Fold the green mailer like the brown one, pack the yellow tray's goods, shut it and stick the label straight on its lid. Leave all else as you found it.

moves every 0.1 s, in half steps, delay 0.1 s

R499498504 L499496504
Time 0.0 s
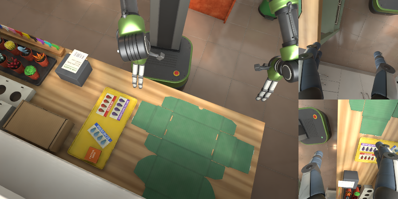C567 R496668355500600500482500402126t500425646i512574647m488574647e482584419 L625688350500600500518500598126t500575645i512426647m488426647e600587404

R517514519495498505500 L486494501500496500500
R545540541487494515500 L469492497500490500500
R574566569475488526500 L440488492498478500500
R593584591465484535500 L417484487498468500500
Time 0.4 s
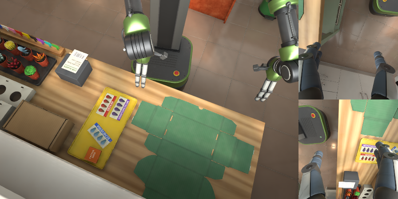C567 R499671357495600497484496401126t500425646i512574647m488574647e483586422 L622687350500600500515500599126t500575645i512426647m488426647e599587404

R602590611455482537500 L398482485499460502500
R603586630449480535500 L387480484499456502500
R594574644441476528500 L383480485499454502500
R582558655435474520500 L382480487499454502500
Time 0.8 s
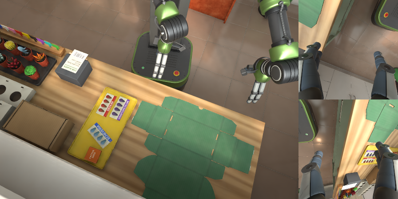C567 R515685374477593472497471404126t500425646i512574647m488574647e491599443 L607685347500600499494501600126t500575645i512426647m488426647e594589405

R567536661431472510500 L382480487499452502500
R553512662430470500500 L382480489499452502500
R537490658432466489500 L381480491499452502500
R523468649436464480500 L382482495499452504500
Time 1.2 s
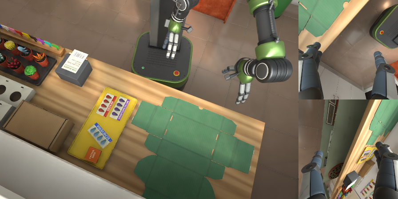C567 R526691398478575437513438422126t500425646i512574647m488574647e483608472 L588682344499600498468502595126t500575645i512426647m488426647e588591407

R510452637442464473500 L382482495499450504500
R502438623451464468500 L380482498499450504500
R496434606461466466500 L378482498499450502500
R495432590469468466500 L379482500499450502500
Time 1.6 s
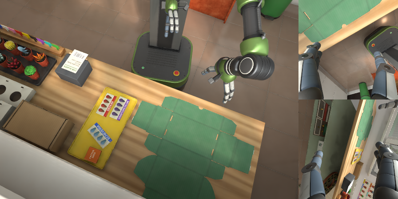C567 R528683419502553415515416448126t500425646i512574647m488574647e459608489 L570680343499600497444501583126t500575645i512426647m488426647e582593410

R495446565478476474500 L377482502499450502500
R497466540488484484500 L376482505499452504500
L374482505499452504500
L374482507499452504500
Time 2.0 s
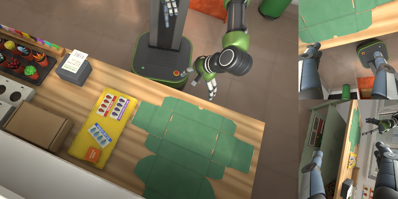C567 R528675429519541411509409460126t500425646i512574647m488574647e442603489 L550677342499600496424502565126t500575645i512426647m488426647e576596414

L372482506499452502500
L370482506499454502500
L381484508499460502500
L399486507499466502500
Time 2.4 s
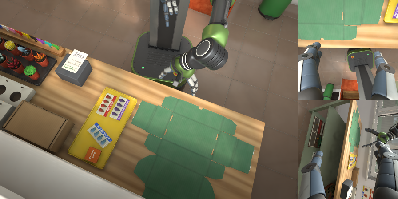C567 R528675429520541411509409460126t500425646i512574647m488574647e441603489 L532675342500600496411501546126t500575645i512426647m488426647e570597418

L430490506499476502500
L460494505
hold
hold
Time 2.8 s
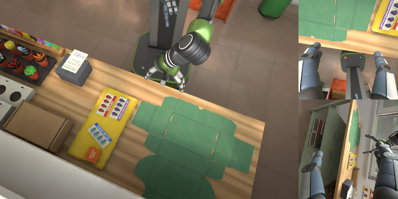C567 R528675429520541411509409460126t500425646i512574647m488574647e441603489 L519673343500600495405501531126t500575645i512426647m488426647e566597419

hold
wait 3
R501498504 L502498501
hold
hold
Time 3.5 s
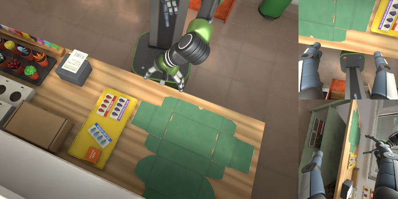C567 R528675429520541411509409460126t500425646i512574647m488574647e441603489 L518673343499600495405501531126t500575645i512426647m488426647e566597419

hold
B501501500
B504506499
B511514496
B520525494
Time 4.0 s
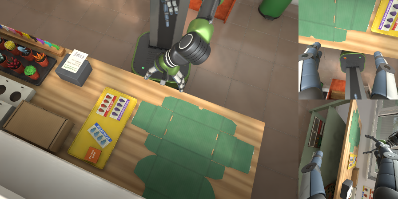C567 R528674429520541411509409460126t500425646i512574647m488574647e441603488 L519673343499600495405501531126t500575645i512426647m488426647e566597418

R507502496500500500500 L507502496 B527534492
R508502492 B532541491
B537546489
B540550488
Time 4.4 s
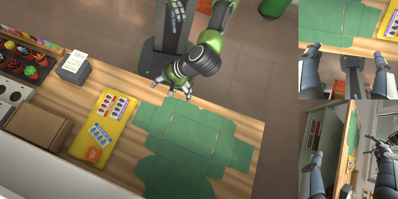C567 R538674416518541410508409460126t500425646i512574647m488574647e453603478 L527673330499600495406501533126t500575645i512426647m488426647e576597405

B541551487
B540550488
B538548489
B534543490
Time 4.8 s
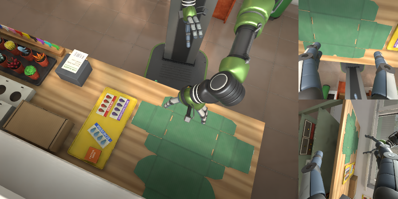C567 R554675394515541410506409460126t500425646i512574647m488574647e470603460 L539673309499600495407501537126t500575645i512426647m488426647e591597382

B529537491
B523529493
B516520495
B508510497
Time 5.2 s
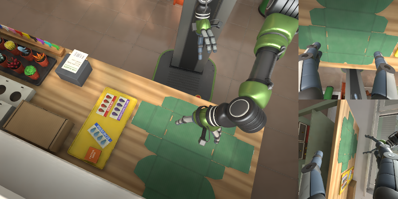C567 R564675379513541410506409459126t500425646i512574647m488574647e483603445 L548673294498600495408500539126t500575645i512426647m488426647e601597365

hold
hold
hold
hold
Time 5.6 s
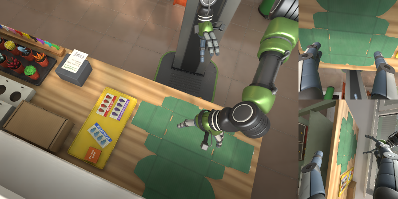C567 R566674376512541409505409460126t500425646i512574647m488574647e484603443 L549673291499600495408501540126t500575645i512426647m488426647e603597363

R503500497
hold
hold
hold
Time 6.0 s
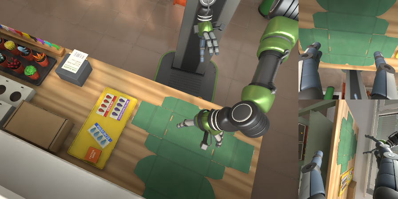C567 R566675376512541410505409459126t500425646i512574647m488574647e485603444 L549673291499600495408501540126t500575645i512426647m488426647e603597362

hold
hold
hold
hold
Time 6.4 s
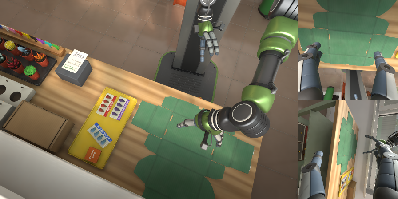C567 R566674376512541409505409460126t500425646i512574647m488574647e485603443 L549673291499600495408501540126t500575645i512426647m488426647e603597362

hold
R502504501 L502504501
R500516502e500518500 L500516502e500518498
R500536502e500536500 L500534502e500536498
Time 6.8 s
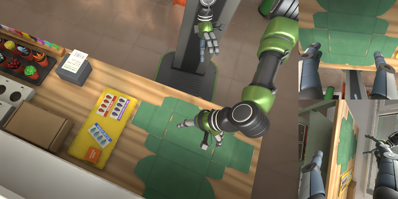C567 R566674376512541409505409460126t500425646i512574647m488574647e485603443 L549673291499600495408501540126t500575645i512426647m488426647e603597362

R500554502e500552500 L500554502e500550498
R500566502e504558499 L500566502e497554497
R500566502e504558499 L500566502e499554496
R502560501e502558500 L500558502e500556498
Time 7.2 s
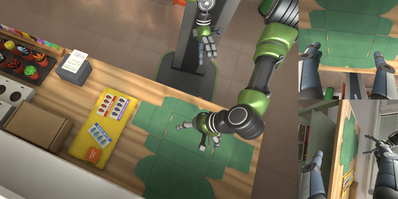C567 R566680376512541409505409460126t500425646i512574647m488574647e485609443 L549679291499600495408501540126t500575645i512426647m488426647e603603362

R502556501e500558500 L500554502e500556498
R502550501e499556502 L502550501e500558500
R500538502e497550503 L502538501e500552502
hold
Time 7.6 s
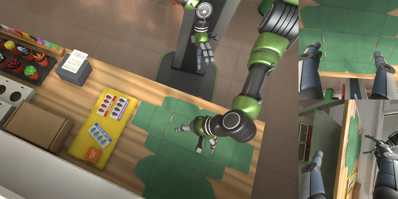C567 R566691376512541409505409460126t500425646i512574647m488574647e485618443 L549690291499600495408501540126t500575645i512426647m488426647e603612362

hold
hold
hold
R502516500 L502526501
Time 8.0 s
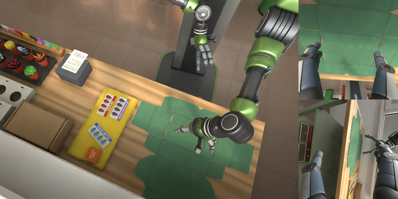C567 R566694376512541409505409460126t500425646i512574647m488574647e484622443 L549693291499600495408501540126t500575645i512426647m488426647e603616362

R503532497 L502554500
R503546497 L503582497
R505548497 L503592495
R503536497 L503578497
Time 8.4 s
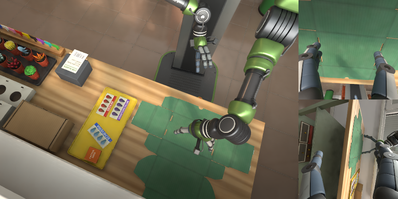C567 R566698375512541409505409460126t500425646i512574647m488574647e486623443 L549699291499600495408501540126t500575645i512426647m488426647e602615360

R502522500 L504556501
L510530516
L520516534500500500500
L533516560
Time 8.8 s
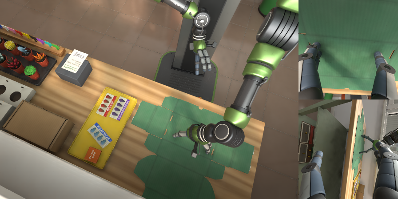C567 R567702375512541409505409460126t500425646i512574647m488574647e489624443 L549708290499600495408501540126t500576645i512426646m488425646e599610354

L547516584504498499500m500502501
L555516600506498499500t500498501
L558514607m500504502
L557514612508498498500t500496502m500505502
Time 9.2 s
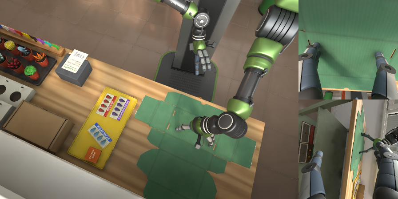C567 R567703375512541409505409460126t500425646i512574647m488574647e489624443 L553709297498600495408501539126t500577644i512425646m488423645e605619366

L557514610i500502501m500506502
L556514608508498498500t500495502m500507503
L556514606t500494502i500503501
L551514595m500508503
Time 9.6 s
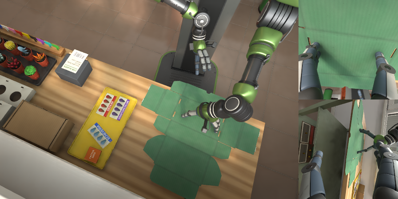C567 R567703375512541409505409460126t500425646i512574647m488574647e489624443 L560709312499600496408500538126t500578644i512424646m488423645e613626383

L543512578506500499500t500494503i500504502
L528504549t500493503m500509503
L512492518i500505502m500509504
L494482483504500499500m500509504
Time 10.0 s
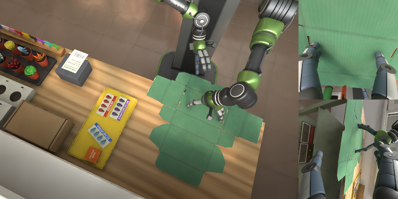C567 R567703375512541409505409460126t500425646i512574647m488574647e489624443 L567709326500600498408500538126t500577645i512424646m488424645e619628394

L480474449t500494503
L464474418
L458482399t500502499i500499500m500498499
L459494405t500504498i500498499m500495498
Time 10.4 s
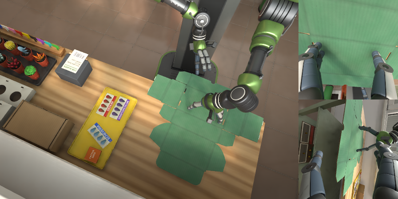C567 R567703375512541409505409460126t500425646i512574647m488574647e489624443 L565706320500600500408500538123t500570648i512429647m488432649e616627389

L467504423m500494498
L481506453m500496498
L491502478i500499500
Lt500501500
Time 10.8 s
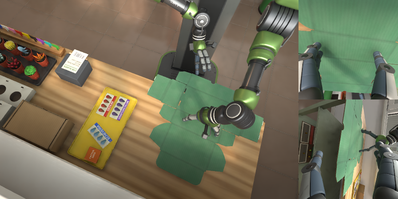C567 R567703375512541410505409459126t500425646i512574647m488574647e489624443 L560706307500600500408500538126t500574646i512427647m488427647e610623375

hold
hold
hold
hold
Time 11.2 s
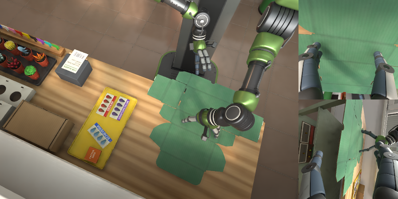C567 R567703375512541409505409460126t500425646i512574647m488574647e489624443 L559706306500600500408500538126t500575646i512426647m488426646e609622373

L492502494500506500500
L485506489500510500500
L483514490
L490520494
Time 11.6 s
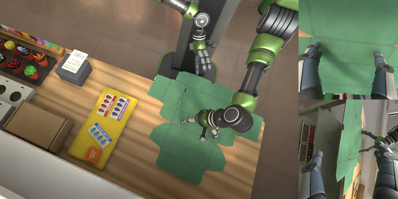C567 R567703375512541409505409460126t500425646i512574647m488574647e489624443 L558707304500600500409500541126t500575646i512426647m488426646e608622372

L496522499
R500498500 L502518501
R494498485 L513516511500494500500
R486494466 L523516519500488500500
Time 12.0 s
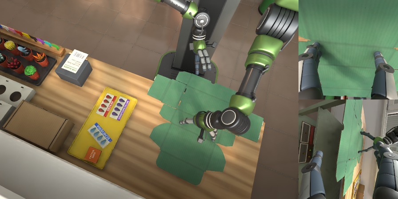C567 R567702375512541409505409460126t500425646i512574647m488574647e489624443 L557708304500600500409500542126t500575646i512425646m488425646e607620369

R477484446 L525516519t500499500
R472468435 Li500501500m500501501
R478440443
R484414459 L511514512t500497501
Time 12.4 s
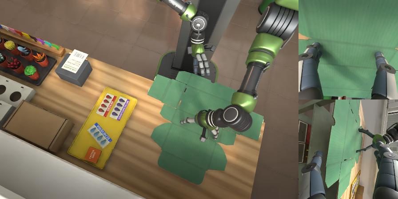C567 R564701368512541410505409459126t500425646i512574647m488574647e490623447 L559709305500600499408500538126t500577644i512425646m488425646e609622372

R489396470500500502500 Lt500496501
R491388471502500501500 Lt500495502i500501501
R490386465505500503500
R487390456509500502500t500502501 Lt500494503m500502501
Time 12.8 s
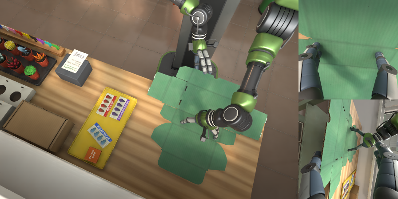C567 R561684362512542410505409458126t500423645i512574647m488574647e489622453 L559709305500600499407501538126t500577644i512425646m488425646e609622372

R483394446511500502500
R481400437513500503500t500503501 Lt500494503i500502501
R477406427515502503500 Lt500493503
R474414418517502504500
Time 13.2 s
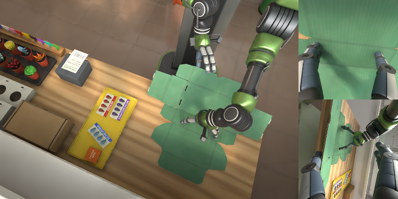C567 R559670355512547413506412453126t500424645i512574647m488574647e494623457 L559708305500600499408501538126t500577645i512425647m488425646e609622372

R470424408519500504500t500502501 Lt500493503m500503502
R467436403519500504500 Lt500493503i500503501
R469450411517500502500
R476464432513500501500 Lt500492503m500504501
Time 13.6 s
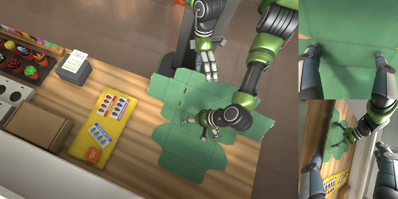C567 R554658341511556418508417444126t500424645i512574647m488574647e507626450 L559708305500600499408501538126t500576645i512425647m488425647e609622372

R494486475
R511508522500500500500
R530534573492498500500 Lm500504501
R544550607487494499500 L509512510t500491504i500503501
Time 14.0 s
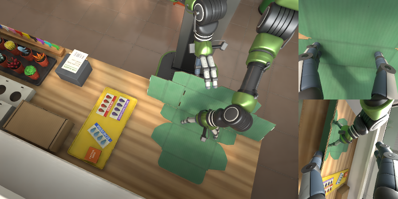C567 R552655335511560421508420440126t500425645i512574647m488574647e512628443 L559708305500600499408500538126t500576645i512425646m488425646e609622372

R553550627487486499500t500502501 L509492510i500504501m500505502
R557534626489474498500 L510468508501504498500
R545496588488454503500 L515440501496526493500t500492503
R532466540486436510500 L520416491489552486500t500497501i500499500m500501500
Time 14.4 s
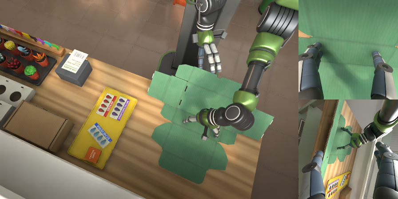C567 R561662354518555418513416446126t500426646i512574647m488574647e499624455 L560706306501600500408501539124t500570648i512428647m488429648e610623374

R520478491483424516500 L530410487483574479500t500504498m500498499
R513516460481416523500t500499499 L537414483478586476500t500507497i500498499m500497499
R507558445480414527500t500498499 L543428484472592478500m500497499
R502584438478416528500 L547440483467594483500i500499500
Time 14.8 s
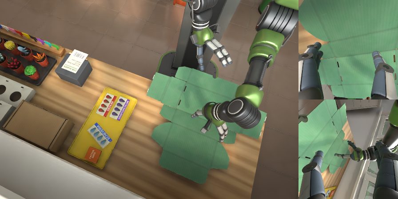C567 R565660353545551427538415465126t500426646i512574647m488574647e498623460 L565693303508599488430515570126t500573647i512427647m488427647e609623375

R496592441481430525500 L550452486464596488500i500499500
R491590443485446522500 L553460488461596491500
R488584447490460517500 L554464487459598491500
R486582450491470514500 L556466487459598493500
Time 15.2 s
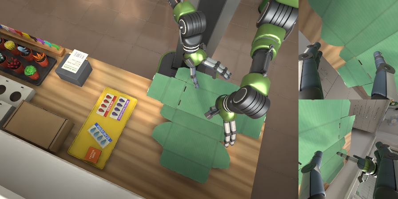C567 R565674344564551442558419491126t500425645i512574647m488574647e507625456 L573685300502594465475535590126t500575646i512426647m488426647e612625381

R488580458495476512500 L555466481458598496500
R493578469495482512500 L553466473461596501500
R500576490497488507500 L548468462463594507500
R506572509 L542468451464594515500
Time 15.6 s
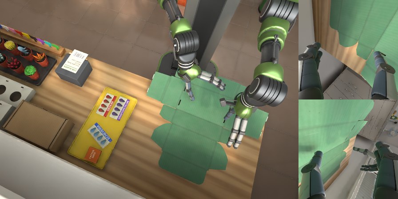C567 R563687337568553449563422502126t500425645i512574647m488574647e512627448 L581680296480584449522554581126t500575646i512426647m488426647e618627390

R507558519 L535468447466596522500
R506540517 L530466446468596528500
R503522514500500502500 L528462452470598530500
R505520511 L529462456471598532500
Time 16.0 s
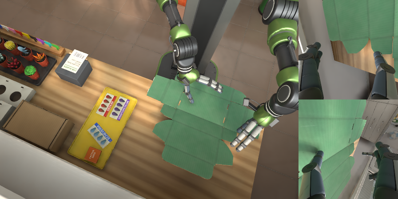C567 R564694338567554450564424505126t500428647i512574647m488574647e513627447 L585674288444570455549571550126t500575646i512426647m488426647e621627390

Rt500495498 L528474463475598533500
Rt500493498 L527492465479594532500
Rt500492497 L519514469486582526500
Rt500491496 L514526472491566521500
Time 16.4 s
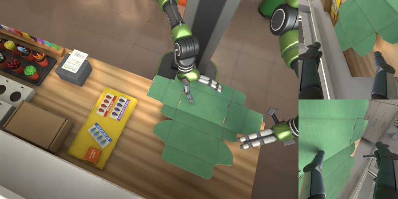C567 R564695339566555449567426505126t500430648i512574647m488574647e512627447 L588671282417553484552585512126t500575646i512426647m488426647e623625377

Rt500490495 L508524482495544512500
Rt500489495
hold
Rt500488495 L500500500500502500500
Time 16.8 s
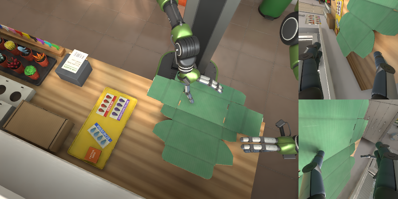C567 R564695339566556449567426505126t500429647i512574647m488574647e512627447 L590674279412547504547588498126t500575646i512426647m488426647e626619363

Rt500487495
Rt500487494
hold
Rt500487493
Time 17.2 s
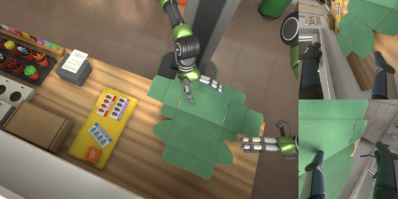C567 R564694339566555449567426505126t500428648i512574647m488574647e512627447 L590674279412547504547588498126t500575646i512426647m488426647e626619362

Rt500486493
Rt500485493 L498500500
Rt500485492
Rt500485492
Rt500484492
Rt500484492 L498498500
hold
Rt500484491
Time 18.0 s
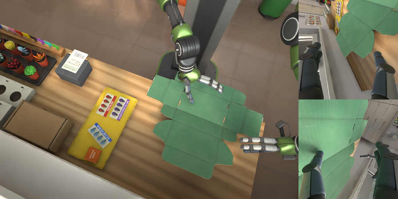C567 R564694339566555449566425505126t500427646i512574647m488574647e512627447 L590674279412547504547588498126t500575646i512426647m488426647e626619362

hold
Rt500483491 L498508499
L495526495500500502500
L489550490501500504500
Rt500483491 L484576483500500508500
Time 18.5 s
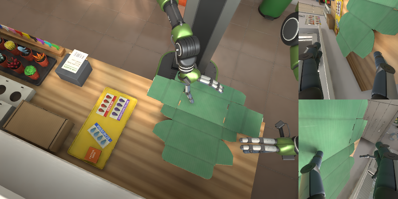C567 R565694338566555449566425505126t500426646i512574647m488574647e512627446 L589676279412546504546589498126t500575646i512426647m488426647e625619361

Rt500483491 L474584484500500510500
Rt500482491 L458578489500500510500
L447548500500500510500
L441506512500502510500
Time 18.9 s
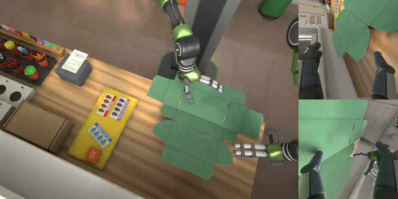C567 R565694338566555449566425505126t500426646i512574647m488574647e512627447 L586687276409541505541591498126t500575646i512426647m488426647e625614353

Rt500482490 L450462522500504510500
L466426529500510510500
L480404536500516510500
Rt500481489 L485394543503526514500
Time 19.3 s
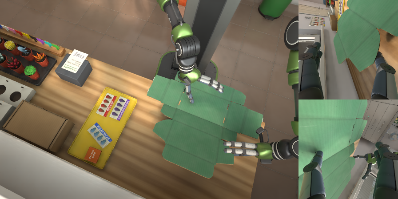C567 R565694338566555449566425505126t500426646i512574647m488574647e512627446 L578685279407537507536593497126t500576645i512426647m488426647e623615355

L486396555503534514500
Rt500483490 L487400567504538516500
Rt500484491 L492408578503538514500t500497502
L501420590505532513500
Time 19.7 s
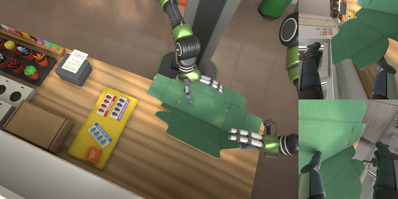C567 R565694338566555449567426506126t500423645i512574647m488574647e512627446 L576671285407531519531595494126t500577644i512426647m488426647e623618360

Rt500485491 L511434598505526511500t500496502
L519454606504516509500t500495502
Rt500485492 L527478607503510505500
Rt500485492 L531506606t500496501
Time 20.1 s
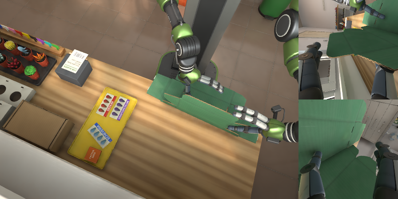C567 R564694338566555449567426506126t500424644i512574647m488574647e512627446 L577658301410525535523597491126t500576645i512426647m488426647e623622369

L532526593
Rt500486492 L526534576t500499500
L519530553
Rt500486493 L509520531t500502499
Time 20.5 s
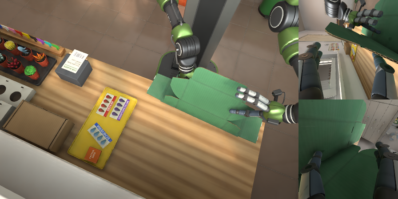C567 R564694338566555449566426506126t500424645i512574647m488574647e512627446 L581660316410523537522597491126t500571647i512426647m488426647e624626383

L501502506t500503499
L496482482t500504499
Rt500487493 L488468451
L479462419t500503499
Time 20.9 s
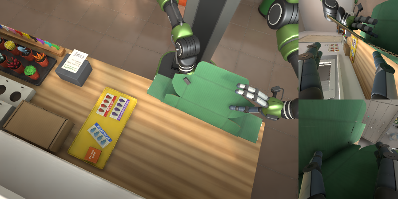C567 R564694338566555449567426506126t500424646i512574647m488574647e512627446 L582661319410523537521597491126t500573646i512426647m488426647e624627385

L475476393500500498500t500502499
L478498380499500494500t500502499
Rt500487492 L490528381496500491500
Rt500487492 L507552391492500485500
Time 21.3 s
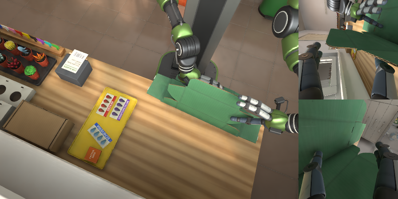C567 R564694338566555449567426506126t500424646i512574647m488574647e512627447 L579657304410524538522597491126t500576645i512426647m488426647e624623371

L530570409491500481500
L552580426491498478500t500499500
Rt500487493 L563590452490498476500
L561600481490498476500
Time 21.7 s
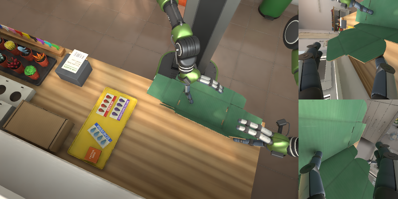C567 R564694338566555449567426506126t500425645i512574647m488574647e512627447 L582667288413532537530595488126t500576645i512426647m488426647e624615354

L549600507491500478500
L532588523491500481500
Rt500488494 L517566527493500487500
hold
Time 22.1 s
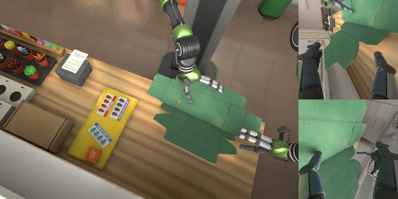C567 R564694338566555449567426506126t500424644i512574647m488574647e512627447 L591683287417544535540590484126t500575645i512426647m488426647e626612351

hold
Rt500488495 L501506504
L500502502500500498500
hold
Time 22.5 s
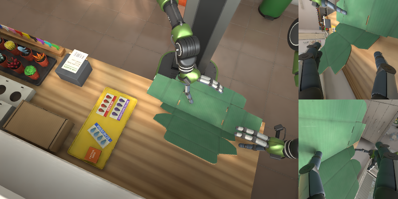C567 R564694338566555449567426506126t500424644i512574647m488574647e512627447 L592687289418547534543588482126t500575645i512426647m488426647e626614353

Rt500488494
hold
R501520514
R504520518
R508520525
R510522533
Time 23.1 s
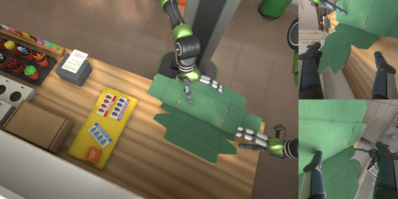C567 R564694338566555449567426506126t500424646i512574647m488574647e512627447 L592688289419547534544588482126t500575645i512426647m488426647e626614353

R511522538
R511522538t500490494
R510522533 L493500506
L480504513500502500500
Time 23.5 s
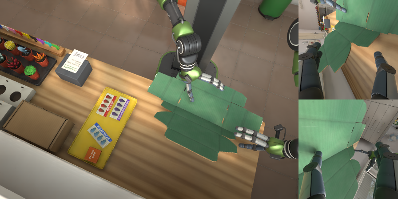C567 R566694340566555449567426507126t500424646i512574647m488574647e511627449 L592688289419547534544588482126t500575645i512426647m488426647e626614353

Rt500490494 L463510525500506500500
L445518538500510500500
L451510546500510500500
L474492554500508500500
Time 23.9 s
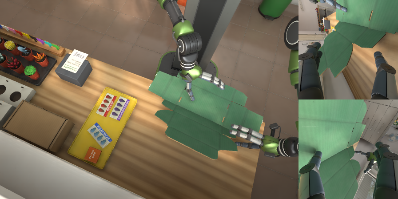C567 R566694342566555449567426507126t500424644i512574647m488574647e510627449 L589689291419547536543588481126t500575645i512426647m488426647e624615355

Rt500491496 L502470559
L518460568
L516460576t500499501
Rt500490496 L501466582
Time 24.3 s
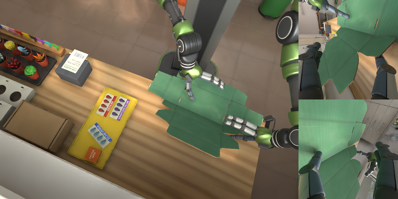C567 R566694342566555449567426507126t500425645i512574647m488574647e510627449 L585687301421548539543588479126t500576645i512426647m488426647e623621366

L476478582
L454490575
L436504558t500498501
L425518538
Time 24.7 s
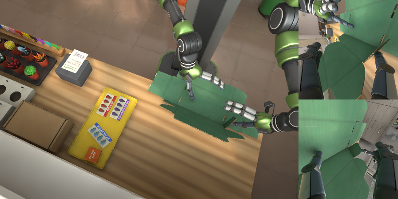C567 R566694342566555449567426507126t500425646i512574647m488574647e510627449 L583682313421548539543588479126t500576645i512426647m488426647e622625380

L427526519
L440528506t500498501
L458522498500500502500t500498501
Rt500490495 L477514497
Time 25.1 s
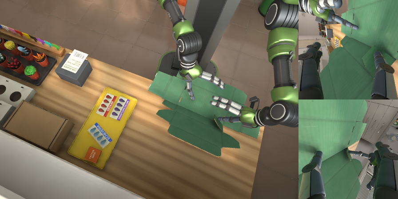C567 R566694342566555449567426507126t500425646i512574647m488574647e510627449 L572686317421548539543588479126t500575646i512426647m488426647e620626383

L499502502t500499500
L522488507
L552478512
L586472517t500501499
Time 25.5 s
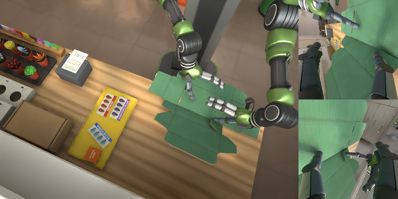C567 R566694342566555449567426507126t500425646i512574647m488574647e510627449 L570687317421547539542588479126t500573646i512426647m488426647e620626382

L615476524500498500500
L634486536500494502500t500501499
L644496552500488502500t500501500
L648502568501480504500t500501500
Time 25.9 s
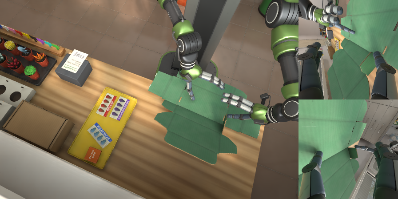C567 R566694342566555449567426507126t500425646i512574647m488574647e510627449 L586683320420547538543588480126t500574646i512426647m488426647e623627388

L640516580501474504500
L626536589503470503500
L597560588503472503500
L564580577500476502500
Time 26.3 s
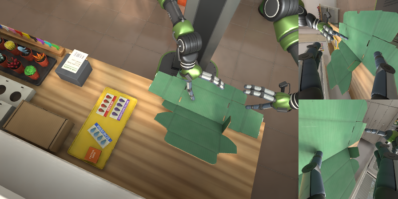C567 R566694342566555449567426507126t500425646i512574647m488574647e510627449 L608685332415545527543589486126t500575645i512426647m488426647e624628400

L523584562500484502500
L483572551500490500500
L458544539502498500500
L451508528500502498500
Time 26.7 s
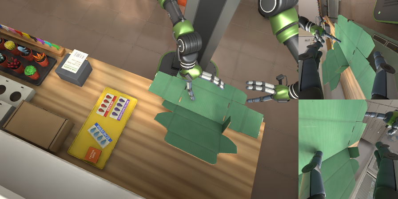C567 R566694343566555449567426507126t500425646i512574647m488574647e510627449 L615696341412544519543590491126t500575645i512426647m488426647e621628407

L459472516500508498500
L474440504500514500500
L474424504500522500500
L467420508500526502500
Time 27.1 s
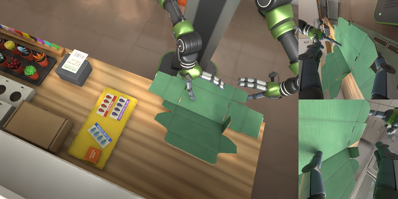C567 R566694343566555449567426507126t500425646i512574647m488574647e510627449 L608695346413544521543590490126t500576645i512426647m488426647e620628412

L450434522500528502500
Rt500490494 L437458538500526502500t500498501
L431488547500522502500
L431516547500516500500
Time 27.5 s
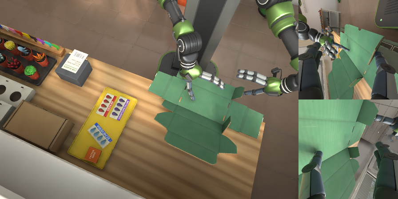C567 R566694342566555449567426507126t500425646i512574647m488574647e510627449 L601685348417544533541590484126t500577645i512426647m488426647e620628415

L441532537500512500500t500497501
L455538527
Rt500489496 L471532515500502502500t500497501
L483520508
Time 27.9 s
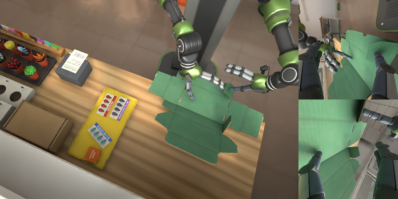C567 R566694343566555449567426507126t500425644i512574647m488574647e510627449 L593687354420545539540589480126t500575645i512426647m488426647e622627419

L496502499
L510480491
L516472488t500501500
hold
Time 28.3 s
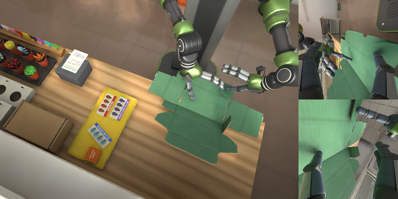C567 R566694343566555449567426507126t500425646i512574647m488574647e510627449 L590690356420544540539590480126t500573646i512426647m488426647e622627419

L507488494
Lt500501500
Lt500501499
Rt500489494 Lt500502499
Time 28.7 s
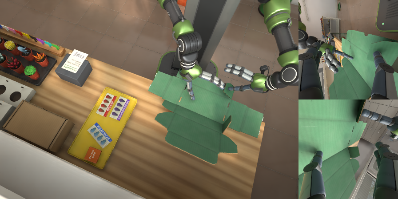C567 R566694343566555449567426507126t500425646i512574647m488574647e510627449 L592686354419544540539590480126t500574646i512426647m488426647e622627419

hold
hold
Rt500489494 L509486494
L520472487500498500500
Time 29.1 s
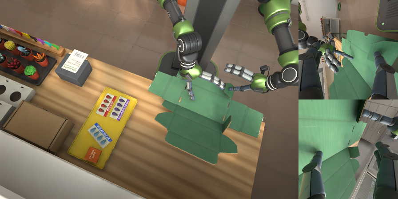C567 R566694343566555449567426507126t500425646i512574647m488574647e510627449 L592686354419544540539590480126t500575645i512426647m488426647e622627419

Rt500489494 L537470473500488502500
Rt500489494 L554476460501474506500
L581486442505454511500t500499500
L608492425506440515500
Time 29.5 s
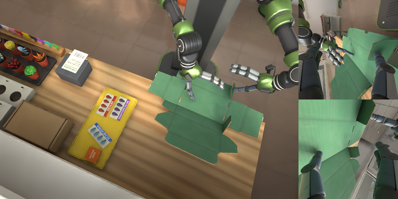C567 R566694343566555449567426507126t500425645i512574647m488574647e510627449 L595683351418544537540590482126t500576645i512426647m488426647e621627417

L629504412505430519500
L642516405502430524500
L648528405500434527500
L645536410498444527500
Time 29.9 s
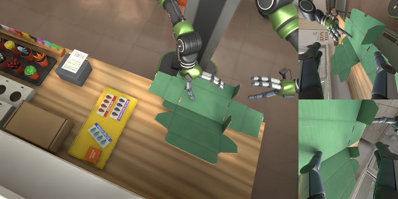C567 R566694343566555449567426507126t500425645i512574647m488574647e510627449 L614682337406534505533594498126t500575645i512426647m488426647e621628408

L631548420498462527500
L613560430496480526500
Rt500489495 L572570448497490521500
L529578466497496515500
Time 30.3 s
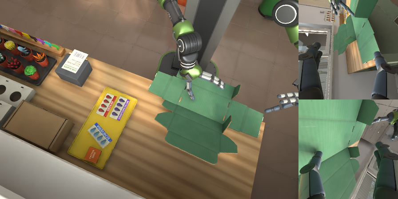C567 R566694343566555449567426507126t500425645i512574647m488574647e510627449 L636689323403518482518598503126t500575645i512426647m488426647e634627391

L479564491
L442540508501500504500
L428516515
L432504516
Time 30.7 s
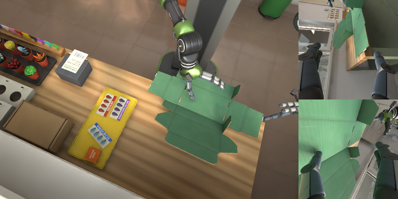C567 R566694343566555449567426506126t500425645i512574647m488574647e510627449 L639698319403511480510599502126t500575645i512426647m488426647e643623381

L453482511
L475460506
L484426502500504500500
L480396501500512500500
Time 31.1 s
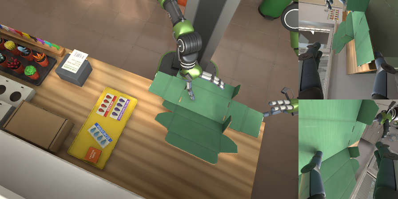C567 R566694343566555449567426506126t500425645i512574647m488574647e510627449 L629697321403511480511599502126t500575645i512426647m488426647e636626387

L459382499500526498500
Rt500490495 L436380501499538496500
L413392504499548494500
L395406508501554494500t500499501
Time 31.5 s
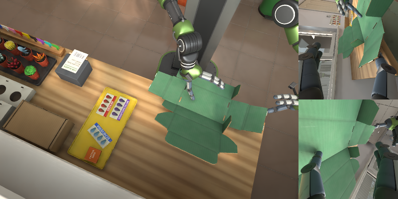C567 R566694343566555449567426507126t500425645i512574647m488574647e510627449 L624681321401512491512599501126t500576645i512426647m488426647e630628393

L383426517501552494500
L379446527499546494500
L379472537499532494500
L385492544499518494500t500498501
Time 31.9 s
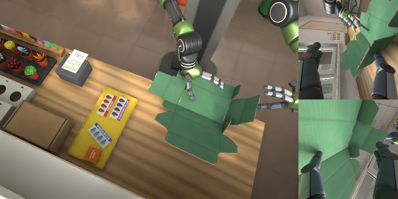C567 R566694343566555449567426506126t500425645i512574647m488574647e510627449 L606668324403517518517599497126t500576645i512426647m488426647e627628393

L401504542499506494500
L422506535
L461492519499494496500
Rt500489495 L499472502498486492500
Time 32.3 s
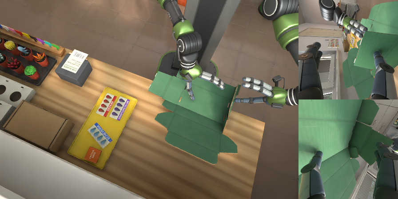C567 R566694343566555449567426506126t500425645i512574647m488574647e510627449 L590667330406521525520598495126t500575646i512426647m488426647e624628401

L534442486496476484500
L557418472495470479500
R503512512 L561412469496472476500
R505504511 L551422472497480478500
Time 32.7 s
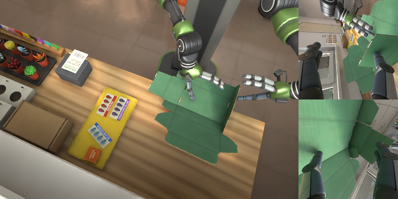C567 R566694343566555449567426506126t500425646i512574647m488574647e510627449 L591662329405526518526596496126t500575646i512426647m488426647e623628405

R514490507 L525452484496498484500t500500499
R519476502 L498484499491516488500
R486460511505506488500 L470514513487540489500
R437448527507510484500t500498499 L451536526483558488500t500501500
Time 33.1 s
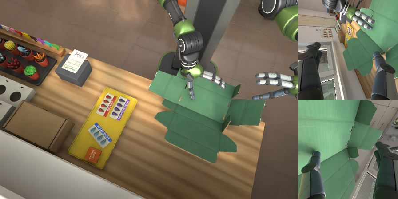C567 R567693343567555450566425506126t500420644i512574647m488574647e510627449 L598652325408538508537593496126t500574646i512426647m488426647e623629403

R385450542512512483500t500507503 L437566529482558484500
R354458543516508480500t500509504 L431592529483544481500
R341468532519504477500t500508504 L431618522485526479500
R340476517521500476500 L436634517487512478500
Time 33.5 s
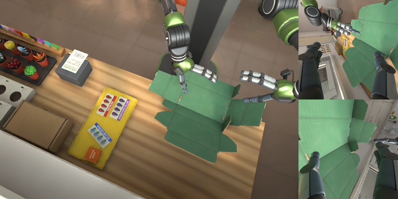C567 R554686348569553450559420497126t500420643i512574647m488574647e513625459 L590660329417547531541588476126t500575645i512426647m488426647e623629402

R352486482523498476500t500502501 L448640514490504484500
R369498441525498476500 L462634513
R392510407522498480500 L476614510
R413522391519498485500 L487588507
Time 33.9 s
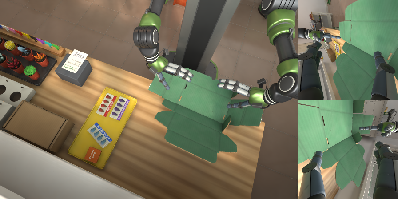C567 R531683346575549456548414487126t500425646i512574647m488574647e522627450 L581681331424556533547582468126t500575645i512426647m488426647e623629404

R440526401512500491500 L493562506
R463524420 L499542504
R480516451 L501524504
hold
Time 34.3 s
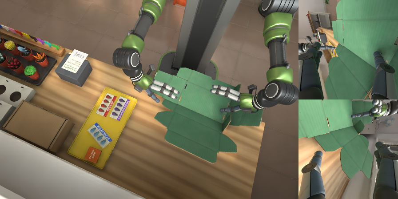C567 R520686332579547460542412480126t500425645i512574647m488574647e515628428 L579693332424557532548582468126t500574646i512426647m488426647e623628403

Lt500507497
R499502496 Lt500509496
Lt500511496
Lt500513495
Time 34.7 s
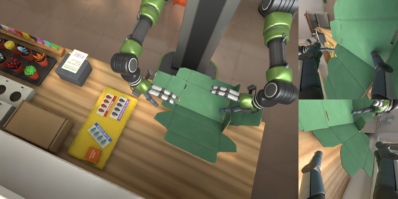C567 R518688327579547460542412479126t500425645i512574647m488574647e513628424 L579694331425558531549581467124t500567648i512426647m488426647e623628403

L497508507t500514494
L495508503t500516493
L493508496t500517493
R509504494500498500500 L491510488t500518492
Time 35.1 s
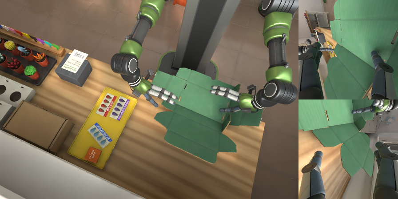C567 R518688327579547460542412479126t500425645i512574647m488574647e513628424 L579694331425559531549580467125t500568648i512426647m488426647e623628403

R519512485 L488510482503500503500t500519492
R536522469 Lt500520490
R548528458500496500500 L491510488t500521490
R545510475 Lt500522489
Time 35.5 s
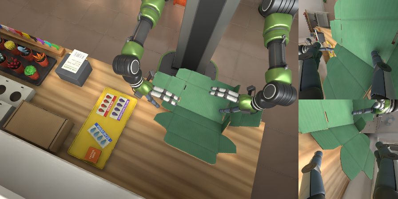C567 R521689326579547461542412480126t500425645i512574647m488574647e513628422 L578694330426559532551580469126t500569648i512426647m488426647e623628401

R536484504 Lt500522488
R533462533 Lt500523487
R537454551 L497512497t500524486
R553458551 Lt500525486
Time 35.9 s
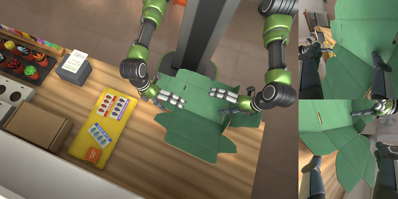C567 R527689324580547462543412480126t500424645i512574647m488574647e514628423 L578694329426559532551580470126t500570648i512426647m488426647e623628400

R569466539t500501500 Lt500525486
R580480516 Lt500526486
R587494494 Lt500526486
R582510472t500502501 Lt500526485
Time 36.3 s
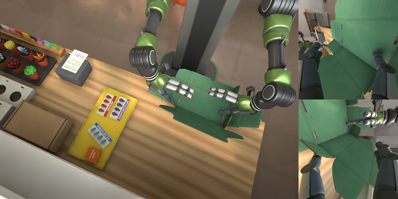C567 R536683331579547462543412480126t500424645i512574647m488574647e517628432 L577694330426559532551581470126t500571646i512426647m488426647e622628400

R572524458 Lt500527485
R552530453 Lt500527484
R537530456t500502501 Lt500527484
R519522469t500502501 Lt500527484
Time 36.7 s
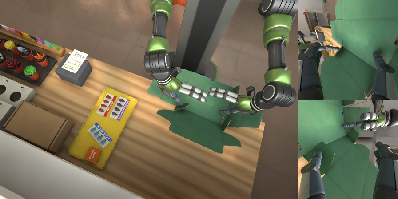C567 R548685327580547462543412480126t500424645i512574647m488574647e516628429 L577693329426559532551581469126t500572647i512426647m488426647e623628400

R510512483 Lt500528483
R499498504
R489484523 Lt500529483
R474476554 Lt500529482
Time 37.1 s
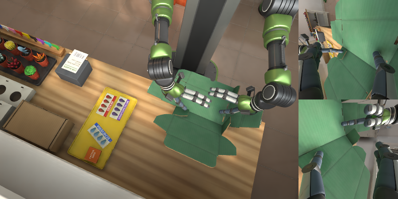C567 R550687324580547462543412480126t500426646i512574647m488574647e516628425 L577693329426559532551581469126t500573646i512426647m488426647e623628400

R460474583t500499500
R454482610502504501500 Lt500529482
R455492630503508505500
R466502644506514509500
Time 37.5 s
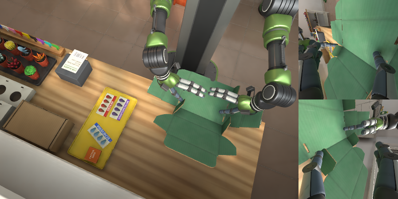C567 R545684335579547462543412480126t500426646i512574647m488574647e517628437 L577693329426559532551581469126t500573646i512426647m488426647e623628400

R478510651510522514500t500499499 Lt500529482
R494526649509528512500
R505544641506530509500
R515566616503528503500
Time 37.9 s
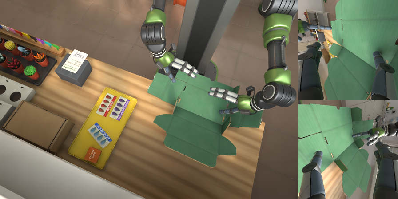C567 R540685358572553456546416472126t500425646i512574647m488574647e521624461 L577693330425559532550581469126t500574646i512426647m488426647e623628400

R522582583500524500500
R535582543497516497500
R547566509494508493500 Lt500529481
R549532488491500490500
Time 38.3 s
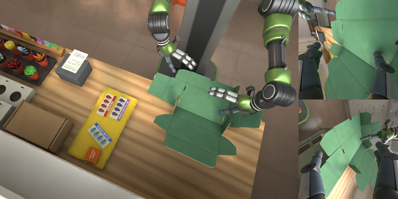C567 R542696374565554447542416466126t500425645i512574647m488574647e520618476 L577693330425559532550581469126t500574646i512426647m488426647e623628400

R542496480491496488500
R526460479491490488500
R512432483491484490500
R517420477494478491500t500503502 Lt500527483
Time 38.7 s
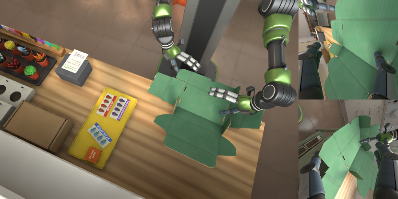C567 R549698373568548445537412470126t500422644i512574647m488574647e516619475 L577693329426559531551580469126t500576645i512426647m488426647e623628400

R533420474497474495500t500504502
R555440471500472498500t500504502 Lt500526484
R573464468500472498500
R579498467500478500500
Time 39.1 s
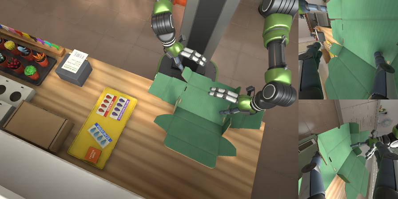C567 R553686370576544453538410477126t500424645i512574647m488574647e516619474 L577693329426559531550580468126t500576645i512426647m488426647e623628400

R577524469500484500500t500503501
R563538473502490500500
R546538477 Lt500525483
R526528481
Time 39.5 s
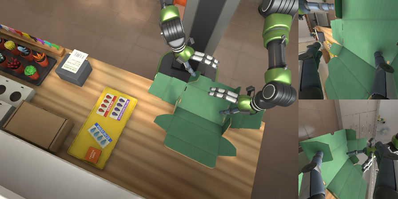C567 R565687366581544461540410481126t500426646i512574647m488574647e510623465 L577693329426559531551580468126t500576646i512426647m488426647e623628400

hold
R499496496 Lt500526484
R486476501t500499500
R475462506 L495520503497500497500
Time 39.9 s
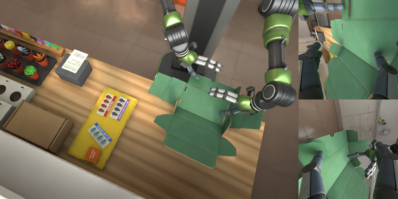C567 R568690364581544462540410481126t500427646i512574647m488574647e510624461 L577693329426559531551580468126t500575645i512426647m488426647e623628400

R469456507 L483526508490498484500
R463462511500512502500t500498499 L468536514482496465500
R455476517503526503500 L455544519473494449500t500525484
R434486526508546506500 L450554522469494438500
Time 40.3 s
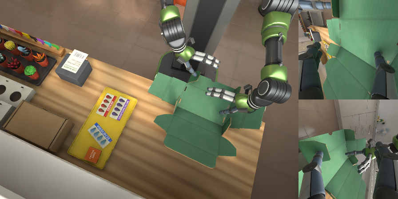C567 R563684366581544461540410481126t500426646i512574647m488574647e511623466 L575694330432568527559573465126t500576645i512426647m488426647e623628403

R415494532512564507500 L447562521465494432500
R413502525524566496500 L451566520467494430500t500519487
R427512511536558479500 L455566519467494430500t500508495
R444522497548548458500 L464554513469494438500t500498502
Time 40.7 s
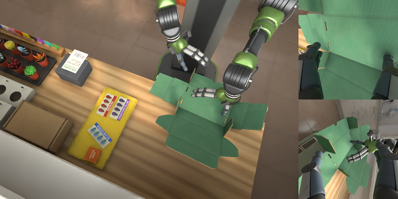C567 R553683369568549445536413467126t500425645i512574647m488574647e512617478 L568701332459590513580543458126t500594634i512426647m488426647e623629403

R454532488553542444500 L471542509473494449500t500492506
R458540487555538438500 L481524505482496467500t500488509
R458546489556536433500 L488512503t500486509
R460552495556536433500 Lt500484509
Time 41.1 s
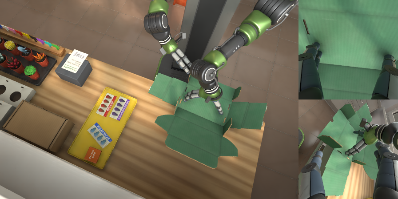C567 R543687368563550440501423437126t500425645i512574647m488574647e525620471 L563709334493600496590504457126t500593636i512424646m488425646e614628396

R463556499556536433500 Lt500486507i500503501
R469554501548530441500 Lt500486507i500504502
R476546502540524453500 Lt500485507
R484530504526516469500 Lt500484507i500505503m500502501
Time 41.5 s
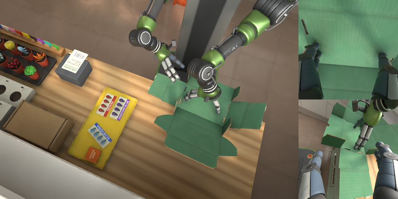C567 R537696368568544442463451421126t500425645i512574647m488574647e528625455 L563709334495600495590502457126t500584641i512423645m488425646e614628396

Lt500483507i500506503
Lt500483507m500503501
R498504500 Lt500482507i500507503
Lt500482507m500503501
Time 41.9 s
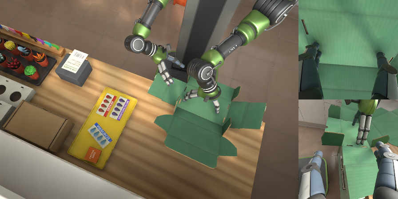C567 R535699368570541441452466419126t500425645i512574647m488574647e527626450 L563709334495600495590502457126t500581643i512423646m488425646e614628396

Lt500482507i500508503
Lt500481507m500503502
Rt500497498i500504498m500504498 Li500509503
R500500500t500488494i500512494m500512494 Lt500481507
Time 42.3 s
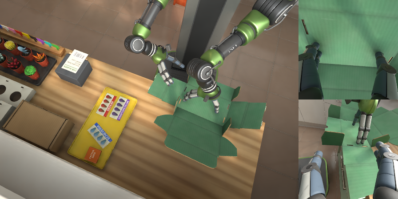C567 R535699369570542442452466419126t500425645i512574647m488574647e527627450 L563709334496600494590501457126t500578644i512423646m488425646e613628396

Rt500479487i500522487m500522487 Li500510503
Rt500476484i500524484m500524484 Lt500481506i500510504
Rt500482487i500519487m500519487 Lt500481506i500511504
Lm500503501
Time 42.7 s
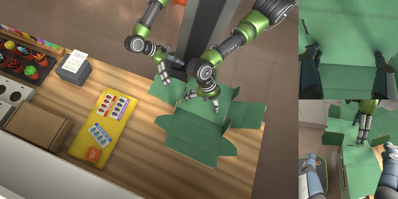C567 R535699369570542442452466419126t500407635i512592637m488592637e527626450 L563709334497600494590500457126t500576645i512424645m488426647e613628396

Li500512505
Ri500501499m500501499 Lm500504501
R500502498 Li500513505
R501514485501506498500
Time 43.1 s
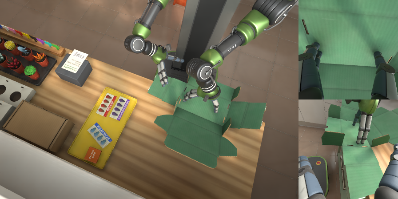C567 R535699369570542442452466419126t500397627i512602629m488602629e527626450 L563708334497600494590500457126t500575646i512424646m488426647e613628396

R503532469505512495500
R509554444506520490500 Li500514505
R519572426509528486500
R537564421511524487500
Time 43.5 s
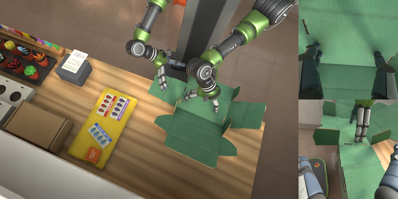C567 R536705363567540438446469422126t500397627i512602629m488602629e525627447 L563708334496600494590501457126t500575646i512424646m488427647e613628396

R552544426514516489500 Lm500502500
R548512443524506488500 Li500515504
R532486462533500484500
R511474467541498482500
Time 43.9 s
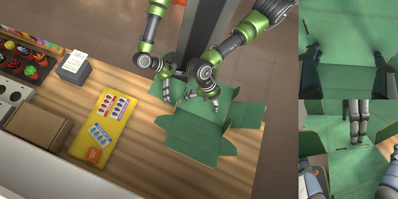C567 R543711352564542436437481424126t500397627i512602629m488602629e518628437 L563708334497600494590501457126t500575646i512425646m488427646e613628396

R492470459541498480500t500501500 Li500516505m500501501
R486476442540494486500 Lt500484506
R483484430535488494500t500506504i500497502m500497502
R494492432526478498500t500514510i500488507m500488507
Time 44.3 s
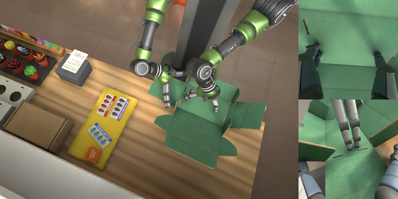C567 R543708347570548448440502420126t500395625i512602629m488602629e515628428 L563708334496600494590501457126t500575646i512425646m488427647e613628396

R508496440514468499500t500510508i500487508m500487508 Lt500484505m500499500
R517498459504472499500t500498499i500489507m500489507 Li500516506
R516496474498484499500i500498501m500489507
R513494485495494495500t500499499i500503498m500489507
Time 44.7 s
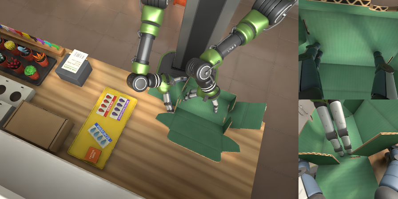C567 R543707340578551463453508412126t500396626i512591636m488592635e510625410 L563708334497600494590501457126t500574646i512425646m488427647e613628396

R508492492492500494500m500490507 L501520506500500500500
R506490492m500486508
R504488493495502497500m500487506 Lt500485504m500499499
R504488493496502501500t500505504i500496503m500497501 Li500516505
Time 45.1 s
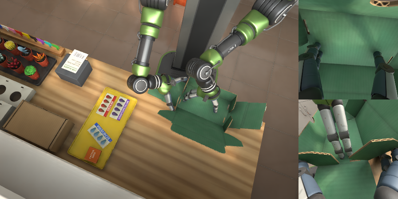C567 R544706340580548464456506411126t500396626i512595633m488582642e509625407 L563708334496600494590501457126t500574646i512426647m488427647e613628396

R504486493i500495503 L503520503t500486504m500498499
R505486497499502502500
R509486502498502500500t500503502i500497502 Lm500499500
R510488508498502500500t500502502
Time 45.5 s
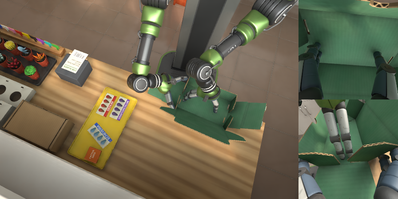C567 R544705340580547463456503410126t500398628i512592635m488578644e510625409 L563708334496600494590501457126t500574646i512426647m488425646e613628396

R510488514498502500500 Lt500487505
R510488518499502502500t500503502i500496502m500499501
R511488520499502502500
R509490520499502502500m500498501 Lm500501500
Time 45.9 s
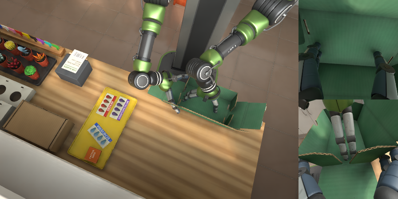C567 R545703342580547462456502410126t500398627i512592635m488579643e511626414 L563708334496600494590501457126t500574646i512426647m488425646e613628396

R508492517t500503503i500497502m500494503 Lt500488504
Rt500502501m500492503
Rt500501501
Li500517504
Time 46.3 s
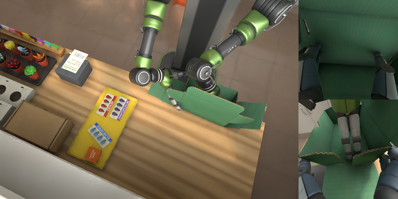C567 R546702345579547462456500410126t500402630i512588637m488579644e513627419 L563708334496600494590501457126t500574646i512426647m488426646e613628396

Lt500489504
Rt500502501i500498500m500493503
Rt500503502i500497501m500492504
Rm500490504
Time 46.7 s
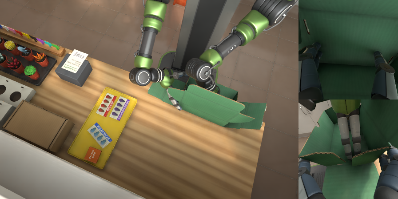C567 R546702345579547462456501410126t500401630i512587638m488578644e513627419 L562708334497600494590501457126t500574646i512426646m488426646e613628396

Rt500503502i500498502m500488505
Ri500497502m500488505 Li500517505
Rt500504503i500497502m500488505 Lt500489504
Rt500505503i500496502m500487504 Li500517506
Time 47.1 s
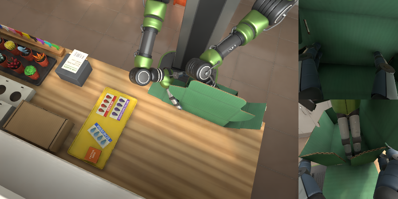C567 R546702345579547461456501410126t500403631i512585639m488576645e513627419 L562708334496600494590501457126t500575646i512426646m488426646e613628396

R504500501500500500500t500505504i500495503m500486505
Rt500506504m500485505
R505500503t500508505i500494503m500483506
Ri500495503m500482506
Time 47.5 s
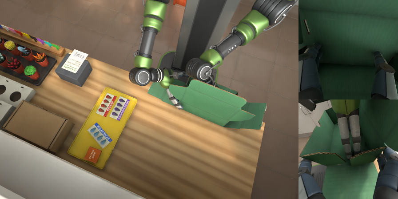C567 R546702345579547462456501410126t500405632i512579642m488574646e513627419 L562708334496600494590501457126t500575646i512426647m488426646e613628396

R505500503t500508505i500494503m500480506 Li500516505
Rt500513508i500489505m500474505
R507500504i500489505m500473505
R508498508t500513507i500489504
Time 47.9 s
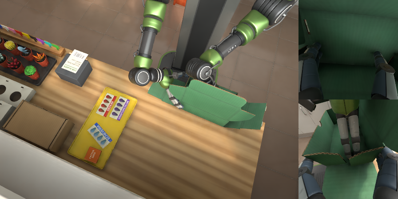C567 R545702345579547462456501410126t500410636i512574645m488571647e513627419 L562708334496600494590501457126t500575646i512426647m488426646e613628396

R511498512t500511506i500491503m500476504
Rt500511505i500490503m500475504 Lt500490503
Rt500510505i500490503m500473504
Rt500510504i500489503m500472504
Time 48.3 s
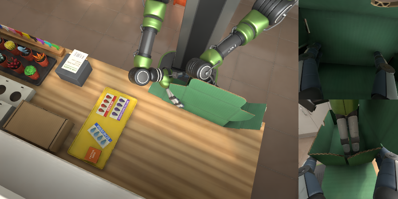C567 R545701345579547462456501410126t500417639i512570647m488568647e513627419 L563708334496600495590501456126t500575646i512426647m488426646e613628396

Rt500510504i500489503m500471504
Rt500510504i500488503m500470504 Lt500490504
Rt500510505
Rt500506503i500493502m500478504
Rt500502501i500498501m500485503
Rt500505503i500494503m500477504 Lt500491504
Rt500509504i500487504m500470504
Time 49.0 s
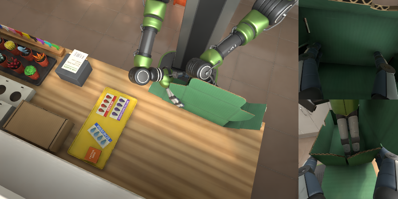C567 R545701345579547461456501410126t500418640i512570647m488568647e513627420 L563708334496600495590501456126t500575646i512426647m488426646e613628396

Ri500484504m500469504 Li500515505
Ri500484504
Rt500510504m500469504 L502518501
R510502506 L502508501t500491503
R509506504 L504494501t500493502i500510503m500502501
R509510502 L511462502495494505500t500495502i500505502m500504502
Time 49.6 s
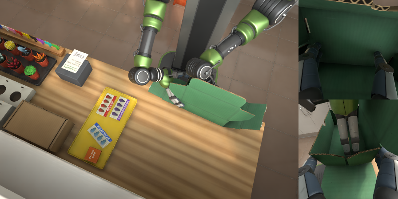C567 R545701345579547461455501410126t500418640i512567647m488567648e513627420 L563708334496600495590501456126t500575646i512427647m488426646e614628396

R506514501 L519426502491488512500t500492503i500506502m500507503
R502518500i500490503m500473504 L526394506485484522500t500486504i500508502m500513504
R502520501 L531380509481480531500t500483504i500511503m500515504
R502518501t500524510i500496501m500484502 L517384492475484535500t500506496i500495497m500496497
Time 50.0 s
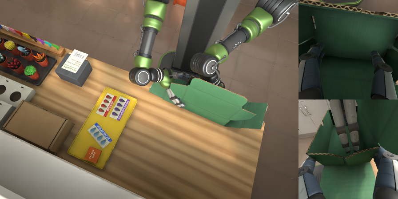C567 R546702344579546461456500410126t500414637i512564649m488563649e513627419 L564700334492599491592504461116t500566649i512434650m488433649e619628400

Rt500525510i500495501m500483501 L497398468473492535500t500504495i500499496m500499496
L475426446477498526500t500503495i500500496m500500496
L462456435485500516500t500494498i500506498m500507498
L455478431t500491499i500509499m500510499
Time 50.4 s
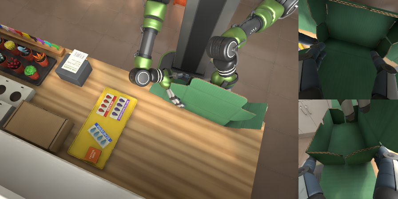C567 R546703345580547462456501410126t500416639i512565648m488565648e512627418 L565683331475594477592516465110t500564646i512437648m488437647e627628407

L453492431t500490500i500511500m500511500
L457496438t500489500i500511500m500511500
R502512501 L466498451t500495500i500504500m500505500
L489494480t500488500i500509500m500511500
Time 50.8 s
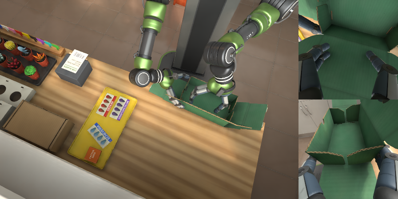C567 R546703344580547462456501410126t500416639i512570646m488566647e512627417 L558681321473593474592517464087t500553646i512448647m488448646e620628400

L515488513t500483499i500512500m500514500
L546478547500498502500t500479497i500517499m500518499
L572470569503498503500t500479496i500518498m500521498
L595470562514502515500t500482496i500517497m500520497
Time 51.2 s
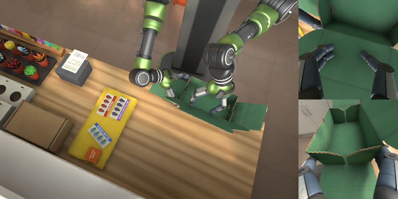C567 R546703345580547462456501410126t500416639i512568647m488566647e512627418 L558679320472592474592518464059t500536645i512460647m488459646e620628400

L610474538527504528500t500504502i500502501m500501501
L619476507541508542500m500496502
L622476485547508551500t500508503i500498502m500497502
L628470470550510556500t500498500i500502500
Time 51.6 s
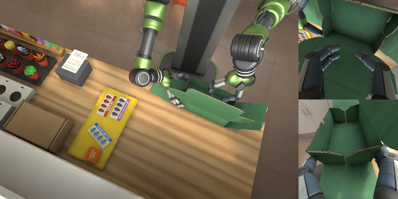C567 R546703345580547462456501410126t500417639i512566648m488566647e512627417 L574675328460591486588533466042t500529645i512470646m488470646e629628412

L637466461551510558500t500491499i500506499m500506499
L645466453549510560500t500498500i500503500m500502500
L650480448541506562500i500501500
L650498446533498562500
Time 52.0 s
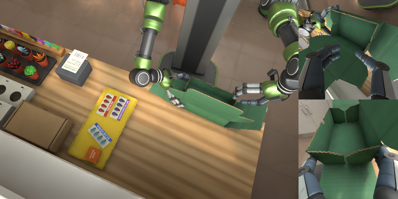C567 R546703345580547462456501410126t500417639i512566648m488566647e512627417 L591670324437577509573563474037t500526645i512473646m488472646e623628406

L643522445523492562500i500499500
L636540447518486559500
L624552450513484556500
L600562462512484549500
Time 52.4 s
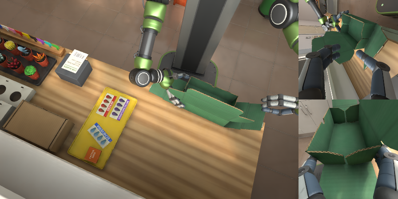C567 R546703345580547462456501410126t500417639i512566648m488566647e512627418 L616671315413544520543590490039t500529645i512473647m488472646e629627387

L559572480508488535500
L518578498506494523500
L488574511504496516500
L470552520503498512500
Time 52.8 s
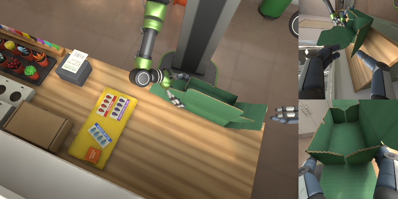C567 R546703345580547462456501410126t500417639i512566648m488566647e512627418 L628679310404523516523597496039t500529645i512472647m488472646e639622374

L455520525502500510500
L441486530500500508500
L432464533500498508500
L426452534503498512500
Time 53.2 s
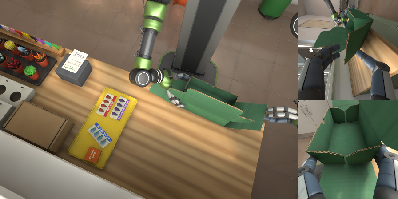C567 R546703345580547462456501410126t500417639i512566648m488566647e512627418 L622686313402515515515599498039t500529645i512472647m488472646e638623374

L420454533504504518500
L417466532506512527500
L417482530508518533500
L426500526509520537500
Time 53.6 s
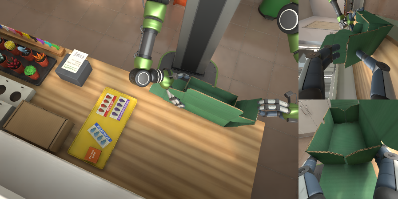C567 R546703345580547462456501410126t500417639i512566648m488566647e512627418 L610679319402507517507600499039t500529645i512472647m488472646e632626383

L435520522509520537500
L453538517506518527500
L473552508503516514500t500501501
L485558506500512500500
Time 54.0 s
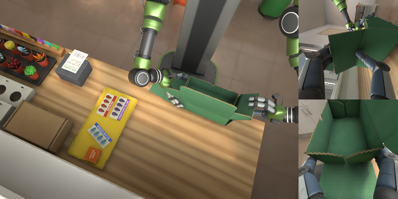C567 R545703345580547462456501410126t500417639i512567647m488566647e512627418 L600680322405488527488599503036t500525644i512472647m488472646e632624375

L491552504498510492500t500509503
L492540508497508488500t500513504
Lt500516504
L488514511t500518504
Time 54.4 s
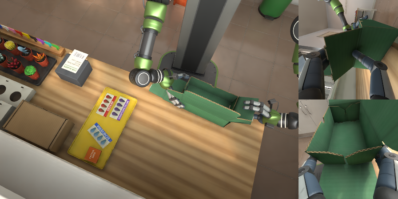C567 R546703345579547462456502410126t500417639i512567647m488566647e512627418 L600688321406489533490599503029t500519643i512472647m488472646e635619364

Lt500522505
Lt500525505
Lt500528505
Lt500527504
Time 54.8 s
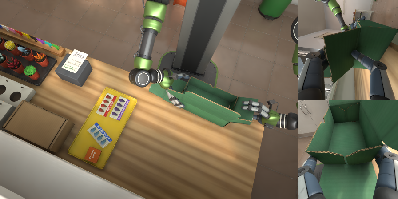C567 R546703345579547462456502410126t500417639i512567648m488566647e512627417 L600689321406492534492600503031t500520643i512472647m488472646e635619364

Lt500520502
L496500507500498498500
L503494503499494496500t500512501
L518486498497488488500t500514500i500494500m500494500
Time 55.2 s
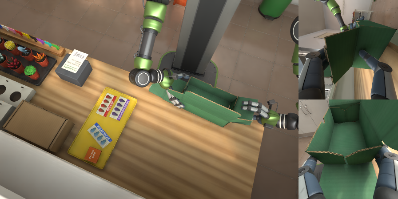C567 R546703345579547462456502410126t500417639i512567648m488566647e512627418 L600689321406492534493600502047t500536646i512472647m488472646e635619365

L537476489495482481500
L556468483494478475500t500512498i500489500m500489500
L571462477494478473500t500511498i500493500m500493500
L577456471494480473500t500510498i500494500m500494500
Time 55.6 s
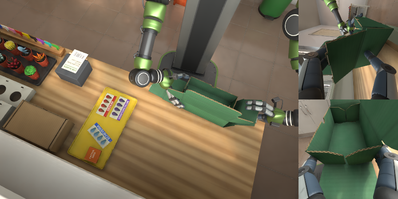C567 R546703345580547462456502410126t500417639i512567648m488566647e512627418 L604687320404502526502600500068t500551646i512467647m488467646e633623375

L582450466494486477500t500500499i500495500m500495500
L581438462495490479500t500498500i500486500m500486500
L579418459494494477500t500497501i500484500m500484500
L548404470495498470500t500500501i500486500m500486500
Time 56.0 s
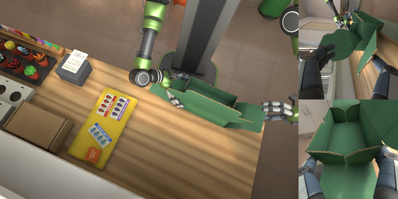C567 R546703345580547462456502410126t500417639i512567648m488566647e512627417 L616680315403516517516599497082t500557645i512458647m488458647e634625380

L500394492493500463500t500509501i500484500m500484500
L442404516489500455500t500504500i500492500m500492500
L396422537485498452500t500511500i500487500m500488500
L368458552479496456500t500511500i500487500m500488500
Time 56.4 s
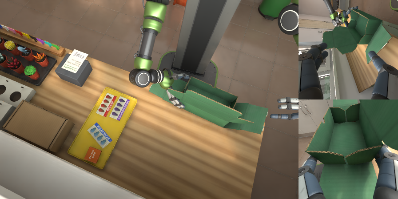C567 R546703344580547462456502410126t500417639i512567648m488566647e512627417 L620665311408535515535594494105t500562646i512440647m488440647e632626383

L356500561471494466500t500511500i500488499m500488499
L366526550470496476500t500507500m500493500
L389534526474496488500i500498500
L415528498482498494500m500499500
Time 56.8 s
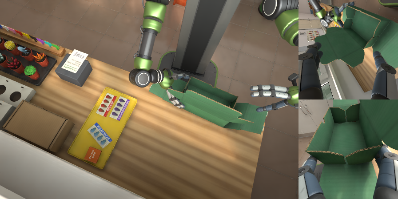C567 R546703344580547462456502410126t500417639i512567648m488566647e512627417 L602662318417555508554583486126t500573646i512427647m488428647e623628402

L436520472
L452514454
L468506442
L475506438
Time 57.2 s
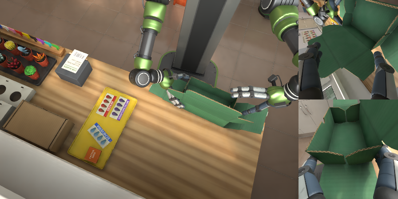C567 R546703344580547462456502410126t500417639i512567648m488566647e512627417 L587666316420559502558579478126t500575646i512426647m488426647e623628405

L475506436
L469512439
L464518445
L465524455
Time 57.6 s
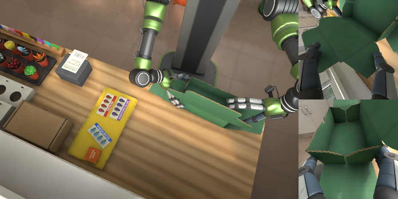C567 R546703344580547462456502410126t500417639i512567648m488566647e512627417 L583667308419559502557579479126t500575646i512426647m488426646e623628395

L467524467
L476520477
L485512487t500501499
L498502499
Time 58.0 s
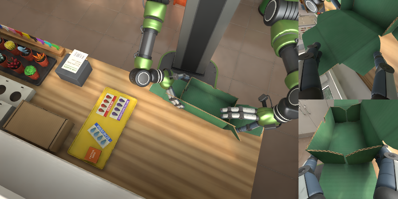C567 R546703344579547461455501411126t500418640i512567648m488566647e513627418 L578671300420559502558579479126t500575646i512426647m488426646e622627388

L509494510
L522484524
L534476539
L540474554
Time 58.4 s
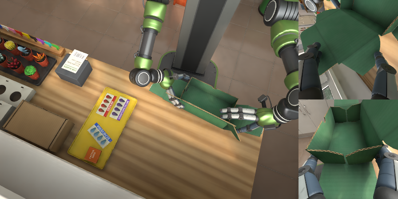C567 R546703344579547461455501411126t500418640i512567647m488566647e513627418 L578671301420559502558579479126t500576645i512426647m488426646e622627389

L541478568t500499501
L545478576
L555472577
L560468570
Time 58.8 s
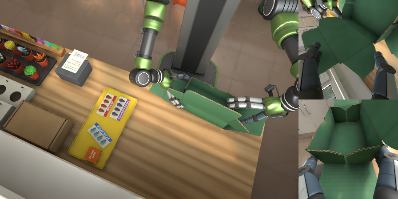C567 R546703344579547461455501410126t500418640i512567648m488566647e512627418 L585667310419559501558579478126t500576645i512426647m488426646e623628399

L555468557
L540476540
L524486523
hold
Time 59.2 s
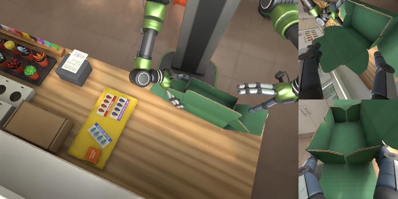C567 R546703344579547461456501410126t500418640i512567647m488567647e512627417 L593662320419559501558579478126t500575646i512426647m488426646e623628408

hold
hold
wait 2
R500506502498498500500 L525508494503500503500t500498500i500501500m500501500
R498506500498494500500 L556516485508498508500t500495502i500504501m500504502
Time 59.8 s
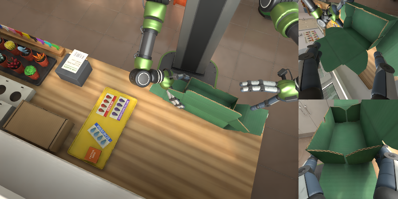C567 R546703344579547461456501410126t500418640i512567647m488566647e512627417 L595662321419559502557579478126t500575646i512426647m488426646e623628409

R495506497498490500500t500520508i500490503m500479504 L598530473516496517500t500497500i500503500m500504500
R492506494498486500500 L631542463522496522500t500492500i500508500m500509500
R492506494500486500500 L653552460524496525500t500495500i500501500m500501500
R492506494499488502500 L655558459525496529500t500492502i500506502m500505502
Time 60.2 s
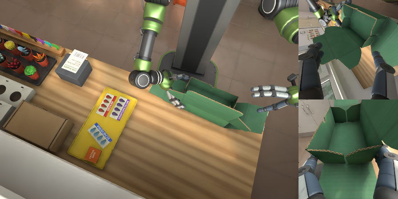C567 R546703344581547465459501409126t500417640i512567648m488566647e512626414 L607665318415553504552584485122t500570646i512430647m488431647e624628401

R493506496 L619576474521498536500t500497499i500504499m500505499
L573592489515500544500t500491499i500509499m500510499
L517586510510500541500i500507498m500508498
L473564525505498532500t500491499i500509499m500510499
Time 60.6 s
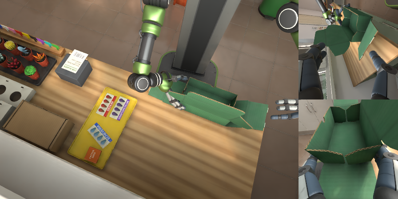C567 R545703343582547468464501407126t500417640i512566648m488565647e511626411 L627676313407534509534594496107t500563646i512438648m488439647e634626384

L448526531504498524500t500490500i500511500m500511500
L441494530503498520500t500489500i500512500m500512500
L439470529502500518500t500489500i500512500m500512500
L435460528502500518500t500489500i500512500m500512500
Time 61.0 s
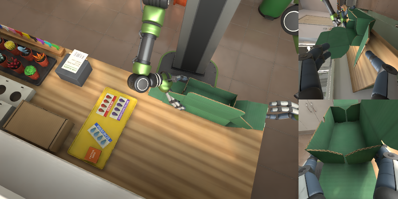C567 R545703343582547469464501407126t500417640i512566648m488565647e511625411 L622683316402518509518598498084t500551646i512449647m488450647e635625382

L426462528503506522500t500489500i500512500m500512500
L418474528503512528500t500488500i500512500m500512500
L416490526504516534500t500488500i500512500m500511500
L420508525507518537500t500497499i500501500m500501500
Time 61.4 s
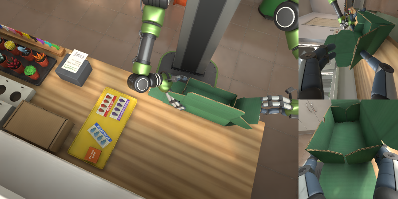C567 R545703343582547469464501407126t500417640i512566648m488566647e510625410 L611677320401507512507600499057t500538646i512463647m488464647e631627387

L435524520506516535500t500496498i500504499m500504499
L452540513507514531500t500493498i500506499m500506499
L473550506504514516500t500492499i500508499m500508499
L490558502500512500500t500494499m500507499
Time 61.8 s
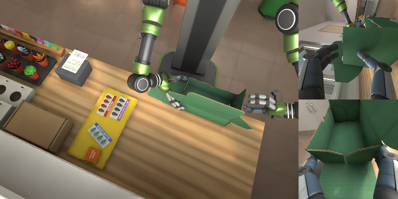C567 R545703343582547469464501407126t500417640i512566648m488566647e511625410 L600679323403487521487599503042t500529644i512469646m488470646e631625381

L500554500495512489500t500504502i500500501m500499501
L502544500494510485500t500508503
L502530500t500511504
Lt500512503i500499500
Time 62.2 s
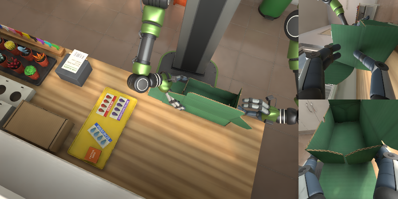C567 R545703343582548469464501407126t500417640i512566648m488566647e510625410 L599687323404487526487599503030t500522643i512473646m488475646e634622371

Lt500513503
Lt500511502
Lt500510502
hold
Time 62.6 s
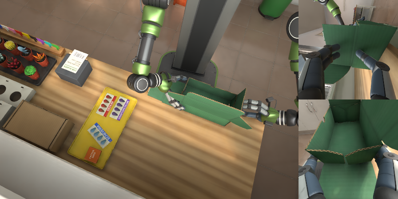C567 R544703343582548469464501407126t500417640i512567648m488566647e510625410 L600690323405491529491600502039t500528645i512472647m488472647e634621369

L495500505500500498500
L491500506497502488500
L487498507492504475500t500509500i500496500m500496500
L482496510485508454500t500510500i500495500m500495500
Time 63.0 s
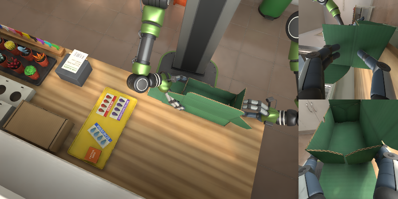C567 R544703343582548469464501407126t500417640i512567648m488566647e510625410 L600690323405493529493600502043t500532646i512472647m488472647e634622370

L478492513477512438500i500497500m500496500
L475490514472512426500t500508500i500495500m500496500
L475490514467510421500t500504499i500496500
L472494513461504421500t500496499i500496500
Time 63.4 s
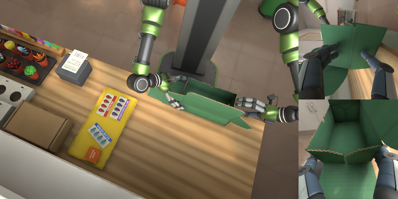C567 R544703343582547469465501406126t500417640i512567648m488566647e510625410 L597690324409524534522597491056t500541646i512468646m488468647e627627385

L470498513455500424500t500493499i500496500
L473504515452496429500t500493500i500498500
L475510514454494435500i500501500m500498500
L480516513454492443500
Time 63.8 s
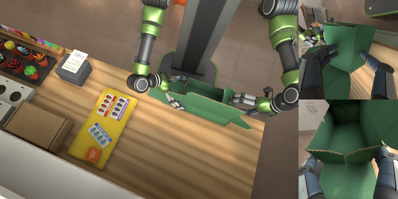C567 R544703343582547469465501406126t500417640i512567648m488566647e510625410 L593691326426561528555579474056t500538645i512464646m488467646e623628402

L484520510455492451500t500497500i500503500m500503500
L490524509460492462500t500499500i500505500
L496528507464494471500t500494499i500504500m500504500
L500540508467492475500
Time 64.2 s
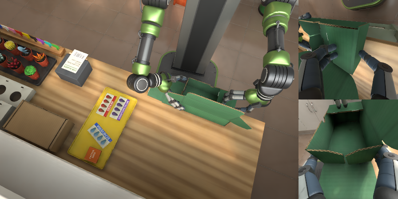C567 R544703343582547469465501406126t500417640i512567648m488566647e510625410 L591694327450586506578548460053t500535646i512463645m488467647e626628414

L502540508467492475500
L504542507466490471500t500495499i500505500m500503499
L506544507466488469500i500506500m500504500
L506540507468488471500i500506500
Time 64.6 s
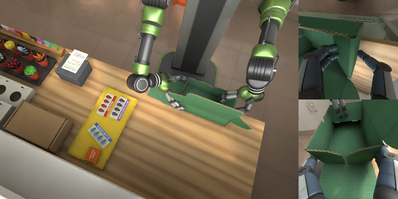C567 R544703343582547469465501406126t500417640i512568648m488566647e510625410 L591699327461592491585532457046t500531645i512466646m488469647e630627419

L505534505473490473500t500497500i500506500m500503500
L507520503481494482500t500497500m500503499
L512510499490496492500t500496500i500505500m500504499
L516504496496500499500t500495499i500506499m500505499
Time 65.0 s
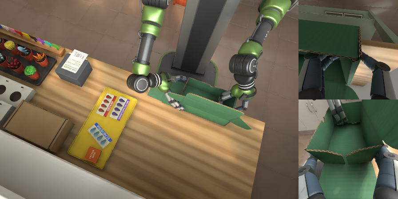C567 R544703343582547469465501406126t500417640i512568648m488566647e510625410 L592706328478594473591510459037t500526644i512471646m488473646e633627419

L518502496499500502500t500495499i500506499m500505499
L514500497t500494499i500507499m500506499
L510500498500500502500t500495499i500507499m500506499
Lt500494499i500508499m500507499
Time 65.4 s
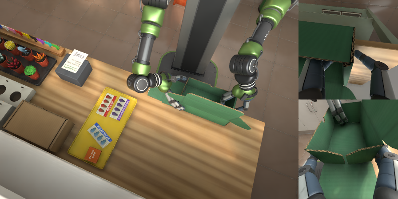C567 R544703343582547469465501406126t500417640i512568648m488566647e510625410 L594707327478593472591509459028t500521643i512474646m488476646e633626420

Lt500494499i500508499m500508499
Lt500494498i500508498m500508498
Lt500494498i500509498m500509498
Lt500494499i500509498m500509498
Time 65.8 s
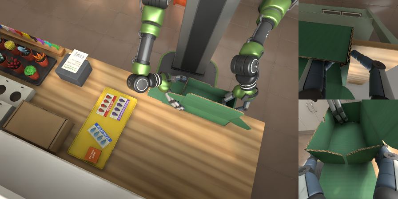C567 R544703343582547469465501407126t500417640i512568648m488566647e510625410 L595707327478593472591509459016t500514642i512481645m488482645e633626420

Lt500494498m500508498
Lt500493498i500506498m500507498
Lt500491497i500506499m500507498
Lt500490497m500507498
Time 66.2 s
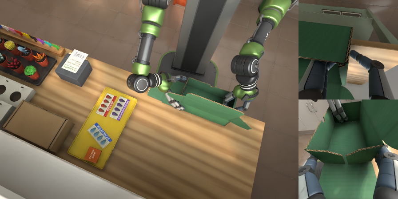C567 R544703343582547469465501406126t500417640i512568648m488566647e510625410 L595707327478593472591509459007t500511642i512487644m488488644e633626420

Lt500490496i500505499m500507498
Lt500488495i500507498m500509497
L499498502t500487494i500508497m500510496
Lt500486494i500509497m500511496
hold
Lt500485493i500510496m500512496
Lt500484492i500511496m500513495
Lt500483492
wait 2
R503504505500502500500
R504502507500504500500t500515506i500491502m500485503
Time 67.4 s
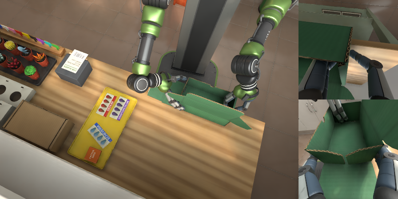C567 R544703343582547469465501406126t500417640i512568648m488566647e510625410 L595707327478593472591509459004t500510642i512489645m488489645e633626421

R504500509498508500500t500505502i500497501m500495501
R499498513498514500500t500499499i500501500m500501500
R465492527492522502500t500498498i500502500m500502500
R423482541485530506500t500505505i500510497m500512497
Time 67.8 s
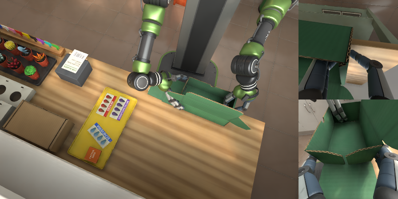C567 R544703344581548466461500408126t500415638i512569647m488568647e511626413 L595707327478593472591509459003t500509642i512489645m488488645e633626421

R384462548466528512500t500497499i500499500m500498500
R369444545448522523500t500501501i500496502m500497502
R385430534436506532500t500510504i500487505m500488505
R417422522431492537500t500504503i500503500m500504500
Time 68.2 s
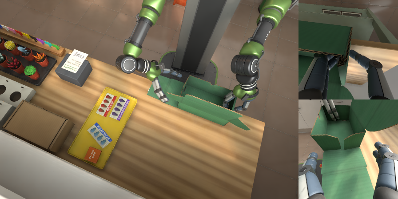C567 R529699349573545449450485415126t500415639i512571647m488570647e514628429 L595706327478593472591509459003t500509642i512489645m488488645e633626421

R459416508430474541500t500506505i500505499
R494414499430462543500t500502502i500508497
R518416496433452545500t500505503
R529418499433450547500
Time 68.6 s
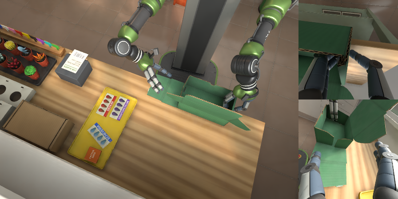C567 R520684350571537440468441426126t500422644i512573647m488573647e520628439 L595707327478593472591509459003t500509642i512489645m488488645e633626421

R532424505431448547500t500502501
R533428511431448547500
R532436515431448547500
R535442516433450545500
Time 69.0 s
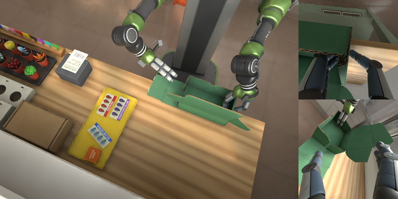C567 R525672351577535448506414450126t500425646i512574646m488573647e524627446 L595707327478593472591509459003t500509642i512489645m488488645e633626421

R548452505438462533500
R569462490443474518500
R597476467447490500500
R617486446451500485500
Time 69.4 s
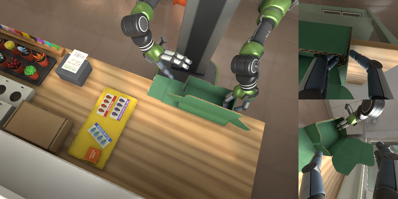C567 R533665351582532452528405485126t500425646i512574646m488573647e526626454 L595707327478593472591509459003t500509642i512489645m488488645e633626421

R626504423461504476500
R625516405469504474500
R625524396478502476500
R632526397485502481500
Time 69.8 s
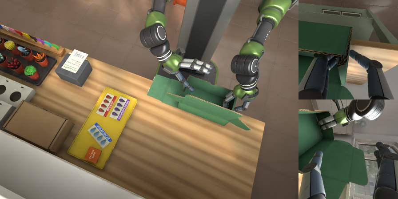C567 R553665339584512447518402506126t500425646i512574646m488573647e520626455 L595706327478593472591509459003t500509642i512489645m488488645e633626421

R642522407490500486500
R649516419
R644514433499500494500
R629514447499500496500
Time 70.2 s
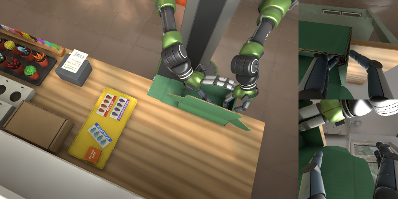C567 R575668324585503447511401512126t500425646i512574646m488573647e516628441 L595707327478593472591509459003t500509642i512489645m488488645e633626421

R596524463
R560534477
R525546492
R500552500
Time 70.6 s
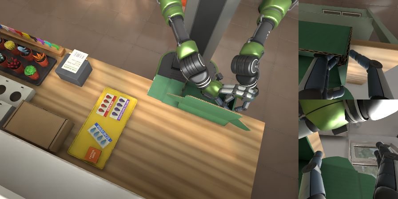C567 R590672318585501447509401513126t500425646i512574646m488573647e518628429 L595707327478593472591509459003t500509642i512489645m488488645e633626421

R489550507
R486548510t500492497
R490538509t500484494
Rt500476491
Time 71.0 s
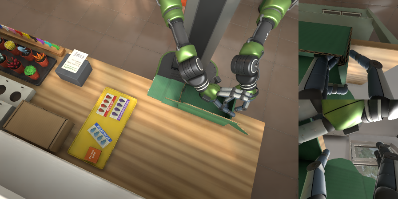C567 R589677318585500447509401514113t500444652i512574646m488573647e519628427 L595707327478593472591509459004t500509643i512488645m488488645e633626420

Rt500469489
Rt500464486 Lt500483491m500514494
Rt500460484
Rt500457481
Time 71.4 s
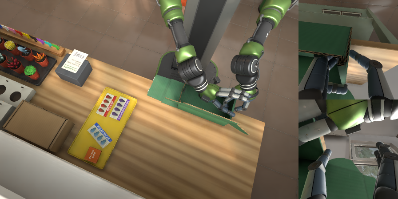C567 R588678318585500447509401514111t500446652i512574646m488573647e519628427 L595707327478593472591509459004t500509642i512488645m488488646e633626420

Rt500454478
Rt500454476
hold
hold
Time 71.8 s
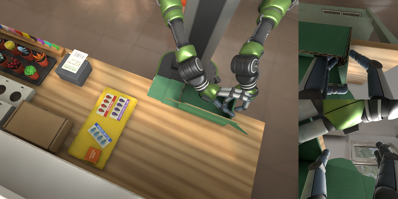C567 R589677318585499447508401514116t500441651i512574646m488573647e519628427 L595707327478593472591509459004t500509642i512488646m488488646e633626420

R494534508t500456476
R492540508
R492544508t500455475
R490546509
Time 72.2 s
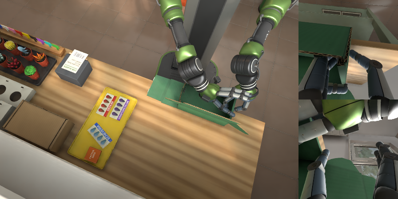C567 R589677318585499447508401514116t500441651i512574646m488573647e519628427 L595707327478593472591509459004t500509642i512488646m488488646e633626420

R492546508
hold
hold
hold
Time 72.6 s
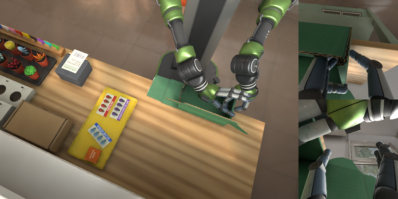C567 R588678319585499447508401515111t500446652i512574646m488573647e519628426 L595707327478593472591509459004t500509642i512488646m488488646e633626420

hold
Lt500487493i500509496m500512494
Lt500489494i500507497m500510495
Lt500490496i500505498m500509496
Lt500492496i500504498m500508496
Lt500492497m500507497
Li500503499
Lt500493497
Lm500506498
Lt500492497i500504499m500507498
hold
R494538508 Lt500490495i500506498m500509496
R497530507 Lt500483491i500511495m500515493
R499522504 Lt500481489i500513494m500516492
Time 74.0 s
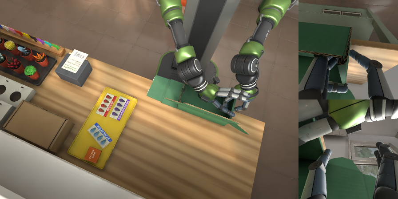C567 R588678319585499447508401515111t500446652i512574646m488573647e519628426 L595706327478593472591509459005t500510643i512488646m488488646e633626420

R503506503 Lm500516493
R507494503 Li500513495
R508490500 Lt500482490
R506494501
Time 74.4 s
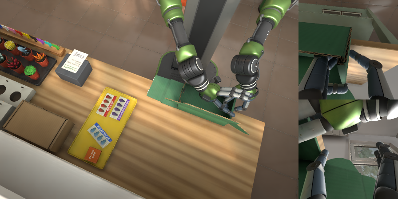C567 R589676318585499447508401514118t500439651i512574646m488573647e519628427 L595707327478593472591509459003t500509642i512488646m488488646e633627420

R502502501 Lm500517493
hold
R493520506
R489528507t500474482
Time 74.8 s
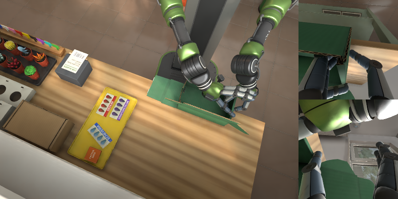C567 R591672318585500447508401513126t500423645i512574646m488573647e519628427 L595706327478593472591509459003t500509642i512488646m488488646e633626420

R488540509
R484548510
R482556510t500473482
R482562510t500470481
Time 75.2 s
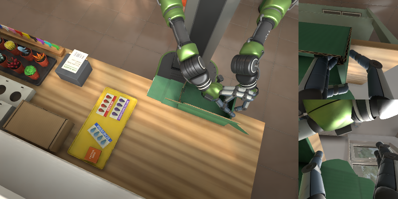C567 R590673318585499447507401514126t500427646i512574646m488573647e519628427 L595706327478593472591509459003t500509642i512488646m488488646e633626420

R484560510
R486558510t500461478
Rt500457476
hold
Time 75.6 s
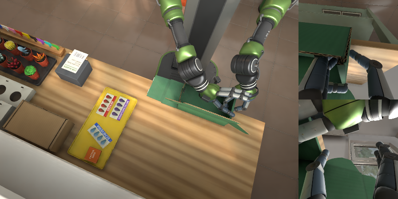C567 R588677318585499447508401514115t500442651i512574646m488573647e519628426 L595707327478593472591509459003t500509642i512488646m488489646e633626420

hold
hold
hold
R494520508504498501500
R493500506506494499500
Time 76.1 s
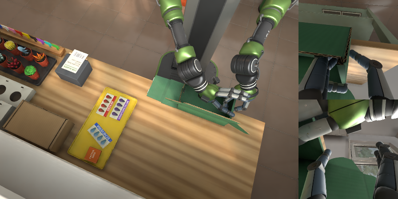C567 R588678318585499447508401515111t500446652i512574646m488573647e519628426 L595707327478593472591509459003t500509642i512488646m488488646e633626420

R493470504505490497500
R493446504505488495500
R491440504505488497500
R487444505504490499500t500486492i500499500 Lt500483491m500519491
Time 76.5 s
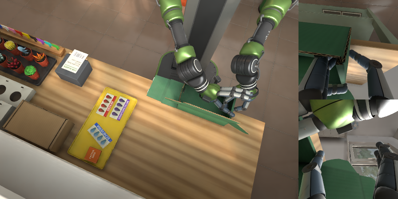C567 R589673318587496451503401514126t500424645i512574646m488573647e519628426 L595707327477593472591510459003t500508642i512488646m488487647e633627420

R478464511510496508500t500513507i500495502m500496502 Lm500521490
R465486518517504521500t500529514i500490504m500490503 Lt500485493i500510496m500519492
R445504527527512535500t500535514i500484505m500484505 Lt500487494i500510496m500515493
R426518536534520547500t500504502i500500499m500500499 L499500502t500491496i500508497m500511495
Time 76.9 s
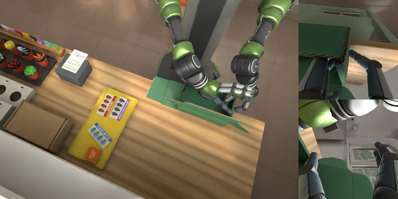C567 R586666319588500453505401510126t500421644i512570648m488570648e518628429 L595706327478593472591510459003t500508642i512487646m488488646e633626421

R421528539542528556500t500501498i500496497m500497497 L497500503t500497499i500503499m500504499
R426534536546534557500t500501496i500498496m500498496 L495498503500498500500t500501500i500499500m500499500
R441538528552542555500i500494498m500494498 Lt500502500i500498500m500498500
R456540523554548555500t500509499i500491499m500491499 L497496503t500499500i500501500m500500499
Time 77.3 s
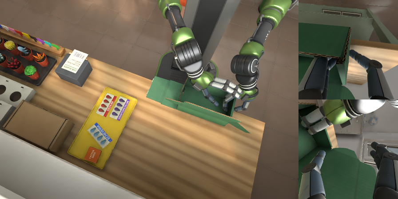C567 R575670325578534447532406487112t500433647i512562648m488562648e516628436 L595706327478593472591509460006t500510643i512487647m488487647e633626420

R466542520556552555500t500510500i500489500m500489500 L499484502500500502500t500500499i500499500m500499500
R468544522554550553500t500511500i500489500m500489500 L500464502501502506500t500503500i500497500m500497500
R470550521547544544500t500511500i500489500m500489500 L503430505504502509500t500516501i500486499m500486500
R472554521539536536500t500511500m500493500 L508400508507504513500t500511502i500495500m500495500
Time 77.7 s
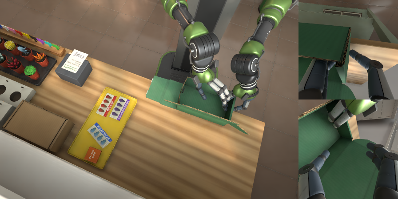C567 R568677327552565445547424456093t500443646i512553647m488553647e518628430 L594705327478593472591510460008t500511643i512485647m488485646e634626421

R475560516526524525500t500511500i500490500m500489500 L514388509511508522500t500514502i500490500m500490500
R480566511516514515500t500511500i500492500m500492500 L522394505520512534500t500506501i500497500m500497500
R483570508t500511500i500488500m500488500 L530410495530516548500t500513501i500489500m500488500
R484572504t500503500i500497500m500498500 L534424488539518559500t500504500i500496500m500496500
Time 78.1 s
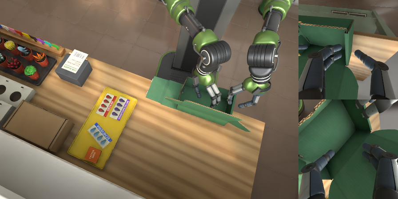C567 R563688330527584452549446432066t500458646i512541647m488540647e521628424 L596689329466592479588523458034t500526645i512475647m488475647e633625427

R486572501t500511498i500491499m500491499 L539428481542522566500t500511500i500489500m500489500
R488570501t500505500i500495500m500495500 L540424478543524570500t500504500i500496500m500497500
R492562502t500505500i500495500m500490500 L540416470543522570500t500511500i500489500m500489500
R495554503t500504500i500495500m500495500 L537412456542520566500t500504500i500496500m500496500
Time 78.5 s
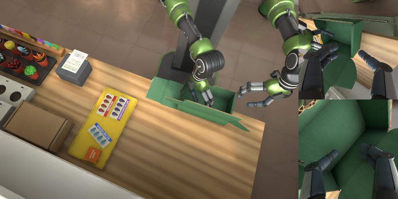C567 R560698331526585453549447431051t500466645i512534646m488534646e521628423 L600678327440580500573554459049t500534645i512468647m488468647e623627418

R499544504t500505500i500495500m500495500 L518420422540516554500t500511500i500489500m500489500
R499534504t500501500i500499500m500498500 L496436388536512541500t500503500i500496500m500496500
R500528502t500506499i500492498m500491498 L476454356534508531500t500511500i500489500m500489500
Rt500510497i500486496m500486496 L462466340534504523500t500503500i500496500m500496500
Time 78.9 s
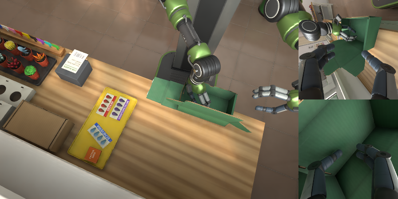C567 R560706331525585453549447431031t500479643i512528646m488527647e522628422 L604664317417550524543585470069t500544645i512458647m488458647e625628393

Rt500491504i500498500m500500501 L453472347531502519500t500511500i500489500m500489500
Rt500485506m500505502 L444476367526502514500t500516500i500484500m500484500
Rt500478507m500508502 L431484418517500510500t500524500i500481500m500479500
Rt500477507 L425490470t500519500i500483500m500483500
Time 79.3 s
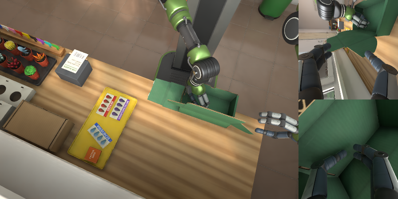C567 R560708331526585454549447431015t500488640i512520645m488520645e522628421 L599660295413536533532593484084t500551646i512450647m488450647e629619362

Rt500475507 L447496527t500511500m500490500
Rt500473507 L478498565t500505499i500491499m500492499
Rt500472506 L507500589t500503500
Rt500470505 L519500596498500500500
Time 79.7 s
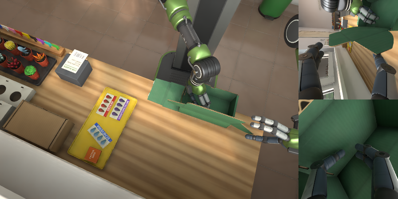C567 R560706330526584453549446431025t500483643i512525646m488526646e522628421 L589658292411531534529595489126t500573646i512430647m488429647e627618361

Rt500469505 L517500588i500499500
Rt500467504 L509498574
Rt500466504 L503498549499502502500
Rt500465504
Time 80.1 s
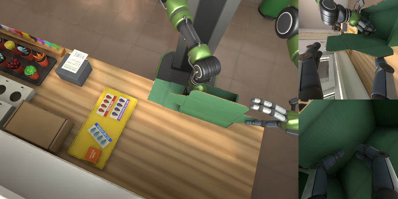C567 R560706330526584453549446431027t500482644i512525646m488526646e522628421 L592658306411532534529595488126t500576645i512426646m488426646e626624375

R494520510t500464503
Rt500464503 L497500507500500500500t500498500
Rt500463503
Rt500463502 Lt500497501
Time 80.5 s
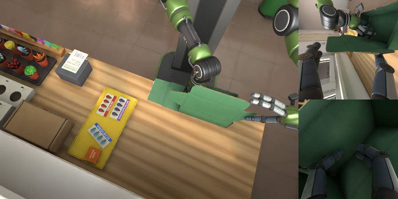C567 R561706329526584453549446431028t500480644i512525646m488526646e522627421 L592658309411531534528595487126t500577645i512426646m488426646e626625378

Rt500462502
L499498502
Rt500462502 L506498515502498501500t500497501
L511498528502496501500t500496501
L502498545499494502500
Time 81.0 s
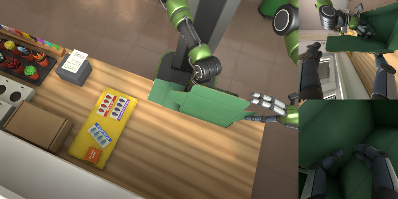C567 R561705329526584453549446431030t500478644i512525646m488526646e522627421 L592658309411532534529595486126t500576645i512426646m488426646e626625378

L486500553496494501500
L455500546493496504500t500497502
Rt500463502 L427500532489498505500t500497502
L406500512489500507500
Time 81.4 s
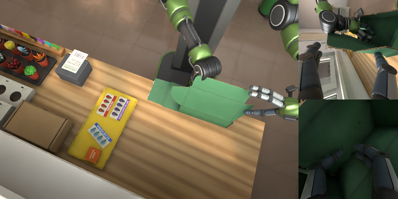C567 R561705329526584452549446431030t500478644i512525646m488526646e522627421 L591658316410532530528595485126t500576644i512426646m488426646e625627387

L398502493489500507500
L402502470491500506500t500496502
L417500454493500506500
L440498448
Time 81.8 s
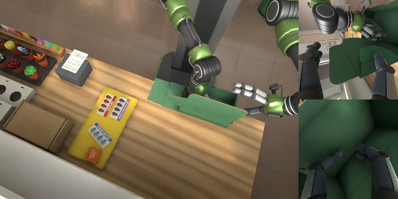C567 R561705329526584452549446432031t500477644i512525646m488526646e522627421 L578658316410532528527594479126t500575646i512426646m488426646e623627390

L460498454
L479498470t500499500
L488500482t500501499
hold
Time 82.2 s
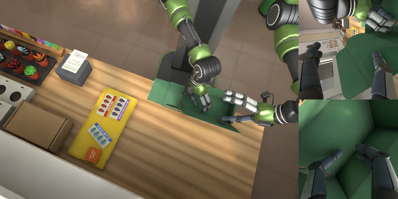C567 R561705329526584452549446431031t500477644i512525646m488526646e522627421 L570658309409531528525594478126t500572647i512426646m488426646e622626383

Lt500502499
Lt500503499
hold
L500500502t500501499i500501500m500501500
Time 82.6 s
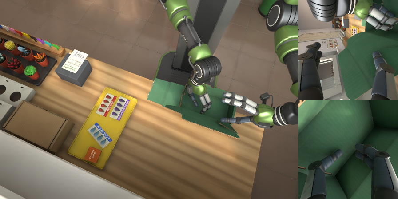C567 R561705329526584452549446432031t500477644i512525646m488526646e522627421 L570658308409531528525594478126t500573646i512426646m488426646e622626382

L512502518t500497501i500504502m500504502
R493524512 L530506538t500492502i500507502m500507502
R492516510 L556510565496500499500t500484504i500513504m500513504
R491504506 L580516584491498496500t500485503i500513503m500514503
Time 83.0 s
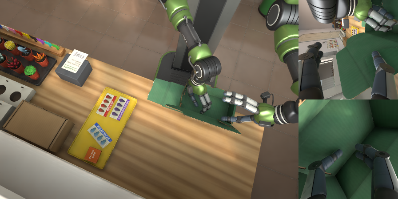C567 R561705329526584453549446431031t500477644i512525646m488526646e522627421 L571658310409531528525594478123t500569647i512429648m488429648e622626384

R494472508 L585522589487492489500t500482503i500516503m500516503
R496436511 L576530585485484479500t500488501i500511501m500511501
R495398522500498500500 L555538575485474471500t500489499i500509500m500509500
R487370530495492497500t500492498i500502500m500501500 L530542565485464462500
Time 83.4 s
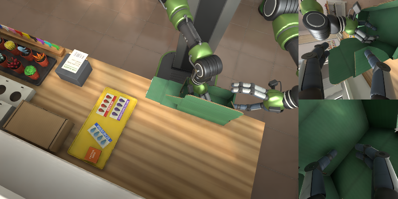C567 R560701330526585454549447431053t500455647i512525646m488526646e522628422 L584662322410537523531591474087t500550651i512446651m488446651e623629400

R451380555484476485500t500522498i500496499m500495499 L492542551494454456500t500494498i500506499m500506499
R414408578471460474500t500499499i500503500m500502500 L453542538501446451500t500514496i500491496m500491496
R385442597463450466500t500503499 L427544521508442447500t500507496i500498496m500498496
R375460604458446463500t500504500i500504501 L416548510510442448500t500502497i500500497m500501497
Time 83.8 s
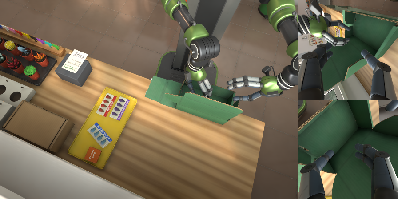C567 R555684336535580452552440439051t500456646i512524646m488524646e516629434 L585669330418557501556581480076t500544649i512451650m488452650e624627419

R374484602462450462500t500511500 L424560500513446452500i500507498m500507498
R379512595468458460500t500512500 L438572490514452456500t500490499i500510499m500511499
R381536588474464461500t500512500 L457584485514462464500t500489500i500511500m500512500
R383556585478470458500t500506500i500499500m500499500 L477590483510476475500t500489499i500512500m500512500
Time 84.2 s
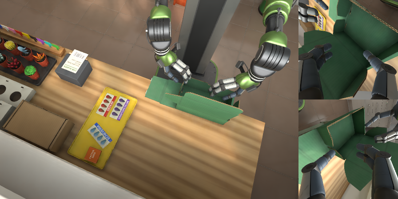C567 R538679350562562451551422464052t500458646i512528647m488527646e520625457 L574677331436576486576565502078t500547646i512452647m488453646e629627417

R381566586480476458500t500510498i500492498m500492498 L492594485t500488500i500512500m500512500
R385578589481490461500t500505500i500501500m500501500 L501596487t500488500i500512500m500512500
R394584589482508469500t500507498i500496499m500497499 L504594489t500495500i500511500m500510500
R416580580485520479500t500501501i500504501m500505501 L504580493t500495500i500505500m500505500
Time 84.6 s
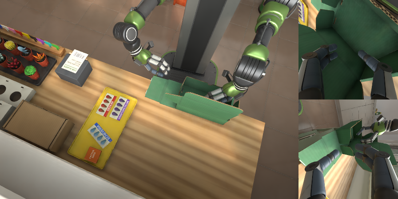C567 R519687363581540457535408481039t500469645i512525646m488524646e530626449 L570692328449584483583554516051t500534645i512465647m488466646e626628409

R439568564490524486500m500503501 L503566497t500499500m500501500
R465544541494518493500 L502548501t500493498i500503499m500503499
L502536501t500498500i500502500m500501500
R494510510500504500500 Lt500498500i500504500m500503500
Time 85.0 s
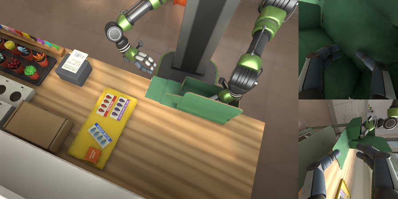C567 R505700375580525446521403486039t500471646i512527647m488527647e530627441 L571705327449585483583553517035t500525644i512472646m488473646e625628407

Lt500498500i500506499m500506499
R500502500 Lt500509503i500501500m500500501
Lt500513504i500499500
Lt500516506m500497501
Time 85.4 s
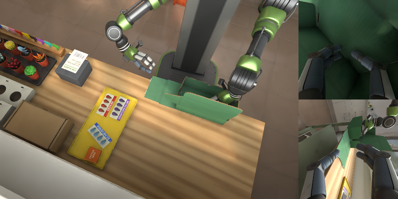C567 R504701376579524444520403486040t500471646i512528647m488528647e529627440 L571707327450585483583553517021t500516641i512477646m488478646e625628407

Lt500518506
L498510500t500520506
Lt500521506
R499500496 Lt500522506
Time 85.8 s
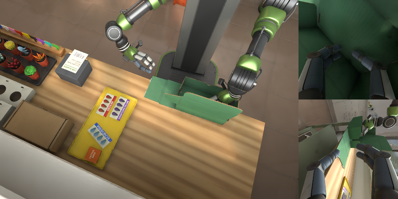C567 R504701376579525444520403486040t500471646i512528647m488528647e529627440 L571706327450585482583553517026t500518643i512475646m488475647e625628406

Lt500524505
Lt500525505
Lt500527505
Lt500528505
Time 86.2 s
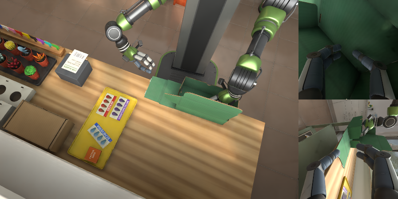C567 R504701376579525444520403486040t500471646i512528647m488528647e529627440 L571706327450585483583553517027t500519644i512475646m488475647e625628406

Lt500529504
Lt500530504
Lt500531503
L503518505t500532503
L507520513t500533503
L509520520t500534503
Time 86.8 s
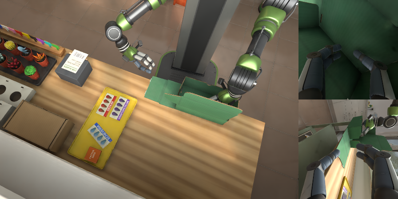C567 R504701376579525444520403486040t500471646i512528647m488528647e529627440 L570705327449584482583553517030t500522645i512475646m488475647e625628406

R501500498 L513520528t500534502
R500508498 L514520532t500535502
R498522500500498500500 Lt500536502
R496542501 L512522524
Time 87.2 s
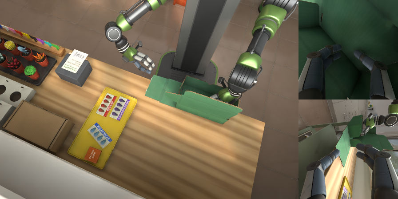C567 R504701375579525444520403486040t500471646i512528647m488528647e529627440 L571705328449584481583554516031t500523645i512475646m488475647e626628408

R498560499500496498500 Lt500536501
R511560487500496500500 Lt500536501
R535540473502496500500
R551518465 Lt500536501
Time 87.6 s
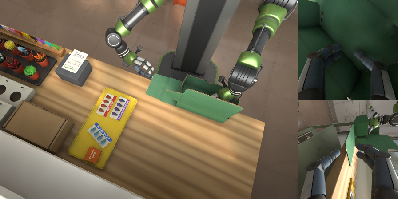C567 R504709375580524446519403487040t500471646i512528647m488528647e523628437 L571705329449584481583554516031t500523645i512475646m488475647e626628409

R553504465
R543490473500500500500
R525474486
R513450493498500499500
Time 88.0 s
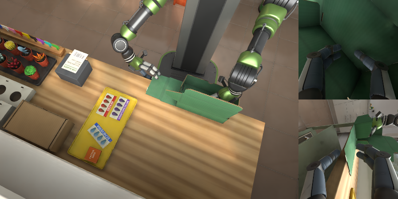C567 R511711370581524447520403486040t500471646i512528647m488528647e524628439 L571705329449584481583554516032t500524645i512475646m488475647e626628409

R507426494497498497500
R510410489497494495500
R516404482496492493500
R527406473494488491500
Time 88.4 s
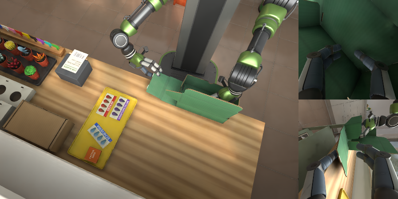C567 R513700368582522448518402488040t500471646i512528647m488528647e528627442 L571705329449584481583554516032t500524645i512475646m488475647e626628409

R534410463493486489500
R540416453493484487500
R547426446492482485500
R554438442490482482500
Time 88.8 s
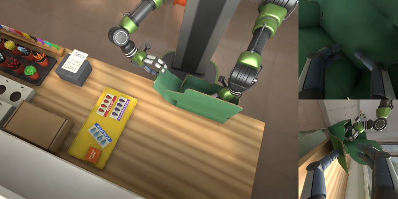C567 R517687364586517453515401491040t500470646i512528647m488528647e528627445 L571705329449584481583554516032t500524645i512475646m488475647e626628409

R565454444488482476500t500501499
R572472450487484470500
R576490455486486466500
R570508465486490466500
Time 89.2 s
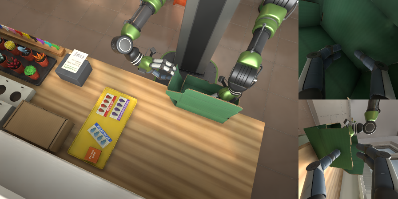C567 R528678354592502462501400499039t500472645i512528647m488528647e523628442 L571705329449584481583554516032t500524645i512475646m488475647e626628409

R553526473487492470500
R535540483
R515552492497496495500t500499501
R502554500501498506500
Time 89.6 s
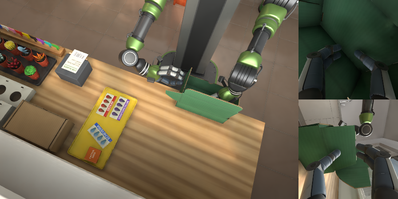C567 R536681350593486466487401504039t500472645i512528647m488528647e518628435 L571705329449584481583554516032t500524645i512475646m488475647e626628409

R499550502505498511500t500497502
R499538502505500511500t500494502
Rt500492502
Rt500493501
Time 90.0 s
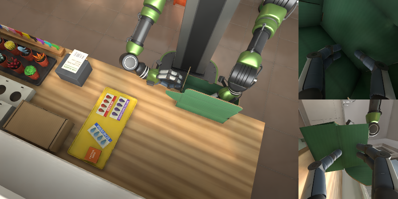C567 R535689350594490467490401503037t500474645i512528647m488528647e516628432 L571705329449584481583554516032t500524645i512475646m488475647e626628409

Rt500494501
hold
R504500501
Rt500496500
R506500501504500507500
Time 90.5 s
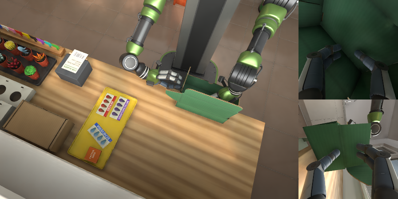C567 R535690350594491467491400503040t500470646i512528647m488528647e516628432 L571705329449584481583554516032t500524645i512475646m488475647e626628409

R510500498509500519500t500497500
R516496496515502538500t500492500i500505500m500505500
R523494494522504557500t500492500
R529492493525504572500t500490500i500506500m500506500
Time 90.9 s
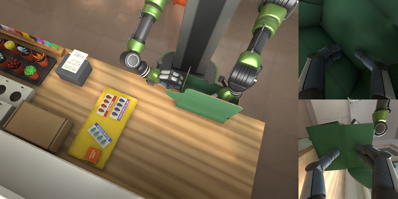C567 R536690350594504466503400498046t500467645i512530647m488529647e517628434 L571705329449584481583554516032t500524645i512475646m488475647e626628409

R531490491527506580500m500505500
R530492489524506585500t500498500m500504500
R530496487521506588500t500503500m500504500
R528502487514506587500t500505500
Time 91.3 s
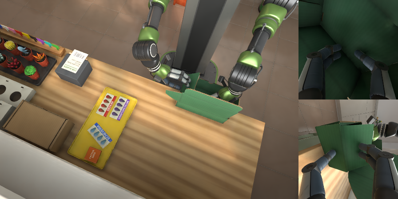C567 R541691349583546468543411483057t500460645i512534647m488534646e520628445 L571705329449584481583554516032t500524645i512475646m488475647e626628409

R526508488510506584500
R524514490506508577500m500499500
R520518491502508569500
R517522494498508560500t500504500i500497500m500495500
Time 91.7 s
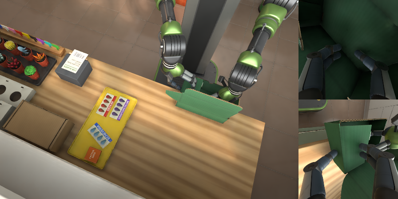C567 R544693348553579470576440477054t500464645i512534647m488535646e515628445 L571705329449584481583554516032t500524645i512475646m488475647e626628409

R512526497494508551500m500497500
R508530500492508543500t500506499i500495500m500497500
R505536505493508539500t500506499i500494500m500497500
R504540507495510540500t500506499i500495499m500496499
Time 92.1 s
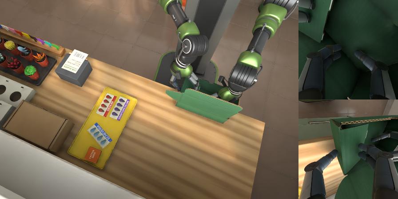C567 R545698347528590466589462474048t500467645i512532647m488532646e514628441 L571705329449584481583554516032t500524645i512475646m488475647e626628409

R502544508498512544500i500495499
R502542508498512544500t500504500i500495500m500497500
R502536508499512541500t500504500i500495500m500497500
R499526506501508531500t500504500i500495500m500497500
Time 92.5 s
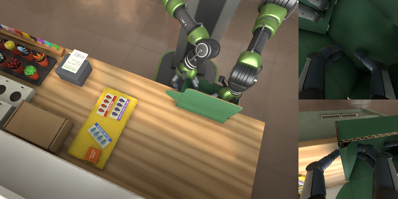C567 R545704348505593463594483469039t500472645i512529646m488528646e515628436 L571705329449584481583554516032t500524645i512475646m488475647e626628409

R494516508500504516500t500505499i500494499m500496499
R490508509499502504500t500506499i500493499m500495499
R485504508498500499500t500506499i500493499m500494500
R487500507t500506499i500493499m500495500
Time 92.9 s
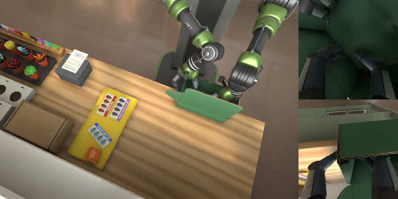C567 R543707349495592462594491467029t500478644i512525646m488524645e517628433 L571705329449584481583554516032t500524645i512475646m488475647e626628409

Rt500506498i500491498m500494499
Rt500506499i500489498m500493499
Rt500506498i500488497m500492498
Ri500487497m500491498
R500500500500500500500t500506498i500486497m500490498 L500500500500500500500
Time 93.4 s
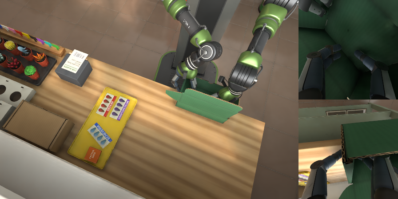C567 R543706350496592461594490467023t500483643i512525646m488522646e516628434 L571705329449584481583554516032t500524645i512475646m488475647e626628409

Rt500507497i500485496m500489497
Rt500508497i500485496
Rt500509497i500485496m500489497
Rt500510496 Lt500527500
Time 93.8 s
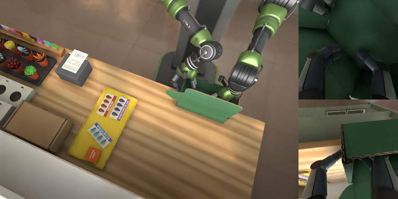C567 R543706350496592461594490467022t500484643i512524647m488521646e516629434 L570703329449584481583554516039t500531646i512475646m488475647e626628409

Ri500484495m500488496 Lt500525501
Rt500511496i500484495 Lt500523501
R499500502t500513495i500482495m500487496 L508518506t500521501
R495502505t500514494m500486495 L514532515502500500500t500519501
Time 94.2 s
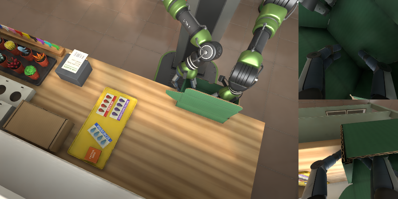C567 R543706350496592461594490467020t500484643i512522646m488520646e516628434 L571703328449584481583554516042t500534646i512475646m488475647e626628409

R496502507t500515494i500483495m500487496 L515540521504500499500t500517501
Rt500516494i500484495m500487496 L513540520t500517502
Rt500516494 Lt500519502
Rt500516493i500485495m500488496 Lt500521503
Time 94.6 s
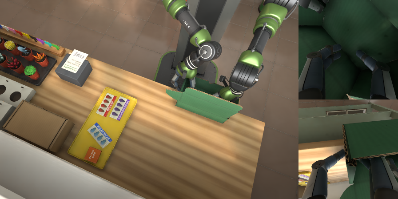C567 R542707350496592461594490467011t500487642i512516646m488515645e516628435 L573704329450585481583553516035t500527645i512475646m488475647e627628410

Rt500516493m500489496 L502528516505500503500t500523503
Rt500516493i500489496m500490497 Lt500524503
Lt500525503
Rm500489496
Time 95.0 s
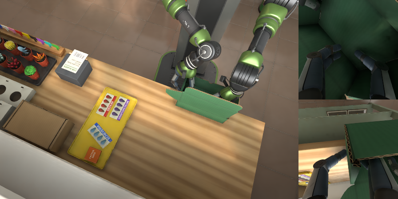C567 R542707351496592461594491467004t500490642i512511645m488511644e516628435 L573705329450585481584552516032t500524645i512475646m488475647e627628410

Rt500516492i500488495 Lt500526503
hold
Lt500527503
hold
Lt500528503
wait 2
L495512515
L491492514503502503500t500530502i500498500m500498499
L487462513504506507500t500530502m500498500
L483430508501514512500t500530500i500496500m500496500
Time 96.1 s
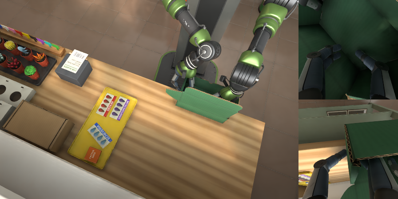C567 R542707351496592462594491467004t500490642i512511645m488511645e516629435 L573704329450585482583553516037t500528646i512475646m488474647e627628410

L484394504494530526500t500527497i500492500m500492500
R500498498 L485370497489546540500t500509497i500487500m500487500
R491498490 L492376500487548542500t500490499
R482500477 L491398498488544538500t500488500i500487500m500488500
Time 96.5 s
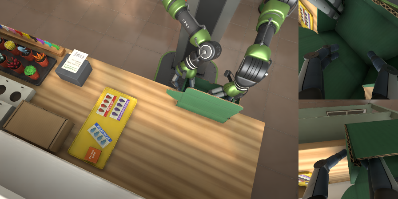C567 R542707350496592462594490467004t500491642i512511645m488511645e516629435 L570690330439578488579562505075t500559645i512468646m488467647e628628413

R470500460 L475430483493534530500t500490500m500492500
R460500444 L451454460498528525500t500499500i500491500m500491500
R453500433 L417468429504526526500t500507500i500489500m500489500
R451500431 L392470410507530531500t500502500i500496500m500495500
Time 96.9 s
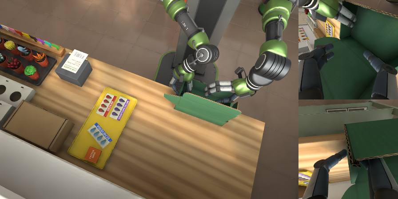C567 R538707345496592462594490467004t500491642i512511645m488512645e517629433 L566677328424565499565575486075t500548645i512455646m488456647e626628412

R457500440 L377468431511530547500t500509500i500490500m500490500
R466500453 L375470468514528560500t500503500i500496500m500496500
R479498472 L383474507515524571500t500512500i500488500m500488500
R489498488 L394480529515518572500t500517500i500484500m500487500
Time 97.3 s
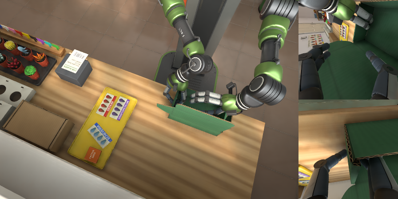C567 R531707334496592462594490467004t500491642i512512645m488512645e519628427 L548672317413547515544588482092t500555645i512446647m488446647e619628393

L411490540509506566500t500515501i500486501m500486501
L428504542504494552500i500491500m500490500
L449522537500484535500t500506500i500494500m500492500
L468536530499478521500m500495499
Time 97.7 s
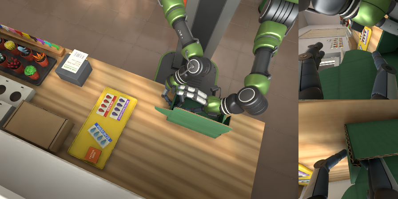C567 R530707333496592462594490467004t500491642i512512645m488512645e520628426 L532669321404512523509598485124t500571646i512430647m488431647e617627389

L488548519500476508500t500503499
L502552510500478500500
L509550504499484496500
L511546504501488496500t500508497
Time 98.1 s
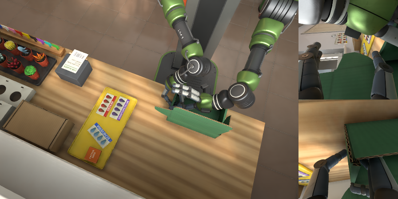C567 R530707333496592462594490467004t500491642i512512645m488512645e520628426 L528674324401504512502599485125t500568648i512426647m488426647e619628394

Rt500516492m500487495 L507538504t500516494
L505528505t500524492
Lt500531489
Lt500536487
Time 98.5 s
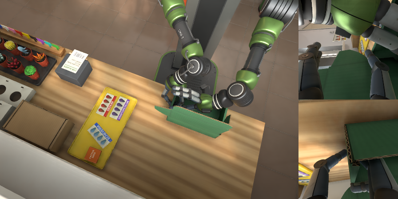C567 R530707333496592461594490467004t500491642i512512645m488512645e520628426 L529678324400504507503599484110t500553652i512426647m488426647e619628395

Lt500541484
Lt500544481
Lt500547477
L501522506501500496500t500548475
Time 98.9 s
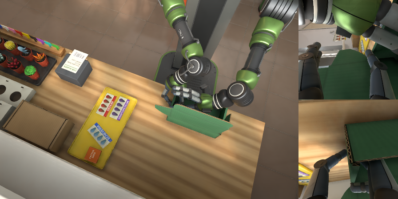C567 R530707333496592461594490467004t500491642i512512645m488512645e520628426 L529677324400504506503599485112t500555653i512426647m488426647e619628395

hold
hold
Lt500546475
L503524505501502496500t500547475
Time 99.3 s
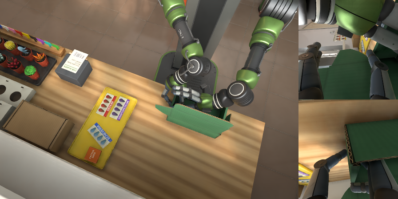C567 R530707333496592461594490467004t500491642i512512645m488512645e520628425 L529677324400504506503599485114t500557652i512426647m488426647e619628396

L503514503501506496500
L504500501501512498500t500546475
L506478499502518500500
Rt500516492i500486495m500486494 L507462496502522501500
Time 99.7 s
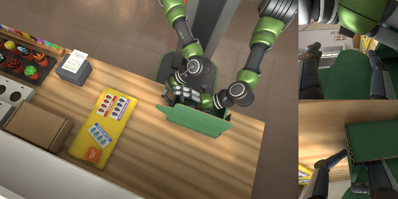C567 R530707333496592461594490467004t500491642i512512645m488512646e520628425 L529676324400503509502599485119t500562650i512426647m488426647e619628395

L511458493502522501500
R496498501 L513464493501518498500t500514493m500501500
R486498503 L515478492500508490500t500493503i500503501m500504501
R470498505 L516486488497496480500t500475512i500507502m500507502
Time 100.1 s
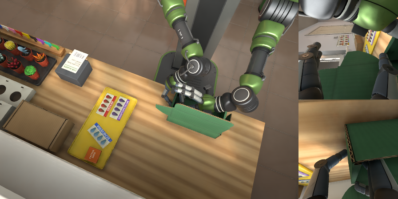C567 R530707333496592462594490467004t500492642i512512646m488512646e520628426 L530670323402501520498599487126t500593636i512426647m488426647e618628391

R450498508 L517496486496484466500t500469513i500514504m500513504
R430498508 L520504481496476456500t500487502i500506499m500506499
R412500511 L515510478496470448500t500493499i500503499m500503499
R403500509 L503516477497466443500t500501499i500498499m500499499
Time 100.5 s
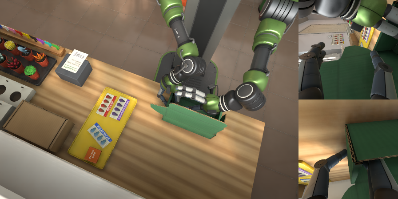C567 R524706333497592462594490467004t500492642i512512646m488512646e518628428 L532669320402516515514598486111t500564649i512437650m488436649e619628393

R403500509 L477524483501464436500t500503498i500498498m500499498
R410500509 L457534494506460429500t500494499i500508499m500508499
R426500507m500485493 L455540500511458423500t500492499m500509499
R444498507t500514493i500486494m500486493 L466544502510456422500t500490499i500510499m500511499
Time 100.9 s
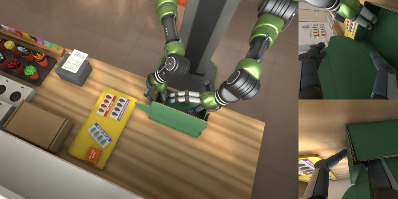C567 R509707334497592462594490467004t500492642i512512646m488512646e517628432 L531673317412548498548588493111t500565646i512437647m488438647e617628393

Rt500512494i500488495m500487494 L488548501510460430500t500490500i500510500m500511500
Rt500508497i500492497m500491497 L504554499507466441500t500490500i500511500m500512500
R499498502t500502499i500498499m500498499 L514562497504476458500t500489500i500512500m500513500
R507498503t500499500i500501500m500501500 L515568494502486475500t500489500i500511500m500512500
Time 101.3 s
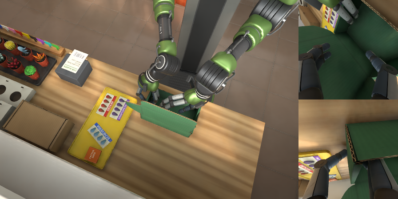C567 R502707335497592462594490467004t500491642i512512646m488512646e517628433 L527682317439578485577563511085t500552646i512450647m488451647e607626386

R509496502500500502500t500498500i500502500m500502500 L515572494t500489500i500511500m500512500
R507494503t500500499i500500499m500500499 L515574492t500489500i500512500m500512500
R505478503500498498500t500499500i500501500m500501500 L513574493501500498500t500488500i500512500m500512500
R503456503497498495500t500496500i500505500m500505500 L511572493t500488500i500512500m500505500
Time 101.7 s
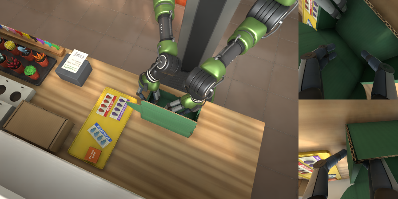C567 R502706335496592462594491467008t500489643i512514646m488514646e517628433 L530693316449584483583554517058t500539646i512463647m488465647e604624384

R502420510496496491500t500482502i500515500m500514501 L505564497t500495500i500506500m500505500
R499392515494494483500t500490502i500506500m500506500 L504554499t500494500i500505500m500504500
R492386518493490469500t500485502i500511500m500511500 L502542501t500494498i500504499m500506499
R482394519491486453500t500494501i500504500m500505500 L503532503t500498500i500502500m500502500
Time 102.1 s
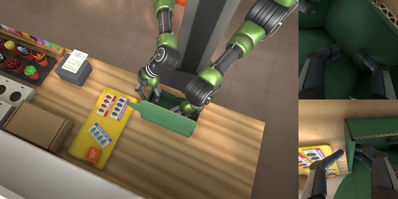C567 R503696336501592460594486469029t500478644i512524646m488523646e517628438 L531704315449585483583553517039t500528646i512473647m488472647e602623381

R471412517489480437500t500487501i500512500m500513500 L500526502t500503501
R462422513488478423500t500495500i500504500m500505500 Lt500508503
R454422513486476415500t500488500i500511500m500511500 Lt500511504
R448414508486476413500t500496500i500504500m500504500 Lt500514505
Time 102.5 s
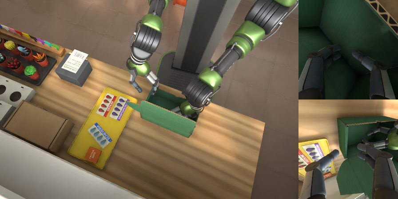C567 R501683339526587458589462477045t500468645i512530646m488530646e519628442 L532706315450585483583553517026t500518642i512475647m488475646e601623380

R438410492488478414500t500488500i500512500m500512500 Lt500516505
R428410466491480420500t500496500i500504500m500505500 Lt500518506
R414424424499486428500t500489500i500511500m500511500 Lt500519506
R412440389506490437500t500496500i500504500m500504500 Lt500521506
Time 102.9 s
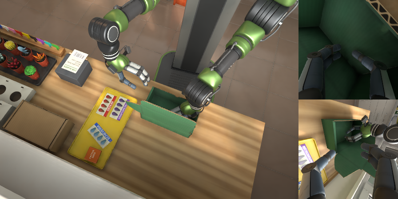C567 R492668338571558459560420490066t500458645i512540646m488541646e513628429 L532706315450585483583553517027t500518642i512474647m488475647e601623380

R431456374509494451500t500489500i500512500m500511500 Lt500522505
R464468383508496463500t500484500i500517500m500517500 Lt500523505
R509482418505498478500t500480500i500524500m500522500 Lt500524505
R544490459t500481501i500519501m500523500 L499520502t500525505
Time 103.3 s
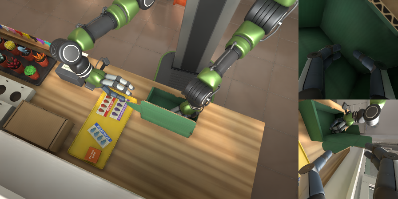C567 R481659321587535465533406490087t500447646i512551647m488551647e493621405 L531706315450585483583552517029t500520644i512474647m488475647e601623380

R562496510i500511500 Lt500526505
R563500549t500492500i500507500 Lt500527505
R556500563498502500500t500495499i500504499 Lt500528504
R546500557t500496499 Lt500529504
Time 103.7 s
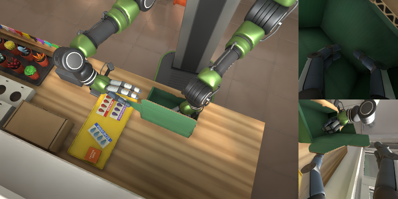C567 R487658317589531466529405489126t500429646i512570647m488574647e496622405 L531705315450585484583552517030t500521644i512474647m488475647e601623380

R531500536498500500500
Lt500529503
Lt500530503
Rt500502501
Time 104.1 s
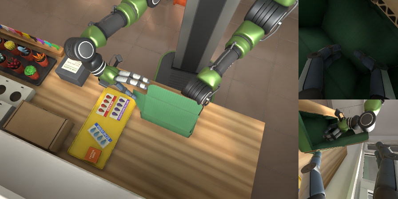C567 R494658326588532465530405490126t500422644i512574646m488574647e502625413 L531705315450585483583552517031t500523645i512474647m488475647e601623380

Rt500503501 Lt500530503
Rt500504501
R502502501t500504502 Lt500531503
R511502514500502498500t500504502 Lt500531502
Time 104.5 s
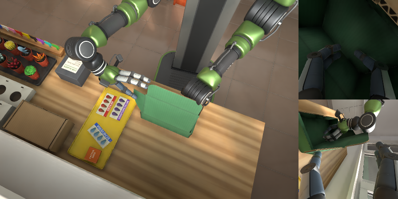C567 R494658326588532465530405490126t500423644i512574646m488574647e502625413 L531705315450585483583552517032t500524645i512474647m488475647e601623380

R524500525500506498500t500504502
R547500526498506500500 Lt500531502
R567500515494506501500 Lt500531502
R580502489493504504500t500503501
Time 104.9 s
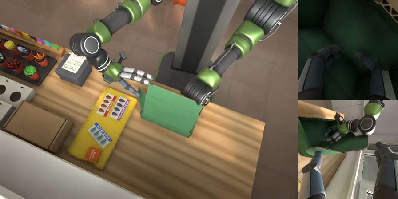C567 R498658330587532462530405491126t500424645i512574646m488574647e505626417 L530705314450585483583553517033t500525645i512474647m488475647e601623380

R581502462489502505500
R573502435489500505500
R559502418488500503500
R536502409490500502500
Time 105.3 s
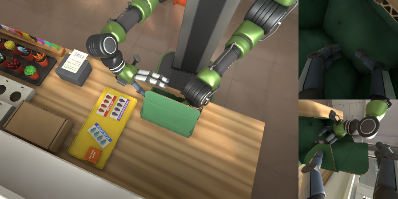C567 R510658324586532460533406496126t500426646i512574646m488574647e510627421 L530705314450585483583553517034t500525645i512474647m488475647e601623380

R516500410
R498500422
R492500440
R493500463498500500500t500501500
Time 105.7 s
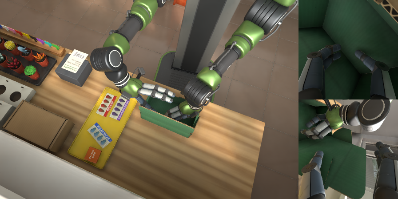C567 R513658311586531459534406499126t500426646i512574646m488574647e507626413 L530705314450585483583553517034t500525645i512474647m488475647e601623380

Rt500500501
R498500490t500499500
hold
R499502496
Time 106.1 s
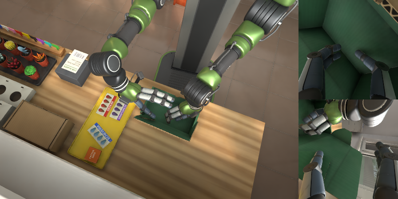C567 R512658308586531459534406499126t500426646i512574646m488574647e506625409 L530705314450585483583553517034t500525645i512474647m488475647e601623380

hold
R500502502t500499499
R504502524
R508502552 L505526503
R505502591497500505500t500498499 L504518501
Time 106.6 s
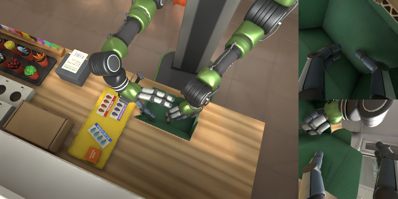C567 R512658309586531459534406499126t500426646i512574646m488574647e506625410 L530705314450585483583553517034t500525645i512474647m488475647e601623380

R498502622496500511500 L502502500
R470502633500496525500 L501472506
R440502627505492538500 L506436515
R413502617510486549500 L517398529t500521501
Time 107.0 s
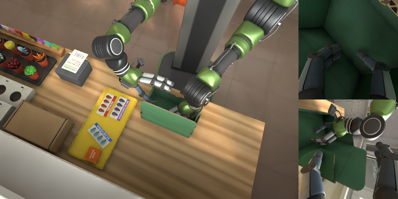C567 R511658325584535458539408500126t500425645i512574646m488574647e512628424 L530703314450585483583553517042t500533646i512474647m488475647e601623380

R400508608511480557500t500502501i500499501m500499501 L529366534495504505500t500504499i500497500m500497500
R413524591506470560500t500502500i500499500m500498500 L562358535489520515500t500480498i500503499m500503499
R432544568500458562500 L596362531482536527500t500503498i500489500m500489500
R456564541494446561500i500499500 L627370523477550534500t500499499m500490500
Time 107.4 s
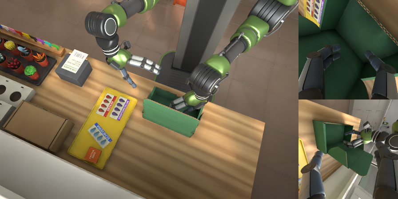C567 R497660342574559467563422502126t500426646i512574647m488574647e515629431 L534686318448583483582555514057t500548647i512474647m488474646e608626388

R469578518488434562500 L645376513476558539500t500499499i500487500m500486500
R476582502486428563500 L654384492484562537500t500499499i500486500m500486500
R476580493484424563500 L659394470493564532500m500489500
R474574484482424564500 L661402452500566527500t500511500i500484500m500484500
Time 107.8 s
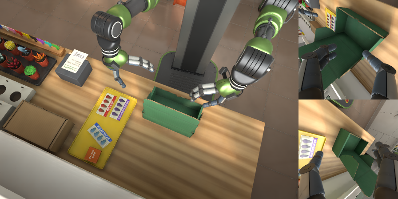C567 R490672347558580485580447529126t500427645i512573647m488572647e517629433 L554666321429570493570570486066t500544646i512462647m488461646e622628402

R470570476482424562500 L658408446506564523500t500503500i500495500m500496500
R471562466482424562500 L640420450507556519500t500509500i500490500m500490500
R475554463483428558500 L614436463506544515500t500504500i500496500m500496500
R482542465485440551500 L575458478502528510500t500513500i500487500m500487500
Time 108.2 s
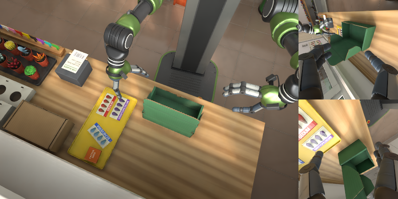C567 R485684344532595496572478566126t500427645i512573647m488572647e518628435 L577651314422560519552579466084t500551645i512450647m488450647e622628392

R487530472488454538500 Lt500517500i500486500m500483500
R492518483491472525500 Lt500519500i500485500m500485501
R496508491 Li500489500m500490500
Li500492499m500494499
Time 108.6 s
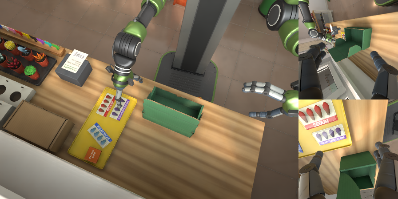C567 R482689339512599496554497584126t500427645i512573647m488572647e518628436 L586646311422556529544581461113t500566646i512437647m488435647e623627384

Lm500496499
hold
hold
Li500499500
hold
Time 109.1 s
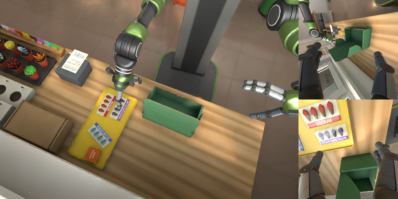C567 R482690338508600495551500586126t500427645i512573647m488572647e518628436 L587646311423556529544581461126t500575646i512427647m488426646e623626384

R499498504
R499498506 L501500504
hold
R501500504
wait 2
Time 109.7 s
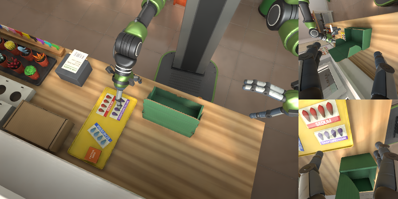C567 R482690338509599495551500586126t500427645i512573647m488572647e518628437 L587646311423556529544581461126t500575646i512426647m488426646e623627384

B500499501
B501490507
L500498502 B501475517
B502460527
B503451532
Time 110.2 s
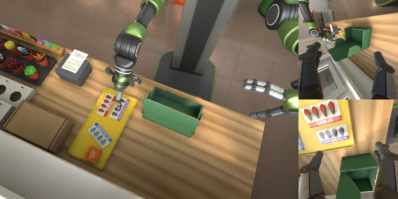C567 R481690337508600495549500587126t500427645i512573647m488572647e514628436 L587647312421555528544581462126t500575646i512426647m488426646e620626386

B504448533
B504453531
B503465524
B501482513
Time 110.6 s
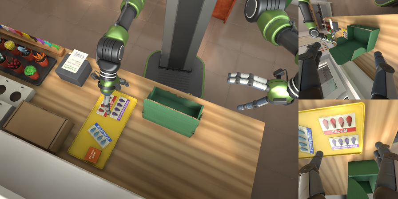C567 R468690333510599496541500591126t500427645i512573647m488572647e493628434 L575646318420557520549581466126t500575646i512426647m488426646e604626395

hold
hold
hold
hold
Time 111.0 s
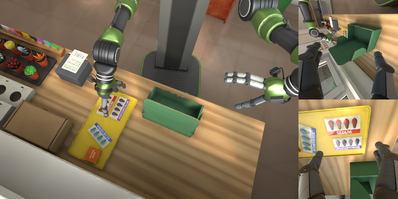C567 R467690331509600496538500592126t500427645i512573647m488572647e489628434 L575646319419556518549581468126t500575646i512426647m488426646e600626396

hold
hold
hold
hold
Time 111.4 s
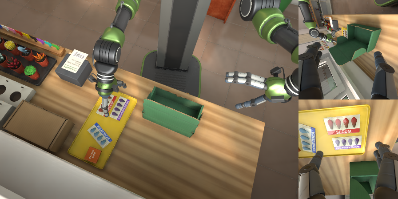C567 R467690331509599496538500592126t500427645i512573647m488572647e489628433 L574646319419556518549581468126t500575646i512426647m488426646e600626396

hold
R505512497504500499500 L515496494
R508530492507500496500t500502500i500497500m500498500 L527494483500502500500
R513552485511500493500t500504502i500497501m500497501 L547490466500504500500
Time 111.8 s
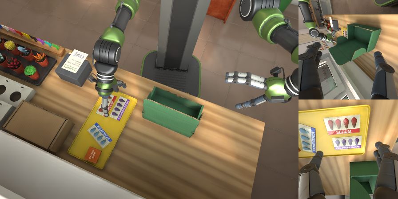C567 R467690331509600496538500592126t500427645i512573647m488572647e489628433 L575646319419556518549581468126t500575646i512426647m488426646e600626396

R516564482513500493500t500502500i500498500m500498500 L563488454500506500500
R513566485 L566488456
R508558492 L557488464500504500500
R504546499 L536492479
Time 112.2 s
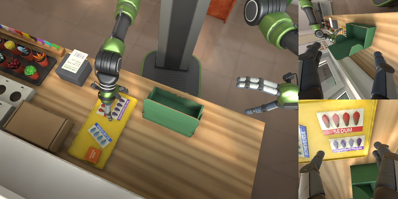C567 R469699328513599503538493592123t500430646i512570647m488570647e488628427 L583645313420556520548581467126t500575646i512426647m488426646e603624388

R500534502t500503500i500497500m500497500
R498520500500500500500t500504501i500498500m500498500
R498510499t500503500i500498500m500498500
R497504497496500501500t500502501i500499500m500499500
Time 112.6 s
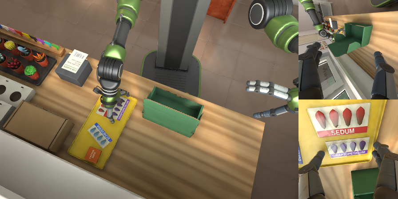C567 R470706328513599504538492592119t500431646i512568647m488567647e487628425 L588644310420556521547581466126t500575646i512426647m488426646e605623385

R497504497493500504500t500506501i500496501m500496501
R498506500491500504500t500501500i500500499m500499500 L500498502
R500504500489500505500t500504501i500498501m500498501
R500504502t500507501i500495501m500495501
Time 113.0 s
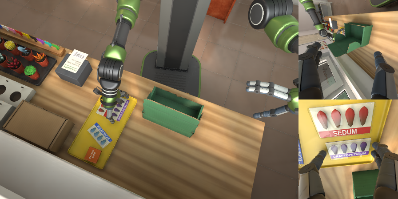C567 R469707327511599501538495592113t500435646i512565647m488565647e487628425 L588644310420556521548581466126t500575646i512426647m488426646e605623385

Rt500498499i500500499m500500499
Ri500501499
Rt500498499m500503499
Rt500505501i500498501m500498501
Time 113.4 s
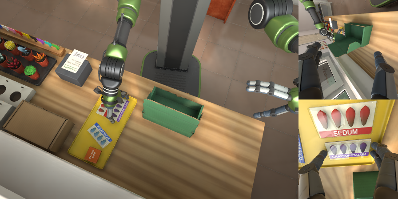C567 R469707327510599497538499592112t500435646i512564647m488564647e488628427 L588644310420556521548581466126t500575646i512426647m488426646e605623385

Rt500508501i500495501m500496501
Rt500504500i500496500m500496500
Rt500498499i500500499m500501499
Rt500501500i500499500m500499500
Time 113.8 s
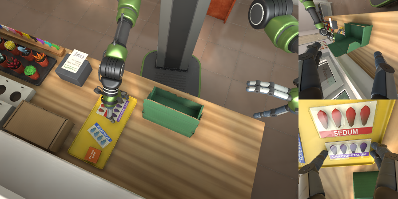C567 R469707327510599497538499592108t500439646i512563647m488563647e488628427 L588644310420556521548581466126t500575646i512426647m488426646e605623385

Rt500506501i500497501m500497501
Rt500511501i500492501m500493501
Rt500510501m500493501
Ri500492501m500492501
Ri500492501
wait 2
R499480502
R500458502498504500500
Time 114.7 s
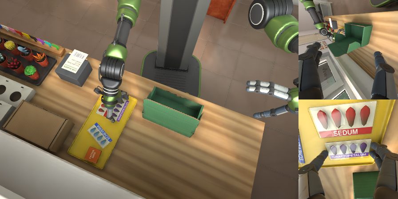C567 R469707327510599497538499592104t500440646i512562647m488562647e488628427 L588644310420556521548581466126t500575646i512426647m488426646e605623385

R514434505492518502500
R529420510484536502500
R545416516478556503500
R553422522473570500500
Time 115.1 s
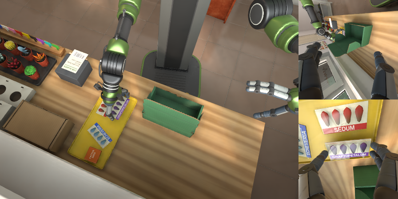C567 R470701327510599495543501590104t500440646i512562647m488562647e488628431 L588644310420556521548581466126t500575646i512426647m488426646e605623385

R551434531474580496500
R544448539477584489500
R538462547483588479500
R533472554488588474500
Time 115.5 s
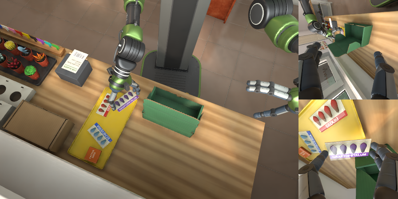C567 R479688332505597478576511564104t500440646i512562647m488562647e488628441 L588644310420556521548581466126t500575646i512426647m488426646e605623385

R532478558489590470500
R531480561490590467500
R531482561490590467500
R534482558493586469500
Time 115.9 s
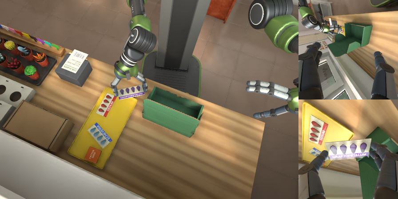C567 R484684340506595469598500520104t500440646i512562647m488562647e486627447 L588644310420556521548581466126t500575646i512426647m488426646e605623385

R551484543495576472500
R571488520499562478500
R602494488501542485500
R630500457504526493500
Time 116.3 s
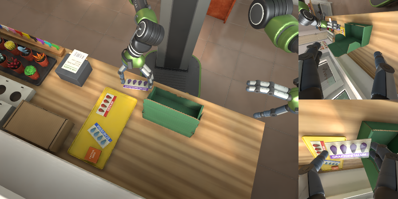C567 R491682347506592462596485477104t500440646i512562647m488562647e484627448 L588644310420556521548581466126t500575646i512426647m488426646e605623385

R646508432510512500500
R650514415514506505500
R641524403518504508500
R625536396523506511500
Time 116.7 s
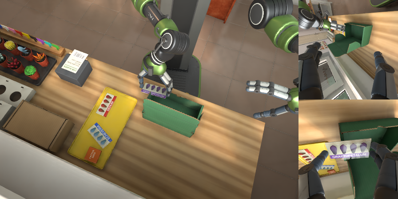C567 R512683339503594465593485466104t500440646i512562647m488562647e488629429 L588644310420556521548581466126t500575646i512426647m488426646e605623385

R588562411529506510500
R547584431532504507500
R515598457531502503500
R498594476525502500500
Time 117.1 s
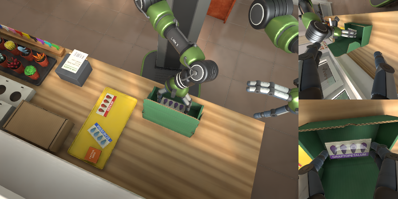C567 R529692324496598479592495461104t500440646i512562647m488562647e504623403 L588644310420556521548581466126t500575646i512426647m488426646e605623385

R496574491516502498500
R496550499t500506501i500495501m500495501
R497528503t500502500i500498500m500498500
Rt500499500i500501500m500501500
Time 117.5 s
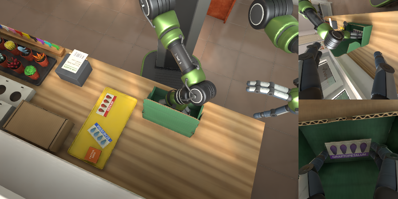C567 R529705321496599490592500460104t500440646i512562647m488562647e510617391 L588644310420556521548581466126t500575646i512426647m488426646e605623385

Rt500498500i500502500m500502500
Rt500497500i500503500m500503500
Rt500496500i500504500m500504500
Rt500492500i500506500m500506500
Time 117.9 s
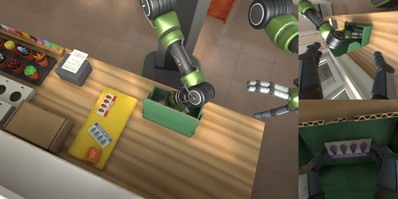C567 R529707321496599490592500460109t500438645i512564646m488564647e510617390 L588644310420556521548581466126t500575646i512426647m488426646e605623385

Ri500504500m500504500
hold
hold
hold
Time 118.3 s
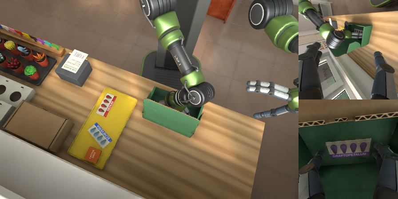C567 R529707321496599490592500460123t500430645i512569646m488569647e510617390 L588644310420556521548581466126t500575646i512426647m488426646e605623385

hold
hold
hold
R498498500
hold
R496498501
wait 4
R499478502498498500500
R499454504496498501500
R500420516486498501500
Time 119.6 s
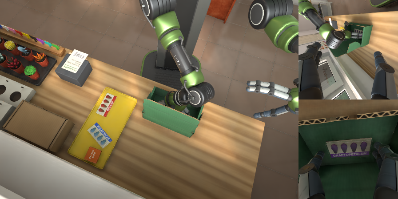C567 R528706321496599490592500460123t500430645i512569646m488569647e509617390 L588644310420556521548581466126t500575646i512426647m488426646e605623385

R502396533475498498500
R486390555468496495500
R451402579467494491500
R410424599469494489500
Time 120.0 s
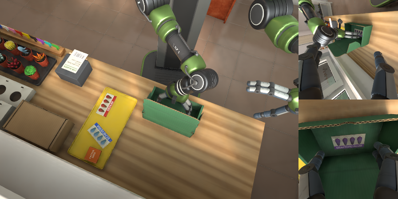C567 R528693324497598480592495462123t500430645i512569646m488569647e504623403 L588644310420556521548581466126t500575646i512426647m488426646e605623385

R372448609475494490500
R346468604481496490500
R329482594
R324498571498498499500t500502501i500498501m500499501
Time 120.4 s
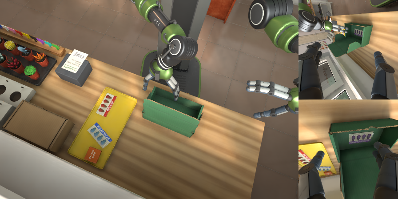C567 R515683337503594467593485466123t500430645i512569646m488569647e488629430 L588644310420556521548581466126t500575646i512426647m488426646e605623385

R320514540509500504500t500506501i500495501m500496501
R321530508521502509500t500505500i500494500m500495500
R320546477534502513500m500497500
R330552460538504514500t500505499i500496499m500491499
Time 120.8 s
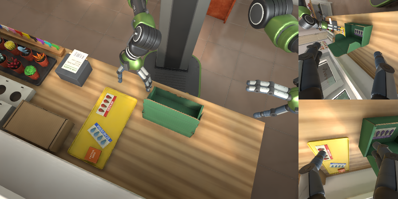C567 R488683347505594467593483467117t500433646i512567647m488568647e486627444 L588644310420556521548581466126t500575646i512426647m488426646e605623385

R354546456536504514500i500496500m500497500
R391534466527502510500t500504500i500495500m500497499
R434520483518502508500t500501500i500499500
R468508493t500504501i500496501m500497500
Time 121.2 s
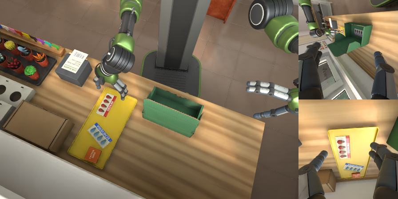C567 R460692340498599487593497463105t500439645i512560647m488561647e488628427 L588644309420556521548581466126t500575646i512426647m488426646e605623385

Rt500503500i500498500m500498500
hold
Rt500505500i500496500m500496500
Rt500501500i500499500m500499500
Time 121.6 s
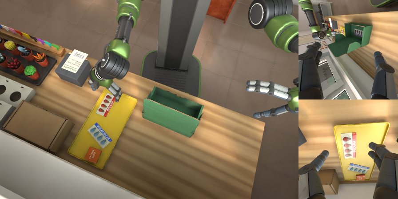C567 R456693340496599491593500463099t500442646i512557647m488559647e487628424 L588644310420556521548581466126t500575646i512426647m488426646e605623385

Rt500499500m500499500
Ri500501500
R502500501
hold
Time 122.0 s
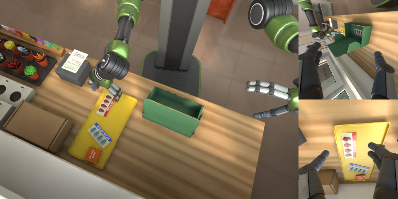C567 R456693339496599491593501463097t500442646i512556647m488557647e487628423 L588644310420556521548581466126t500575646i512426647m488426646e605623385

hold
hold
R499504496t500502500i500499500m500498500
R498510490500500502500t500503500i500498500m500497500
R495518481501502506500i500497500m500497500
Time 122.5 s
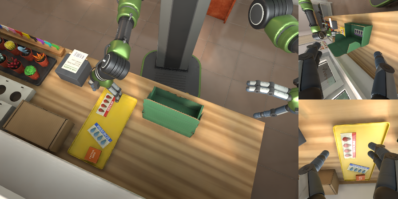C567 R457693339496599491593501463097t500442646i512556647m488557647e487628423 L588644310420556521548581466126t500575646i512426647m488426646e605623385

R496524474502502510500t500508500i500492500m500491500
R495528468502504510500t500511500i500489500m500488500
R495532470504504509500t500511500i500489500m500488500
R494538477502502508500t500502500i500499500m500498500
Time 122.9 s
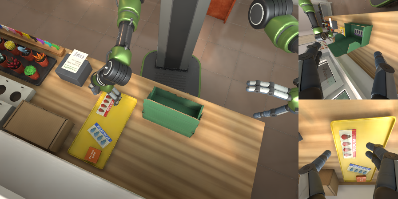C567 R456697336492599492592505462083t500450646i512549647m488549647e487628418 L588644310420556521548581466126t500575646i512426647m488426646e605623385

R497546486t500505500i500496500m500496500
R499544496t500501500i500499500m500499500
R500538498t500505500i500496500m500496500
R502526500499500496500t500503500m500497500
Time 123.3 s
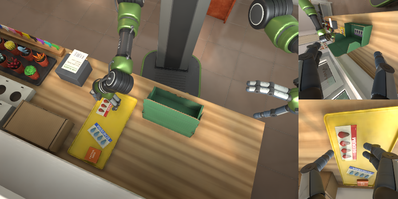C567 R455702333488599493592508461072t500455646i512545647m488544647e487627413 L588644310420556521548581466126t500575646i512426647m488426646e605623385

R502516500496500493500t500505500i500495500m500495500
R502508501494498485500t500501500i500499500m500499500
R500508502491498481500t500505499i500496500m500496500
R500506502492498483500t500509499i500494500m500493500
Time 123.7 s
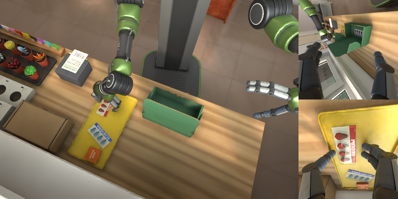C567 R456706332492599492592505461063t500460646i512540646m488539647e486627412 L588644310420556521548581466126t500575646i512426647m488426646e605623385

Rt500510498i500493499m500492499
Rt500498500i500499500m500501500
Rt500498501i500498500m500501500
hold
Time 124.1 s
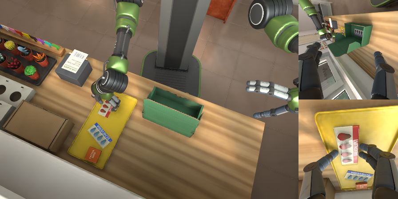C567 R456707332499599489592497462051t500467644i512535646m488534646e486627414 L588644310420556521548581466126t500575646i512426647m488426646e605623385

Rt500503501i500496500m500496500
Rt500504500i500495500m500495500
Rt500505500m500495500
R499502502t500500501i500500501m500495500
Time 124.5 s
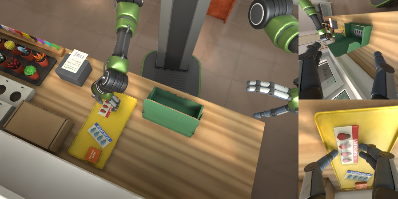C567 R456707332499599489592497462051t500466645i512533646m488534647e486627414 L588644310420556521548581466126t500575646i512426647m488426646e605623385

Rt500502500i500499500m500499500
Rt500506499i500496499m500497499
Rt500509498i500493499m500494499
Rt500509498
Rt500509498i500493499m500493499
hold
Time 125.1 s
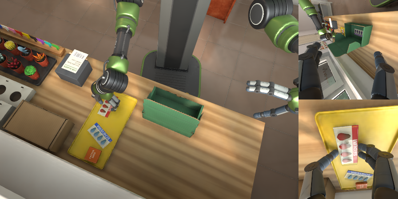C567 R456707332498599489592497462048t500467645i512532646m488532646e486627414 L588644310420556521548581466126t500575646i512426647m488426646e605623385

Rm500493499
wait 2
R501482504
R505460505498500500500
R525422509487500505500
R552396519473500508500
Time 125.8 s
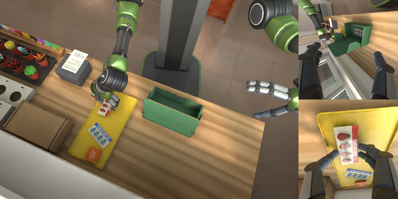C567 R456704332499599488592497462047t500468645i512532646m488532646e486627415 L588644310420556521548581466126t500575646i512426647m488426646e605623385

R588394543465500506500
R619406566463498501500
R641428592468496493500
R654446601474494486500
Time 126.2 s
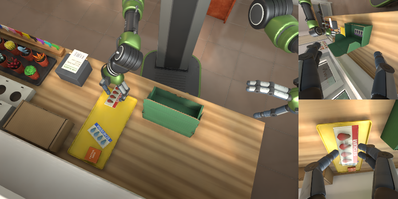C567 R467690337495596473593494463047t500468645i512532646m488532646e488628431 L588644310420556521548581466126t500575646i512426647m488426646e605623385

R659460588482494484500
R662472558488496484500
R667484510
R669496468501498496500
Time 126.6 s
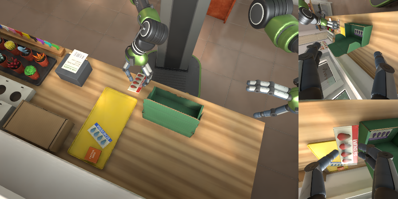C567 R495682350503592461593483467047t500468645i512532646m488532646e483627448 L588644310420556521548581466126t500575646i512426647m488426646e605623385

R665502434506500501500
R654506412511502504500
R622508383518504506500
R585516365525506509500
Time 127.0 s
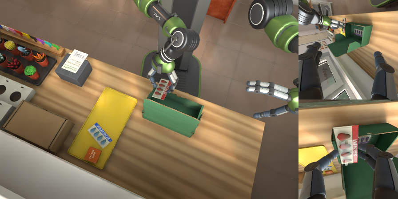C567 R520683340502593464593485466047t500468645i512532646m488532646e487628431 L588644310420556521548581466126t500575646i512426647m488426646e605623384

R548542380532506507500
R522570412536504506500
R507590453533502502500
R499592480527502502500
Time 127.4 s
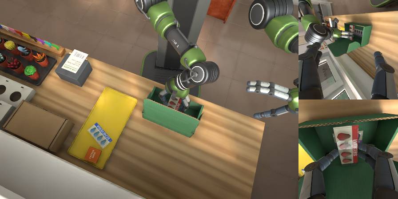C567 R529690323497598480592495461047t500468645i512532646m488532646e503624404 L588644310420556521548581466126t500575646i512426647m488426646e605623385

R497576495
R496552501t500506499i500495499m500494499
R499528502t500502500i500498500m500498500
R499512502t500499500i500501500m500501500
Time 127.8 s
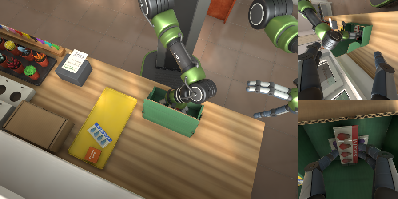C567 R529702321496599490592500460047t500468645i512532646m488532646e508618393 L588644310420556521548581466126t500575646i512426647m488426646e605623385

Rt500498500i500502500m500502500
Rt500497500i500504500m500504500
Rt500496500i500504500m500504500
Rt500493500i500506500m500506500
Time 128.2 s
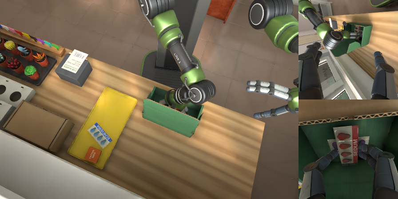C567 R529703321496599490592500460053t500465645i512535647m488535647e509618392 L588644310420556521548581466126t500575646i512426647m488426646e605623385

Ri500505500m500505500
hold
hold
hold
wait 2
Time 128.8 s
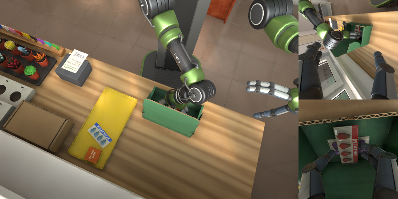C567 R529703321496599490592499460064t500459645i512540647m488540647e509618392 L588644310420556521548581466126t500575646i512426647m488426646e605623385

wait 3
R499478502
R497454505498500500500
R496426519485498499500
R497406538473496498500
R480404562466496494500
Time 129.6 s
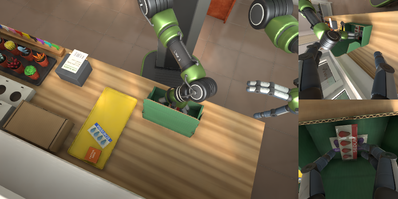C567 R528698321496599488592499461064t500459645i512540647m488540647e507620395 L588644310420556521548581466126t500575646i512426647m488426646e605623385

R441418588465496490500
R397440604471494488500
R359460609477494489500
R338474598484494492500
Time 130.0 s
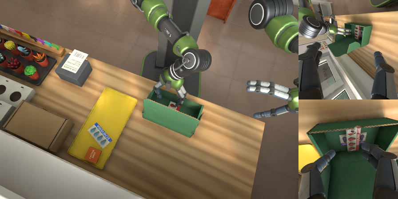C567 R522685332501596470593488464064t500459645i512540647m488540647e495627418 L588644310420556521547581466126t500575646i512426647m488426646e605623385

R330486579489490496500
R333496548494480501500
R344508500500462508500
R355518452507444513500
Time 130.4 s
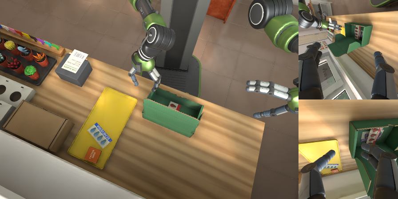C567 R496682345507593464594481471064t500459645i512540647m488540647e485628443 L588644310420556521548581466126t500575646i512426647m488426646e605623385

R363526409512428518500
R366530384515416521500t500497501i500504500m500504500
R367530371516410523500
R368530369514408523500i500503500m500503500
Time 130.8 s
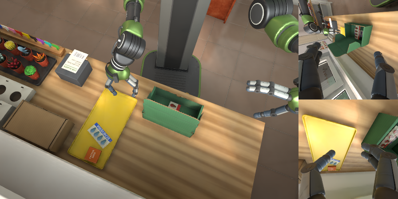C567 R475686334512595472599488504065t500458645i512541647m488540647e488628437 L588644310420556521548581466126t500575646i512426647m488426646e605623384

R368530367514408523500t500499500
R375528373513414522500
R394522391511428520500
R419516418508446515500
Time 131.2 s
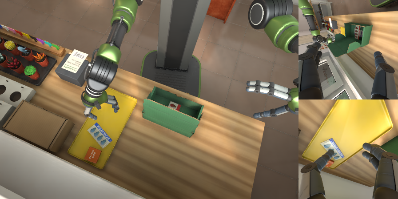C567 R458690316512598486589496545071t500456646i512543647m488543647e484627414 L588644310420556521548581466126t500575646i512426647m488426646e605623385

R452508452504466509500
R476502477
hold
hold
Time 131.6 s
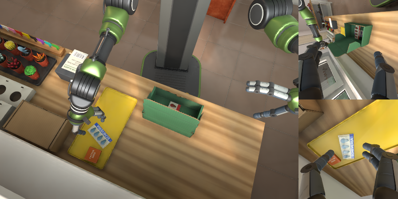C567 R445693303508599494572499569071t500456646i512543647m488543647e479624401 L588644310420556521548581466126t500575646i512426647m488426646e605623385

hold
hold
hold
hold
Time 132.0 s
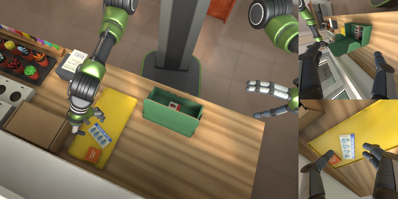C567 R445693303508599493571499570071t500456646i512543647m488543647e479623401 L588644310420556521548581466126t500575646i512426647m488426646e605623385

hold
R502498500
hold
hold
hold
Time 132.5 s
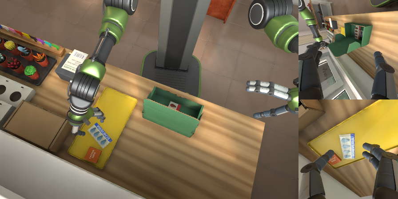C567 R445693303508599493572499570071t500456646i512543647m488543647e479623401 L588644310420556521548581466126t500575646i512426647m488426646e605623385

R507510494
R515522484
R525540474500500498500
R531552468501500498500
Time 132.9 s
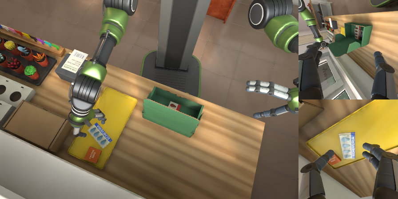C567 R446695302508599493572499570071t500456646i512543647m488543647e479623400 L588644310420556521548581466126t500575646i512426647m488426646e605623385

R525556476
R515552484
R507544496
R502532501
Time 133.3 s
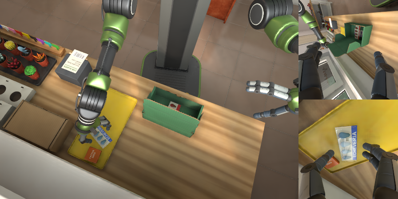C567 R450704297509599494572498570071t500456646i512543647m488543647e479620393 L588644310420556521548581466126t500575646i512426647m488426646e605623385

R500520502
hold
hold
Rt500504500i500496500m500496500
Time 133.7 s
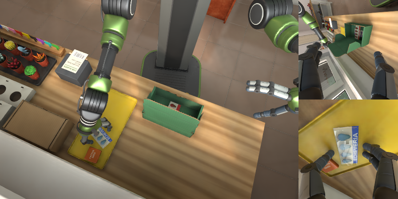C567 R450707297508599494572498570070t500456646i512543647m488543647e478620391 L588644310420556521548581466126t500575646i512426647m488426646e605623385

Rt500505500i500495500m500495500
hold
Rt500505500i500495500m500495500
Rt500505500i500495500m500496500
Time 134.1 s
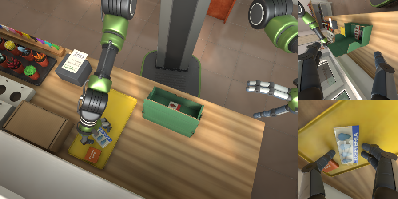C567 R450707297508599494572498570063t500459646i512540647m488539647e478619391 L588644310420556521548581466126t500575646i512426647m488426646e605623385

Rt500501500i500499500m500499500
Rt500505500i500496500m500497500
Rt500508499i500494499m500494499
Rt500510498i500492499m500493499
Rt500509498i500492499m500492499
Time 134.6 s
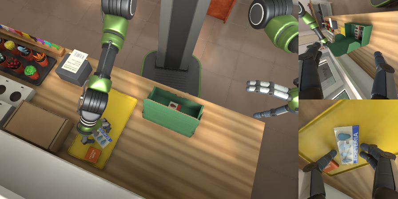C567 R450707297508599494572498570055t500464645i512536646m488535647e478619391 L588644310420556521548581466126t500575646i512426647m488426646e605623385

Rt500508499i500493500m500492499
hold
hold
Rt500508499i500493499m500492499
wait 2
R499482504
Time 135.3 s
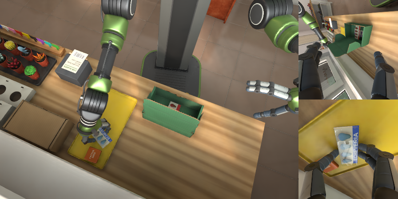C567 R450707297509599494572498570047t500468645i512532646m488532646e478619391 L588644310420556521548581466126t500575646i512426647m488426646e605623385

R503460505498502500500
R518430506488516503500
R538410514478532503500
R561406533472552503500
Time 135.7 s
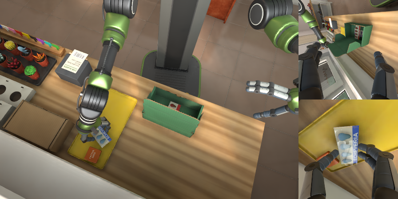C567 R452701297508599491574500567047t500468645i512532646m488532646e479621394 L588644310420556521548581466126t500575646i512426647m488426646e605623385

R579414557469564499500
R591434596473572492500
R598454629480574484500
R602468655484574477500
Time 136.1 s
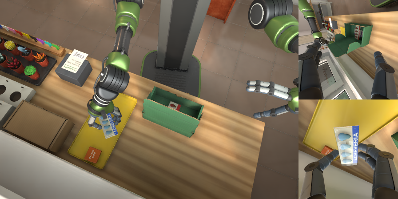C567 R464688307503597474592507538047t500468645i512532646m488532646e486627411 L588644310420556521548581466126t500575646i512426647m488426646e605623385

R603474667487572472500
R605478673489572470500
R606480670489572470500
R611482657492568473500
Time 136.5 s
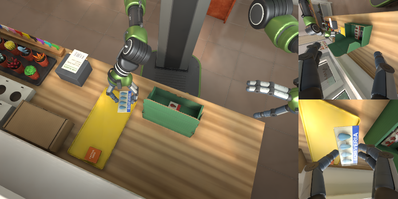C567 R478685329504594466600497504047t500468645i512532646m488532646e488628435 L588644310420556521548581466126t500575646i512426647m488426646e605623385

R617484629494560477500
R632492570498542484500
R648498508504524491500
R661504458507512496500
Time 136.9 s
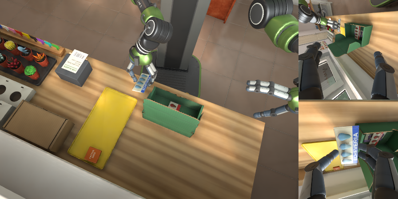C567 R499682350504591460594483470047t500468645i512532646m488532646e482626448 L588644310420556521548581466126t500575646i512426647m488426646e605623384

R662506429510506500500
R636508398515504505500
R600512376522504507500
R563532374531504509500
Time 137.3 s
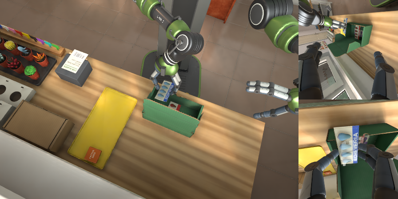C567 R522683338501594465593486465047t500468645i512532646m488532646e489628428 L588644310420556521548581466126t500575646i512426647m488426646e605623384

R534552391537506508500
R515572426536504506500
R503580460531504503500
R499568486
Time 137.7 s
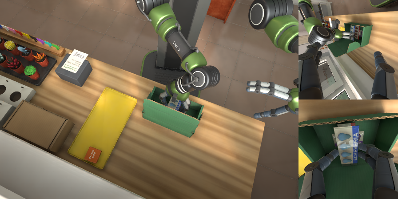C567 R529691323496598481592496461047t500468645i512532646m488532646e505622401 L588644310420556521548581466126t500575646i512426647m488426646e605623385

R498550499510502500500t500506499i500495499m500494499
Rt500502500i500498500m500498500
R499512502t500499500i500501500m500501500
Rt500498500i500502500m500502500
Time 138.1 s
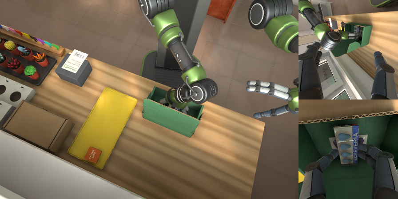C567 R529700321495599490592500460048t500467645i512532646m488532646e508618392 L588644310420556521548581466126t500575646i512426647m488426646e605623385

Rt500497500i500504500m500504500
R499500502t500496500i500505500m500504500
Rt500493500i500506500m500506500
Rm500505500
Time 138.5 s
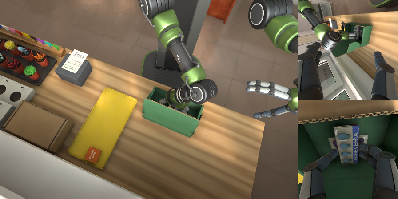C567 R529701321495599490592500460056t500464645i512537646m488536647e509618392 L588644310420556521548581466126t500575646i512426647m488426646e605623385

Rm500504500
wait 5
R497498503
hold
hold
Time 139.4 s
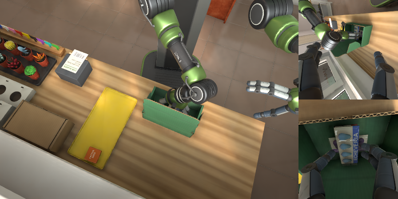C567 R529701321495599490592500460064t500459645i512540646m488540647e508618392 L588644310420556521548581466126t500575646i512426647m488426646e605623385

hold
hold
R499478502
R499456506496498499500
R495432524483496498500
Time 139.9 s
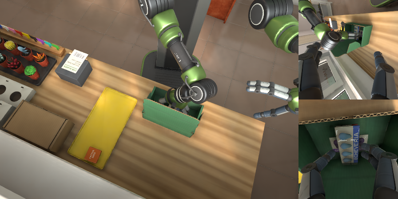C567 R528699321495599490592500460064t500459645i512540646m488540647e508618393 L588644310420556521548581466126t500575646i512426647m488426646e605623385

R492416545470496495500
R470416571463496492500
R430430595464494488500
R390450606471494488500
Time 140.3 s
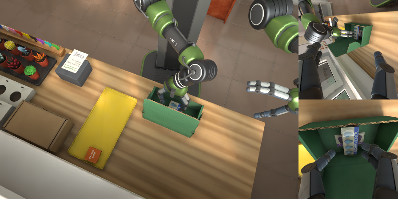C567 R527689326498598478592493462064t500459645i512540646m488540647e502624406 L588644310420556521548581466126t500575646i512426647m488426646e605623385

R355468608477496491500
R339478594484498493500
R334480570491498496500
R344476529498498499500
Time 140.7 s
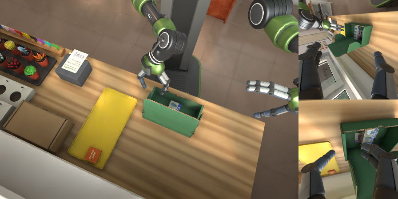C567 R505682342505593464593482467064t500459645i512540646m488540647e487628434 L588644310420556521548581466126t500575646i512426647m488426646e605623385

R360466474505500503500
R376458420510500506500
R388450376514500507500
R395444352518500508500t500498500i500503500m500503500
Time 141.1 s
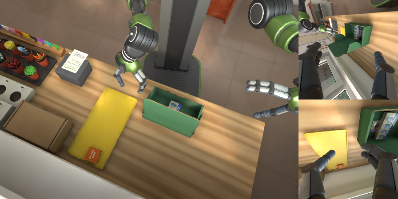C567 R483677338505594466593483467064t500459645i512540646m488540647e487628439 L588644310420556521548581466126t500575646i512426647m488426646e605623385

R399440341518502508500
R398438339518502508500t500496500i500505500m500505500
R400436339518502508500
R400436339520502508500
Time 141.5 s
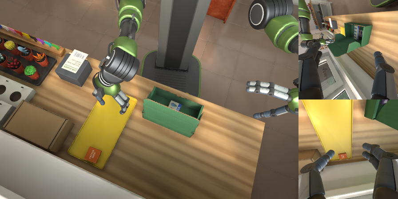C567 R467669313502597476593490465070t500456645i512543646m488543647e488626410 L588644310420556521548581466126t500575646i512426647m488426646e605623385

R402436338520500508500m500501500
R409440349518500506500
R423448374514500505500
R444460411509502504500
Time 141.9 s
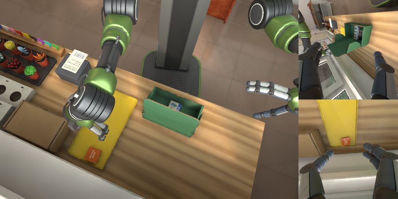C567 R454661290498599486593497464073t500455645i512545646m488545647e482612378 L588644310420556521548581466126t500575646i512426647m488426646e605623385

R468476450
hold
hold
hold
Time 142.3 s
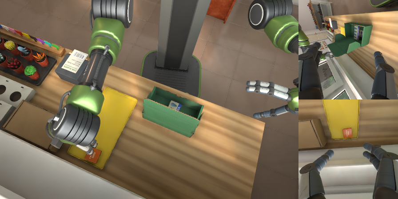C567 R447656279497600491593500464073t500455645i512545646m488545647e478601364 L588644310420556521548581466126t500575646i512426647m488426646e605623385

hold
hold
hold
hold
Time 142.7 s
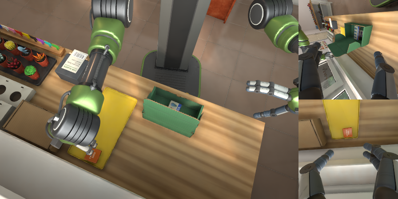C567 R447656279497599490593500464073t500455645i512545646m488545647e478600363 L588644310420556521548581466126t500575646i512426647m488426646e605623385

R499504504e499502496 L500504502e501504496
R499516504e499514496 L500516502e501516496
R499532502e499530496 L500532502e501532496
R500548502e499542496 L500548502e500546498
R500560502e499550496 L499562502e500554500
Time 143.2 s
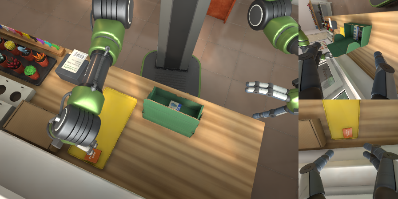C567 R447658279497599490593500464073t500455645i512545646m488545647e478602364 L588646310420556521548581466126t500575646i512426647m488426646e605625385

R500564502e499552496 L499564502e500556500
R500562502e499552496 L499562502e500556500
R499556502e499552496 L500556502e500556498
R499554502e499552496 L500556502e501556498
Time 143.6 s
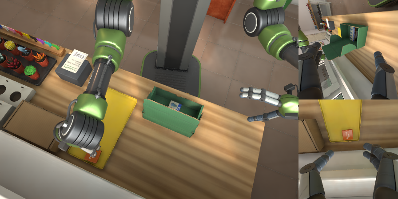C567 R447668279497599490593500464073t500455645i512545646m488545647e478611364 L588656310420556521548581466126t500575646i512426647m488426646e605634385

R499554502e499554496 L500556502e501556498
R500558502e499554496 L500558502e500556498
R500556502e499554496 L500556502e500556498
R500554502e499554496 L499554502e501556498
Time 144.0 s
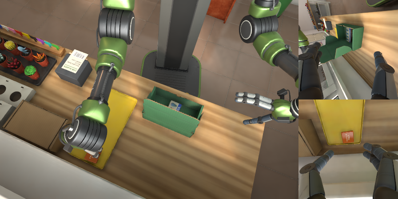C567 R447676279497599490593500464073t500455645i512545646m488545647e478620363 L588664310420556521548581466126t500575646i512426647m488426646e605643385

R500554502e499554496 L499556502e500556498
R500554502e499554496 L499554502e499556496
R500554502e499554496 L500554502e501556496
R499548502e499554496 L500548502e501556496
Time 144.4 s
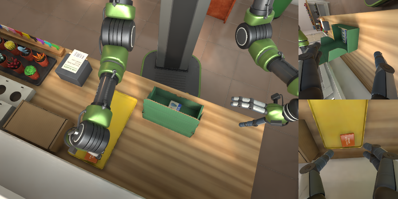C567 R447686279497599490593500464073t500455645i512545646m488545647e478629363 L588674310420556521548581466126t500575646i512426647m488426646e605652385

R499536502e499548496 L500536502e501548494
hold
R501508504
R501502504
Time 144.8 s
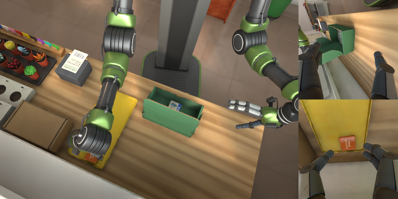C567 R447693278497599490593500464073t500455645i512545646m488545647e478637363 L588681310420556521548581466126t500575646i512426647m488426646e605660385

hold
hold
R497520497500496498500
R496540491500494498500
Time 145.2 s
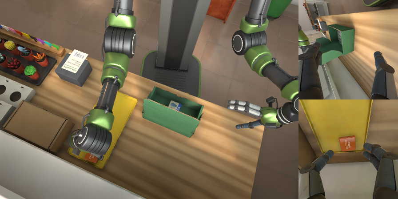C567 R447693279497599490593500464073t500455645i512545646m488545647e478638364 L588681310420556521548581466126t500575646i512426647m488426646e605660385

R493562489499492496500
R493570489
R497564495498496499500
R500550500
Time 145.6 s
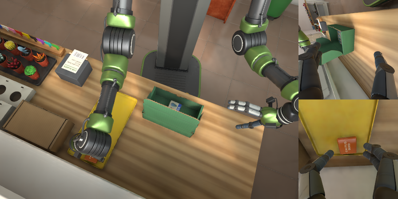C567 R446700277498600490594499466073t500455645i512545646m488545647e477636362 L588681310420556521548581466126t500575646i512426647m488426646e605660385

R500530502 L500500502
hold
hold
Rt500505500i500495500m500496500
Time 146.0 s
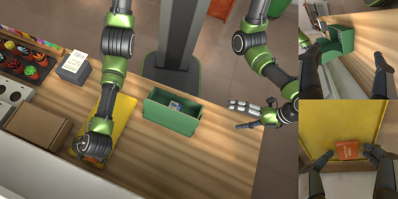C567 R446707276498599490595498468073t500455645i512545646m488545647e477634361 L588681310420556521548581466126t500575646i512426647m488426646e605660385

Ri500494500m500495500
Rm500495500
Rt500506500i500495500m500495500
Ri500495500m500495500
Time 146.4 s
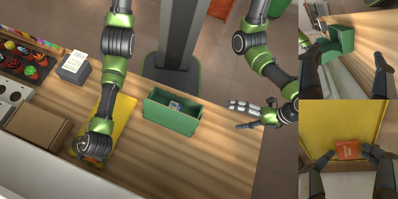C567 R446707276498599489595498468067t500457645i512542646m488541647e477634360 L588681310420556521548581466126t500575646i512426647m488426646e605660385

Rt500503500i500498500m500498500
Rt500507500i500495500m500496500
Rt500510499i500492500m500493499
hold
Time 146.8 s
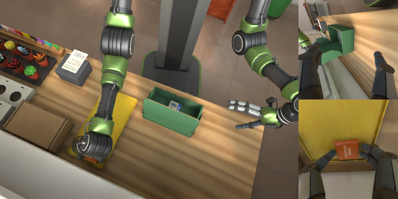C567 R446707276498599489595498468061t500460645i512540646m488537647e477634360 L588681310420556521548581466126t500575646i512426647m488426646e605660385

Rt500509499i500492500m500493499
Rt500508499i500492499m500492499
hold
Rm500491499
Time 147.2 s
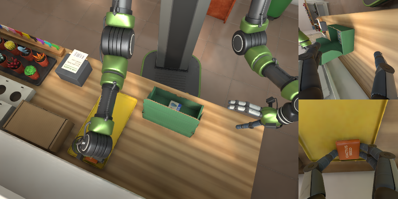C567 R446707276499599489595498468052t500466645i512536646m488535646e477634360 L588681310420556521548581466126t500575646i512426647m488426646e605660385

Ri500493500
hold
hold
R499500504 L499496502
R499490504e499484496 L499486502e500488498
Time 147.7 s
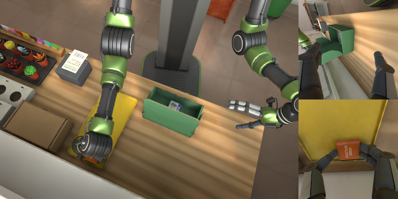C567 R446707276499599489595498468052t500466645i512535646m488534646e477634360 L588681310420556521548581466126t500575646i512426647m488426646e605660385

R499476504e499470496 L499472502e500472498
R499458504e499454496 L499456502e500456498
R501440504e500446498 L500440502e501446496
R501428504e500442498 L500430502e501442494
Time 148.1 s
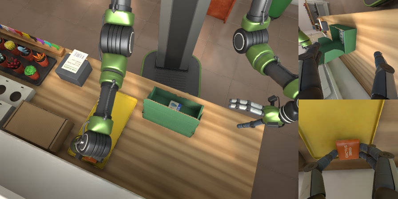C567 R446703276499599490595498468052t500466645i512535647m488534646e477631361 L588677310420556521548581466126t500575646i512426647m488426646e605657385

R501430504e500440498 L500432502e501440494
R500436502e499438496 L500438502e501440496
R500442502e499436494 L500442502e501442498
R500442502e499438494 L500442502e501442498
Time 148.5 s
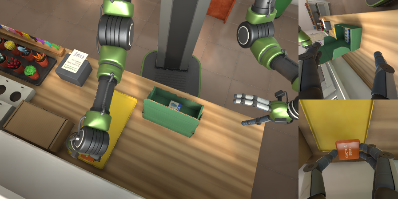C567 R446693276498599489595498468052t500466645i512535647m488534646e477623361 L588666310420556521548581466126t500575646i512426647m488426646e605648384

R499440502e499438496 L499442502e501442496
R499442502e499438496 L499444502e500442498
R499440504e499438496 L499442502e499442496
R501442504e499438496 L500442502e501442498
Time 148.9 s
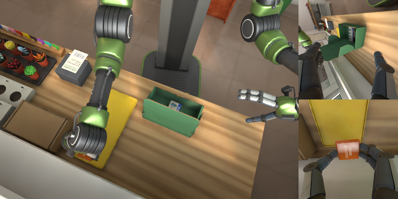C567 R446684276498599489595498468052t500466645i512535647m488534646e477614361 L588657310420556521548581466126t500575646i512426647m488426646e605639384

R500440502e499438496 L500442502e501442496
R500444502e499438494 L500444502e501442498
R500446502e499436494 L500448502e500444498
R501456504e498434492 L499456502e500444500
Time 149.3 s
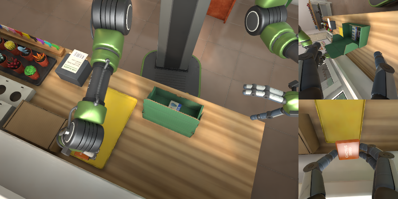C567 R446675276498599489595498468052t500466645i512535647m488534646e477605361 L588648310420556521548581466126t500575646i512426647m488426646e605630384

R501468504e498448492 L499470502e500458500
hold
hold
R499496502
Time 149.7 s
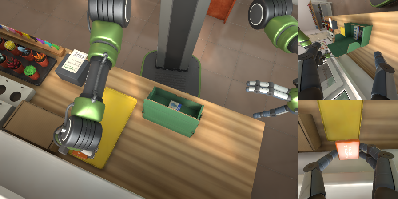C567 R446670276498599489595498468052t500466645i512535647m488534646e477597361 L588644310420556521548581466126t500575646i512426647m488426646e605623385

L500496502
hold
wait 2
R522498522492500502500
R547498542483502506500
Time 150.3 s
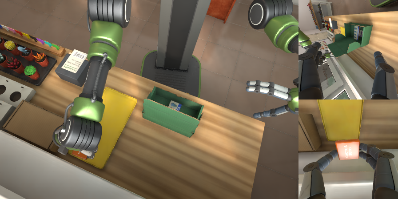C567 R446670276498599489595498468052t500466645i512535647m488534646e477597361 L588644310420556521548581466126t500575646i512426647m488426646e605623385

R576502577473502508500
R593504605469504507500
R598510635472502503500
R594516654477502497500
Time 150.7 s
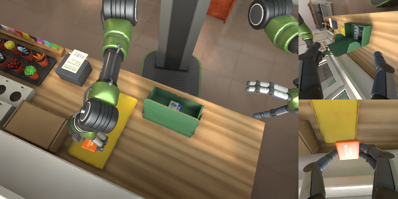C567 R453671283495598480594498467052t500466645i512535647m488534646e483613378 L588644310420556521548581466126t500575646i512426647m488426646e605623385

R589522668484500493500
R584526673489500490500
R583528676491500488500
R583528676491500488500
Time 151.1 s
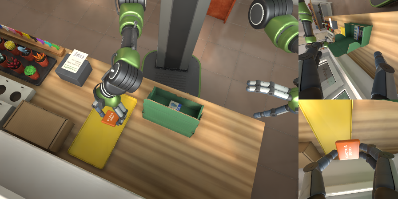C567 R468673306496595468594493467052t500466645i512534647m488534646e488626408 L588644310420556521548581466126t500575646i512426647m488426646e605623385

R584528673491500488500
R588526664493500487500
R600522626495500489500
R613518578
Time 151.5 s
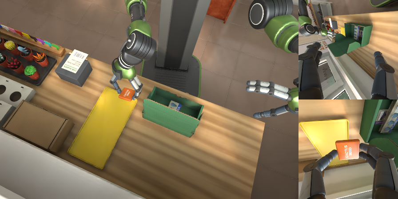C567 R483679336502593463593485467052t500466645i512534647m488534646e487628437 L588644310420556521548581466126t500575646i512426647m488426646e605623385

R630514519503500495500
R645512472506500499500
R651514433511502502500
R650518413516504507500
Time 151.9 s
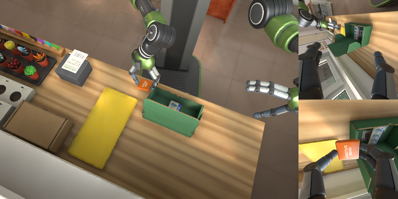C567 R502681344505593463593482467052t500466645i512534647m488534646e485628440 L588644310420556521548581466126t500575646i512426647m488426646e605623384

R635528400523504509500
R615538397529504512500
R576548412535504508500
R538558434536504506500
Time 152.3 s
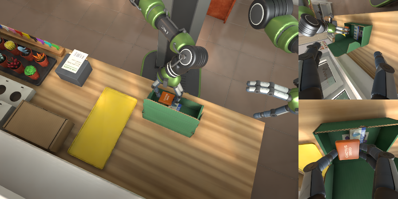C567 R522685332500596471593489464052t500466645i512534647m488534646e498627414 L588644310420556521548581466126t500575646i512426647m488426646e605623385

R510554463529504501500
R498544484t500507500i500494499m500494500
R497526497t500503500i500498500m500498500
R499512502502500500500t500499500i500501500m500501500
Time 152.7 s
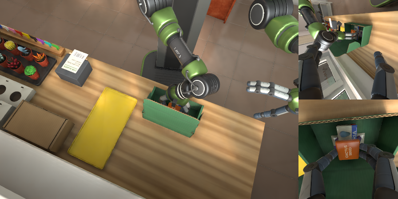C567 R529694322496599489592499461052t500466645i512534647m488534646e507620395 L588644310420556521548581466126t500575646i512426647m488426646e605623385

Rt500498500i500502500m500502500
Rt500497500i500503500m500503500
Rt500496500i500504500m500504500
Rt500494500i500506500m500506500
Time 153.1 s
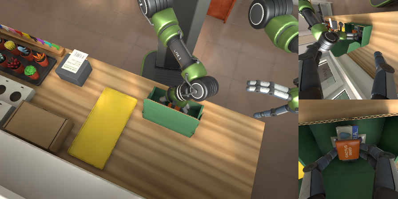C567 R529696321496599490592499460056t500463645i512536647m488536647e508619394 L588644310420556521548581466126t500575646i512426647m488426646e605623385

hold
hold
hold
hold
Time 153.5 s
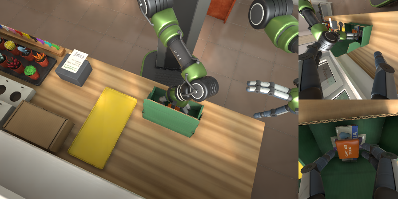C567 R529696321496599490592499461067t500458645i512542647m488541647e508619394 L588644310420556521548581466126t500575646i512426647m488426646e605623385

hold
R499482506491500504500
R501464514479500507500t500496500i500504500m500504500
R509438539460500512500t500495500m500505500
R516424566442500514500t500496500m500504500
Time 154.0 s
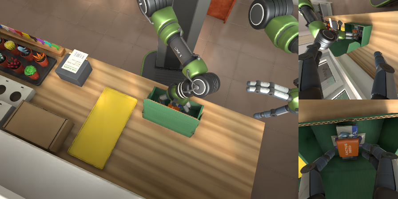C567 R529694322494599484592499461070t500456645i512543647m488543647e507620397 L588644310420556521548581466126t500575646i512426647m488426646e605623385

R513434591431492514500t500490500i500510500m500510500
R505456608430482517500t500496500i500504500m500504500
R492486615432470518500t500489500i500511500m500511500
R484510615433460522500t500496500i500504500m500504500
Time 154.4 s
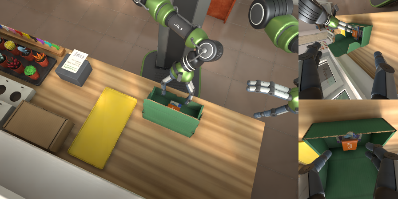C567 R531685333489589455593494465085t500449645i512550647m488550647e498627418 L588644310420556521547581466126t500575646i512426647m488426646e605623385

R480526616436454523500t500489500i500511500m500511500
R477532612438452523500t500496500i500504500m500504500
R480528599447458519500t500489500i500511500m500511500
R484522578457466516500t500487501i500512501m500514500
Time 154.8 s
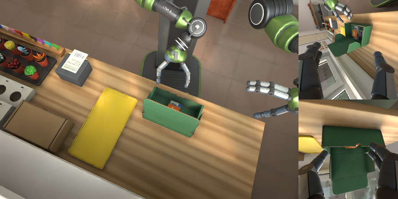C567 R528687352494563422600499491102t500440646i512559647m488559647e480628435 L588644310420556521548581466126t500575646i512426647m488426646e605623385

R491514549474478510500i500511500
Rt500491499i500509499m500508499
R498502511494496501500t500496499
hold
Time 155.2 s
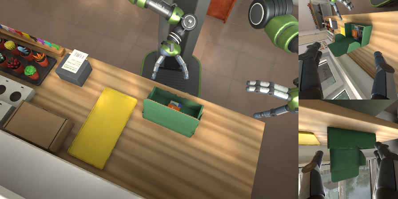C567 R527689360501550414600504503126t500426646i512572647m488573647e471627437 L588644310420556521548581466126t500575646i512426647m488426646e605623385

R499500502m500501500
hold
B500501499
B500507493
B501518481
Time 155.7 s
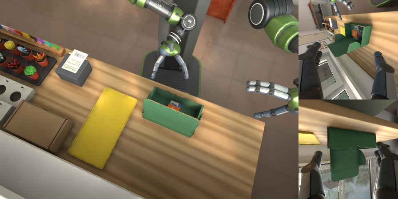C567 R526689360501550413600504503126t500424645i512574647m488574647e471626437 L588644310420556521548581466126t500575646i512426647m488426646e605623385

B502531467
B504542456
B504551447
B505557441
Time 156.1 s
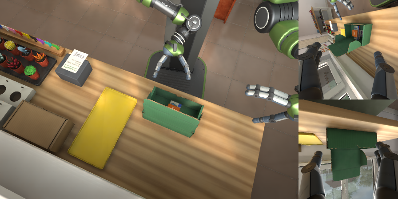C567 R530690360493550413600504494126t500424645i512574647m488574647e482627441 L587644304422556528545581462126t500575646i512426647m488426646e611623377

B505559438
B506558439
B505554443
B505547450
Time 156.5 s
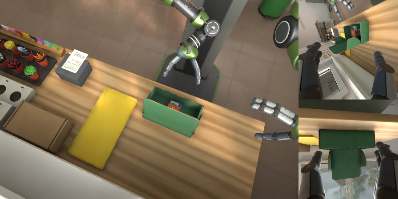C567 R541689357478550416597504477126t500424645i512574647m488574647e507627446 L587644292428556542537581455126t500575646i512426647m488426646e623623360

B503537460
B502525473
B501512487
hold
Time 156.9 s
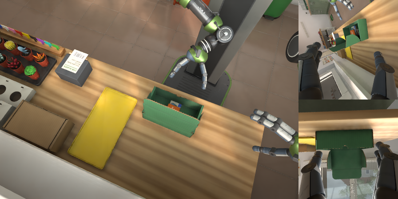C567 R547690354467550420593504465126t500424645i512574647m488574647e523626447 L585644284434556550531581451126t500575646i512426647m488426646e628623347

hold
hold
hold
hold
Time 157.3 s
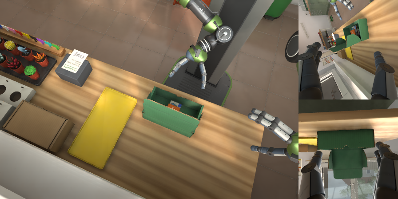C567 R545690354467550420593504464126t500424645i512574647m488574647e524626447 L583644285434556550531581450126t500575646i512426647m488426646e628623347

hold
hold
hold
hold
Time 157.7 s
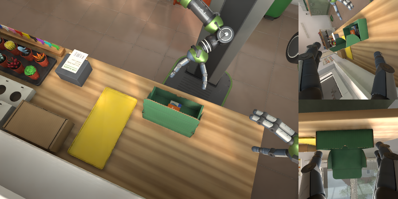C567 R546690354467550420593504464126t500424645i512574647m488574647e524627447 L584644284434556550531581451126t500575646i512426647m488426646e628623346

R497514497 L478510501512494507500
R495530487 L452526499524490515500
R492546475 L419550495543480527500
R486552466 L391568493558474536500
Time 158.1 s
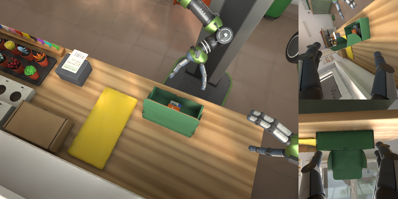C567 R546691354467550420593504464126t500424645i512574647m488574647e525627446 L582644284432553551530583453126t500575646i512426647m488426646e628623346

R482544459 L375582495567470542500
R480528458 L366584499569470541500
R483516463 L364568516557476534500
R487508472 L364546534543486525500
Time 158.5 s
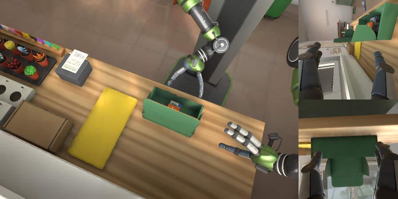C567 R543698347467550420593504464126t500424645i512574647m488574647e530628443 L563656283417518553514598489126t500575646i512426647m488426646e625620339

R492504483 L381524543526494516500
L403510542517498510500
L437504529
hold
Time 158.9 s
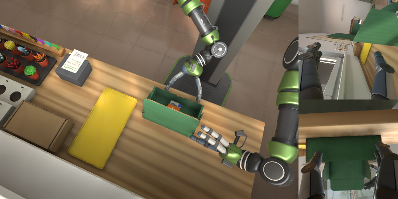C567 R542700343467550420593504464126t500424645i512574647m488574647e532628441 L543662287413497550502600509126t500575646i512426647m488426646e618617335

hold
hold
hold
hold
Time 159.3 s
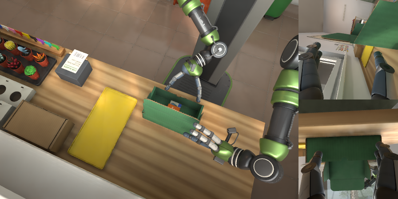C567 R542700343467550420593504464126t500424645i512574647m488574647e532628441 L539662289413495550501599511126t500575646i512426647m488426646e617616335

L499498504500502500500
hold
hold
L500498502
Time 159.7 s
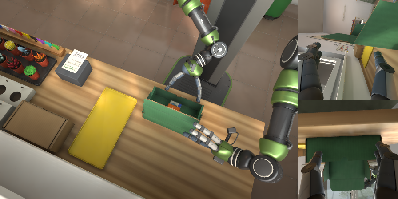C567 R542700343467550420593504464126t500424645i512574647m488574647e532628441 L539662289414495550501599511126t500575646i512426647m488426646e616616335

R502500501
hold
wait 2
R497498495 L502494510
R493498489501500498500 L505486519498498500500
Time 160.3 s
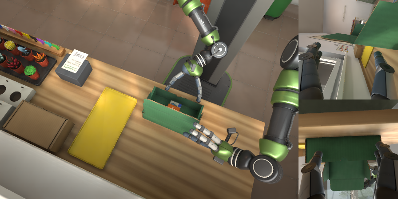C567 R542700343467550420593504464126t500424645i512574647m488574647e533628441 L539662289414495550501599511126t500575646i512426647m488426646e616616335

R492498483 L508478533
R492498483 L512472542
R493498487 L516480552499500502500
L519492555
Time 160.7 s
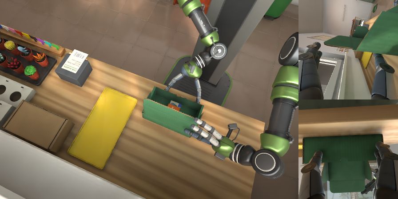C567 R541700341468551420593503464126t500424645i512574647m488574647e533628440 L540659293413496550501599510126t500575646i512426647m488426646e618619341

L521508555
R500498500 L521520555
Rt500501500 L520530551500500500500
L518538551499500496500
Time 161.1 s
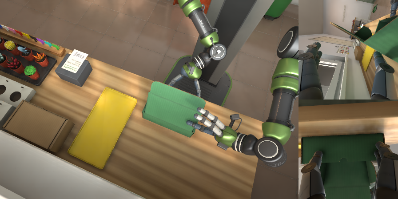C567 R540700340468551420593503464126t500424645i512574647m488574647e534628440 L542659300413496550500600509126t500575646i512426647m488426646e622623349

L512538559490498486500
Rt500501501 L505534567480494476500
L500528562477494473500t500503498
R501498504m500499500 L500522551480494476500
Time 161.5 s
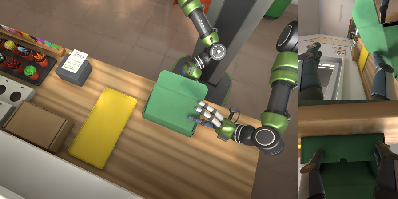C567 R540700340468551420593503465126t500425645i512574647m488574647e533628440 L545665309413503548505600504126t500573647i512426647m488426646e625626359

R509498520501500498500 L499516531488496484500t500505497
R519498545505498497500 L500510516494498491500
R533498577509498494500 L500508508497498495500t500506498
R542492599516498488500 L500510508495498495500
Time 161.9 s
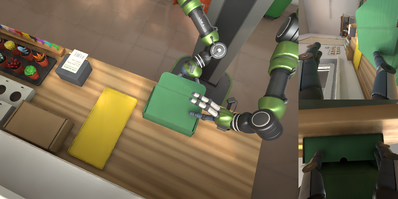C567 R541699342468552420594503465126t500425646i512574647m488573647e532628441 L544668315412516545516599495126t500573646i512426647m488426646e628628367

R542480597535494482500m500501500 L498512511492496494500t500506498
R536462582554488477500 L499516513492496492500
R524442556570482475500 L498516511492496492500
R514428534576478476500 L500516510492496494500t500505498
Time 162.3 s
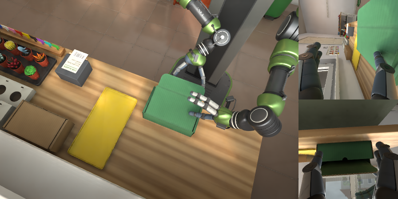C567 R547697357475565429595501467126t500425646i512574646m488574647e524626448 L544670316412520543519598492126t500575646i512426647m488426646e629628369

R502420508577476478500
R490424484570474481500
R479452456554480487500 Lt500504498
R471486439539488491500 L500500500500500498500
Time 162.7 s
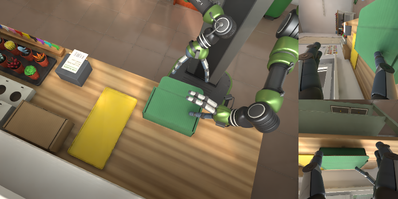C567 R549688361489589456597500477126t500425646i512574646m488574647e527626452 L544672317412524541521597490126t500576645i512426647m488426646e630628371

R474514444 L492494492499498496500
R483526463 L479486480499496494500
R492524483 L459482458496496493500t500503498
L441486440496496491500
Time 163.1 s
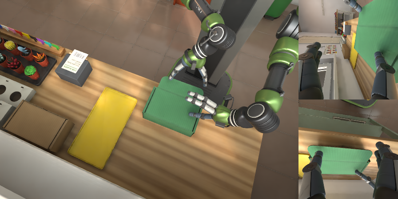C567 R545687352497597475599499484126t500425646i512574646m488574647e534628444 L543671316412525540523597490126t500577645i512426647m488426646e629628370

Rt500499499 L431496434496496491500t500498501
L430510440495496489500t500497502
R500500500500500500500 L448526461496498491500t500497502
L465536484496498493500t500498501
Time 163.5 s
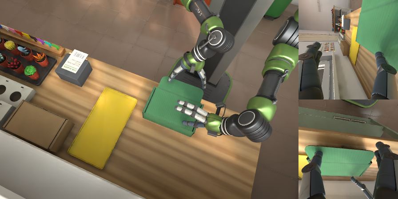C567 R545688351497597476599499484126t500425646i512574646m488574647e534628443 L535670307412530538527596488126t500578644i512426647m488426646e622626360

L485534499
L496526511
L501518512
L499514513500500500500t500508496
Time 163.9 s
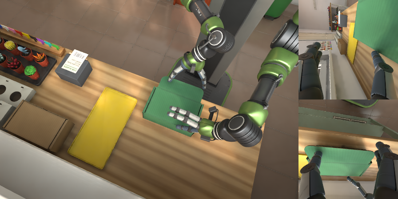C567 R545688351496597476599500484126t500424645i512574646m488574647e535628443 L529674303413534536531594487126t500569648i512426647m488426646e619625356

Rt500501501 L498512511t500511495
Lt500514494
Lt500516494
Rt500501501 Lt500517493
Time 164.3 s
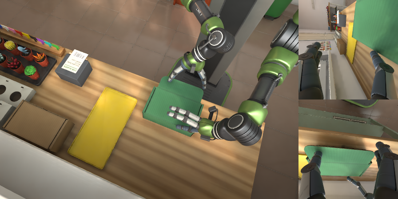C567 R545688351496597476599500484126t500424645i512574646m488574647e535628443 L529675304414535536532593485123t500566648i512426647m488426646e619625357

R500502502 Lt500518493
R499512502t500502500 Lt500519492
R497524503500498500500 Lt500520491
R497542505 Lt500521490
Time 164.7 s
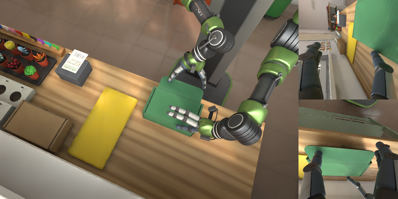C567 R545689351496597476599500484126t500425646i512574646m488574647e535628443 L529675304414535536532593485125t500568648i512426647m488426646e619625357

R497556507 Lt500522489
R500568508 Lt500523489
R500572510t500501501 Lt500524488
R500566510 Lt500524487
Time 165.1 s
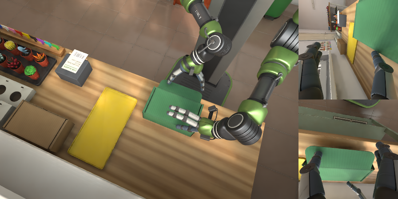C567 R545694352496597475599501485126t500424645i512574646m488574647e535628443 L529674304414535536532594485126t500569648i512426647m488426646e619625357

R501554506 Lt500525486
R500536502t500505502 Lt500525486
R500520498t500505503 Lt500526485
R496496491497498497500t500503502 Lt500526485
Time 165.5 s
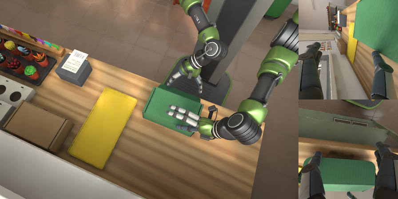C567 R545705354495597476599501484126t500425645i512574646m488574647e535628442 L529674304413535536532594485126t500571647i512426647m488426646e619625357

R492476483495498497500 Lt500527484
R486446468491506488500t500501500
R481420455484514477500 Lt500527484
R474400444482524467500t500499499 Lt500527484
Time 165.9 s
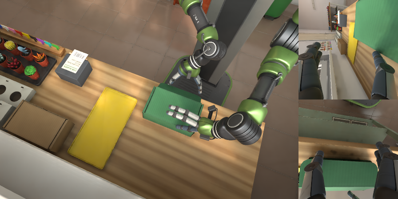C567 R544704353497597475599499484126t500427647i512574646m488574647e535628442 L529674304413535536532594485126t500572647i512426647m488426646e619625357

R472396441483532465500t500498499 Lt500528484
R471412437491538478500
R475436438499542494500t500497498 Lt500528483
R484460450503534514500t500496498 Lt500528482
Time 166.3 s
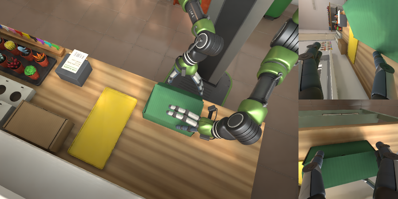C567 R541688344508594466593480469126t500428647i512574646m488574647e536628442 L528674304413535536531594485126t500573647i512426647m488426646e619625357

R492476465505524528500m500499500 Lt500528482
R497488480504514526500t500499500 Lt500529482
hold
Rm500498501
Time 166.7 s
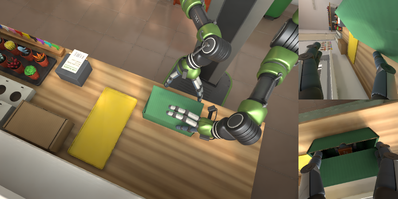C567 R539683338495594467589489455126t500424645i512574646m488575646e538628432 L528674304413534536531594485126t500573646i512426647m488426646e619625357

hold
hold
hold
Rm500497501
R499500496
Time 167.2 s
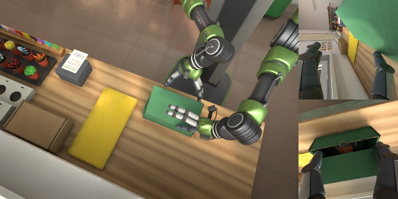C567 R539682338492594467588492454126t500425645i512574646m488575646e539628431 L528673304413534536531594485126t500574646i512426647m488426646e619625357

Lt500529482
R499496494501500506500
R500490492504494516500 Lt500529481
R499480488507488531500
R501472485509480547500 Lt500530481
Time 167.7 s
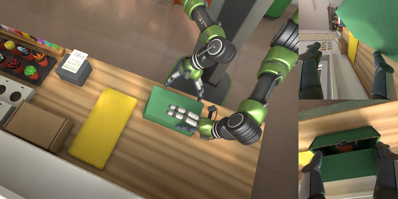C567 R539682337490594468589494455126t500425645i512574646m488574646e539628431 L528673304413534536531594485126t500574646i512426647m488426646e619625357

R496468484513474556500
R494466483514470558500
R490472482517468554500
R486480483519468545500 Lt500530480
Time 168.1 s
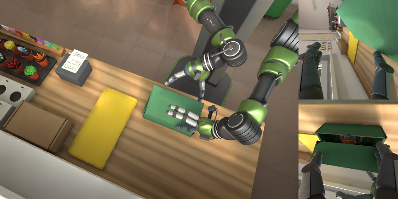C567 R538677335467589471592525470126t500425645i512574646m488575646e541628427 L528673304413534536531594485126t500574646i512426647m488426646e619625357

R487496487517472527500
R490512492512478505500m500495502
R495528497507488488500
R498536500505494478500m500494503
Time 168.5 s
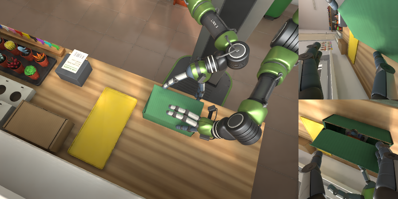C567 R536675333458587472591539486126t500425645i512574646m488576645e542628425 L528673304413534536531594485126t500574646i512426647m488426646e619625357

R504542507507502476500m500494503
R507544513508506482500m500494503
R511544520508504484500
R510540524508498482500
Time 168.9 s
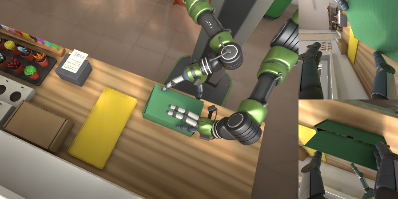C567 R537681335469592475595529489126t500424645i512574646m488574647e541628427 L528673304413534536531594485126t500574646i512426647m488426646e619625357

R507540523502492475500t500502501m500497501
R504540518497492470500m500502499
R502536510493494469500t500503501m500503498
R501530506492498473500m500504498
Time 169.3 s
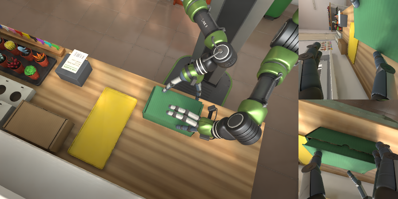C567 R539689338482595476598516492126t500424645i512574646m488571648e539628431 L528673304413534536531594485126t500574646i512426647m488426646e619625357

R500520502491498481500
hold
Lt500530481
Rt500502501
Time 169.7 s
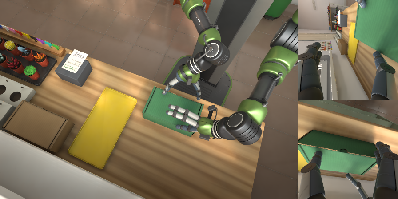C567 R539692339492596472600506493126t500425645i512574646m488574647e538628435 L528673304413534536531594485126t500574646i512426647m488426646e619625357

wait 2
R500500498 L508522506
R500482500501500496500 L505514503t500530480
R492462502499502494500t500503501i500499500m500499500 L499504502
R459444510493512489500t500504501i500496501m500497501 L485488506
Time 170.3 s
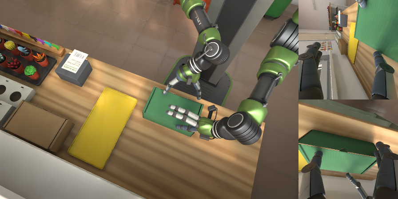C567 R539690339493596472600505493126t500426646i512574646m488574647e537628435 L528673304413534536531594486126t500575646i512426647m488426646e619625357

R418436519486526483500t500506502i500494502m500495502 L475474514
R369442535480540476500t500501499i500497500m500497500 L477464526498500499500t500524483
R333454548475550471500t500506499i500492499m500493499 L491458539491500496500t500517488
R311468563472558470500t500508499i500491499m500491499 L519456563482498494500t500507495
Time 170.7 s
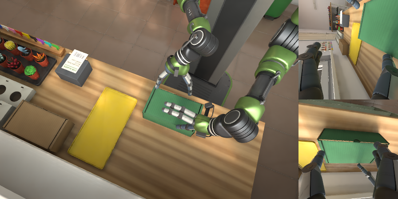C567 R529682341497594467598497482122t500430647i512569648m488570648e537628442 L525670305413534536532594487126t500593635i512426647m488426646e618625357

R308478574470562468500t500501500i500501500m500501500 L545456584475496490500t500496504
R310484584468564469500t500505501i500498501m500498501 L566464587472496484500t500479514
R317490588468564469500t500505499i500494499m500494499 L577472574473496480500t500479514
R327496592468564469500t500509499i500490499m500490499 L577484539476496479500t500480511
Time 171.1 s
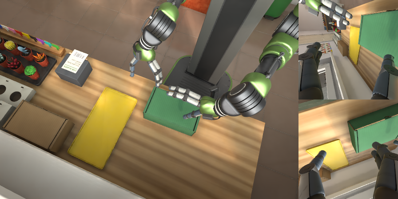C567 R495677352502587451583471452113t500436647i512565648m488565648e544627449 L531663318416545529539589475126t500591637i512426647m488426646e626628369

R336502596466562469500t500509499i500491499m500491499 L568496509485496479500
R349508601462560468500t500510500i500489500m500490500 L546502493490498486500t500494503
R360512605457560467500t500511500i500488500m500488500 L525502494496500491500
R368514609453558468500t500511500i500488500m500488500
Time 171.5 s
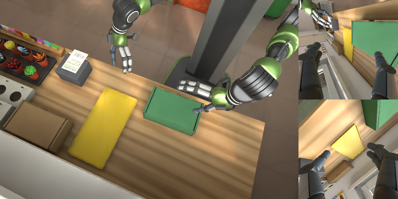C567 R470677366499576435556447436088t500447646i512552647m488553647e550627443 L541662320420556523548582468126t500576645i512426647m488426646e633628377

R375514614451558466500t500511500i500488500m500489500
R377514615451558466500t500511500i500488500m500488500
R379514615449558465500t500512500i500488500m500488500
R381514614449558465500t500512500i500488500m500488500
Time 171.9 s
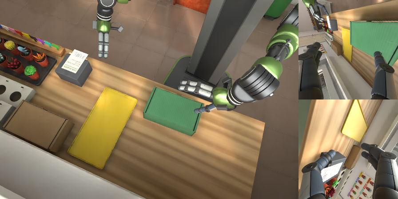C567 R449680383489558419523423441061t500460646i512538647m488539647e545628435 L541662320421557523549581468126t500575646i512426647m488426646e633628377

R385514612451556466500t500512500i500488500m500488500
R400512598458548471500t500513500i500488500m500488500
R421508576468538477500t500503500i500499500m500499500
R452504548480524486500t500505498i500496499m500496499
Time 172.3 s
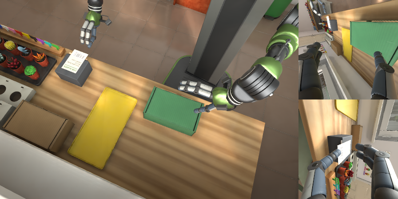C567 R431681399473539412493408461033t500475646i512524647m488525647e531628434 L541662320421557523549581468126t500575646i512426647m488426646e633628377

R475500526490514494500t500504500i500496500m500496500
R492498510t500505500
Ri500496500m500495500
Rt500502499m500498499
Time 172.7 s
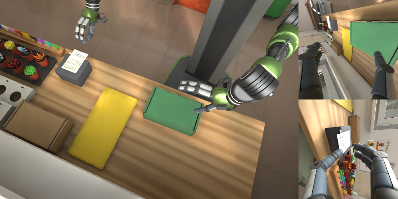C567 R426682403468534412486406468025t500479646i512521647m488522647e525628435 L541662320421557523549581468126t500575646i512426647m488426646e633628377

R502500501500500500500t500506498i500495499m500495499
Rt500501500i500499500m500499500
Rt500499501
hold
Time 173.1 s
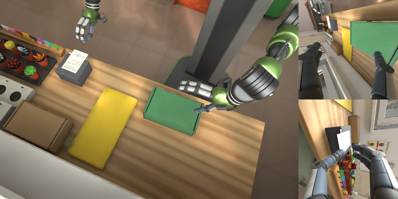C567 R426682403468535412486406468018t500483644i512518646m488518646e525628435 L541662320421557523549581468126t500575646i512426647m488426646e633628377

hold
R504498499 L504500499
R503498497
hold
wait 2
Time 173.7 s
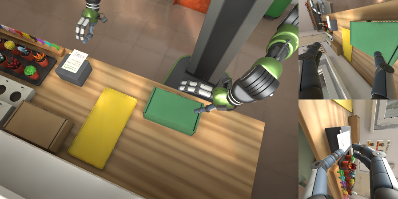C567 R426682403468535412486406468022t500480646i512518646m488519646e525628435 L541663320421557523549581468126t500575646i512426647m488426646e633628377

R501510496
R500524490
R496544482500498500500
R492556475500496502500 L502498500
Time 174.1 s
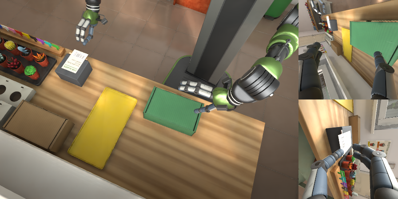C567 R426683402468535412486406468022t500480646i512518646m488519646e525628435 L541663320421557523549581468126t500575646i512426647m488426646e633628377

R488552466
R486538460
R486520460
R488508468
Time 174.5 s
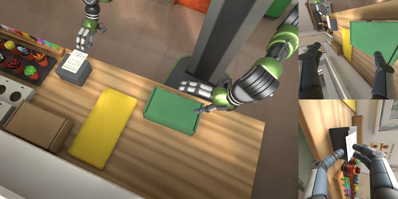C567 R424692397469534411487406468022t500480646i512518646m488519646e521627435 L541662320421557523549581468126t500575646i512426647m488426646e633628377

R495502479
hold
hold
Rt500505500i500496500m500496500
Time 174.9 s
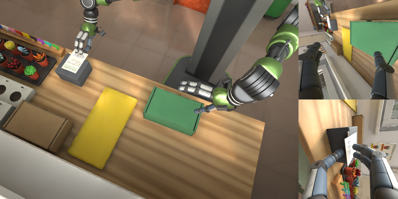C567 R423693393469534411488406468022t500480646i512518646m488519646e519626434 L541662320421557523549581468126t500575646i512426647m488426646e633628377

Rm500495500
Rt500506500i500495500
Rt500506500i500495500m500495500
Rt500506500i500495500m500495500
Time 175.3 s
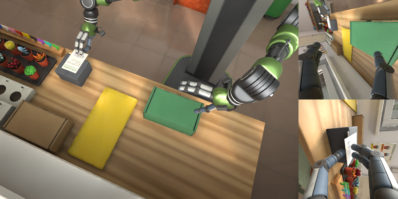C567 R423693393469535411488406468013t500485646i512515646m488515647e519626434 L541662320421557523549581468126t500575646i512426647m488426646e633628377

Rt500506500i500495500m500495500
Rt500506500i500495500m500495500
Rt500505500i500495500m500495500
Ri500495500m500495500
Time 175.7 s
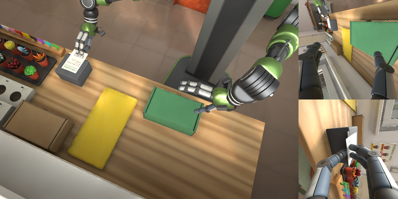C567 R423693393469535411488406468000t500492646i512509647m488510647e519626434 L541662320421557523549581468126t500575646i512426647m488426646e633628377

Rt500503498i500498499m500498499
Rt500507496i500496498m500496498
Rt500511494i500494496m500493496
Ri500492496
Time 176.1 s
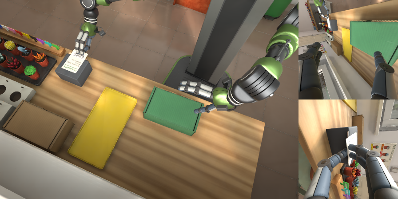C567 R423693393469534411488406468000t500494645i512508647m488508647e519626434 L541662320421557523549581468126t500575646i512426647m488426646e633628377

Rt500510495m500492496
hold
hold
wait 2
R502488500
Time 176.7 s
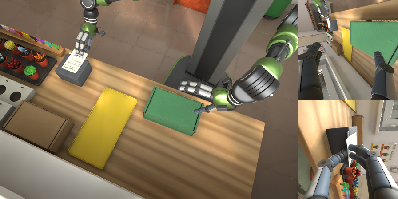C567 R422693393469534411488406468000t500494645i512508646m488508646e519626434 L541662320421557523549581468126t500575646i512426647m488426646e633628377

R502474500
R499452496
R501434494
R501418487500498500500
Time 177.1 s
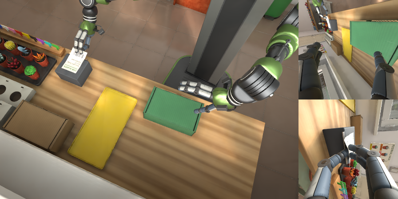C567 R422689392469535411487406468000t500495644i512508646m488508646e520627434 L541662320421557523549581468126t500575646i512426647m488426646e633628377

R509414477498494500500
R542428451498480500500t500505498i500494498m500495498
R583450425498462500500m500494498
R619468402498448500500t500506497i500493497
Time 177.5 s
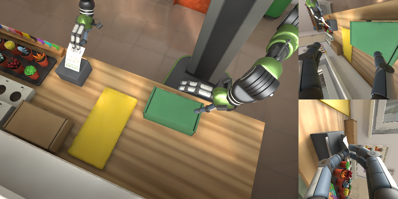C567 R425677388474535410489406467000t500495644i512508646m488508646e523627434 L541662320421557523549581468126t500575646i512426647m488426646e633628377

R635478392496438501500t500508497i500492497m500493497
R644482388496434499500i500491496m500492497
R645484385496432499500
R647484385496432499500
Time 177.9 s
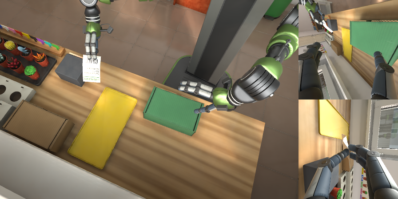C567 R447673371504533406500406466000t500495645i512508646m488508646e529628432 L541662320421557523549581468126t500575646i512426647m488426646e633628377

R647484385496434499500 L502500501
R647486385496434499500
R648488387496434501500
R646494396498432500500
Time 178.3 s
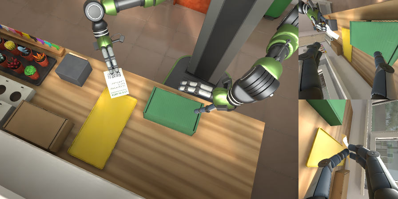C567 R471671352537532413511405470000t500495645i512508646m488507646e531628431 L541663320421557523549581468126t500575646i512426647m488426646e633628377

R646500404498432500500
R645506416498430500500
R645512425498430499500
R642516429500428500500
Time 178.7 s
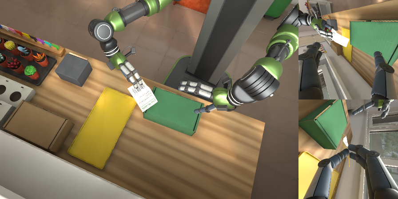C567 R494671338566531432521405477000t500495645i512508646m488507646e529628427 L542663320421557523549581468126t500575646i512426647m488426646e633628377

R639518434500430500500
R622516442500438500500
R598512454500452500500
R563506473500470500500
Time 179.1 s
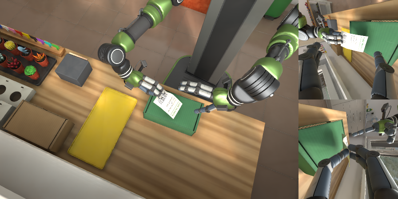C567 R516674329586531460528405486000t500495645i512508646m488507646e525626417 L542663319421557523549581468126t500575646i512426647m488426646e633628377

Rt500506497i500492497m500494497
Rt500505498i500494497m500495498
hold
hold
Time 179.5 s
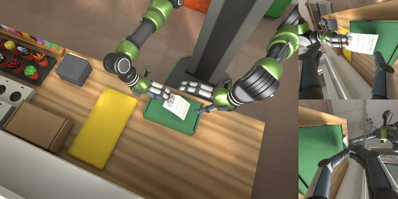C567 R522675326590531468529405489000t500495645i512508646m488507646e524625413 L542663320421557523549581468126t500575646i512426647m488426646e633628377

hold
hold
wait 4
R499510502500498502500
R497524505501496506500 L500500502
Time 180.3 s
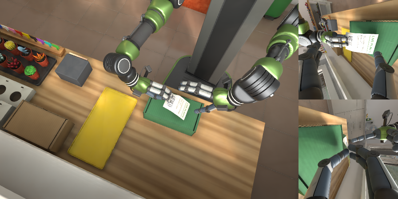C567 R521675326590531468529405489000t500495645i512508646m488508646e524625413 L542663320421557523549581468126t500575646i512426647m488426646e633628377

R493540506507494521500 L493508506501500504500
R493550506513496536500 L484520512502498508500
R493548506516496543500 L472538519505498511500
R495538505516498541500 L465550525506498515500
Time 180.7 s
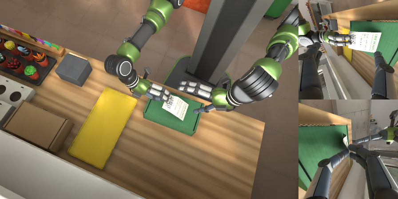C567 R520680327587539472537408487000t500495645i512508646m488508646e524625412 L540664320420556524548582468126t500575646i512426647m488426646e633628377

R495524505509500531500 L468554522506500515500
L479550515505500511500
R499504502 L490540509504500509500
L497530505
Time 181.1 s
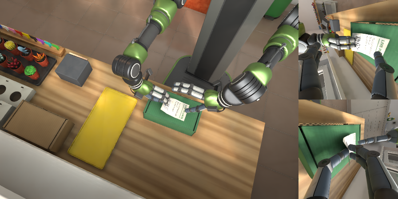C567 R519686328579556475553417481000t500495645i512508646m488508646e526625413 L535672323416549525542586471126t500575646i512426647m488426646e633628378

hold
L500508502500500502500
R504500499 L500496502501502506500t500503498
R506502499 L499482504505502511500t500504498
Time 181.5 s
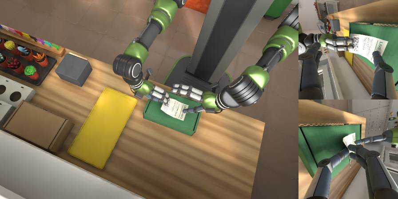C567 R519686328578557475554418481000t500495645i512508646m488508646e527625413 L535675323415547525540587472126t500572647i512426647m488426646e633628378

L491470506509504522500t500505498
R506500501 L485466508511504530500
L487484507510504526500t500501500
Rt500504498m500493497 L493510506506502517500t500499500
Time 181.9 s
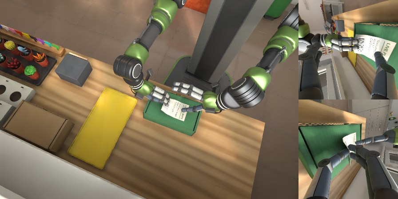C567 R520686327578557475554418481000t500495645i512508646m488508646e527625413 L534671324412538528531591474126t500577645i512426647m488426646e634628378

L497524503
L499526502t500499500
hold
L500508502500500502500
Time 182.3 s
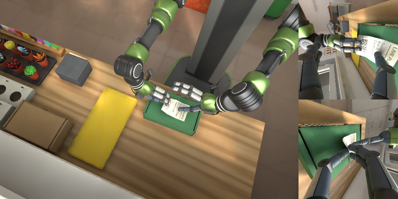C567 R520686327578557475554418481000t500494645i512507646m488507646e527626413 L532673324410531530524594476126t500575645i512426647m488426646e633628378

R502502500 L500494502503500505500
R504504499 L500482502504502509500
L493474506509504519500t500504499
L487474507509504522500t500502500
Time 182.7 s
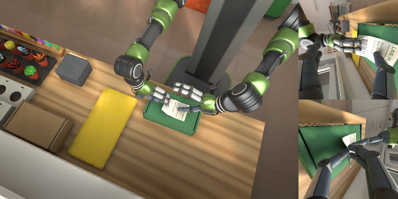C567 R520686327578557475554418481000t500494645i512507646m488507646e527625413 L532673324409529530522595477126t500574646i512426647m488426646e633628378

L487496507507502521500t500500501
L491518506t500499500
L497530505
L499528502
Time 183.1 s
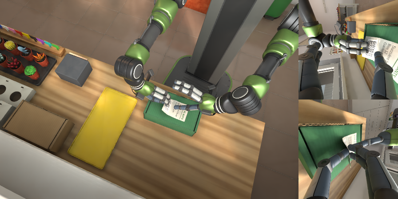C567 R520687327578557475554418481000t500494645i512507646m488507646e527625413 L530671325407518532512597481126t500576646i512426647m488426646e633628377

L500520502
R500498502
Rt500507497i500493497 L501510504t500507497
Rt500508497m500493496 Lt500510496
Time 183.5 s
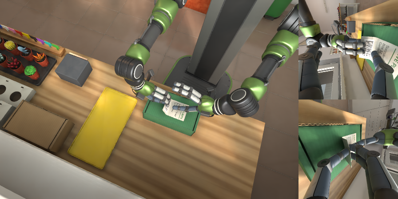C567 R521687327578557475554418481000t500494645i512507646m488507646e527625413 L530674325407517532511597481125t500568648i512426647m488426646e632628377

Rm500492496 Lt500512495
Rt500509497i500492497 Lt500514495
Lt500515494
Lt500516493
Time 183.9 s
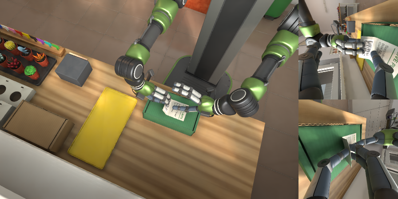C567 R521687327578557475554418481000t500494645i512508646m488507646e527625413 L530674325407517532511597480125t500568648i512426647m488426646e632628377

Rt500506497i500494497m500494497 Lt500517492
R500496502499500496500t500502499i500498499m500498499 Lt500518491
R500492502499500494500t500499500i500501500m500501500 Lt500519491
R499490502498500492500t500498500i500502500m500502500 Lt500520490
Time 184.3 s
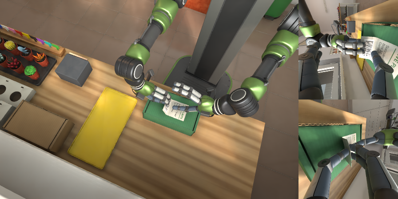C567 R521687327578557475554418481000t500494645i512508646m488508646e527625413 L530674325407517532511597480125t500568648i512426647m488426646e632628377

R499488502498500490500t500497500i500503500m500503500 Lt500521490
R499488502498500490500t500497499i500504500m500504500 Lt500522490
R500488502498500490500t500493499i500507500m500507500 Lt500522489
R502486501496500491500t500494498i500505500m500505500 Lt500523488
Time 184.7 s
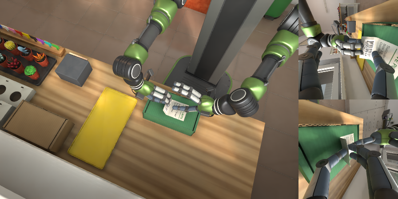C567 R521685327581553474550415482006t500487647i512511646m488510646e526625412 L530674325407516532510598481126t500570647i512426647m488426646e632628377

R504482499495500489500t500495498m500504500 Lt500523487
R506480499495500487500 Lt500524487
R506478499495500487500i500501500 Lt500525486
R506476499495500487500t500504498
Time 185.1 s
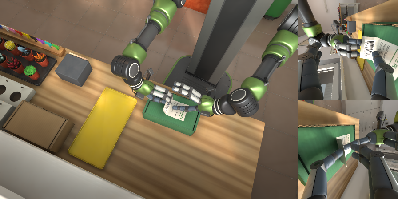C567 R522683327584548473545412484021t500477646i512515646m488515646e526625412 L530674325407516532510598481126t500571647i512426647m488426646e632628377

R504474499495500487500t500507498 Lt500525486
R500472500495500487500t500511497 Lt500526485
R498470500495500487500t500515497
R496470501495500487500t500519496 Lt500527484
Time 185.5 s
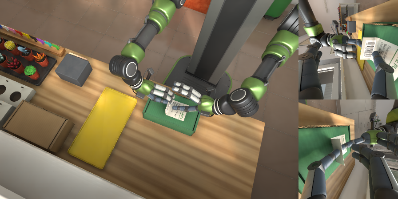C567 R523680326587541472539409486029t500470647i512516646m488516646e525625412 L530674325407516532510598481126t500572647i512426647m488426646e632628377

R494468501495500487500t500523494 L503512503t500527484
R487464505t500527493 Lt500528483
R477462507t500529491 Lt500529483
R467460510t500530490
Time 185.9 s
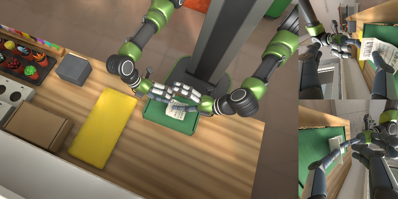C567 R523677327589535471533406488030t500469648i512516646m488516646e524625412 L530673325407516532510598481126t500571647i512426647m488426646e632628377

R457460516500502502500t500524490i500505500m500505500 Lt500531482
R439476537504514509500t500501498 L501518506501502498500
R425488555508526517500t500487504i500503500m500503500
R422496562511532520500t500478506i500508500m500508500
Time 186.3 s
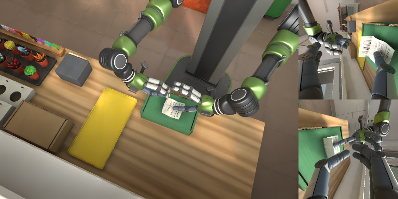C567 R517671329589535470533406488007t500495639i512519646m488519646e523625413 L530673325407516532510597480126t500574646i512426647m488426646e632628377

R433498557510530518500t500483504 L503516505
R456500539507522513500 Lt500526484
Rt500495501
hold
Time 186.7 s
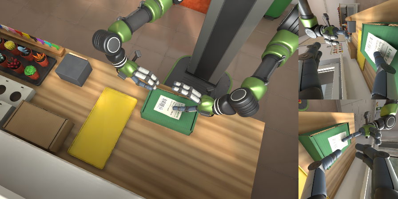C567 R505670338579545458539411477035t500474645i512526647m488526646e526627421 L530673325407516533510597480126t500574645i512426647m488426646e632628376

Rt500499500 Lt500525485
hold
hold
hold
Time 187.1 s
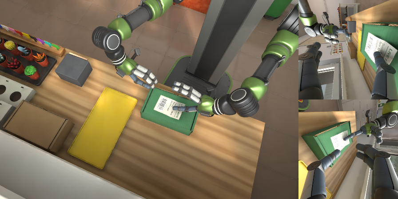C567 R504671339577547457540412476038t500472646i512527647m488527646e527627421 L530673325407516533510597480126t500574646i512426647m488426646e632628376

hold
R500500498
hold
hold
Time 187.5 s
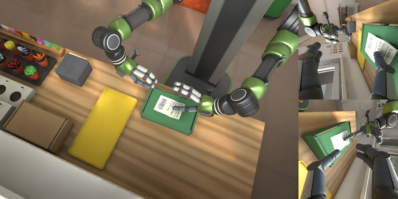C567 R504671339577547457540412476038t500472645i512527647m488527646e527627421 L530673325407516533510597480126t500575646i512426647m488426646e632628376

R486500510502504501500t500497500i500503500m500503500 L492506508501500494500
R471498525503510505500t500496500i500504500m500505500 L478494511497498486500
R451496545506518507500t500490500i500510500m500510500 L452482522491496471500
R434494561509524510500t500496500i500504500m500504500 L429478529486494460500
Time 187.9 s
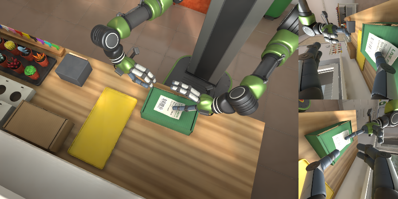C567 R502671340575548455540412474043t500469645i512529647m488530646e527627422 L528672326408521532514597479126t500579644i512426647m488426646e632628376

R424494569509528510500t500490500i500510500m500510500 L425494530485494462500t500517489
R421494572509530512500t500497500i500504500m500504500 L436514523487494470500t500509494
R431496564509526510500t500489500i500511500m500511500 L459530516492496483500t500501499
R445496552506522509500t500497500i500504500m500503500 L478536511t500495503
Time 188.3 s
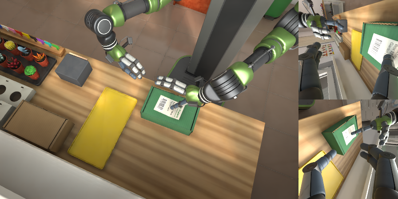C567 R490670350565554447541416464059t500461646i512538647m488538646e528628426 L518670329413542526535590473126t500595634i512426647m488426646e628628373

R465498533t500489500i500511500m500510500 L490536509t500492505
Rt500484500i500516500m500516500 Lt500490506
Rt500482500i500518500m500518500 Lt500490506
Lt500493504
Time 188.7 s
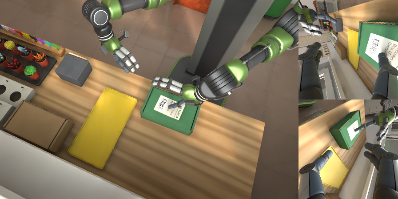C567 R484669356559557443540418459086t500448646i512551647m488551647e529628428 L517673329415547524540587471126t500582642i512426647m488426646e626628372

L494514508506502509500t500496502
L497510507t500499500
hold
Rt500495500i500505500m500505500 L499504504t500503499
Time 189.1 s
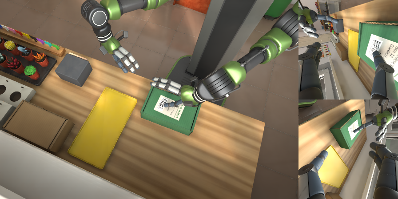C567 R483670356559557443540418459104t500439646i512560647m488560647e529628428 L516675330414545526538588472126t500572647i512426647m488426646e626628372

Rt500487500i500513500m500513500 L497492505500500500500t500505498
Rt500490501i500509501m500510501 L491482506499498494500
Rt500492500i500509500m500509500 L472476513495498487500t500505498
Rt500496500 L457474518494496483500t500502499
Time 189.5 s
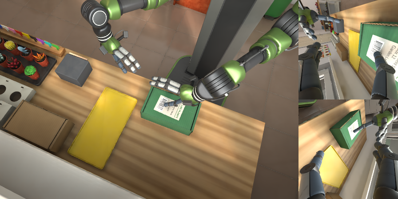C567 R483670356559557443540418459125t500428646i512571647m488570647e529628428 L515674330415545526538588472126t500575646i512426647m488426646e626628372

Rt500498499 L459492518494498485500t500499500
L470514513
L487528507499500494500t500499501
L495528503
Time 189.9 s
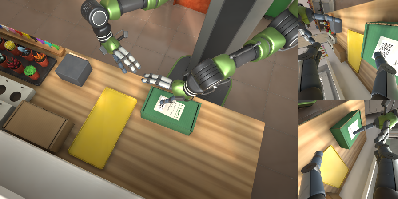C567 R483670356559557443540418459126t500425646i512574647m488574647e529628428 L509672333418553523546584470126t500575645i512426647m488426646e621627370

L500518502
hold
Lt500502499
L500508502500500502500t500503498
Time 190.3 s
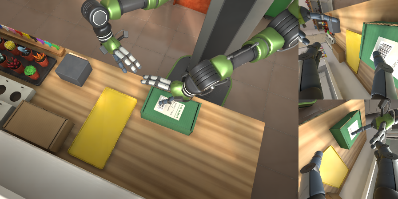C567 R484669356559557443540418459126t500425645i512574647m488574647e530628428 L509675333419554523547583470126t500573647i512426647m488426646e620627370

Lt500504498
Lt500505497
Lt500506497
hold
L500504502t500507497
L499492502500500500500
L501476504t500508497
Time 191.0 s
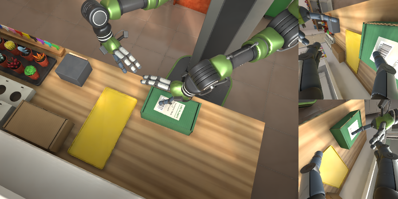C567 R483670356559557443540418459126t500425645i512574647m488574647e529628428 L509675333419555522547582469126t500572646i512426647m488426646e619627370

L518456500500498498500
L548440495500494498500t500502500
L595438486500490498500t500497502
L637442478500488500500t500496502
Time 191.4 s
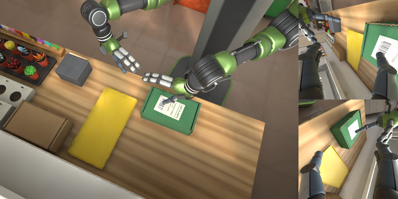C567 R483670356559557443540418459126t500425645i512574647m488574647e529628428 L510670332420556521549582470126t500580643i512426647m488426646e621627370

L664448473500486502500
L676450473500484502500t500498501
L680452472500484502500
L676452473500484502500
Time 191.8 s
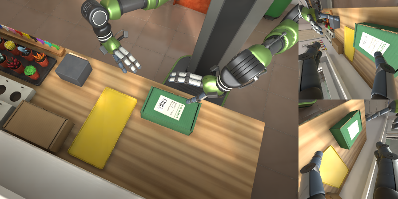C567 R483670356559557443540418459126t500425645i512574647m488574647e529628428 L533662328418556515551582473126t500576645i512426647m488426646e635628380

L653458476500486502500
L621466482500490502500
L578478490
hold
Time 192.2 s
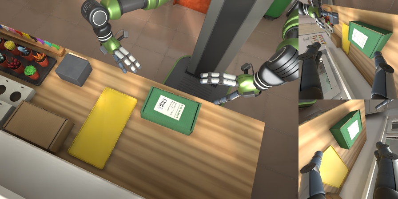C567 R483670356559557443540418459126t500425645i512574647m488574647e529628428 L560654324417555509552583478126t500575646i512426647m488426646e644627393

hold
hold
hold
hold
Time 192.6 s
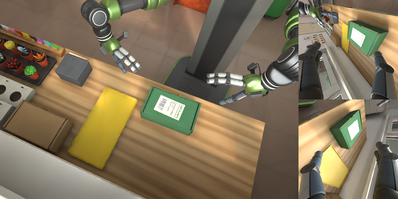C567 R483670356559557443540418459126t500425645i512574647m488574647e529628428 L563653324417555508552583478126t500575646i512426647m488426646e644626395

hold
hold
hold
hold
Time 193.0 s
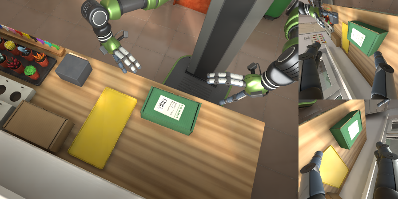C567 R483670356559557443540418459126t500425645i512574647m488574647e529628428 L563653324417555508552583478126t500575646i512426647m488426646e644626396

hold
hold
hold
hold
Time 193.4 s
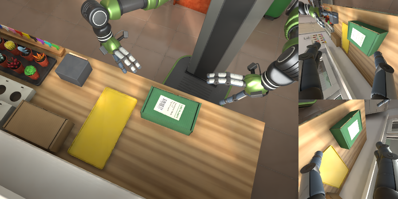C567 R483670356559557443540418459126t500425645i512574647m488574647e529628428 L563653324417555508552583478126t500575646i512426647m488426646e644626396

done
